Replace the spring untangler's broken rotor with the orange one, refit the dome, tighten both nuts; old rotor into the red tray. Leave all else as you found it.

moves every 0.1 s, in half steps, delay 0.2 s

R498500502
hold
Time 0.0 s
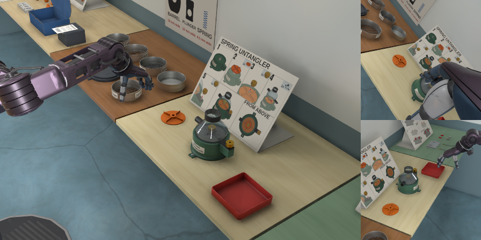C535 R466671529500600500561500579080t513490603i518589604m503590605r489590602l476588586e407633461

Ri501500500r500491501l500498501
Rm501500500r500464495l502480506
Ri502500500m502500500r502446473l505455497
Rr502456456l506448473
Rl504466460
hold
Rl500500487
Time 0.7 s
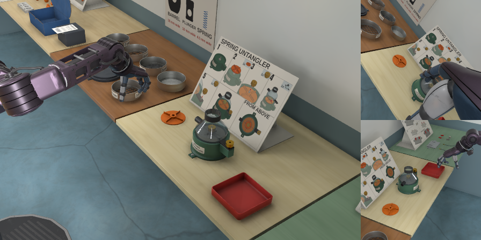C535 R466671529500600500561500579080t513490603i520589604m505590605r491533564l482532565e407633461

Rr500500498l501500498
Rr500500498l500500498 B502497505
B506491519
Rr500500498 B512482537
B518474552
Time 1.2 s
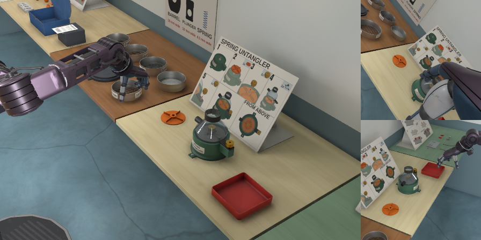C535 R467670531500600500559500581080t513489603i520589604m505590605r491533558l482532551e411633463

B522469562
Rr500500499 B523468566
B522469563
B518474554
B513481539
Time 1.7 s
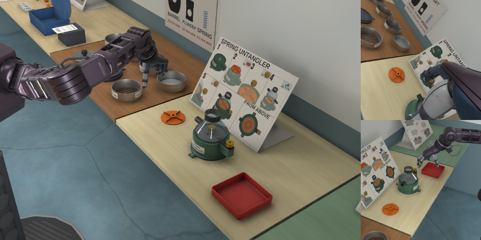C535 R484671561500600500541500591080t513489603i520589604m505590605r491533556l482532550e443633482

B507490521
hold
hold
hold
hold
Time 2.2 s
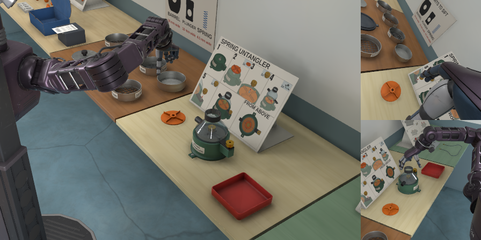C535 R487671573500600500534500594080t513489603i520589604m505590605r491533556l482532550e452633491

hold
hold
hold
R500498500t500501500i500499500m500499500
R517500488500506500500t500512501i500485501m500488500
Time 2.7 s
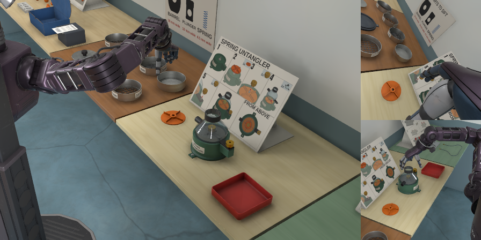C535 R487671572500600500534500594080t513489603i520589604m505590605r491533556l482532550e452633490

R541500472500514500500
R567500452500522500500t500514501i500487500m500488500
R586500440500528500500t500512500i500489500m500488500
R599502433498530500500t500513500i500488500m500488500
R601506430498532500500t500511500i500495500m500488500
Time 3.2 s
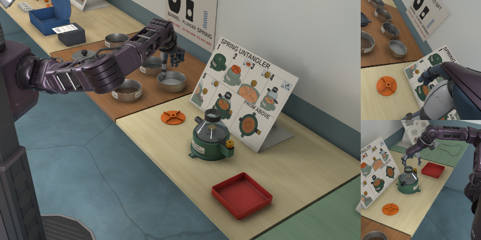C535 R499671564499600501546500589055t513505605i520572605m505575605r491533556l482532550e452634489

R599524431498532498500t500505500i500495500m500495500
R593544435498530498500t500503500m500495500
R582570444498526498500t500503499m500497499e519522510
R573588451498524498500t501519496i499490498m500489497r500500498l501501498
R567596454498522498500t500507499i500496499m500496499r500501499l501500499
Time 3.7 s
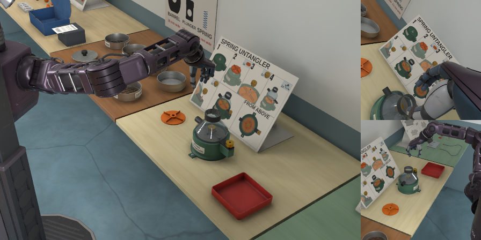C535 R521677549499600500565500576036t513515605i520563605m505563605r491533556l482532550e455638490

R565600456500522498500t500497501i500501500m500502501
R562600458500520498500r500500501l500500501
R558594462498518498500
R547578469498516498500
R534556477498512500500
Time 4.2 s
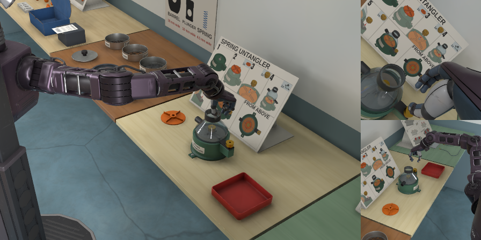C535 R538701537500600501578500563031t513518604i520561605m505562605r492534555l482533550e462649494

R517530488
hold
R498500502
hold
hold
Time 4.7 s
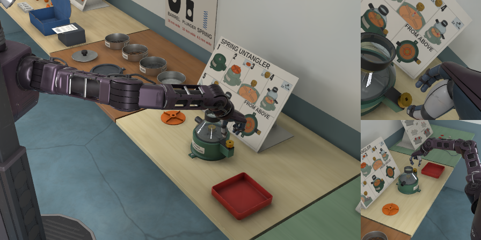C535 R544710533499600500582500558033t513516605i520562605m505562605r492533556l482533550e464653497

hold
hold
R496498504
hold
R498498504
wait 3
R500514504
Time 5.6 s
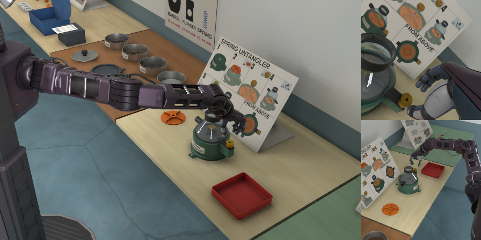C535 R544710533500600500582500558033t513516605i520562605m505562605r492533556l482533550e464653497

R501530506
R501538506
R500536504
R498534502
R496530502
R498518502
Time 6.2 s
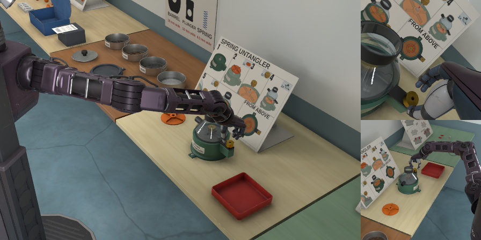C535 R545719533499600500582501558033t513516605i520562605m505562605r492533556l482533550e466656499

R498506502
hold
hold
hold
R500496464
R500494436
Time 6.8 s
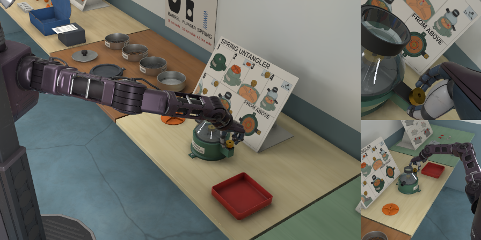C535 R545721533500600500582500558033t513516605i520562605m505562605r492533556l482533550e466657499

R487494467
R469498527i500497500
R453498564
R446498581
R480498578i504487500
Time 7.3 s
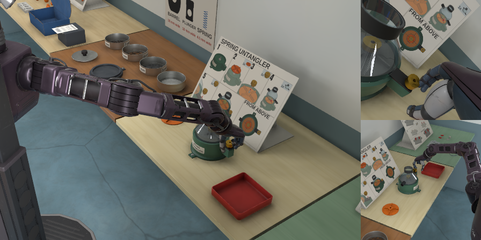C535 R542721529501600500583500556039t513516605i516573606m505563605r492533556l482533550e464653495

R531498557i501493499m502489498
R559502510i500499500
R554504467m500499500
R542500444
R536496437t494501500
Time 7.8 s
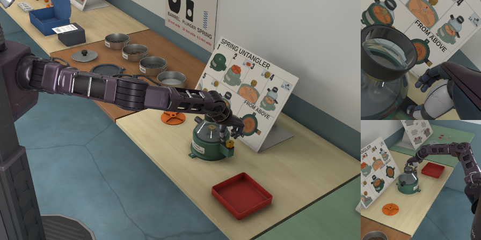C535 R548721537499600500581501558035t522514605i520562606m505562605r492533556l482533550e468658503

R505496432t487506500
R463500444t491510499
R439498488t498503499
R442494538t500501500
R447498567e492454499
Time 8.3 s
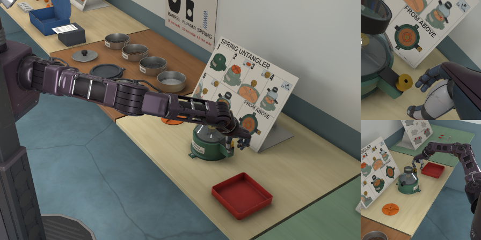C535 R545721525500600500582500558032t511517604i520562606m505562605r492533556l482533550e465656497

R450500581t501499500i502498499e497458510
R482498579i504487499
R530496559i501492499m502489498
R559500510i501498500m501497499
R554506465i500501500
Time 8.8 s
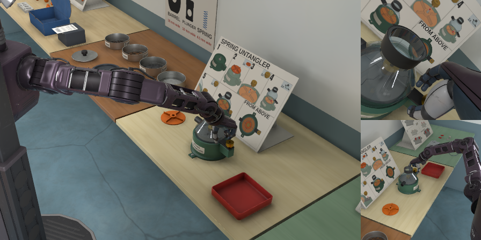C535 R541720541500600499582500558033t512516604i520561605m505562605r492533556l482533550e467651501

R544502444
R536496437t494501500
R507496432
R463502444t491510499
R439498488t498503500
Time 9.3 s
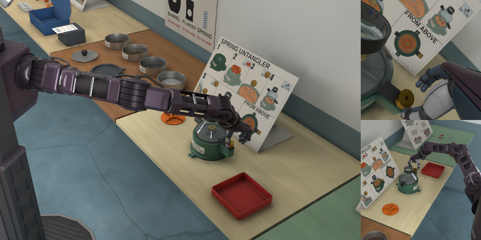C535 R550721527499600500582501558034t513515605i520562605m506562605r492533556l482533550e469659505

R442494538t500501500
R447496567
R450500580i502497500
R483500577i503487500m501498500
R533496555500498500500i501493500m501489499
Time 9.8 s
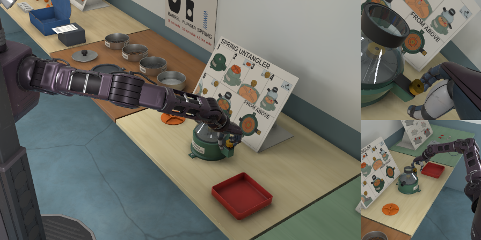C535 R540721534500600500582500557039t512517604i519567605m504572606r492533556l482533550e464647498

R559500510i501499500m500497500
R552504465
R544500442m500501500
R538496438
R507498432
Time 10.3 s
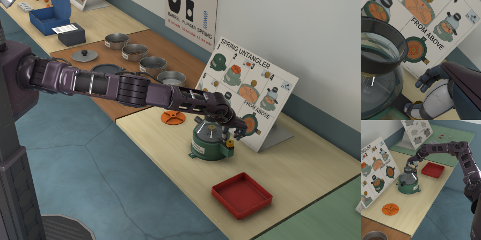C535 R549720534499600500582501558042t524507605i520562605m505562605r492533556l482533550e469657505

R463502446t491510499
R437498488t498503500
R440494536t500501500
R447498567t502499500
R448500575
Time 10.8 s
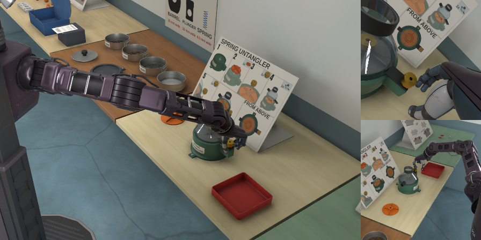C535 R543720528501600500583499556035t511517605i516569606m505562605r492533556l482533550e465651498

R482500544i504487500
R530500499m501488498
R548504483i500499500m500494499
Rm500494499
Rm501498500
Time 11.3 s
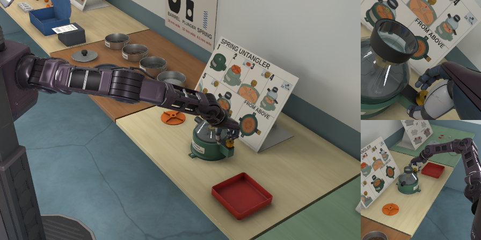C535 R544721534500600500582500558032t513517604i520561605m505561605r492533556l482533550e467652501

Rm500501500
Rm500503500
hold
hold
R500500500
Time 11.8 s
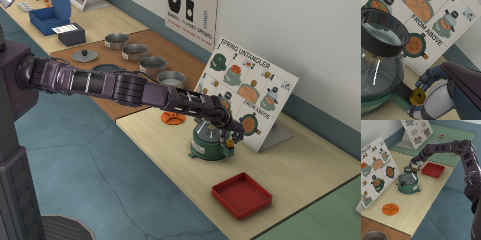C535 R544721534500600500582500558032t513517604i520562605m505562605r492533556l482533550e467652501

hold
hold
hold
R500496464
R500494436
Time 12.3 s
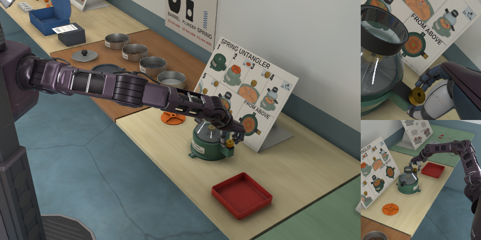C535 R545721533500600500582500558033t513517604i520562605m505562605r492533556l482533550e467653501

R487494469
R469496529
R453498566
R448498579i501498499
R483498575i503488499
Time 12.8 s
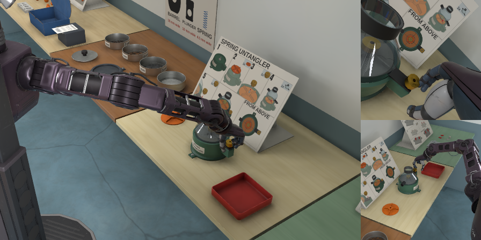C535 R542720530501600500583499556039t513517604i517573606m505564605r492533556l482533550e464649498

R533496555m501489499
R559502510i501499500m500497500
R552504467
R542500444
R538496438t493501500
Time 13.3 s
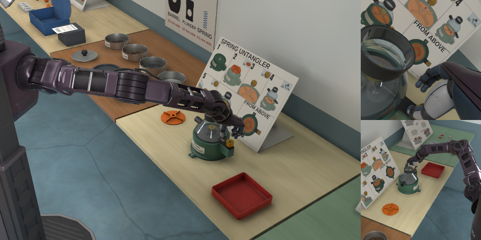C535 R548720537499600501582501558035t523514604i520562605m505562605r492533556l482533550e469654505

R507496434t490507500
R461502446t492509499
R437498488t498503500
R440494536
R449498567t501499500
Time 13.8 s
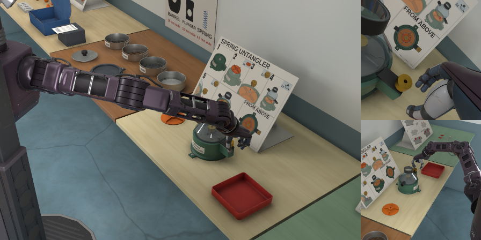C535 R544720526501600500582499557032t512517604i519562605m505562605r492533556l482533550e466652499

R450500581i501498500
R482498579i503488500
R531496557i501493500m502490499
R560502508i501498500
R552506463i501501500m500499500
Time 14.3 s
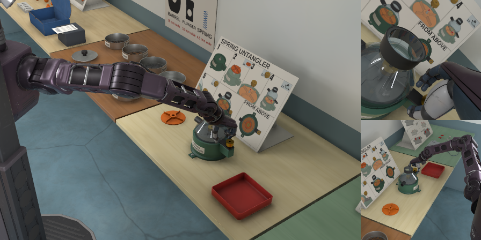C535 R543719541500600500582500558032t512516604i520561605m505562605r492533556l482533550e467648504

R544500442
R538496438i500501500m500501500
R507496434t488507500
R461502446t493509499e468478442
R439496488t498503500e466464440
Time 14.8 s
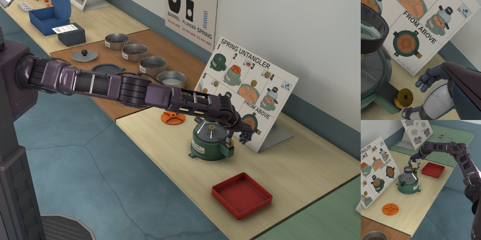C535 R551720529500600500582500558035t514514605i520562605m505562605r492533556l482533550e470657506

R442496538t500501500
R449498567t501499500
R450502579
R483500575i503488499
R535496552m501491498
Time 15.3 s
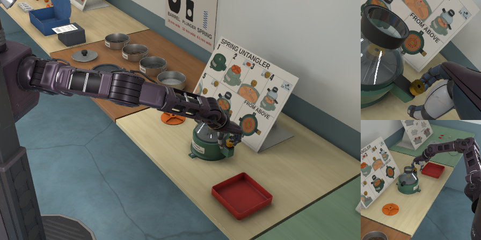C535 R540720535500600500582500557039t512517604i519566606m504570606r492533556l482533550e464647499

R561500508i500499500m500497499
R554504465m500499500
R542500444
R538496439
R506498438t491511500
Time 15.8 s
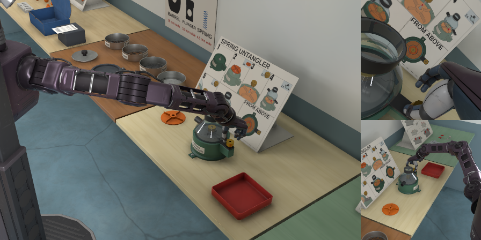C535 R548720535499600500582501558042t520507605i520562605m505562605r492533556l482533550e469656505

R461502446t497506500
R437496488t500502500
R440494536
R447498567t501499500
R449504573i501498500
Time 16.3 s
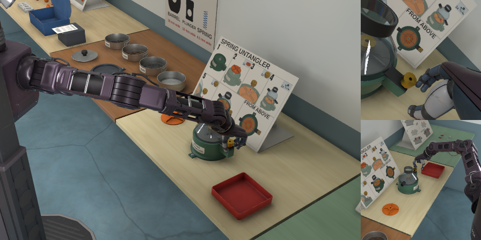C535 R543719527501600500582499557033t512517604i518564605m505562605r492533556l482533550e465650498

R484506541i502488500
R534504497i501495500m501491499
R548504483i501499500
R527504491
hold
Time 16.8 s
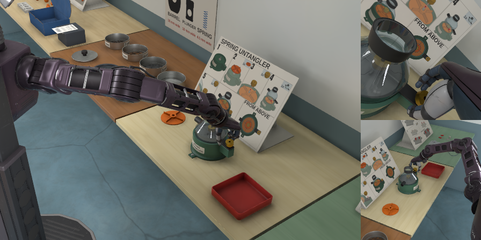C535 R545721533500600500582500558032t512517605i520561605m505562605r492533556l482533550e467652502

Rm500501500
hold
hold
Rt500505500i500495500m500495500
hold
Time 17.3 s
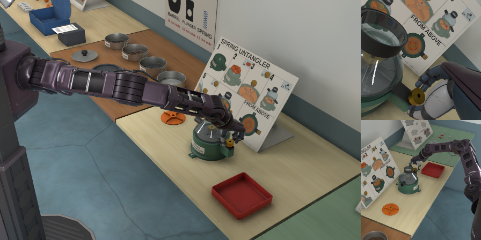C535 R545720533500600500582500558032t512517605i520562605m505562605r492533556l482533550e467652502

Rt500505500i500495500m500495500
Rt501500500i500494500m500494500
Ri500494500m500494500
Rt500504499i500498499m500498499
Rt500514497i499496498m500496498r500501498l500500499
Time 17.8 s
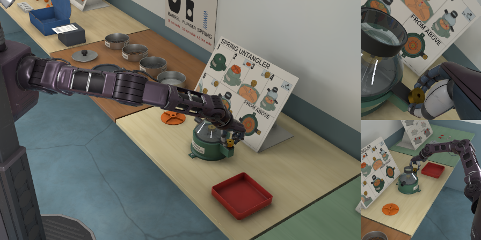C535 R545720533500600500582500558024t513519605i520555606m505556606r492533556l482533550e467652502

Rt501521494i498493497m500493496r500500497l500500498
Rt502523493i498490497m499491496l501500498
R498496502i498489497m499490496r500500498l501500498
R498494502r500500498l501501498
Rr500500498
R498492502t501521493r500500498l500500498
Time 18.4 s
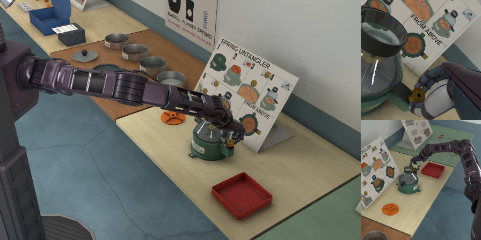C535 R545720533500600500582500558020t513522604i520556605m505555605r492534553l482533548e467652502

hold
R498490502r500500498l500500498
R498490502
R498490502
R498486502r500501498l500501498
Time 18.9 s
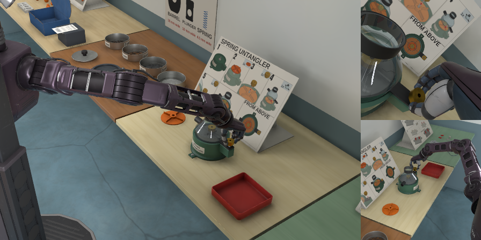C535 R545719533500600500582500558020t512522604i520555605m504555605r492534550l482534544e467651502

R496478502
R490462497500498500500
R481452488500494500500
R453468463500482500500
R429502441500474500500r500501499
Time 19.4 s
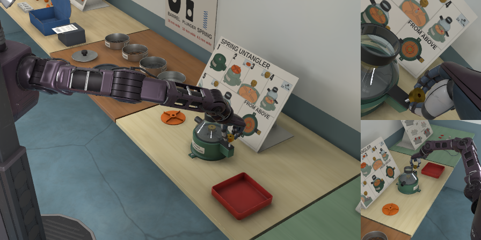C535 R543712532500600500581500559020t512523604i520555605m504555605r492534548l482535543e465648499

R424548436500472500500
R435584449500478500500
R451600465500482502500
R461598472500486502500
R472576481500490502500e494564483
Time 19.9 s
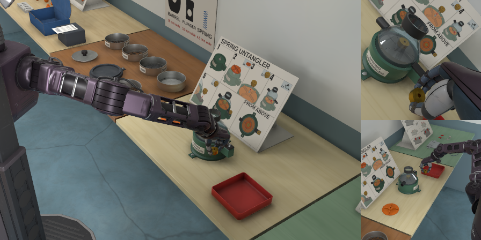C535 R528724519501600500568500573020t512523604i520555605m504555605r492535547l482535543e455653486

R483552488500494500500e497548492
R492536497e502530500
R496530500e506522503
R498518504498500500500
hold
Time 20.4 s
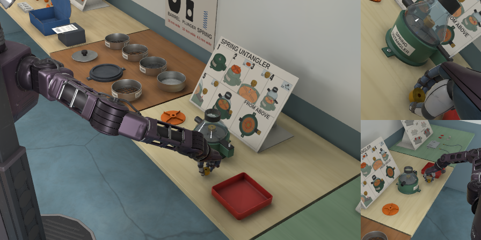C535 R525739516500600501564499577020t512523604i520555605m504555605r492535547l482535543e454663483

hold
Rt501515496i499491498m501493498r500501500
Rt500505499i500497499m500498499
Rt500499500i500501500m500501500r500499500
Rt500497500i500503500m499503500r500499500
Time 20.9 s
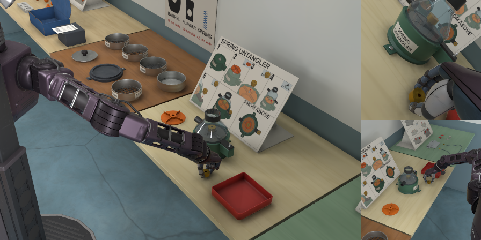C535 R525739516500600500564500577021t512522604i520556605m505555605r492536547l482535543e455663484

Rt500495500i499505500m500505500
Rt501484500i500517500m500518500r500499503l500500502
Rt501477500i500523500m501523500l500499503
Rt501482500r500499506l500498505
Ri500509499l500499503
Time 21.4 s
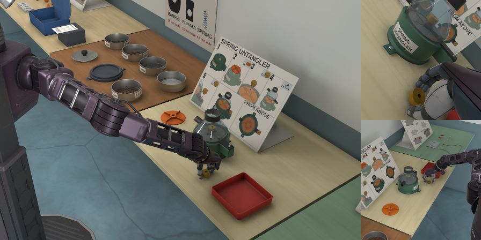C535 R525740516500600500564500577059t513503605i520576606m505575606r492534550l482534545e455663484

Rl500500503
Rr500500503l501500503
hold
R500494502
R499476510
R500454518
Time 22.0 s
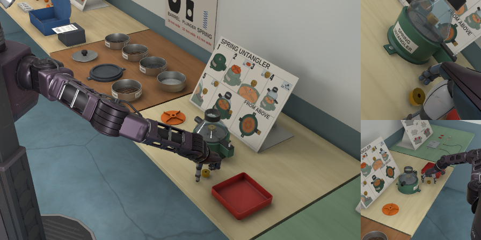C535 R525739516500600500564500577070t513498605i520581605m505581605r492534555l482533550e455663484

R503424530
R504404539500502500500
R506390543
R506386545
R506386545
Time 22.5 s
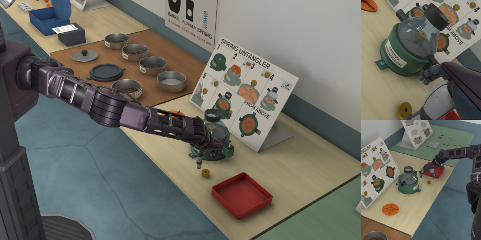C535 R526721523500600500565500576070t513498605i520581605m505581605r492534555l483533550e454651484

R505390551e504448522
R510404565500502500500
R512422584502504500500
R514454602502504500500
R517482608
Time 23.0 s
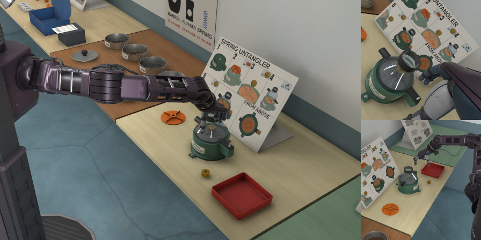C535 R528697535500600499565500576070t513498605i520581605m505581605r492534555l483533550e455638491

R514514586500502500500
R507534551
R500542520
R497544506
R498542502
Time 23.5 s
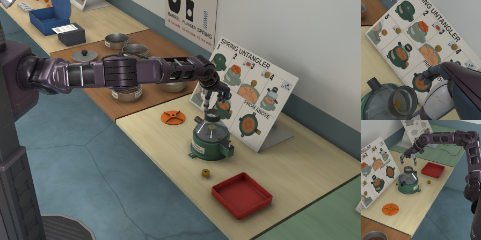C535 R531697554500600500567501574070t513498605i520581605m505581605r492534555l483533550e463640500

R498538502
R498526502
hold
hold
hold
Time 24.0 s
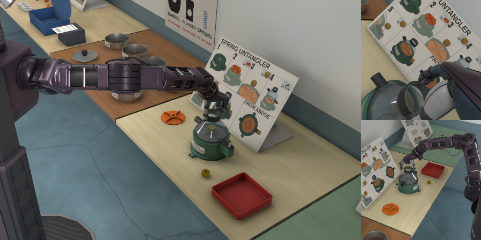C535 R531706554500600500567500574070t513498605i520581605m505581605r492534555l483533550e464642501

hold
hold
R498498502
hold
hold
R498498502
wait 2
Rt500505500i500494500m500495500
hold
Ri500494500m500495500
Rt500504500i500494500m500495500
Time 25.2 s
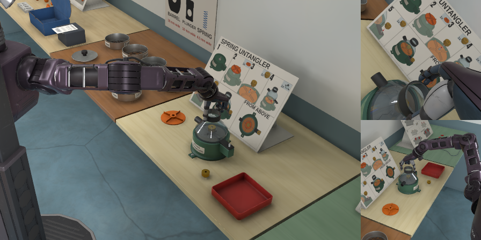C535 R531706554500600500567500574063t513501605i520576605m505577605r492534555l483533550e464642500

Rt500504500i500494500m500495500
Rt500504500i500494500m500495500
Rt500504500i500495500m500495500
Rt500504500i500495500m500495500
Rt500499500i500500501m500495500
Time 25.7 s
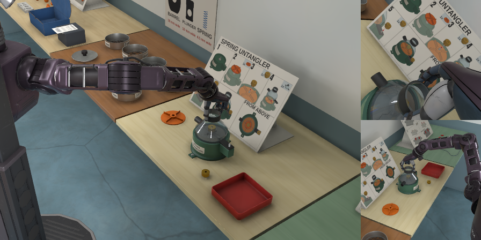C535 R531706554500600500567500574051t513506605i520568605m505570605r492534555l483533550e464642500

Rm500498500
Rt500509500i499496500m500497500r500500499l500500499
Rt501519498i499491498m500494498r500500498l500500498
Rt501526496i499488497m500490497r500500497
Ri499489498l500500498
R498496502t501524496i499487498m500488497r500500498l501500498
R498494502r500500498
R498488502r499500498l500500498
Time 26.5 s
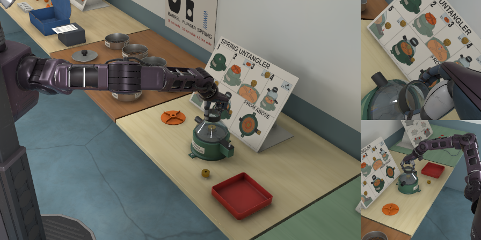C535 R531706554500600500567500574046t513508605i520567605m505567605r492534552l482533547e464642500

R498482502
R498476502r500500498l500500498e498488504
R498468502
R496452504r500501498l500501498
R492432503500502500500
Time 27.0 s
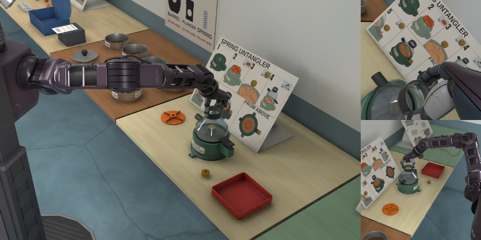C535 R531701554500600500567500574046t513508605i520567605m505567605r492533550l482533545e463640501

R467432507500508500500
R428452515500520500500
R393476522500528500500r500501499l500501499
R377490524500532500500e423362551
R389500523500528500500e432376578
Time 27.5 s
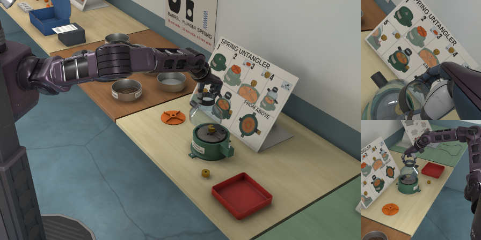C535 R519689556500600500575500566046t513508605i520567605m505567605r492534548l482534543e454623500

R414510520500522500500e450408583
R434516516502516502500r500501499e470450555
R443518510502514504500e485486507
R447528509502514504500e509528451
R455560508500512500500e544576420
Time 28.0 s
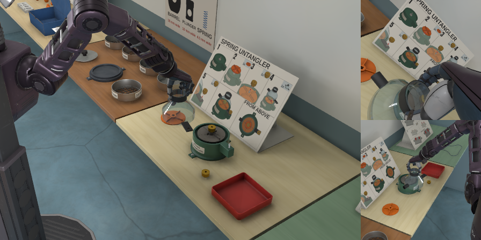C535 R498691560500600499586500551046t513508605i520567605m505567605r492536547l482535543e441603515

R467592507500508500500
R483606508500504498500
R493598507
R495574506
R496550502500500500500
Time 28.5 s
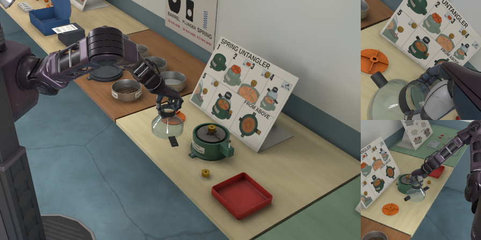C535 R492712562500600500589500546046t513508605i520567605m505567605r492536547l482535543e455625501

R496534500
R498528500
R500516500
hold
hold
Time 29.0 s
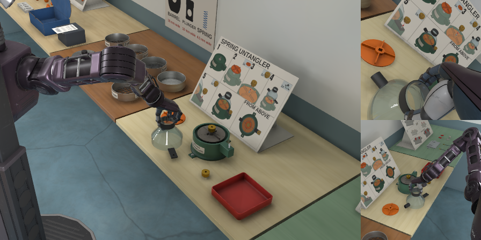C535 R492721562500600500589500546046t513508605i520567605m505567605r492536547l482535543e460633500

R498500502t502521497i499488499m500490498
R498500502t501510499i499495499m500495499
Rt500499500i500501500m500501500
Rt500497500i500503500m500503500
Rt500496500i500505500m500504500
Rt500494500i500509500m500508500r500499502l500500501
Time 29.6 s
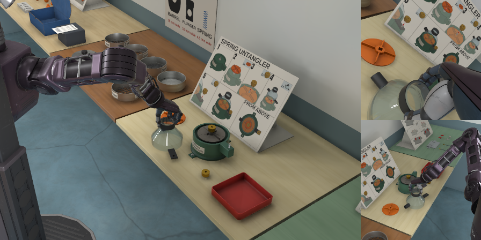C535 R492721562500600500589500546050t513506604i520569605m505569605r492536547l482535543e460633501

Rt500496500i500507500r500498505l500498504
Rt500498500i500504500r500500504l500499503
Rt500501500r500499503l501499505
R498500500t500501500r500500502
Rl501499503
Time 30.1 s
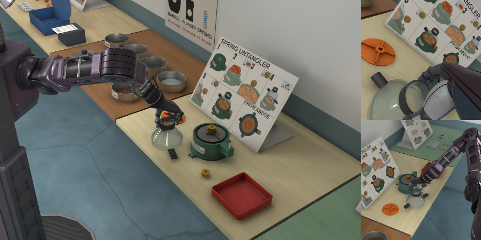C535 R492721562500600500589500546062t513501604i520577605m505577605r492535551l482534546e460633500

R496498500r500500502
Rl500500501
R496480500r500500502l500500501
R498458500
R522440496500516500500
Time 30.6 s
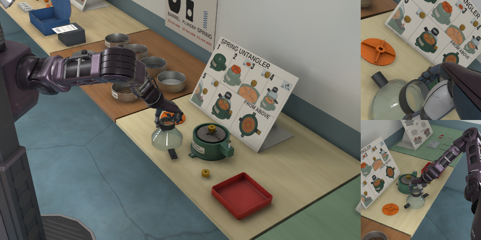C535 R491719561500600500589500546062t513502604i520577605m505577605r492534554l482533550e459632500

R555438491500536500500r500500501
R592456483500556500500
R613482479500568500500e530508541
R623502478500574500500
R625512478498576500500
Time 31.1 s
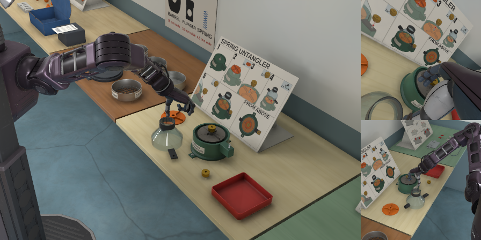C535 R510709558499600500600501508062t513502604i520577605m505577605r492534555l482533550e458626505

R604514480498566498500
R578514484498550498500
R545508488500530498500
hold
hold
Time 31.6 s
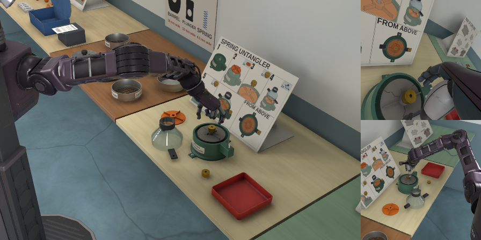C535 R530712554499600500594501466062t513502604i520577605m505577605r492534555l482533550e468638513

hold
hold
R500512502t500508500i500491500m500492500
R498522502t500512500i500488500m500488500
R498530502t500512500i500488500m500488500
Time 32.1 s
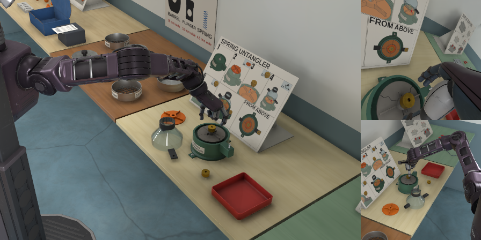C535 R531712554500600500594500465059t513503605i520575605m505575605r492534555l482533550e469639513

R498528502t500501500i500499500m500499500
R498526500t500508499i499496499m500496499r500500499l500500499
R498524500t500503500i500497500m501497500r499500500l500500501
R498514500l500500501
Rt500505499i500497500m500498500l501500500
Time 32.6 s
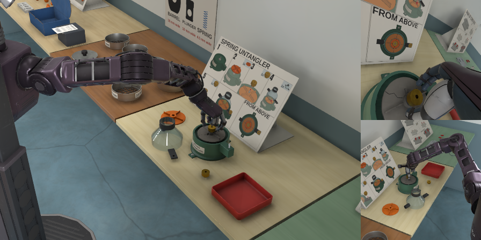C535 R531719554500600500594500466035t513516604i520563605m505564605r492534555l482533550e470643514

Rt501514497i499493499m500494498r500500498l500500498
Rt500499500i500501500m500499500r501500500l500500499
Rt500496501i500502501m500501501
Ri501502500m500497501l500500501
Rr500500501
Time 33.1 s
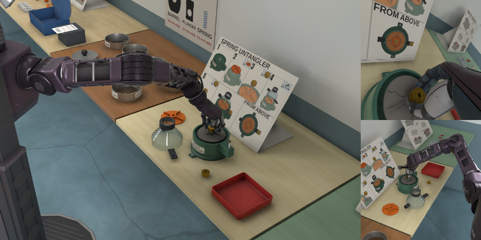C535 R530720554500600500594500466029t513519604i520561605m505561605r492534555l482533549e470644514

Rm500495500
Ri500501500m500495500
Rt500506499i499498500m500498499
Rt501519496i499492499m499492497r500500498l500500498
Rt503530490i498486497m499487494l501500498
Rr500500497
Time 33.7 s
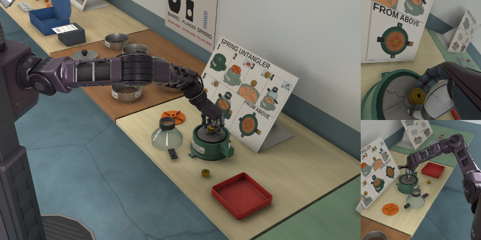C535 R531720554500600500594500466023t513521604i520559605m505556605r492534555l482533550e470644514

R498500502500490500500t502521493i499491498m500487495l501501498
R498500502500472500500t503522493i499490498r500500498
R498498502500458500500t502520493r500500498l500500498
R498498502500456500500r500500498l500500498
R498500504500462498500i499490497r499500498
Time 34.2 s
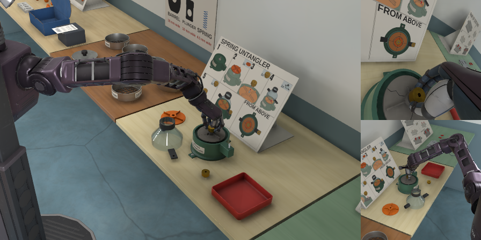C535 R530720553500600500598500481020t515523604i519557605m505555605r492534552l483534547e469641513

R498500504500472498500t498522492i499489496r499500498l500500498
R497498506500482500500t497525490i499488496m500487495r500500498
R499498506500488500500t496527489i499486496m500486494r500501498l500501498
R499498506500490500500t496528487i499485495
R497498506500488500500r500501499
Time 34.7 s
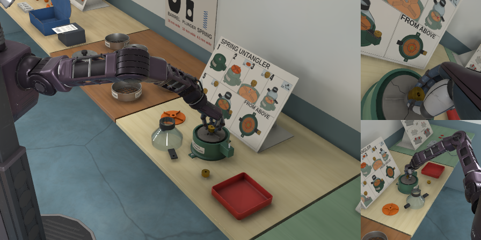C535 R530720553500600500600500502019t517524604i519557605m504554605r492534549l482534544e468638512

R497500508500488500500r500501499l500501499
R497498508500488500500
R497498508502490500500t494528488m500486493
R499498510502488500500
R497498510500488500500t492527488r500501499
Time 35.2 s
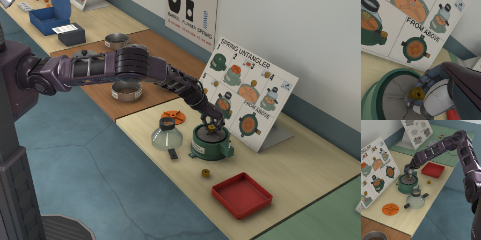C535 R530720553500600500599500511018t518525604i520557605m504554605r492535547l482535543e467638511

R497498510500488500500
R497498510500490500500
R497498510500488500500
R497498508500488500500t491527487m502486493
R497498508502488500500
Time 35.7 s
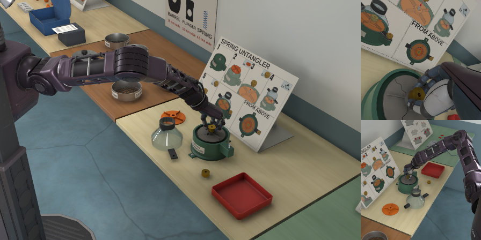C535 R530720553500600499598500519018t518525604i520557605m502553604r492536547l482535542e467637511

R497498508502488500500
R497498508500488500500t490527487m502485493
R497498508500490500500
hold
hold
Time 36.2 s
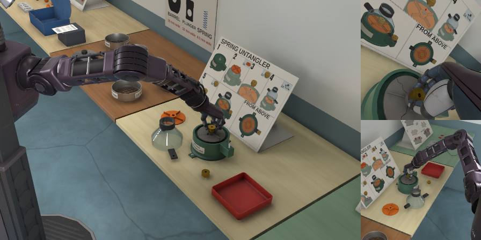C535 R530720554500600500596500527018t516524604i520556605m502554605r492536547l482535542e467636511

Rt493528487i498488496
hold
R498498500t502519494i499496499m501486495
R498498496t504506500i499500500m500495499
R497498488t505498501i500503500m499500500
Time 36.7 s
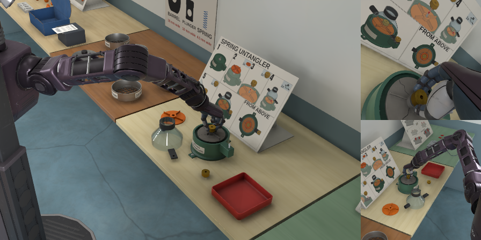C535 R530720555500600500596500529017t501524602i520551603m504556605r492536547l482535542e467637511

R488498457t504497500i500504500m499503499
R480496434t502495500i500505500m499505500
R477496468t504494501i499503500m501505500r500499503l500499503
R475498532t505495501i498497499m501503500
R470500575t505498501i499501500m502501500r500498506l501498505
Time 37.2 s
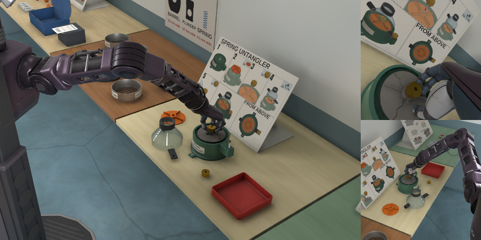C535 R529720547500600500596500529029t506520603i521564605m503560605r492536547l482535542e464633508

R471500592i501498501r500499503l500499502
R505500575t502500501i501490501l501498503
R546500539i501494500m502489498r500500502
R558502486t501500500m500497499r500500503
R537504447i501499500r500500502l500500501
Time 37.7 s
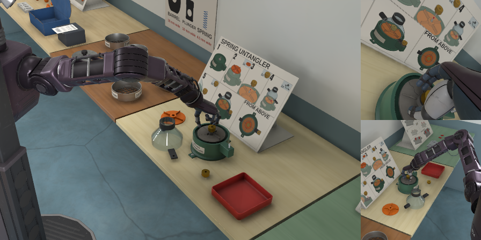C535 R529719562500600499596500529033t512516605i519563606m505563605r492534552l482532548e468639512

R523498432m500501500r500500502
R515496429
R485496434l500501501
R446500456t493509499
R439498508t498503500
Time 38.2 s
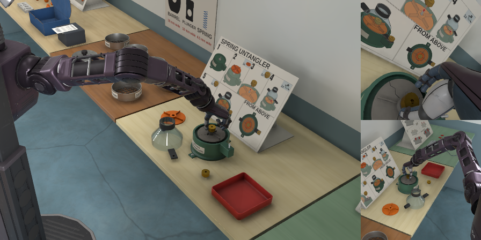C535 R535719549500600500596500529037t515512605i520562606m505562605r492534555l482532549e466637510

R458498556t500501500
R470502579
R471502590i503497499
R503502575i502489499
R546500539m501489499
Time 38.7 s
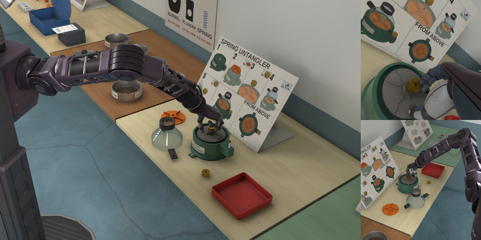C535 R526719556500600500596500528039t512517604i520565606m504571606r492534555l482533550e466636508

R558500486i500499500m500497500
R537502449i500501500
R523498432
R517496429
R487498434
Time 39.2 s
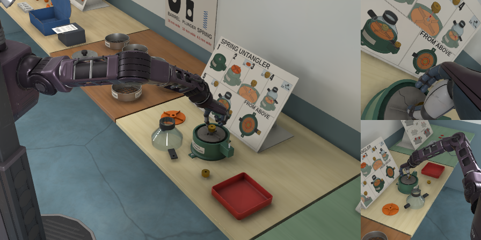C535 R534719556499600500596501529034t520515605i520562605m505562605r492534555l482533550e468640511

R446502456t493509499
R437498508t499502500
R456496554
R472500580
R473502592
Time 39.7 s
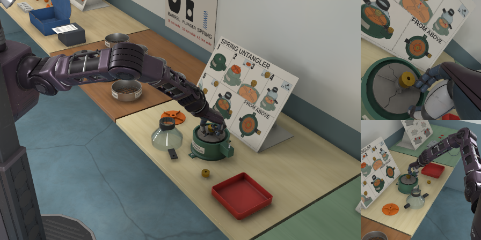C535 R527719548501600499596500528034t512517604i517565605m505562605r492534555l482533550e464634507

R505502577i503488500
R546500539m501490498
R558500486i500499500m501497499
R537502449
R523498432m500501500
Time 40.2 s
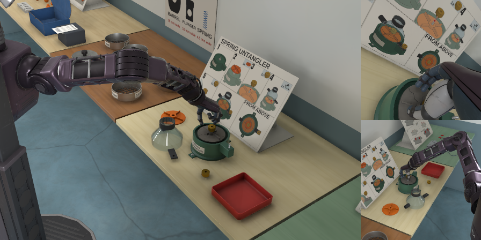C535 R532719560499600500596501529032t512517605i520561605m505562605r492534555l482533550e469642512

R517496429
R487496434
R446500456t493509499
R437498508t498503499
R456496554t500501500
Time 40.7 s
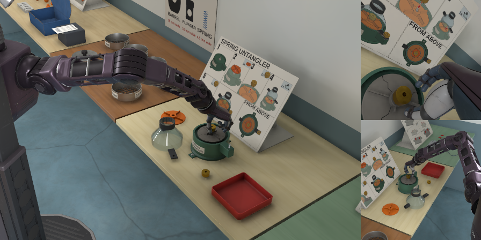C535 R532719545500600500596500529033t512516605i520562605m505563605r492534555l482533550e465635508

R470500581
R471502588
R494504544i503488500m501498500
R527504489m502489499
R537502468i500499500m501495500
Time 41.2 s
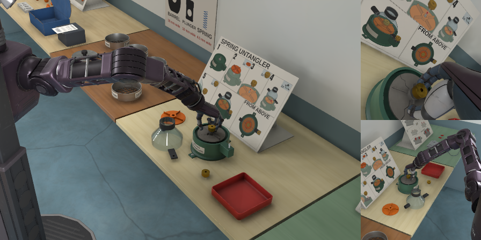C535 R525719558500600500596500528035t512517605i520563605m505566605r492534555l482533550e466637508

R520504480m500495500
Rm500498500
R498498502m500501500
hold
R494498481
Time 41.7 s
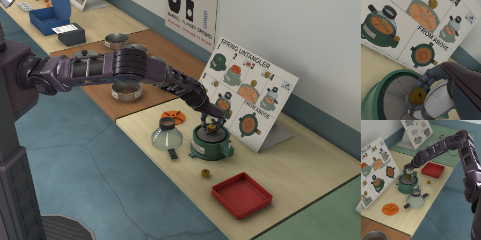C535 R530719554500600500596500529031t512517605i520562605m506561605r492534555l482533550e466638509

R483496444
R477494451
R477496506
R478500562
R471502588i501497500
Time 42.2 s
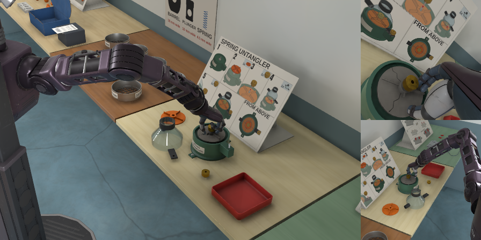C535 R527719547500600500596500528033t512517605i519564606m506562605r492534555l482533550e464634506

R484500587i503492499
R526500563i501489499m501492499
R557498514i501498500m500494499
R548504465i500501500m500499499
R528500437i500502500
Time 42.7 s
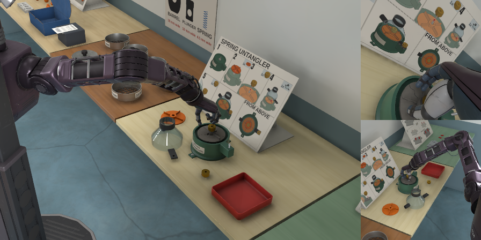C535 R531719561500600499596501529031t512517605i520560605m505562605r492534555l482533550e469642511

R523496430
R505496432
R464498442t490510499
R438500482t497504499
R447498533t500501500m500500501
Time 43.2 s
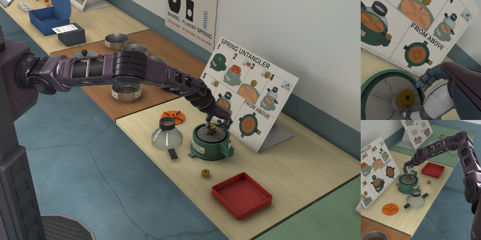C535 R535719547500600500596500529035t513515605i520562605m505562605r492534555l482533550e465636507

R467498571
R469502587
R486502587i504493500
R526502563i502489500
R557498512i500497500m501494499
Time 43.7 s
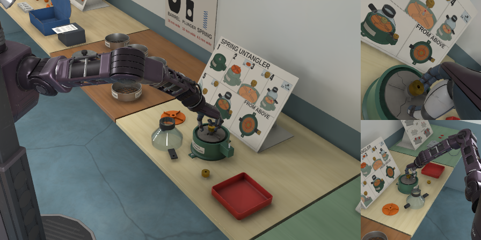C535 R526719556500600500596500528039t512517605i519566605m504572607r492534555l482533550e466638508

R548502465i499500500m500498499
R528500437i500501500
R523496430i500501500
R505496432t491502499m500501500
R466498442t490509499
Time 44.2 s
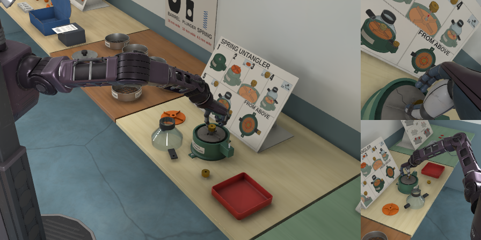C535 R534719553499600500596501529040t521509605i520562605m505561605r492534555l482533550e467640509

R438502482
R447498533t500501500
R465498571
R469500587
R486502587t501500500
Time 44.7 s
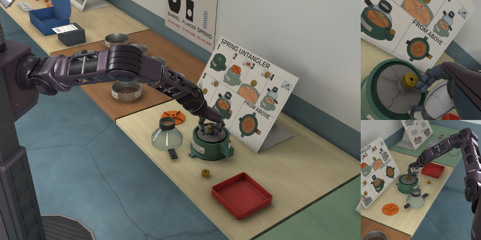C535 R527718549501600499596500527036t512517604i516569606m505562605r492534555l482533550e464635506

R528502559i501490499m501491499
R559500510i500498499m500495499
R548502465i500499500
R528500439i500501500
R521496432
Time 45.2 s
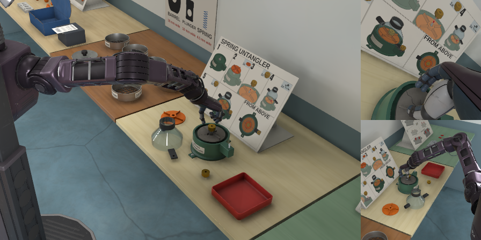C535 R533719559499600500596501529032t513517604i520561605m505562605r492534555l482533550e468642510

R505496434t493504500m500501501
R463500446t495509499
R437500482t499503500
R447496533
R467498569
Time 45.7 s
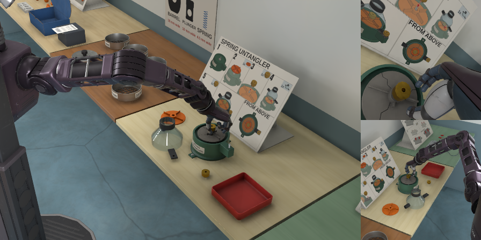C535 R530719545500600500596500529032t511517604i520562605m505563606r492534555l482533550e464634506

R469502587
R480508564i503493500
R513508511i501492500m501492499
R539504470i500498500m500494498
R531502473m500497499
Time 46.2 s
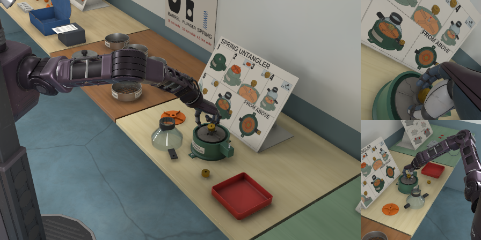C535 R525718558500600500596500529034t512517605i520563605m505565606r492534555l482533550e466638508

Ri500501500
Ri500501500m501500500
Rm500501500
Rt501505500i500495500m500496500
Ri500495500
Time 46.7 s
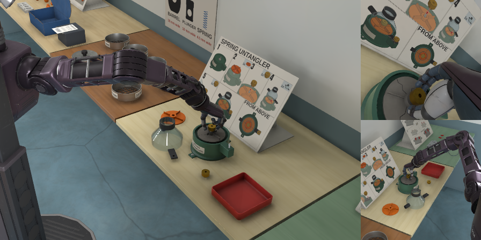C535 R530719554500600500596500529032t512517605i520562605m506561605r492534555l482533550e466638508

Rt500505500
Rt500505500i500495500
Rt500500499m500501500
Rt500503499i500499500m500499500
Rt501511497i499496498m500495498r500500498l500500499
Rt501513497m500494498l500500498
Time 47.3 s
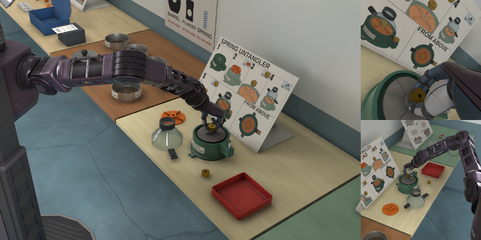C535 R530719554500600500596500529023t513522604i520556605m505558605r492534555l482533550e466638508

Rt501514496i499494498m500494498r500500497l501500498
R498496500t501514496m500494498l501500498
Ri499494499r500500498l501500498
R498494500m500493498r499500498l500500498
Rt501515496i499493499r499500498l500500498
R498492500t501517495i498492498m499491498r500500498l500500498
Rt501519494i498491497m499490497r500500498
R498490500r500501498l500501498
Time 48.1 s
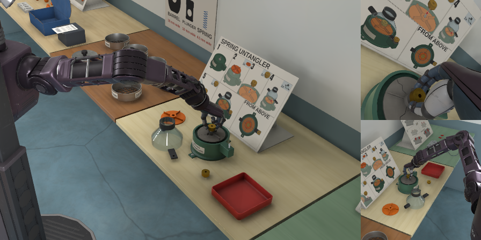C535 R530719554500600500596500529021t513523604i520556605m505558605r492534550l482533545e466638508

R498490502t501520493i499489497m500489496r500501498
R498486502t500514496i499493498m500492497
R498480502r500501499l500501499
R495464508500498500500
R492452519500496500500
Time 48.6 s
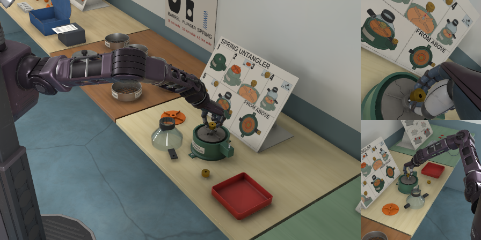C535 R530716554500600500596500529020t513523604i520555605m505557605r492535548l482534543e465636508

R484462557500486500500t500516495r500501499
R475486592500476500500t501518495i499492498m500491497
R473520612500472500500t501520494i499491498m500490496e531544533
R475544608500474500500t502521493i499490497m500489496
R477570592500478500500
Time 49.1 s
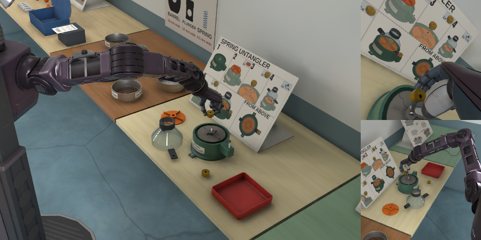C535 R527709566500600500592500539020t512523604i520555605m505557605r492536547l482535543e467638511

R480586578500480500500
R482592564502484498500
R485586555502486498500
R488566539500490498500
R491548525500494500500
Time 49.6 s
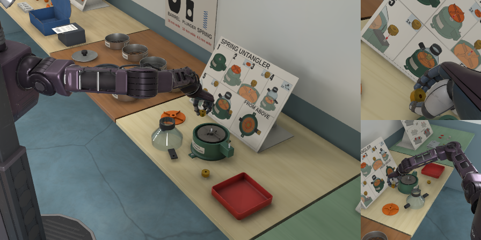C535 R522730588500600500583500556019t512524604i520554605m505557605r492536547l482535543e474663518

R495536510
R498530502
R498518500
hold
hold
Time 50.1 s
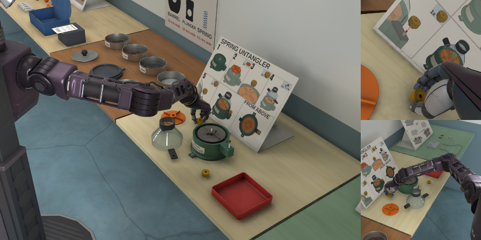C535 R521739591500600500582501558019t512524604i520554605m505557605r492536547l482535543e474673520

R498500500t501516495i499493498m500491497
Rt500505499i500498500m500497499
Rt500499500i500501500m500501500
Rt500497500i500503500m500503500
Rt500495500i500505500m500505500
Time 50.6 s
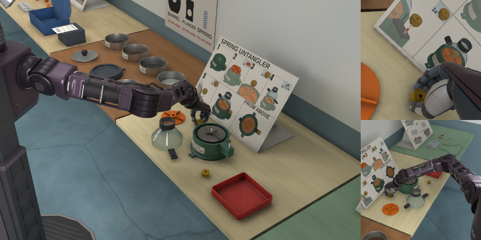C535 R521739591500600500582500558021t512523605i521555605m505558605r492536547l482535543e474673520

Rt500492500i499509500m500508500r500499504l500500502
Ri499507500m500504500r500499503l500499503
Rt501496500i499504500r500498506l501498505
Rm501499500r500500503l500499503
Rr499501503l500500503
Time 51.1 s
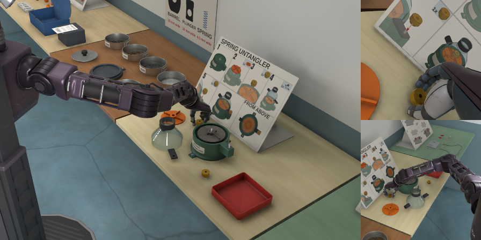C535 R522740591500600500582500558037t512514605i520564605m505565605r492535551l482534546e474673520

Rr500500502l500500501
Rl500500501
R498494500l500500501
R498476496500502500500r500499501
R499452492500506500500r500499501l501499501
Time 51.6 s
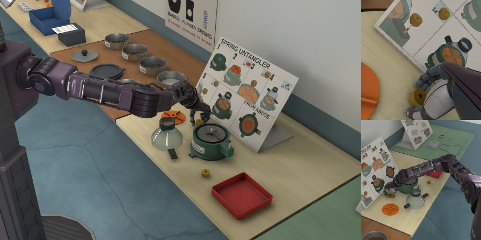C535 R522739591500600500582500558037t513514605i520564605m506564605r492534554l482533549e474673520

R501422486500510498500
R504400478500514500500
R508394459500524500500
R512406441500536500500
R516434415500552500500
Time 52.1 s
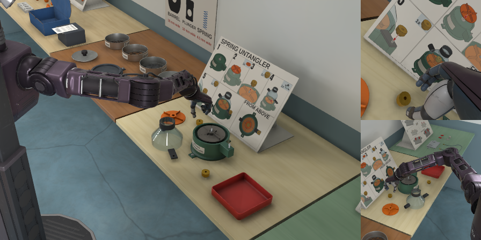C535 R523721586500600500587500549037t513514605i520564605m506564605r492533555l482532550e474656517

R522464398500562500500
R525490388500568500500
R525502392500566500500
R518512415498552500500
R512516441498538500500
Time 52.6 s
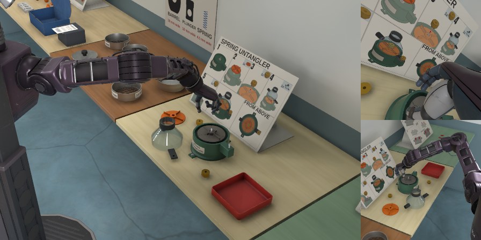C535 R528712564500600501600500506037t513514605i520564605m506564605r492533555l482532550e468639512

R505514470
R501506490
hold
hold
R498512502500502500500
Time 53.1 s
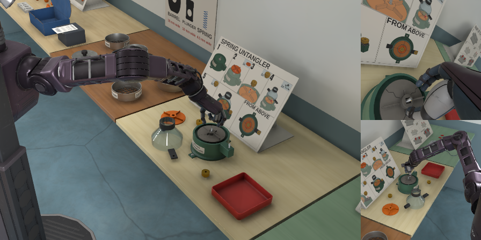C535 R530715554500600500599500484037t513514605i520564605m506564605r492533555l482532550e468639511

R498526500
R498532500
R500530502
R498526502
R498524502
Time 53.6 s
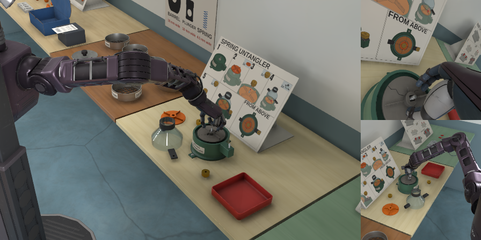C535 R530720554500600500599500483037t513514605i520564605m506564605r492533555l482532550e469642512

hold
R498506500
hold
hold
hold
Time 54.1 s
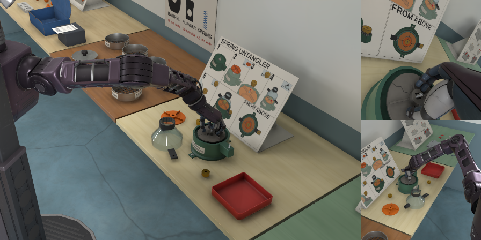C535 R530723554500600500599500483037t513514605i520564605m506564605r492533555l482532550e470644512

hold
Rt500505500i500495500m500495500
hold
Rt500505500i500495500m500494500
Rt500505500i500495500m500494500
R498498502t500504500i500495500m500494500
Rt500504500i500495500m500497500
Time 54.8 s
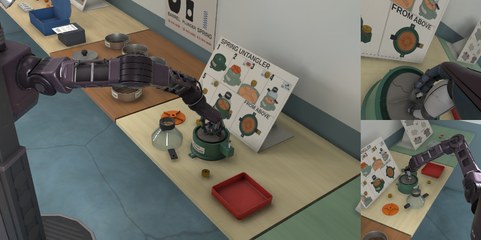C535 R530723554500600500599500483024t513520605i520558605m506557606r492533555l482532550e470644512

Rt500505500i500499500m500500499
Rt500504499i500498499m499496498
Rt501512497i499494498m499492497r500501498l500501499
Rt501518494i499489497m499488496r500500497l500500498
Rt502520493i499489497m500488496
R498494500i499489497m500488496r500500498l501500498
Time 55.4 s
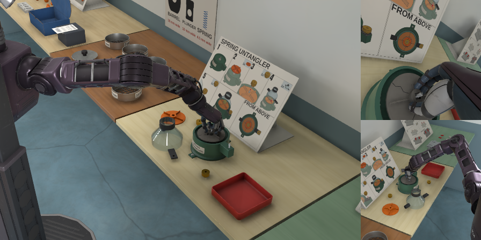C535 R530723554500600500599500483020t513523604i520556605m505556605r492534554l482533549e470644512

R498490500t501513496i499492498m500491497r500500498l501501498
R498484502t500513496r500500498
R498478502r500500498l500500498
R496472502r500500498l500500498
R498460500
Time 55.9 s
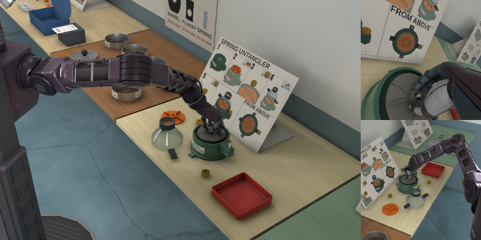C535 R530722554500600500598500483019t513523604i520555605m506556606r492534551l483533546e469642512

R500442498i499493498r500501498l500501498
R506438479500498500500
R516452441
R527472410
R535486395r499501499l500501499
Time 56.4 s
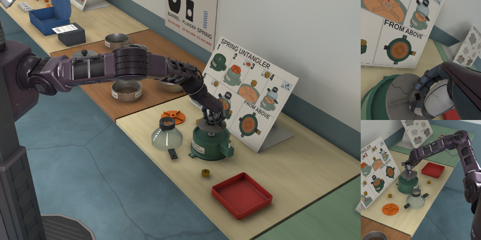C535 R532709549500600500599500484019t513523604i520555605m506555606r492534548l482534543e465635509

R535498391500498500500t501517495i499492498m499490496
R535504393t502519494i498491497
R533512393498498500500t502521493i498490497m499488495r500501499
R533524395
R530540398
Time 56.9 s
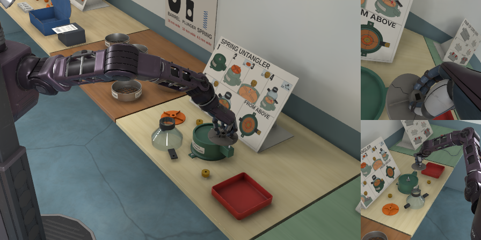C535 R541709522500600501599500485019t513523604i520554605m505555606r491535547l482535542e461634502

R530550404m500489496
R529556408498498500500
R529558412
R523550426
R518538443
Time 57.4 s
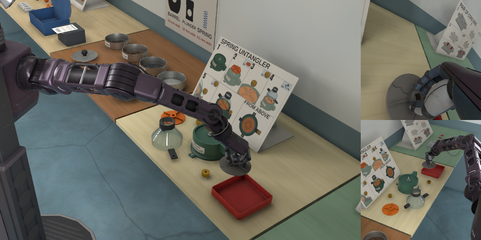C535 R548720500499600500599501486019t513523604i520554605m505555606r492536547l482535542e464650497

R509520467
R503508486
hold
Rt501514496i499494498m500492497
hold
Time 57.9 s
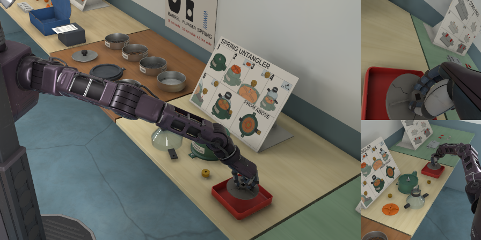C535 R552727489499600500599501486019t513523604i520554605m505555606r492536547l482535542e466660498

hold
Rt500515496
R495498506
hold
hold
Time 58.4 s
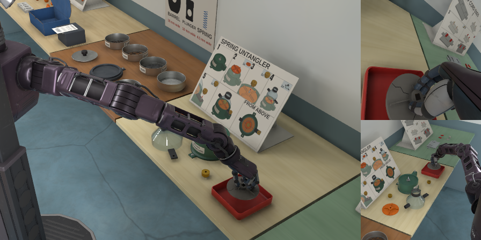C535 R552727489499600500599500486019t513523604i519555605m505555606r492536547l482535542e466659498

R496496504
hold
hold
R495516508
R495534512
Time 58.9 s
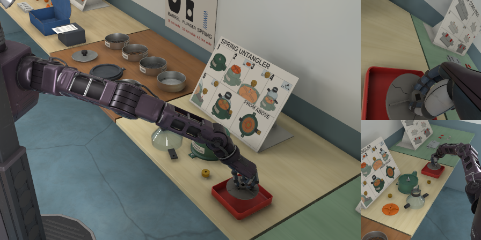C535 R551727490500600500599500486019t513523605i519555605m505555606r492536547l482535542e465659498

R495544512
R495542506
R496534502
R498524504
R498512504
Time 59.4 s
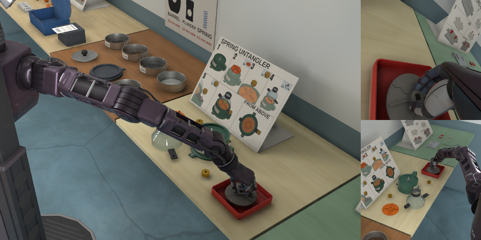C535 R551737491499600500599501486019t512523605i519555605m505555606r492536547l482535542e467664500

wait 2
Rt501516495
hold
Rt500508498i500497499m500496498
Rt500499500i500499500m500499500
Rt500498500i500502500m500502500
Rt500496500i500504500m500504500
Rt500492500i500510500m500510500r500500501l500499501
Rt500493500m500510500r500498505l500498504
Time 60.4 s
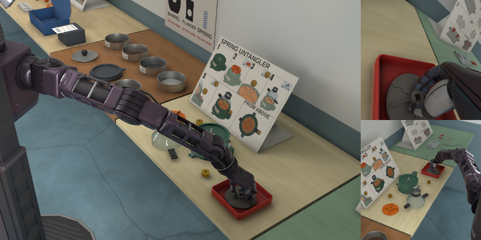C535 R551738491500600500599500486023t512520605i520556605m505556606r492536547l482535542e468666501

Ri500505500m500509500r500499504l500499503
Rt500499500m500506500r500498504l501498503
Rt500501500r500499504l500499504
Rr500499504
R496486504m500501500r500501503
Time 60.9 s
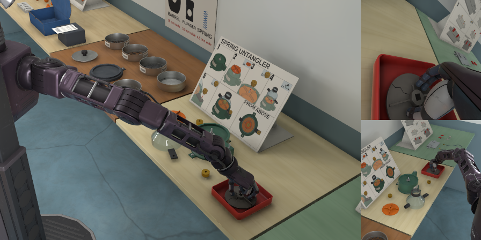C535 R551739491500600500599500486039t512513605i520564605m505567605r492534551l482533546e468666501

R496464504t500502500r500500502l500500502
R494434501t501509499i500497500m500496499r500501500l501501500
R494402501t501516497i500493499m500492498r500500497l501501498
R493384507t500498500i500501500m500497500r500500501l501500500
R490378519502498498500r500500501l500500501
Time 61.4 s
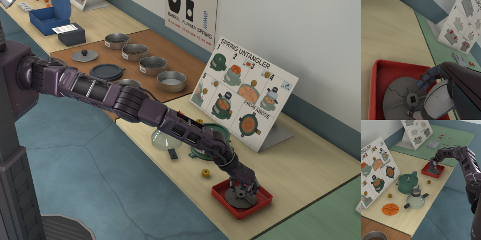C535 R551728490499600499599500486028t513522604i520561605m505565604r492534554l482533549e465658498

R478398544502496500500
R462430575500494500500i500501500e474418497
R450462600500492500500e481418514
R445486611502490500500e485426527
R442498615502490500500e492438535
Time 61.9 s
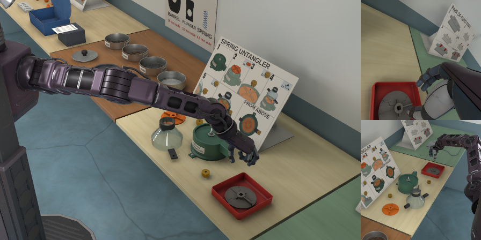C535 R545706503500600499599500489036t513515604i520564605m505564605r492534555l482533550e459638495

R443502613502490500500
R442502615502490500500
R443500611502492502500
R443502613502492502500
R443504611502492502500
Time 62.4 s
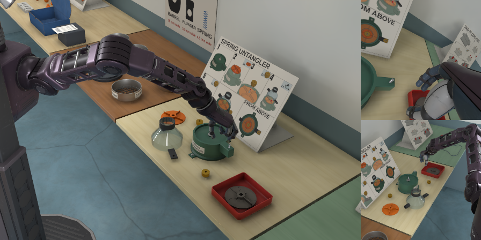C535 R533706528501600499600499497036t513515604i520564605m505564605r492534555l482533550e457624505

R443512611502490500500
R443520609500490500500
R445530605500492500500
R448540603500492502500
R450546602502492500500
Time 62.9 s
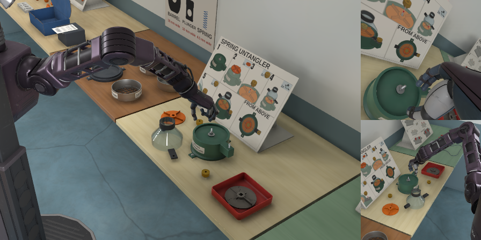C535 R518709557500600499600500505037t513515604i520564605m505564605r492534555l482533550e461626511

R448550601502490500500
R448550601500490500500
R448550601500490500500
R460542582
R473528554502496500500
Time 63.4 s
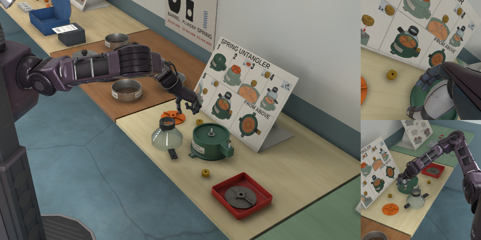C535 R505721582500600499599500513037t513515604i520564605m505564605r492534555l482533550e473648518

R483516532
R483512528e503554514
R483514530500498500500e505514527
R487510531500498498500e509486529
R485512529e506498525
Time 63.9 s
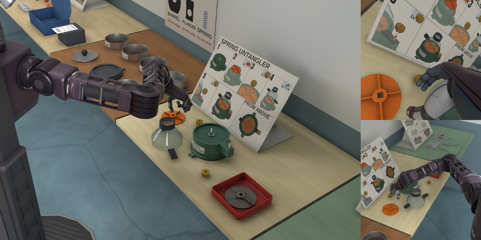C535 R500726592500600499599500515037t513515604i520564605m505564605r492534555l482533550e475672521

R485512529502498500500e504506522
R481518532500496502500e505506531
R480518536500496500500e504506537
R487510527e504500524
hold
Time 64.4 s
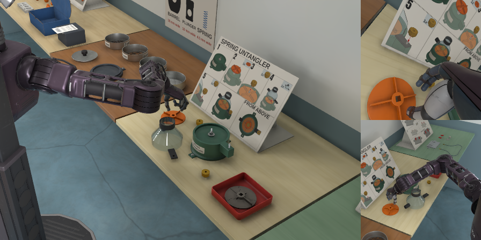C535 R497730600500600500598500517037t513515604i520564605m505564605r492534555l482533550e476673529

hold
hold
hold
hold
R498498500
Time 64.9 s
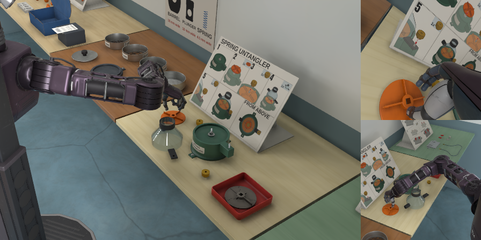C535 R496731602500600500598500518037t513515604i520564605m505564605r492534555l482533550e476673530

R498498498
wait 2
R498502500
R498518500
R498534500
R498540500
R498538500
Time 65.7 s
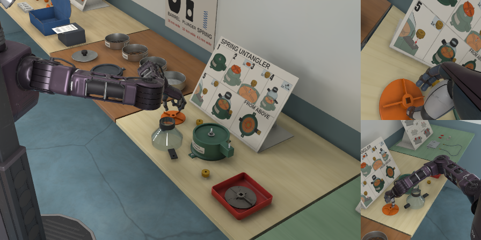C535 R496733601500600500598500518037t513515604i520564605m505564605r492534555l482533550e476674531

R498524500
hold
hold
hold
Rt500506500i500496500m500496500
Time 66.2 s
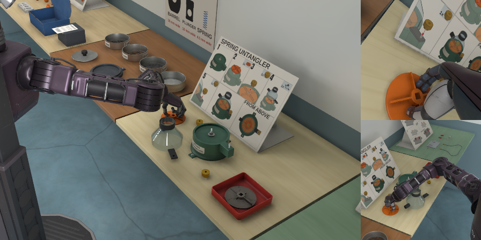C535 R496739601500600500598500518037t513515604i520564605m505564605r492534555l482533550e476675532

hold
Ri500496500m500495500
Rt500504500i500496500m500496500
Rt500504500m500496500
Rt500504500i500496500m500496500
Rt500499500i500496500m500495500
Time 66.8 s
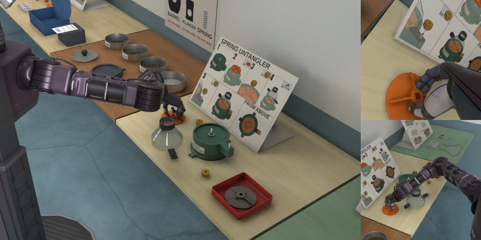C535 R496739601500600500598500518024t513522605i520558605m505558605r492534555l482533550e476675531

Rt500501500i500501500m500499500
Rt501510497i500498499m500497498r500500499l500500499
Rt502519494i499495498m500495497r500500497l500500498
Rt502522493i499491498m500492497
Rt501513496i499493498m500494498l501500498
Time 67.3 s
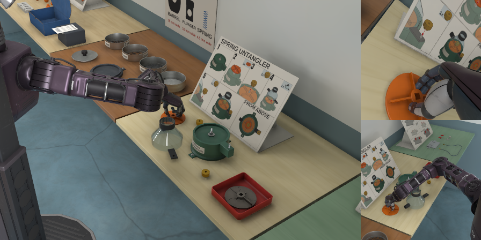C535 R496739601500600500598500518020t513524604i520557605m505557605r492534554l482533549e476675531

R498498500r500500498l501501498
R498494500t500511497r500500498
R503482492500502500500r500500498l500500498
R512468481500504500500
R523450466500506500500r500500498l500500498
R535432449500510500500
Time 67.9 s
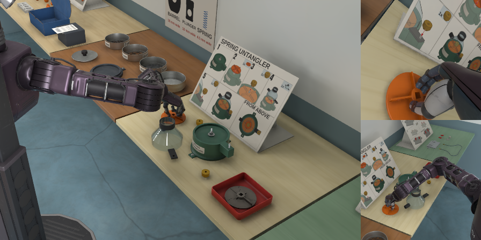C535 R497736600500600500599500516020t513524604i520557605m506557605r492534551l482533546e476674530

R542418438500514500500
R547410432500514500500t501513496r500501498l500501499
R547412430500514500500
R551420427500516500500
R556446419500518500500
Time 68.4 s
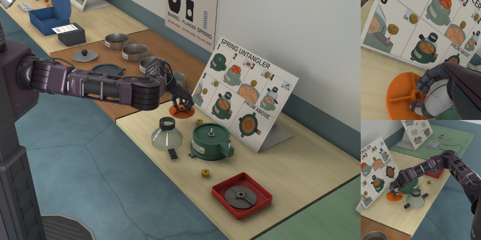C535 R506719587500600500600500507020t513524604i520557605m506557605r492535548l482534544e474663516

R563478410498518500500r499501499l500501499
R568500404498520500500
R568510404500520500500
R558510417500518498500t501514496i499493499m499493498
R543508436500514498500t502517495i499492498m499492497
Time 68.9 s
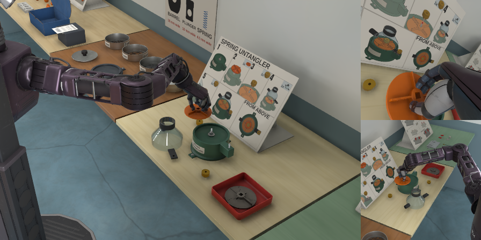C535 R522711565499600500600501492020t513524604i520557605m506557605r491536547l482536543e469656505

R526504460t502518494i499490498m499491497
R512502483498504500500t501512497i500493499m500494498
hold
hold
Rt501513496i499494498
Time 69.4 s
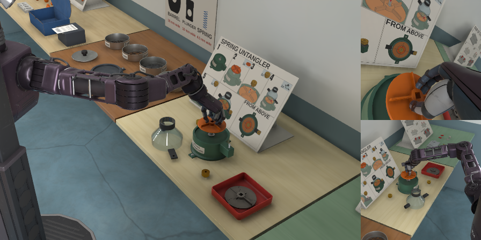C535 R530713553500600500599500484020t513524604i520557605m505556605r491536547l482536543e468655503

R498498500
hold
R498502502500498500500
R498508502500494500500
R498512502
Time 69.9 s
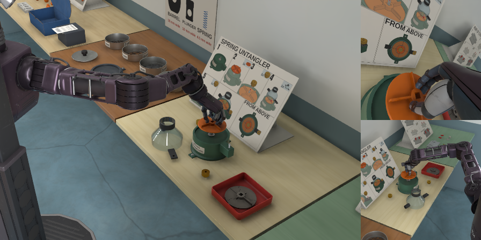C535 R530713553500600500599500484020t513524604i520557605m505556605r491536547l482536543e468655503

R498514502
R498516502500498500500
R498518502
R498520500
R498520500
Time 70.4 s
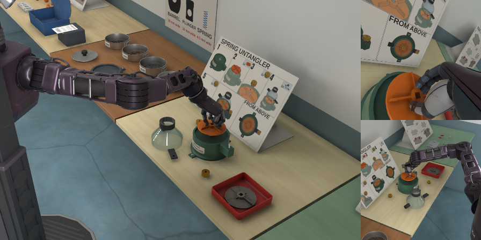C535 R530717553500600500599500487020t513524604i520557605m505556605r491536547l482536543e468655503

R498518502
R498514502
R498512502
R498510502
R498510502
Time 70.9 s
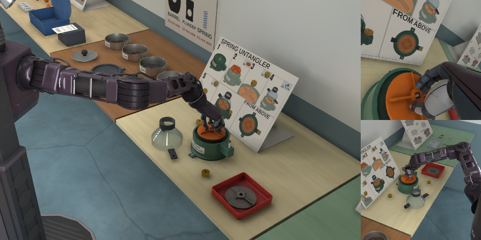C535 R530722553500600500599500487020t513524604i520557605m505556605r491536547l482536543e469656504

R498508502
hold
hold
hold
Rt500506498i500497499m500497499
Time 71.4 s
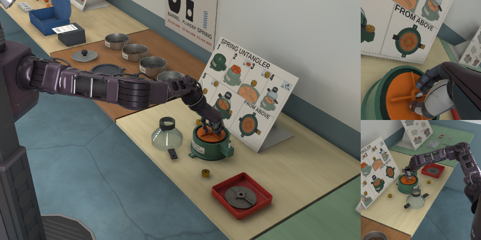C535 R530723553500600500599500487020t513524604i520557605m505556605r491536547l482536543e469656504

Rt500499500i500499500m500499500
Rt500498500i500502500m500502500
Rt500496500i500504500m500504500
Rt500492500i500508500m500508500r500500501l500500501
Rm500506500r500497503l500498504
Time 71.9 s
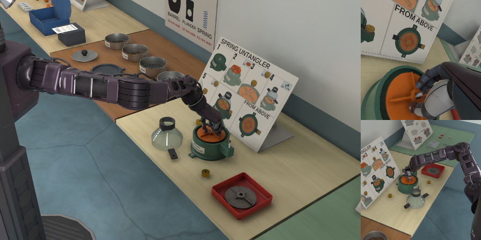C535 R530723553500600500599500487024t513521604i520559605m505558605r491536547l482536543e469656504

Rt500495500i500503500r500498505l500499503
Rr500499503l501498504
Rr500500502l500500502
Rr500500502l500500502
R498486500l500500501
R498464500r500500502l500500501
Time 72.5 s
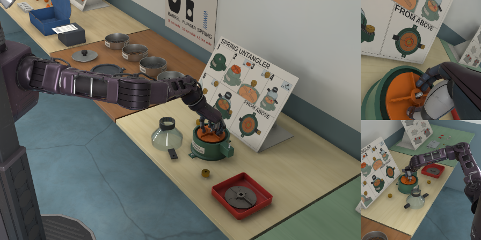C535 R530723554500600500599500487037t512515604i520564605m505564605r491534552l481534548e469656504

R497442514500496500500r500500502
R490430539500490500500l500500501
R483442569500480500500r500500502
R476476596500472500500l501500501
R475516610500468500500
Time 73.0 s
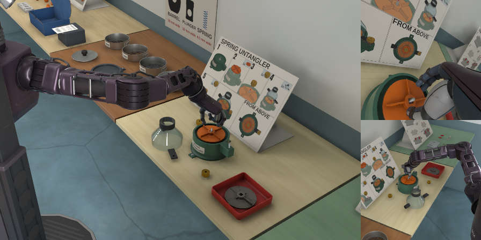C535 R529711560500600500600500493037t512515604i520564605m505564605r491534555l481534549e469656504

R475552606500470500500l501499500
R479574590500474500500l500499500
R480586576500476500500
R484582563502480498500l500500501
R487566547502486498500
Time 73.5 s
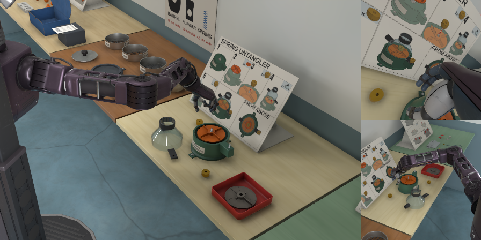C535 R524721582499600499599501515037t512514604i520564605m505564605r491533556l482533549e474665518

R491540529500492500500
R495518514500496500500
hold
hold
hold
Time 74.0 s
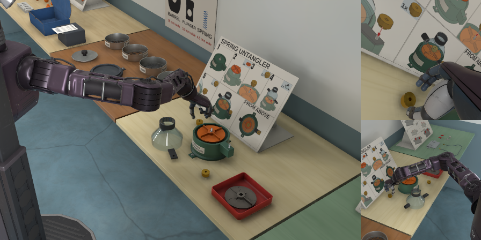C535 R522733590500600500597500525037t512514604i520564605m505564605r491534556l482533550e475670523

hold
R498512502
R498526502
R498534500
R500530500
R498520500
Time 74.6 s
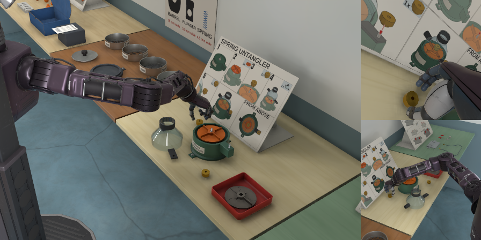C535 R522736590500600500597500525037t512514604i520564605m505564605r491534556l482533550e475671524

hold
hold
hold
Rt500505500i500496500m500495500
hold
Ri500496500
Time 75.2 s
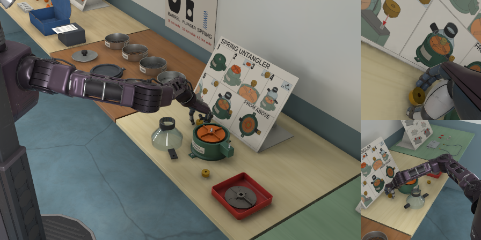C535 R522740590500600500597500525037t512515604i520564605m505564605r491534556l482533550e475672525

Rt500504500i500496500m500495500
Ri500496500
Rt500503500i500496500m500495500
Rt500504500i500496500m500495500
Rt500503500i500499500m500499500
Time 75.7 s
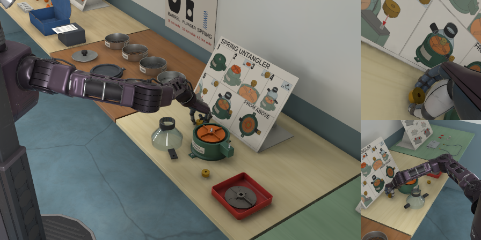C535 R522740590500600500597500524023t513520605i520557605m505556606r491534556l482533550e475672525

Rt501511497i499496499m500496498r500500498l500500498
Rt502519494i499493498m499493496
R498496502t502521493i499491497m499491496r500500497l501500498
R498492502i499489497m500489496l501501498
R500482496500498500500r500500498
R502468484500496500500r500500498l500500498
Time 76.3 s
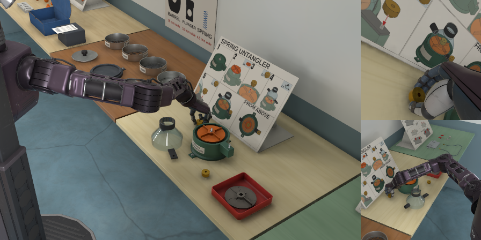C535 R522739590500600500597500524020t513523604i520557605m505556605r491533553l482533548e475672525

R505448470500490500500r500500498l500500498
R506426456500486500500
R509412447500484500500m499490496r500500498l500500498
R512406439500484500500e480452436
R515414429500480500500r500501498l500501498
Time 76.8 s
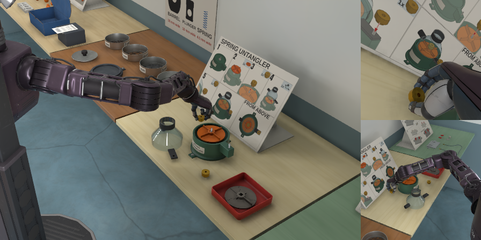C535 R524725583500600500595500533020t513523604i521556605m506555605r492533550l482534545e474663515

R516432415500474500500
R520456403500470500500
R520478397500470500500
R519498413500474500500r500501499
R512514443500482500500
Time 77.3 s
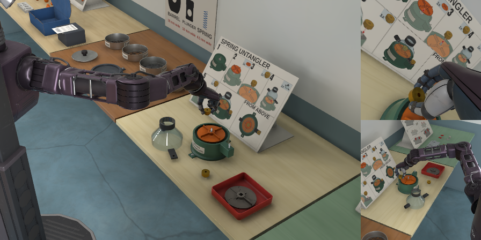C535 R528711564500600500587500550020t513523604i520556605m505555605r492534548l482535543e466652499

R505520474
R501512492
hold
hold
hold
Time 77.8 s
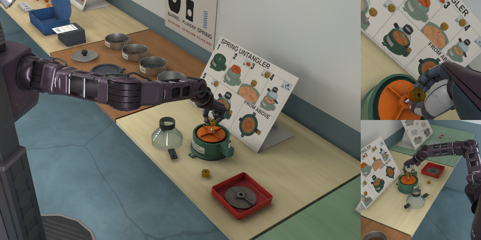C535 R530714553500600500581500559020t513523604i520556605m505555605r492535548l482535543e464652496

hold
R498500504
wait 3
R498504502
R498510502
R498512500
R498512500
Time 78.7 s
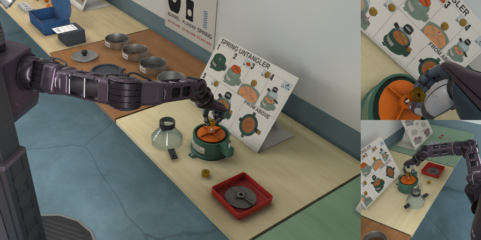C535 R530715554500600500581500559020t513523604i520556605m505555605r492535548l482535543e464652497

R498510502
R498510502
R498508502500512500500
R498508502500528500500e504502504
R498506502500538500500
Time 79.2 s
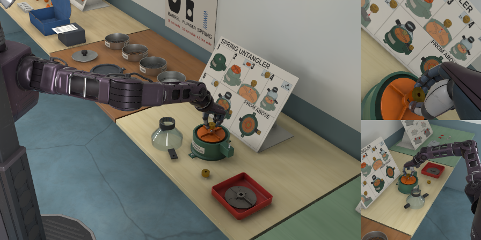C535 R530718553500600500582500557020t513523604i520556605m505555605r492535548l482535543e464652497

R498504502500540500500
R496502502498542500500
R496500504498542500500
R496500504500528500500
hold
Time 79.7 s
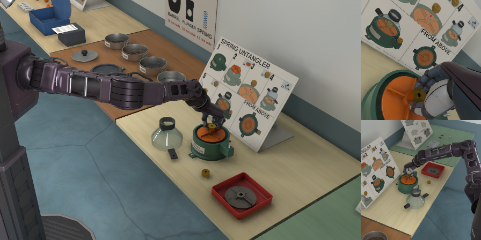C535 R530719553500600500597500526020t512523604i521556605m505556605r492535548l482535543e465653499

R498498502
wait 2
Rt501510497i499495498m500495498
R498500504t500501500i500500501m500499500
Rt500498500i500502500m500502500
Rt500496500i500504500m500504500
Rt501495500i500506500m500506500r500500501l500500501
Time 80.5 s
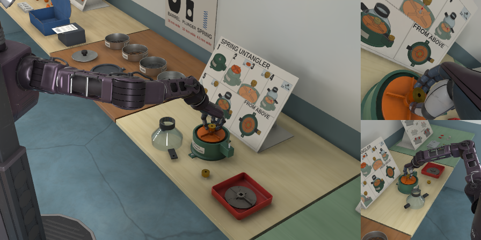C535 R530719554500600500598500521023t512521604i521557606m505557605r492535548l482535543e466653499

Rt501495500m500505500r500500503l500499503
Rt501497500i499502500m500503500r500499503
Rt500499500r500499506l501498504
R482498514r500499504
R458496540m500499500r500500504l501499503
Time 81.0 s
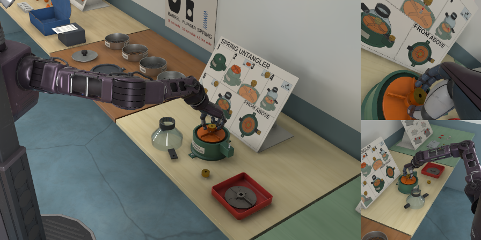C535 R530719554500600500598500521033t513516604i520562605m505563605r492534551l482534546e466653499

R459494532r500500502
R485496486
R510498439l500500501
R515500411m499497499
R528500422m497489498
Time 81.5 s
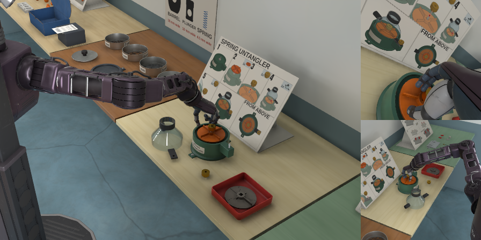C535 R525718557500600501597500522035t512516604i520562605m507566606r492534555l482533549e464651498

R554500463i497491499m498488497
R556498520m500498499
R525500557m500501500
R493500572m500503501
R485498573m500502501
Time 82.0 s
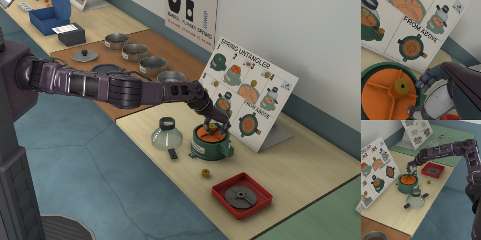C535 R535719550499600500598501521032t512516604i519562605m505560604r492534555l482532550e466653500

R469498565t509503501
R440500538t511510501e495498491
R439502490t504505500e479484466
R471498449t500501500
R505496426
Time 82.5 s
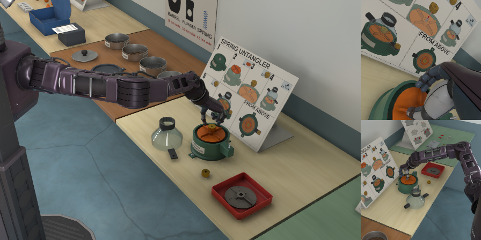C535 R526719560500600500598500521032t514517605i519562605m505562605r492534555l482532550e467654501

R515500411
R528502424m497490499
R554500463m498489498
R556498520i499494500m500497500
R527500557m499500500
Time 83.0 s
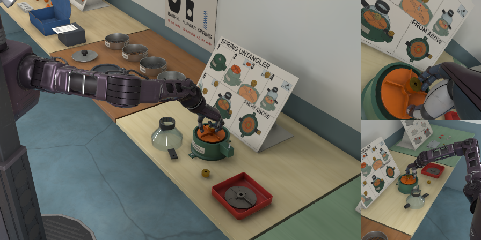C535 R530719546500600500598500521034t513517605i520564605m506563606r492534555l482532550e463650496

R495500572i500500501m500502500
R485498575i500501500
R467498565
R440500538t511510500
R438500492t503505499
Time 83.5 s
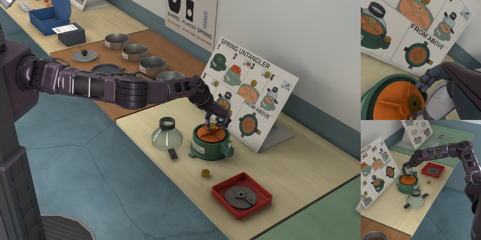C535 R532719560500600500598500521037t511513605i520562605m505562605r492534555l482532550e469655504

R471498449t500501500
R503498426
R515502411e472478463
R528502424m497490499e486492480
R554500465i498490500m498489499e513516515
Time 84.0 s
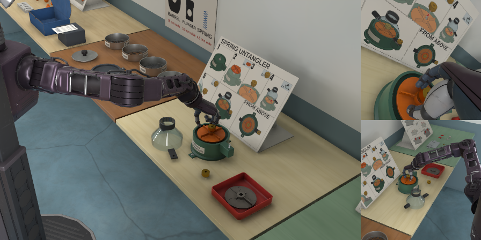C535 R527719552500600501597500522041t513516605i522571606m506570606r492534555l482532550e463649497

R556496522i499494500m500497500
R527500557i500498500m500501500
R495500570m500502500
R485498575i500501500m500501500
R467498565t508503500
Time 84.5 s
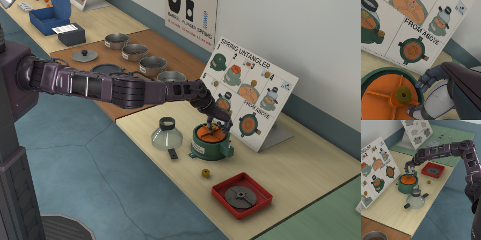C535 R535719551499600500598501521033t509516604i520561605m505562605r492534555l482532550e467654501

R438500540t512510500
R437502492t505506500
R471498449t501501500
R506498424t499500500
R515500413t498499500
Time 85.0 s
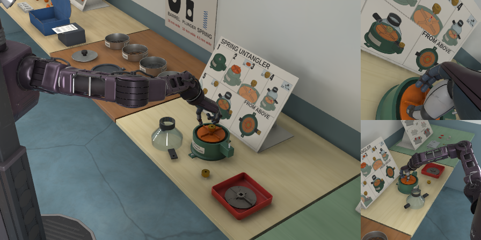C535 R525719558500600501598500522032t514517604i520562605m506563606r492534555l482532550e466651500

R516502437m496491498
R516502502i497491499m498489498
R517502548i498491499m500498500
R512504545i499494499
hold
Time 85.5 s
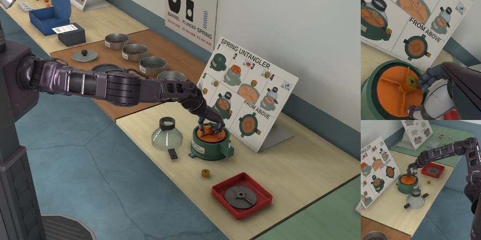C535 R529719550500600501598500521033t513516604i519564605m505561605r492534555l482532550e465651499

R498498502i501500500m500501500
Ri501502501
Ri501503501
hold
R484498515
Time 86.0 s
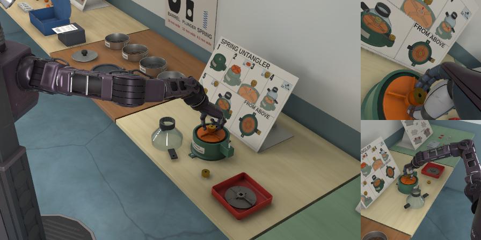C535 R530720554500600500598500521032t512516604i520561605m505562605r492534555l482532550e466652500

R460496540
R459494530
R485496488e491498485
R508498439m500497500
R515500413m499496499
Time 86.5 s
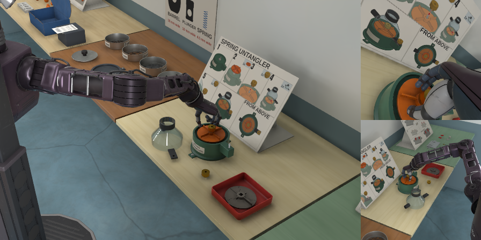C535 R525719558500600500598500521034t512516604i520562606m506565606r492534555l482532550e465651499

R526502424m497488498
R554500467i497490499m498488497
R558498522m499498500
R527500557m500502501
R495500570i500501500
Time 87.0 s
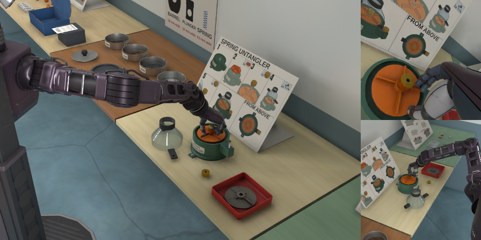C535 R535719547499600501598500521031t512516604i520562605m505559604r492534555l482532550e465651499

R485498575i500501500
R467498565t508503501
R440498538t512510500
R439500490t504506500
R471498449t501502500
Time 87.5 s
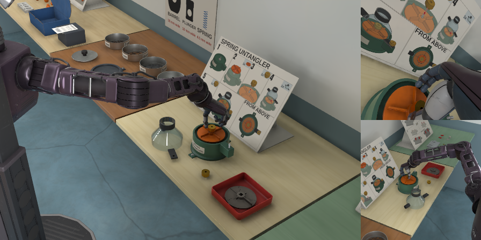C535 R529719561500600500598500521034t512515605i520562605m505562606r492534555l482532550e468654503

R503500426t499500500
R515500413
R528502424t499499500m497490498
R554500465i497491500m498490498
R556498520m499498499
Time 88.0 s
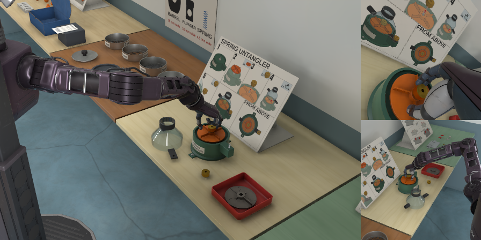C535 R529719547500600500598500522036t513517604i521567605m506564606r492534555l482532550e463648496

R527500557m500501500
R495500570
R485498575
R467498565t509503500
R440500538t512510500i500501500e493500487
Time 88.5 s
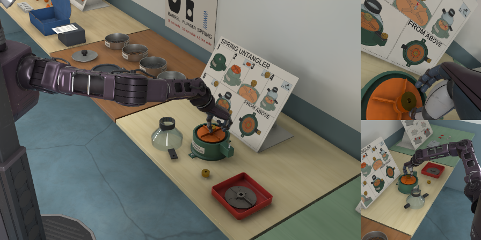C535 R534719554499600500598501521039t503510604i520562606m505562605r492534555l482532550e468653503

R439502490t504506500
R471498449t500502500
R503498426t498500500
R515500413
R528500426m497490499
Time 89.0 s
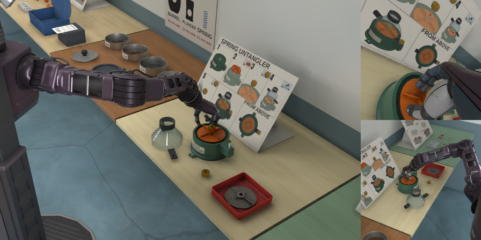C535 R525719557500600501597500522034t514517604i520562606m508567606r492534555l482532550e465650499

R556498463i497491499m498488498
R556498520i499493499m499497499
R525502557i500498500m499500500
R493500572
R485498575i500501500
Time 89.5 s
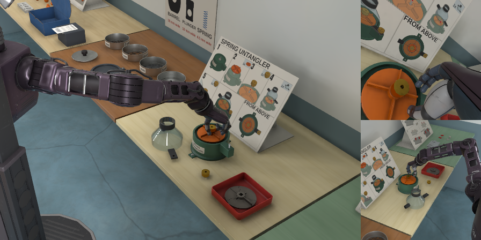C535 R536720550499600500598501521031t512517604i520561605m505561605r492534555l482532550e467652501

R467498565t509501501
R435498544t518505502
R438500496
R473498451t502502500
R506498424t499500500
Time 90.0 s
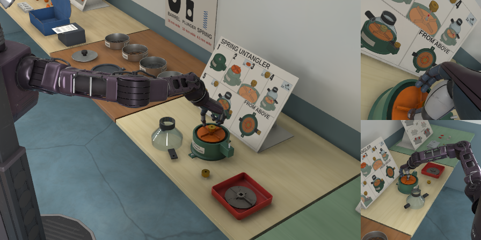C535 R527720561500600500598500522033t513515605i520562605m505562605r492534555l482532550e467652502

R515502411t498500500m500499500
R517504433m497493499
R519502494m497488498
R517500546i498491500m499497499
R512502545i499494500
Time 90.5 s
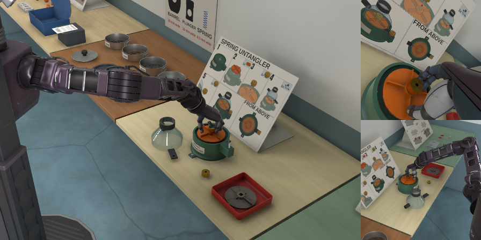C535 R528720547500600500598500522035t513516605i521567605m506563606r492534555l482532550e464648498

Rm500501500
Ri500500499
Ri501502500
hold
hold
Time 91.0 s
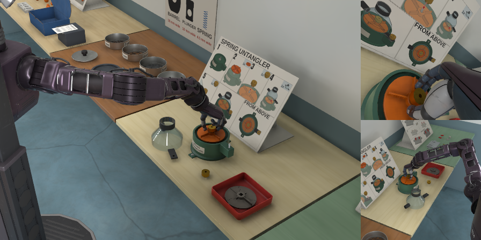C535 R530720554500600500598500521031t513517605i519560605m505562605r492534555l482532550e466651501

R500498502500488500500
R500498500500476500500
R500498500500470498500
R498498500500472498500
R498498502500480500500
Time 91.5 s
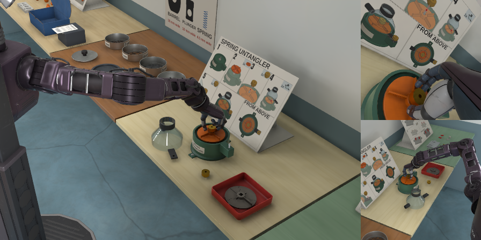C535 R531720554500600500594500533032t513517605i520562605m505562605r492534555l482532550e466650500

hold
hold
R498500502
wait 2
Rt500505500i500495500m500496500
hold
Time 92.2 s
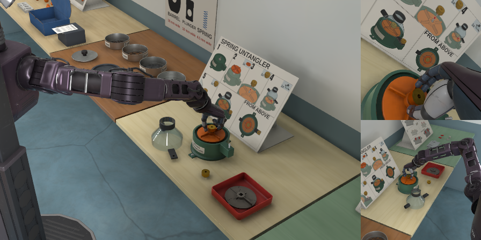C535 R531720554500600500591500541032t513517605i520562605m505562605r492534555l482532550e465650500

Rt500505500i500495500m500495500
Rt499500500i500495500m500496500
Rt500499500i500495500m500496500
Ri500499500m500498500
Rt501514497i499495498m500496498r500500499l500500499
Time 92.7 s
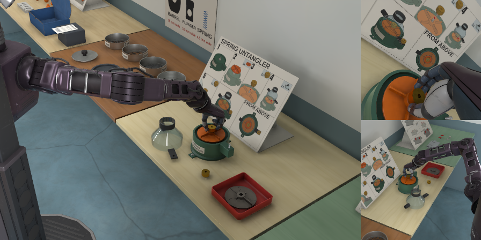C535 R531720554500600500591500541024t513519605i521555606m505556605r492534555l482532550e465650500

Rt502526492i498490496m500492496r500500497l500500498
R498500502500504500500t503533487i498485495m500487494l501500498
R498498502500518500500l501500498e502510500
R498498502500532500500i497485494m500486494r500500498l501500498
R498498502500540500500m499486494r500500498
R498498500498538500500i497485495r500500498l500500498
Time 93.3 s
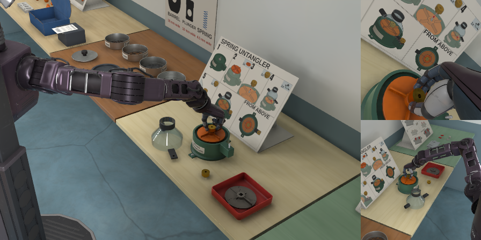C535 R531720554500600500594500534019t513522604i521554605m506556605r492534553l483532548e466651500

R498498498498532500500
R498498498500528500500t508530487i498486495r500500498l500500498
R498500498500524500500
R498498498500520500500
R498498498498518500500t511529488m500485494r500501498l500501499
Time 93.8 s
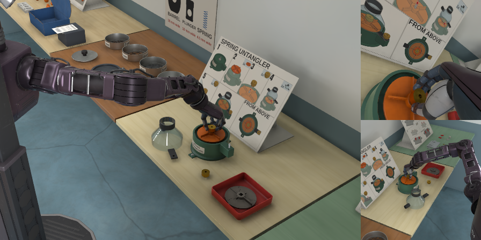C535 R530720554500600500600500507018t508523604i521553605m505556605r492534550l483533545e467652502

R498498498498518500500
R498498498500518500500t513529487m499484493
R498498496500518500500
R498498496500516500500
R498498496498516500500t514529487i496486494r499501499l500501499
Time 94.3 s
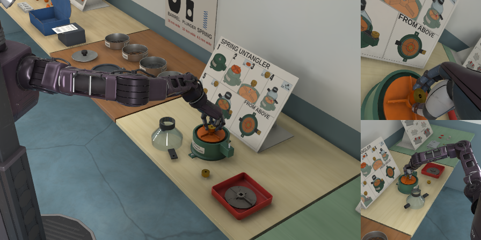C535 R531720554500600500600500492018t508524604i521553605m505556605r492534548l482534544e468654504

R498498496498516500500
R498500496500516500500
R498500496500516500500
R498498496500518500500
R498498496500518500500
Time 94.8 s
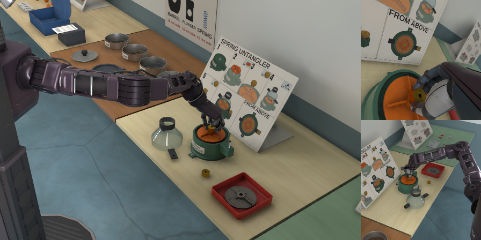C535 R531720554500600500598500479019t511523604i521554605m504556605r491535547l482535543e469655505

R496498496500518500500
hold
Rt512530487i497484494r500501500l500501500
hold
hold
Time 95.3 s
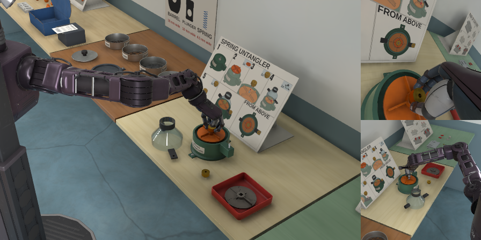C535 R530720554500600501595500469019t511523604i521554605m504556605r491536547l482535543e470656507

R498500498t507516495i497492497m501492497
Rt499500500i499500500m500499500r500499500l500499500
R498498500t500498500i499502500m500502500
R500494500498502502500t500496500i500504500m499504500
R498476502t501490500i500510500m499511500r500500501l500500501
R492456503500498500500t502477499i499523499m500522500r500498503l500500503
R459450510500478500500t502477500i499522500m501520500r500499505l501498503
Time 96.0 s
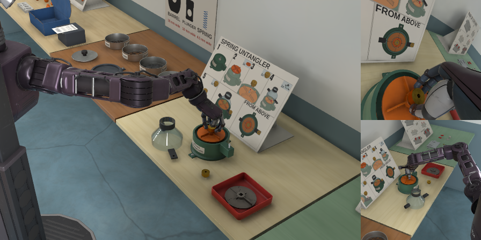C535 R531718554500600500595500468029t511518604i522559605m504561605r492535547l481535543e470656507

R424458517500454500500t501485500l501499504
R395474524500438500500t501495500i499505500m501505500r500500502l500500502
R381492526500430500500r500500502l500500501e457464444
R379508526500428502500t500501500l500500501
R383516527502430502500r500500502
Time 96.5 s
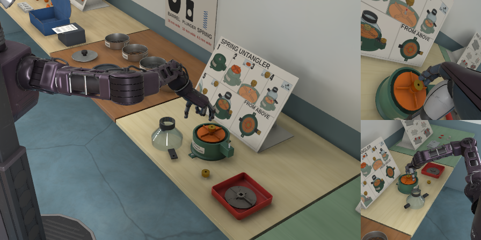C535 R510710558501600499599499511071t513497604i520581605m505581606r492534553l481533547e463647496

R405516521502444502500r500500502l500500501
R430510517500458502500l500500501
R461506510
R483504506500490502500r500500501l501500501
R496502502
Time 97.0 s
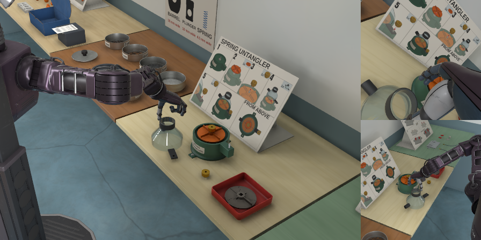C535 R492713562501600500589499545070t512498604i520581605m505581606r492534555l481533549e457643490

hold
Rl500500501
R498508502
R498524502
R496536504
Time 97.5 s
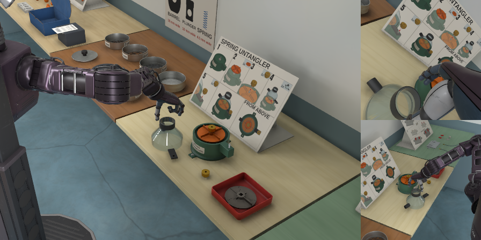C535 R492714562500600500589500546070t512498604i520581605m505581606r492534556l482533550e457643490

R498540504
R498530502
hold
hold
R498500502500498500500
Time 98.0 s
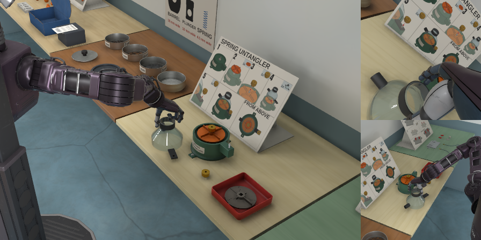C535 R492721562500600500589500546070t512498604i520581605m505581606r492534556l482533550e459646492

hold
hold
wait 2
Rt500505500i500494500m501495500
hold
Rt500505500i500494500
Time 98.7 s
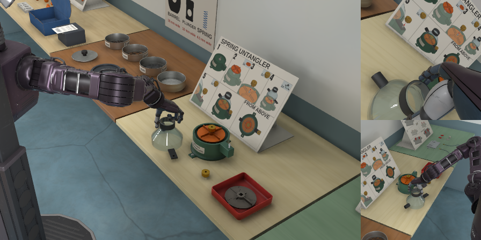C535 R492721562500600500588500547068t512499605i520580605m505580606r492534556l482533550e459646492

Rt500504500i500494500m500495500
Rt500505500i500494500m500495500
Ri500494500m500495500
Rt500504500i500495500m500495500
Rt500499500i500495500m500495500
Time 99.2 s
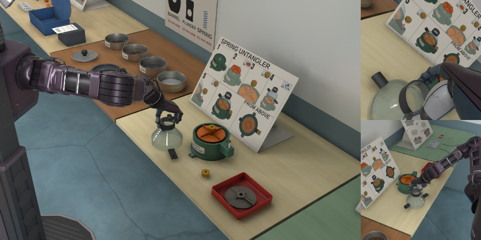C535 R492721562500600500588500547052t513506605i520569605m506572606r492534556l482533550e459646492

Ri500500501m500495500
Ri500501500m500494500
Rt500501500i500499500m500499500
Rt501511500i499494499m500496499r500500499l500500499
Rt501520499i499490499m499493498r500500497l500500498
Rt501525497i499489498m499489497l501500498
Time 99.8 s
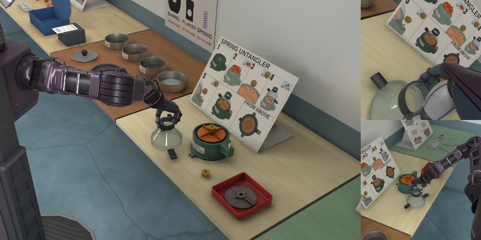C535 R492721562500600500588500547048t513505605i520566605m506567606r492534555l482533550e459646492

R500496502l501500498
R500492502t501524496i499488498m500488497r500500498l501500498
R500480502r500500498
R498460502r500500498l500500498
R498432502r500500498l500500498
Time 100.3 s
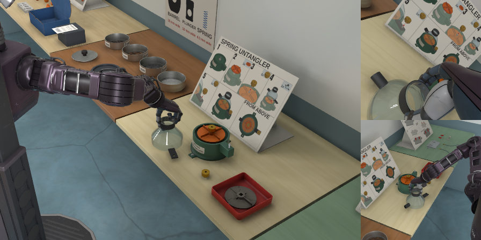C535 R492719562500600500588500547046t512507604i520566605m505567605r492534551l482533547e458645491

R498404502e472468481
R500384500r500500498l500500498e468466481
R504378500
R526390497500494500500
R561414490500484500500
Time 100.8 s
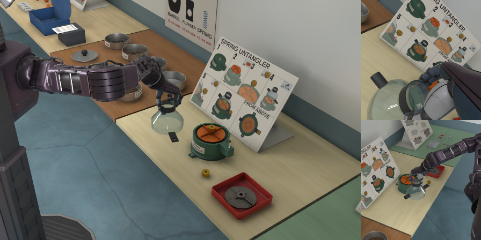C535 R492697562500600500588500547046t512507604i520566605m505567605r492533549l482533544e452638487

R594444483500476500500r500501499l500501499
R613474479500470500500
R619492478500468500500
R621500478500468498500
R602522482500474498500r500501499l500501500
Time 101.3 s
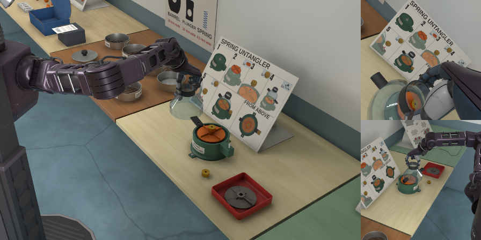C535 R517684557499600500576501565046t512507604i520566605m505567605r492534548l482534543e455640490

R573556489498480498500
R541578494
R514572497498496498500
R500550500
R496524502
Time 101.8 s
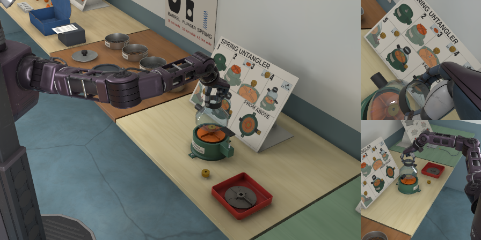C535 R531696554499600500568500574046t512507604i520566605m505567605r492535547l482535543e463650496

hold
hold
hold
R496502502
R496506504500502500500
R498510504
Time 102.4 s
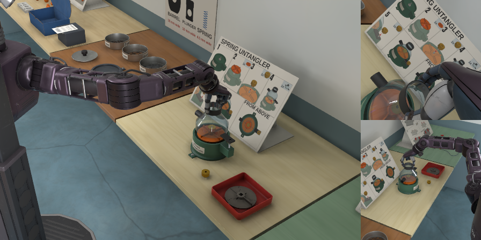C535 R531700554500600500567500574046t512507604i520566605m505567605r492535547l482535543e463650496

R498512502
R498512502
R498512502
R498512502
R498512502
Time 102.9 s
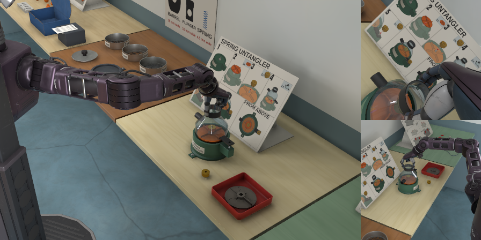C535 R531703554500600500568500573046t512507604i520566605m505567605r492535547l482535543e463651496

R498512500
R498512500
R498510502
R498506502
hold
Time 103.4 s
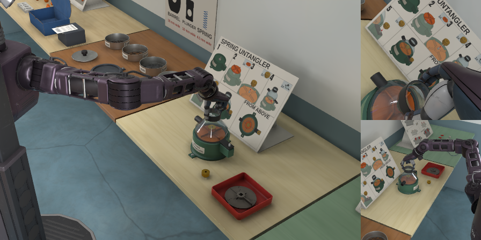C535 R531706554500600500568500573046t512507604i520566605m505567605r492535547l482535543e464651496

hold
Rt502518498i499490499m500491498r500501500
Rt501506500i500497500m500497500
Rt500499500i500501500m500501500r500499500
Rt500497500i500503500m500503500r500499500
Rt500495500i500505500m500505500
Rt500493500i500510500m500510500r500500503l501498502
Rt500497500i500507500m500507500r500499503l500499502
Rr500499506l500498505
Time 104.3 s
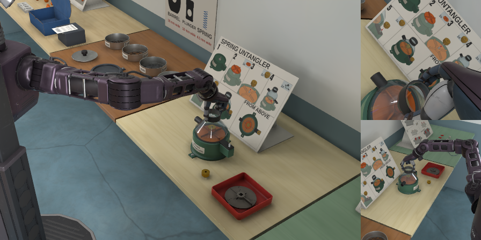C535 R531706554500600500568500573055t512503604i520571605m505571606r492535547l482535543e464651497

Rt501502500l500499503
hold
Rr499500503l501500503
R496500500
R496494500l500500501
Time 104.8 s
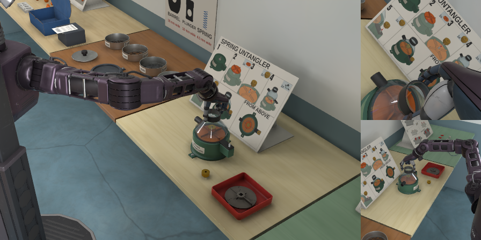C535 R531706554500600500568500573062t513502604i520576605m505577606r492534555l482533549e464651497

R496474500l500500501
R496452496
R492434475
R489432447500496500500
R484458414500492500500
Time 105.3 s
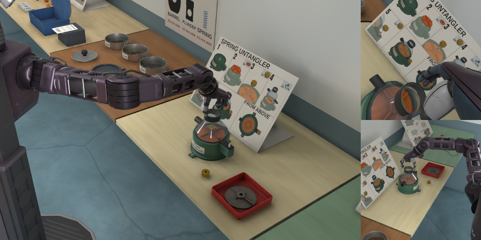C535 R530697551500600500568500573062t513502604i520576605m505577606r491534556l482533550e462649495

R482500396500490500500
R484548402500492500500
R486582418500494500500
R488604439500494500500
R489612449
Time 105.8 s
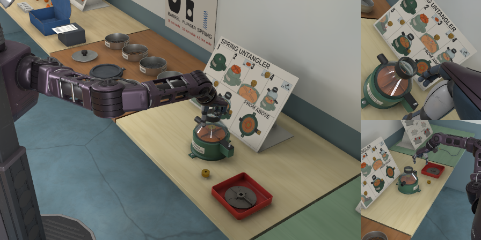C535 R527705528500600501563499578062t513502604i520576605m505577606r491534556l482533550e453652484

R490612455498496500500
R492608455
R493588465498496500500
R494562475
R495532489
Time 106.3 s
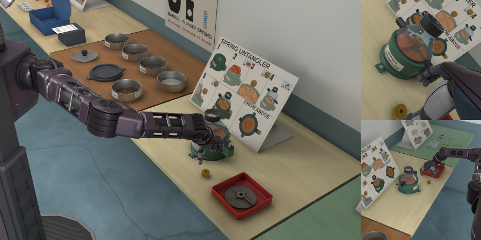C535 R525728518500600500561499580062t513502604i520576605m505577606r491534556l482533550e452665481

R496510498
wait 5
R500498502
hold
hold
hold
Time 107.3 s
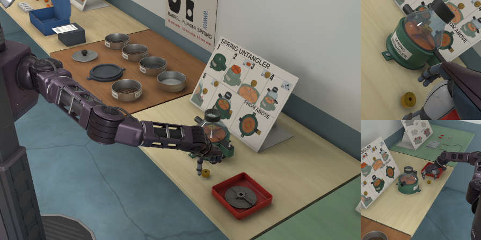C535 R525733516500600500560500580062t513502604i520576605m505577606r491534556l482533550e452667481

R498512504t500512500i500488500m500488500
R498526504
R498534504t500504500i500497500m500495500
R500532502t500507500i499498500m500497499r500500499l500500499
R498520502t500503500i500498500m500498500r501500500l501500500
Rt500505499i500495499m500495499r500500499l500500499
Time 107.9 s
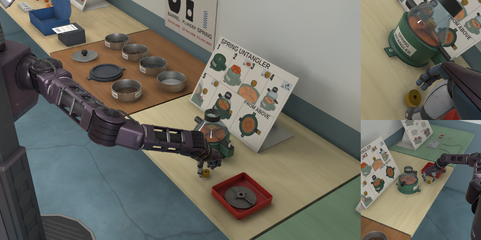C535 R525739516500600500560500580042t513512605i520568606m505567605r491534555l482533550e452671482

Rt501513498i500491499m500491498r500500498l500500498
Rt499500500i500499500m500499500r500500501l500500501
Rr500500501l500500501
Rt499501501i500496501m500497501
Ri500495500m500495500
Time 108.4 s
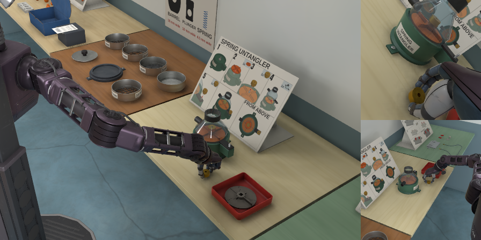C535 R525739516500600500560500580032t513518604i520563605m505562605r492533555l482533550e452671482

hold
Rt500505500i500494500m500495500
Rt500505500m500495500
Rt500500499i500500499m500498500
Rt501509498i499497499m500498499r500500499
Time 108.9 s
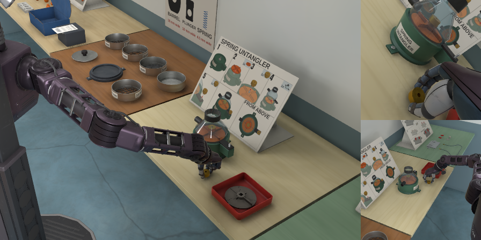C535 R525739516500600500560500580023t512521605i520557606m505556606r492534556l482533550e452671482

Rt502517495i499493498m500494497r500500497l501500498
Rt502523493i499489497m500491496
R500498504t502521493
R500496504i498488496m500490496r500500498l501500498
R500492504r500500498
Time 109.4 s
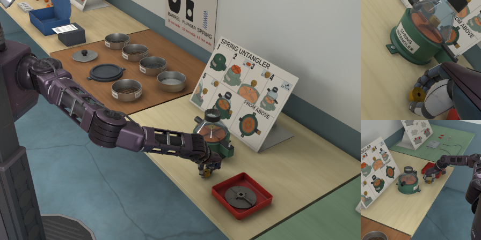C535 R525740516500600500560500580020t512523604i521556605m505556605r492533553l482533548e452671482

R502482504r500500498l500500498
R507466511500498500500
R516442518t503521493i498489497r500500498l500500498
R525418527500496500500
R533402533500494500500
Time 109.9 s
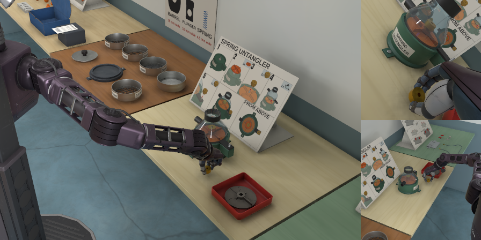C535 R527733518500600500559500581020t512523604i520556605m505556605r492533551l482533546e453668483

R540398540500492500500r500501498l500501498
R551418549500492500500
R566450561500490500500
R564484561500490500500
R546510547500492500500
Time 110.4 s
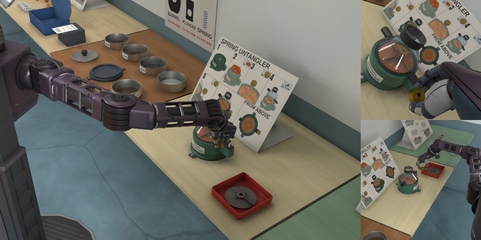C535 R540712529500600501553500585020t513523604i520556605m505556605r492534548l482534543e463663494

R520518522r500501499l500501500
R503510506
hold
hold
R498498502r499501500
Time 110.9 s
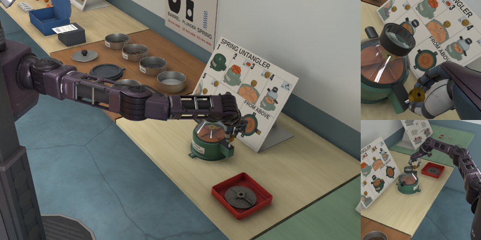C535 R545715534500600500551500586020t513523604i520556605m505556605r492535547l482535543e469665505

hold
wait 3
R496498502
R494498501
hold
hold
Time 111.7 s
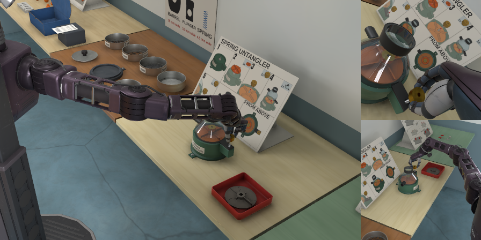C535 R545715534500600500551500586020t513523604i520556605m505556605r491536547l482535543e469665504

hold
R498504500
R498510498
R498512498
R496510500
R496508502
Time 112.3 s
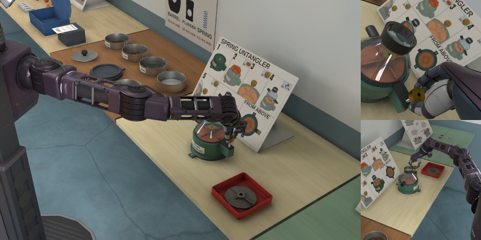C535 R545717533500600500551500586020t513523604i520556605m505556605r491536547l482535543e469665505

R496508502498502500500
R498508502498514500500
R496508502498528500500
R496504502500536500500
R496502502500540500500
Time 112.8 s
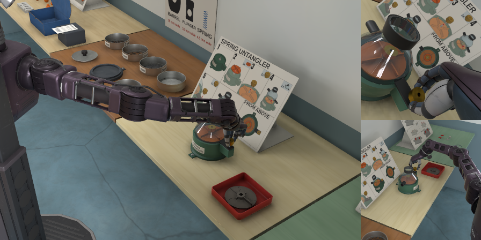C535 R545719533500600500556500583020t513523604i520556605m505556605r491536547l482535543e468665502

R496500502500542500500
R496500502500540498500
R496498502500526498500
hold
hold
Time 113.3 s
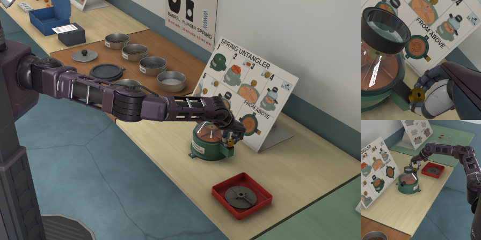C535 R545720533500600500580500560020t512524604i520556605m505556605r491536547l482535543e465660497

hold
Rt502510497i499494498m500495498
R491498505t500499500i500499500m500499500
R464496517t500498500i500502500m500502500
R440494522t500496500i500504500m500504500
R462494500t500493500i500506500m500502499r500500501l500500501
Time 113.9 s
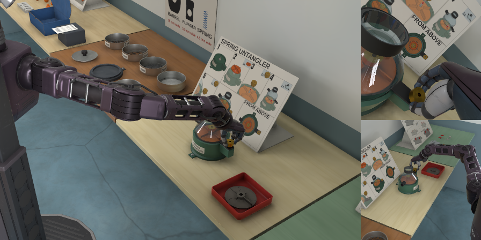C535 R541720535500600500581500558025t512522604i520558605m505564607r491536547l482535543e464659496

R510496463t500495500i500504500m500498498r500499504l500499503
R543500436r500499503
R550502427r500499505l501498504
R556500465500504500500i498495499m498490498r500499504l501499503
R556498522500502500500i497490499m499496500r500499504l501499503
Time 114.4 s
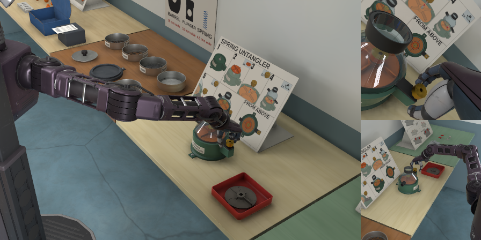C535 R544720528500600500581500559038t512517604i522571606m506565605r491535551l482534546e464661495

R524498561i499497499m500499500r500500502
R482498565i499500500
R458496560i500501500r500500501l500500501
R452496560t504500501
R438496534t510504501m500500501
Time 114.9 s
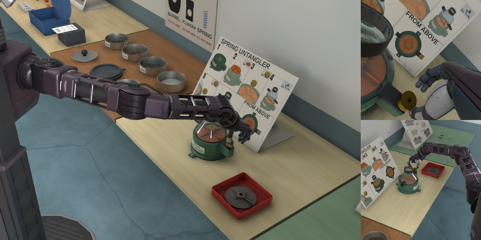C535 R547720536500600500582500558039t505510604i520562605m505562605r491534555l482532550e467662501

R433498491t508508500
R468498453t502503499
R516500439t499501500
R543502434t498499500
R550502427m498495498
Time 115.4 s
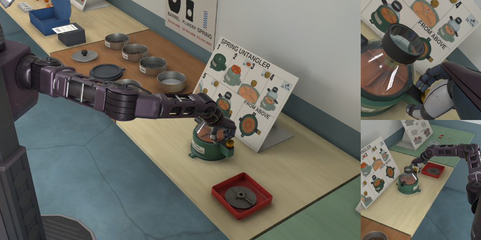C535 R540719533500600501581499559037t514517604i520563605m508571607r491534555l482533550e462659493

R554502463m497490498
R556500520i498491500m499497499
R524498561i500498500m499500500
R481498567m500501500
R458496562
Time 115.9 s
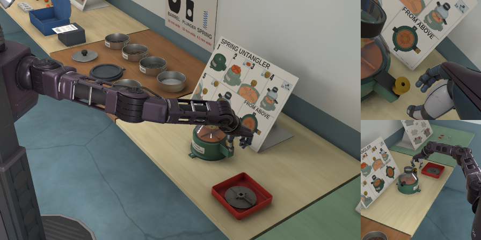C535 R551720532499600500581500558032t512516605i520562605m505562605r491534556l482533550e469664504

R454496560
R441496532t509505500
R433498489t507508499
R467498452t502502500
R514500439t499500500
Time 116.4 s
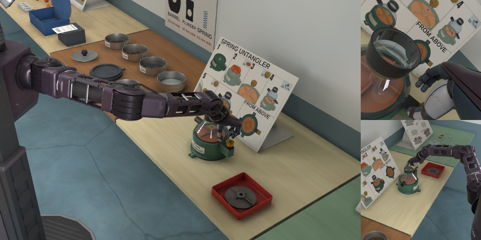C535 R538720537500600499581500558032t514517604i520562605m505562605r491534556l482533550e463659494

R543502434
R550504427m498494499
R556502463m498489499
R556500520i497490500m499497500
R526496559i499498500
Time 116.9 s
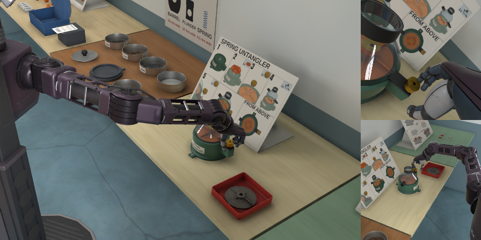C535 R547720525500600500581500558034t513516604i521564605m506562605r491534556l482533550e465663497

R483498567m500501500
R458496560
R452496560
R440496534t509505501e474490459
R433500489t507507500
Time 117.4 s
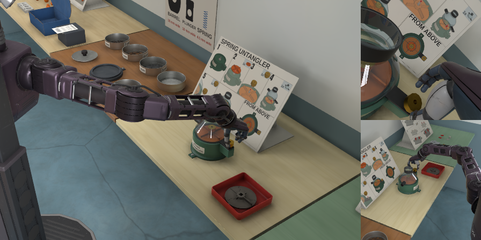C535 R544720540500600500581500558036t510513604i520562605m505562605r491534556l482533550e467662499

R467500450t502502500
R514500437t499500500
R545500434
R545504428m498495499
R523504476m497490498
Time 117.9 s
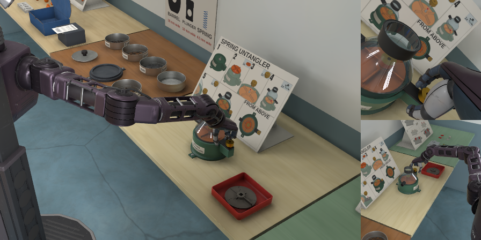C535 R543720530500600501581500559039t513516605i522570606m506567606r491534556l482533550e463663493

R500502536i498490499m499497499
R494500558i500497500
R495500536m500501500
hold
hold
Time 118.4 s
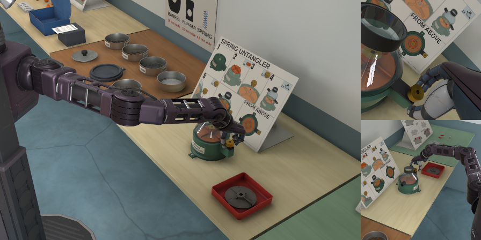C535 R545721533500600500582500558033t512516605i520562605m505562605r491534556l482533550e465663496

Ri500501500
hold
hold
R498498504
hold
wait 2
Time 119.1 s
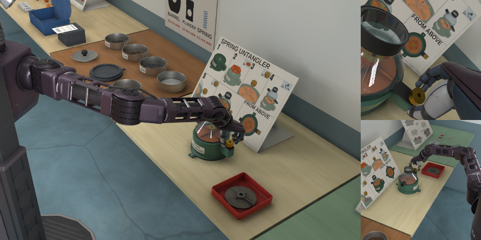C535 R545721533500600500581500558033t512516605i520562605m505562605r491534556l482533550e465663497

R464498515
R440496522
R464494500
R514496463m500496500
R542500438m500496500
R548502426m498492499
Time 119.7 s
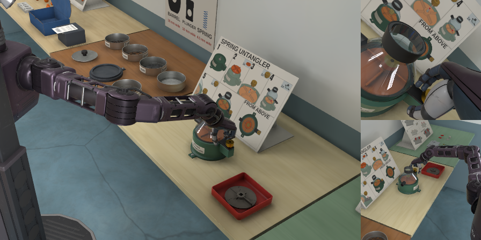C535 R538720535500600500581500558035t512516605i520562605m506566606r491534556l482533550e462661493

R554502465m499489498
R556498520i498491499m500497499
R526496561i500497500m500501500
R484498565i500499500
R458496560i500501500
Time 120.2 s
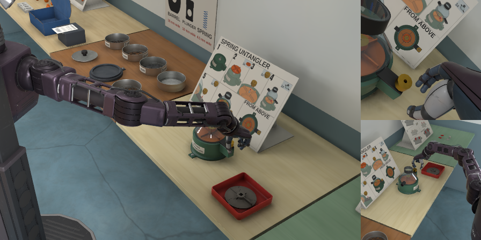C535 R551721531499600500581500558032t512516605i520561605m505560605r491534556l482533550e469666504

R452496560
R440496534t510505500
R433498491t508509500
R467500450t502503500
R514500437t499500500
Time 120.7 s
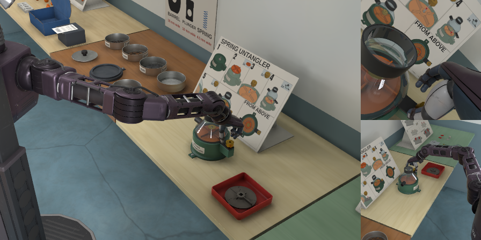C535 R539720539500600500581500558033t513516604i520562605m505562605r491534556l482533550e463661494

R543500434
R550502427
R556504463i499496500m497490498
R556500522i499491499m499497499
R524496561i500498500
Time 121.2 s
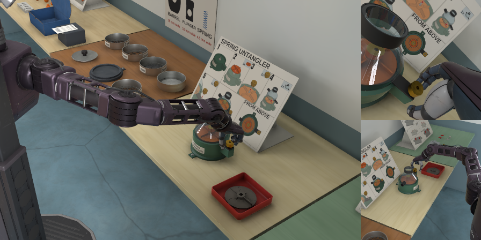C535 R546721526500600500581500558035t513516604i520566605m505563605r491534556l482533550e465665497

R482496565m501501500
R458496558
R454496558
R440496534t510505501e476494457
R433498491t508509500
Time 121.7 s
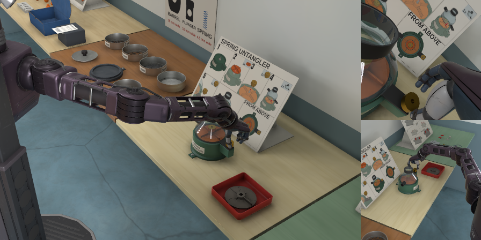C535 R545721538500600500582500558039t508510604i520562605m506562605r491534556l482533550e467664499

R468500453t502503500
R516500437t499500500
R543500434
R547504428
R554504465m497490499
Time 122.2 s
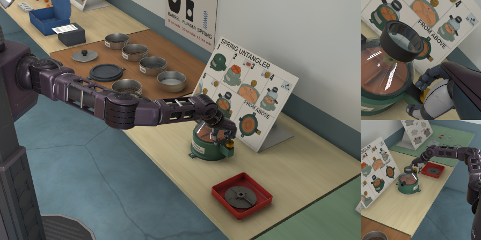C535 R541720533500600501581499559037t513517605i520563605m508571606r491534556l482533550e463665493

R556500520i498491499m499497500
R524496561i499498500
R483496567m500501500
R458496560i500501500
R454496560
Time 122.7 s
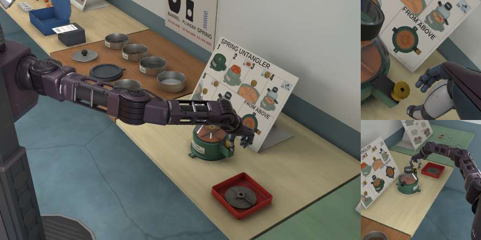C535 R550721533500600499582501558033t508516604i519562605m505561605r491534556l482533550e468666502

R440496534t510505500
R433498491t508509499
R467498450t502503500
R514500437t499500500
R543502434
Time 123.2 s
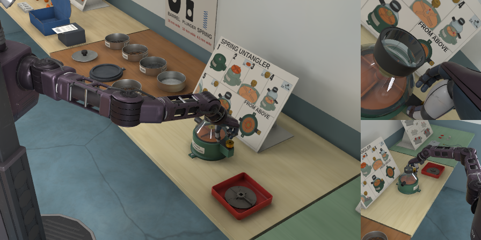C535 R538720536501600500581500558032t515517604i520562605m505562605r491534556l482533550e461663491

R550504427m498494499
R556504463m498490499
R556500520i498491500m500497500
R524496561i500498500
R482496561m500501500
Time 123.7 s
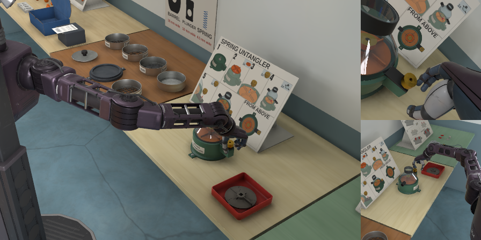C535 R549721526500600501581500558033t513516604i520563605m505561605r491534556l482533550e468667501

R457498528
R460498502e479504464
R474498497t507501501
Rt503501500
R498502502t500501500
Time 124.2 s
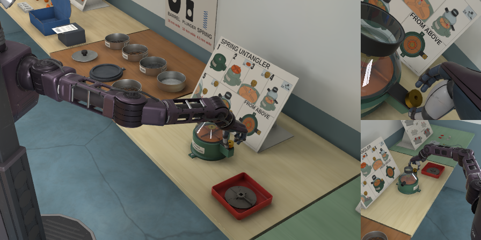C535 R545721533500600500581500558033t512516604i520562605m505562605r491534556l482533550e465667496

hold
Rt499500500
hold
hold
R496498500
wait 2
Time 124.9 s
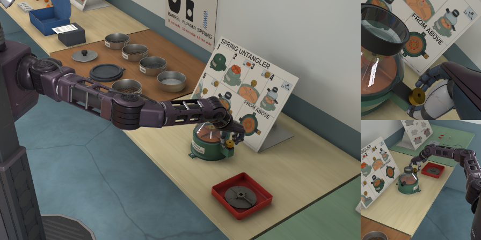C535 R545721533500600500581500558033t513516604i520562605m505562605r491534556l482533550e465667496

hold
R500500504
R500500504500502500500
hold
R498498504
hold
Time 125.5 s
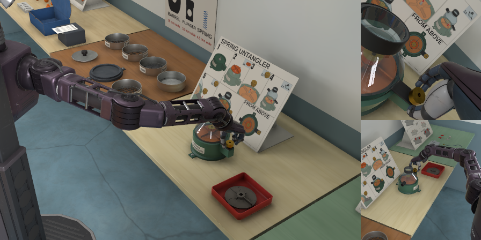C535 R545722533500600500582500557033t513516604i520562605m505562605r491534556l482533550e465667496

hold
Rt500505500i500495500m500495500
hold
Rt500505500i500495500m500495500
Rt500499500i500495500m500495500
Rt500499500i500495500m500495500
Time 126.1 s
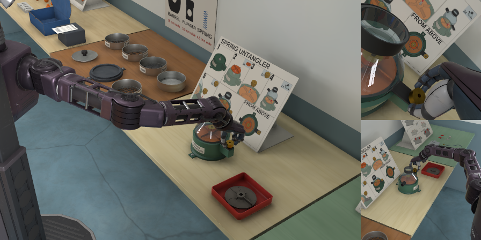C535 R545721534500600500582500557025t513520605i520557605m505557605r491534556l482533550e465667496

Rt500506499i500498499m500498499
Rt501518495i499493497m500493496r500500498l500501498
Rt503529490i498488496m500488494l501500498
R496498502500510500500t503531488i498486495m499486494r500500497
R498498502500526500500i498485495m499485494l501500498
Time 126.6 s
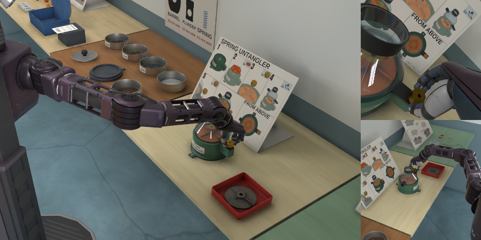C535 R545722534500600500582500557020t513522604i520555605m505555605r491534554l482533548e465667496

R498498502500538500500t501522493i498489497m499489496r500500498
R498498502500538500500t502521493r500500498l500500498
R498498502500534498500r500500498l500500498
R498498500500530500500t506522492r500500498
R498498500500526500500t507525491i498488496m500488495r500500498l500501498
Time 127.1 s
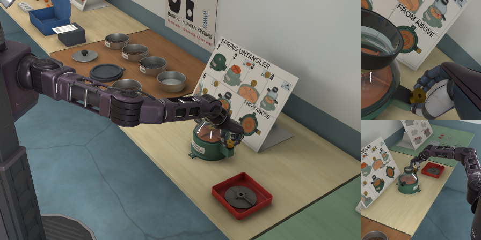C535 R545722534500600500594500534019t509522604i520554605m504555605r492534551l482533546e464663495

R498498500500522500500t508528489i498487495m500486494r500501498
R498498500500520500500t508529488i497486495r500501498l500501498
R498498498498520500500t509529488m500485493
R498498498498518500500r500501499l500501499
R498498498500516500500r500501499
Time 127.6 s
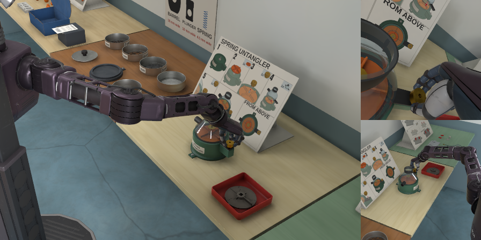C535 R545722534500600500599500514019t509523604i520554605m504555605r492534548l482534543e465662496

R498498498500516500500
R498498498500516500500
R498498498498516500500
R498498498500516500500
R498498498500516500500t510529488m501486494r500501499
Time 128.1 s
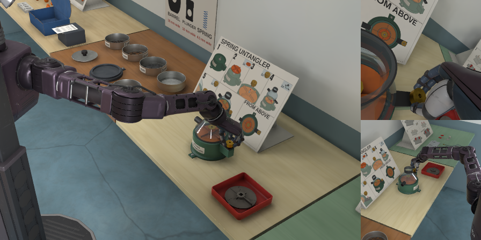C535 R545722534500600500600500503019t509523604i520554605m504555605r492535547l482535543e465662497

R498498498500516500500
R498498498498516500500
R498498498498514500500
R498498498500514500500t511530487i497485494
R498498498500514502500
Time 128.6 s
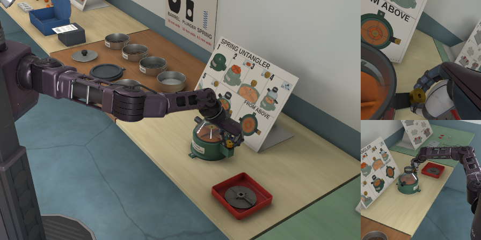C535 R545721534500600500599499490019t509523604i520554605m506555605r492536547l482535543e466662498

R498498498500512502500
Rt512530487
hold
hold
R496498500500506500500
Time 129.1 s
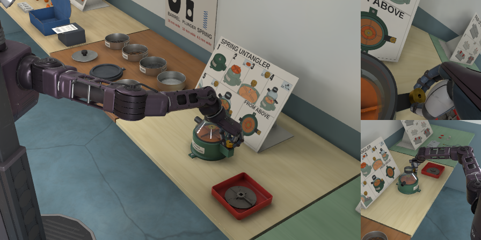C535 R545721534500600500599500484019t510523604i520554605m506555605r492536547l482535543e467662499

R496498500500512500500t512530486
R498498500500516500500
R498498500498514500500
R498498500500510500500
hold
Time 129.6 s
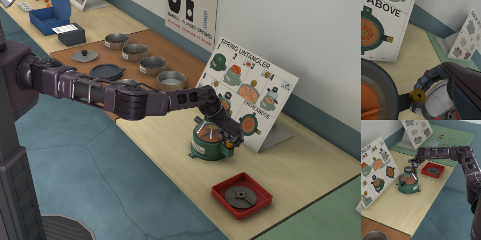C535 R545722534500600500597500476019t511523604i520554605m506555605r492536547l482535543e467662500

Rt512530487
hold
hold
Rt506516495i498492497m499492497
Rt499500500i500499500m500499500
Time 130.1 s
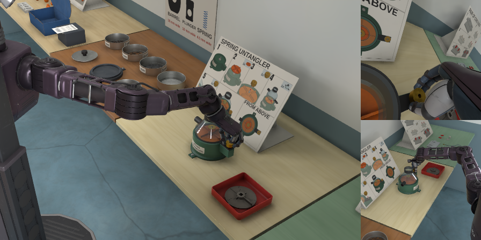C535 R545721534500600500597500475020t512522604i520554605m506555605r492536547l482535543e467662501

Rt499498500i500502500m500502500
Rt500496500i500504500m500504500
Rt501491500i500511500m500510500r500500501l500500501
Rt501487500i499515500m500512500r500497503l500499503
Rt501491500i499510500r500498505
Rt501497500r500499503l501498504
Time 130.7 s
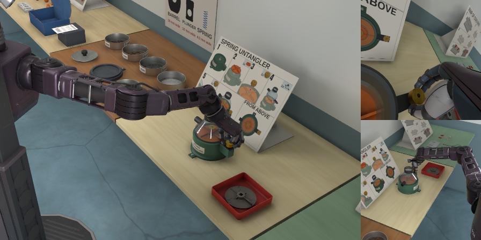C535 R545721533500600500597500474039t512513604i520565605m506565605r492535548l482535544e467662501

Rr500500502l500500503
Ri500499500m499500500r500501503
Rl500500501
R498498504r500500503l500500501
R498488502498496500500
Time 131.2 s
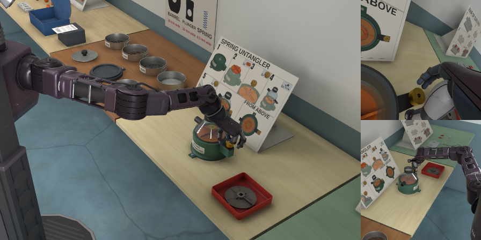C535 R545721533500600500597500474046t513510604i520569605m505569605r492535553l482534548e467662501

R496470498498490500500l500500501
R493444491500482500500l501499501
R489416485502476500500r500500501e479498466
R490400483500468500500
R488392481500464500500
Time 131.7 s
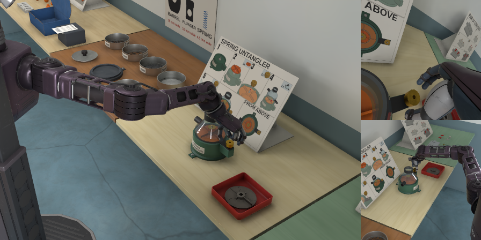C535 R544714533500600500598500482046t513510604i520569605m505569605r492534555l482533550e465661496

R486408477500452500500
R481440468500438500500
R481472464500434500500
R485488470500444498500
R492496483500464500500
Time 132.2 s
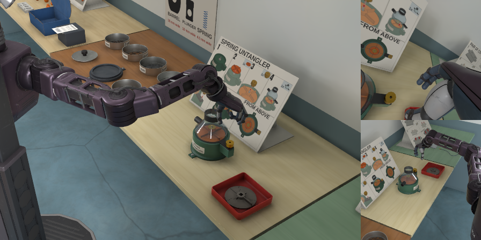C535 R540693525500600500596500528046t513510604i520569605m505569605r492534556l482533550e459660488

R494500495
hold
hold
hold
hold
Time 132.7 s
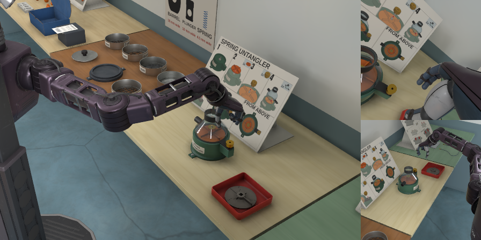C535 R539693523500600500590500543046t513510604i520569605m505569605r492534556l482533550e458661487

hold
hold
hold
hold
hold
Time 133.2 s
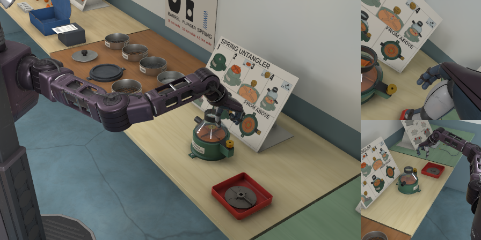C535 R539693523500600500591500542046t513510604i520569605m505569605r492534556l482533550e458661487

hold
hold
hold
hold
hold
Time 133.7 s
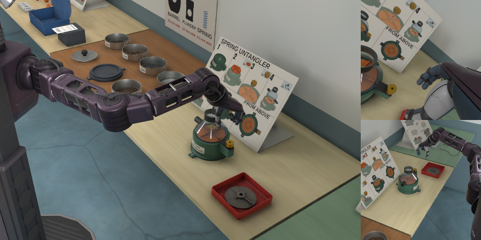C535 R539693523500600500591500542046t513510604i520569605m505569605r492534556l482533550e458661487

done
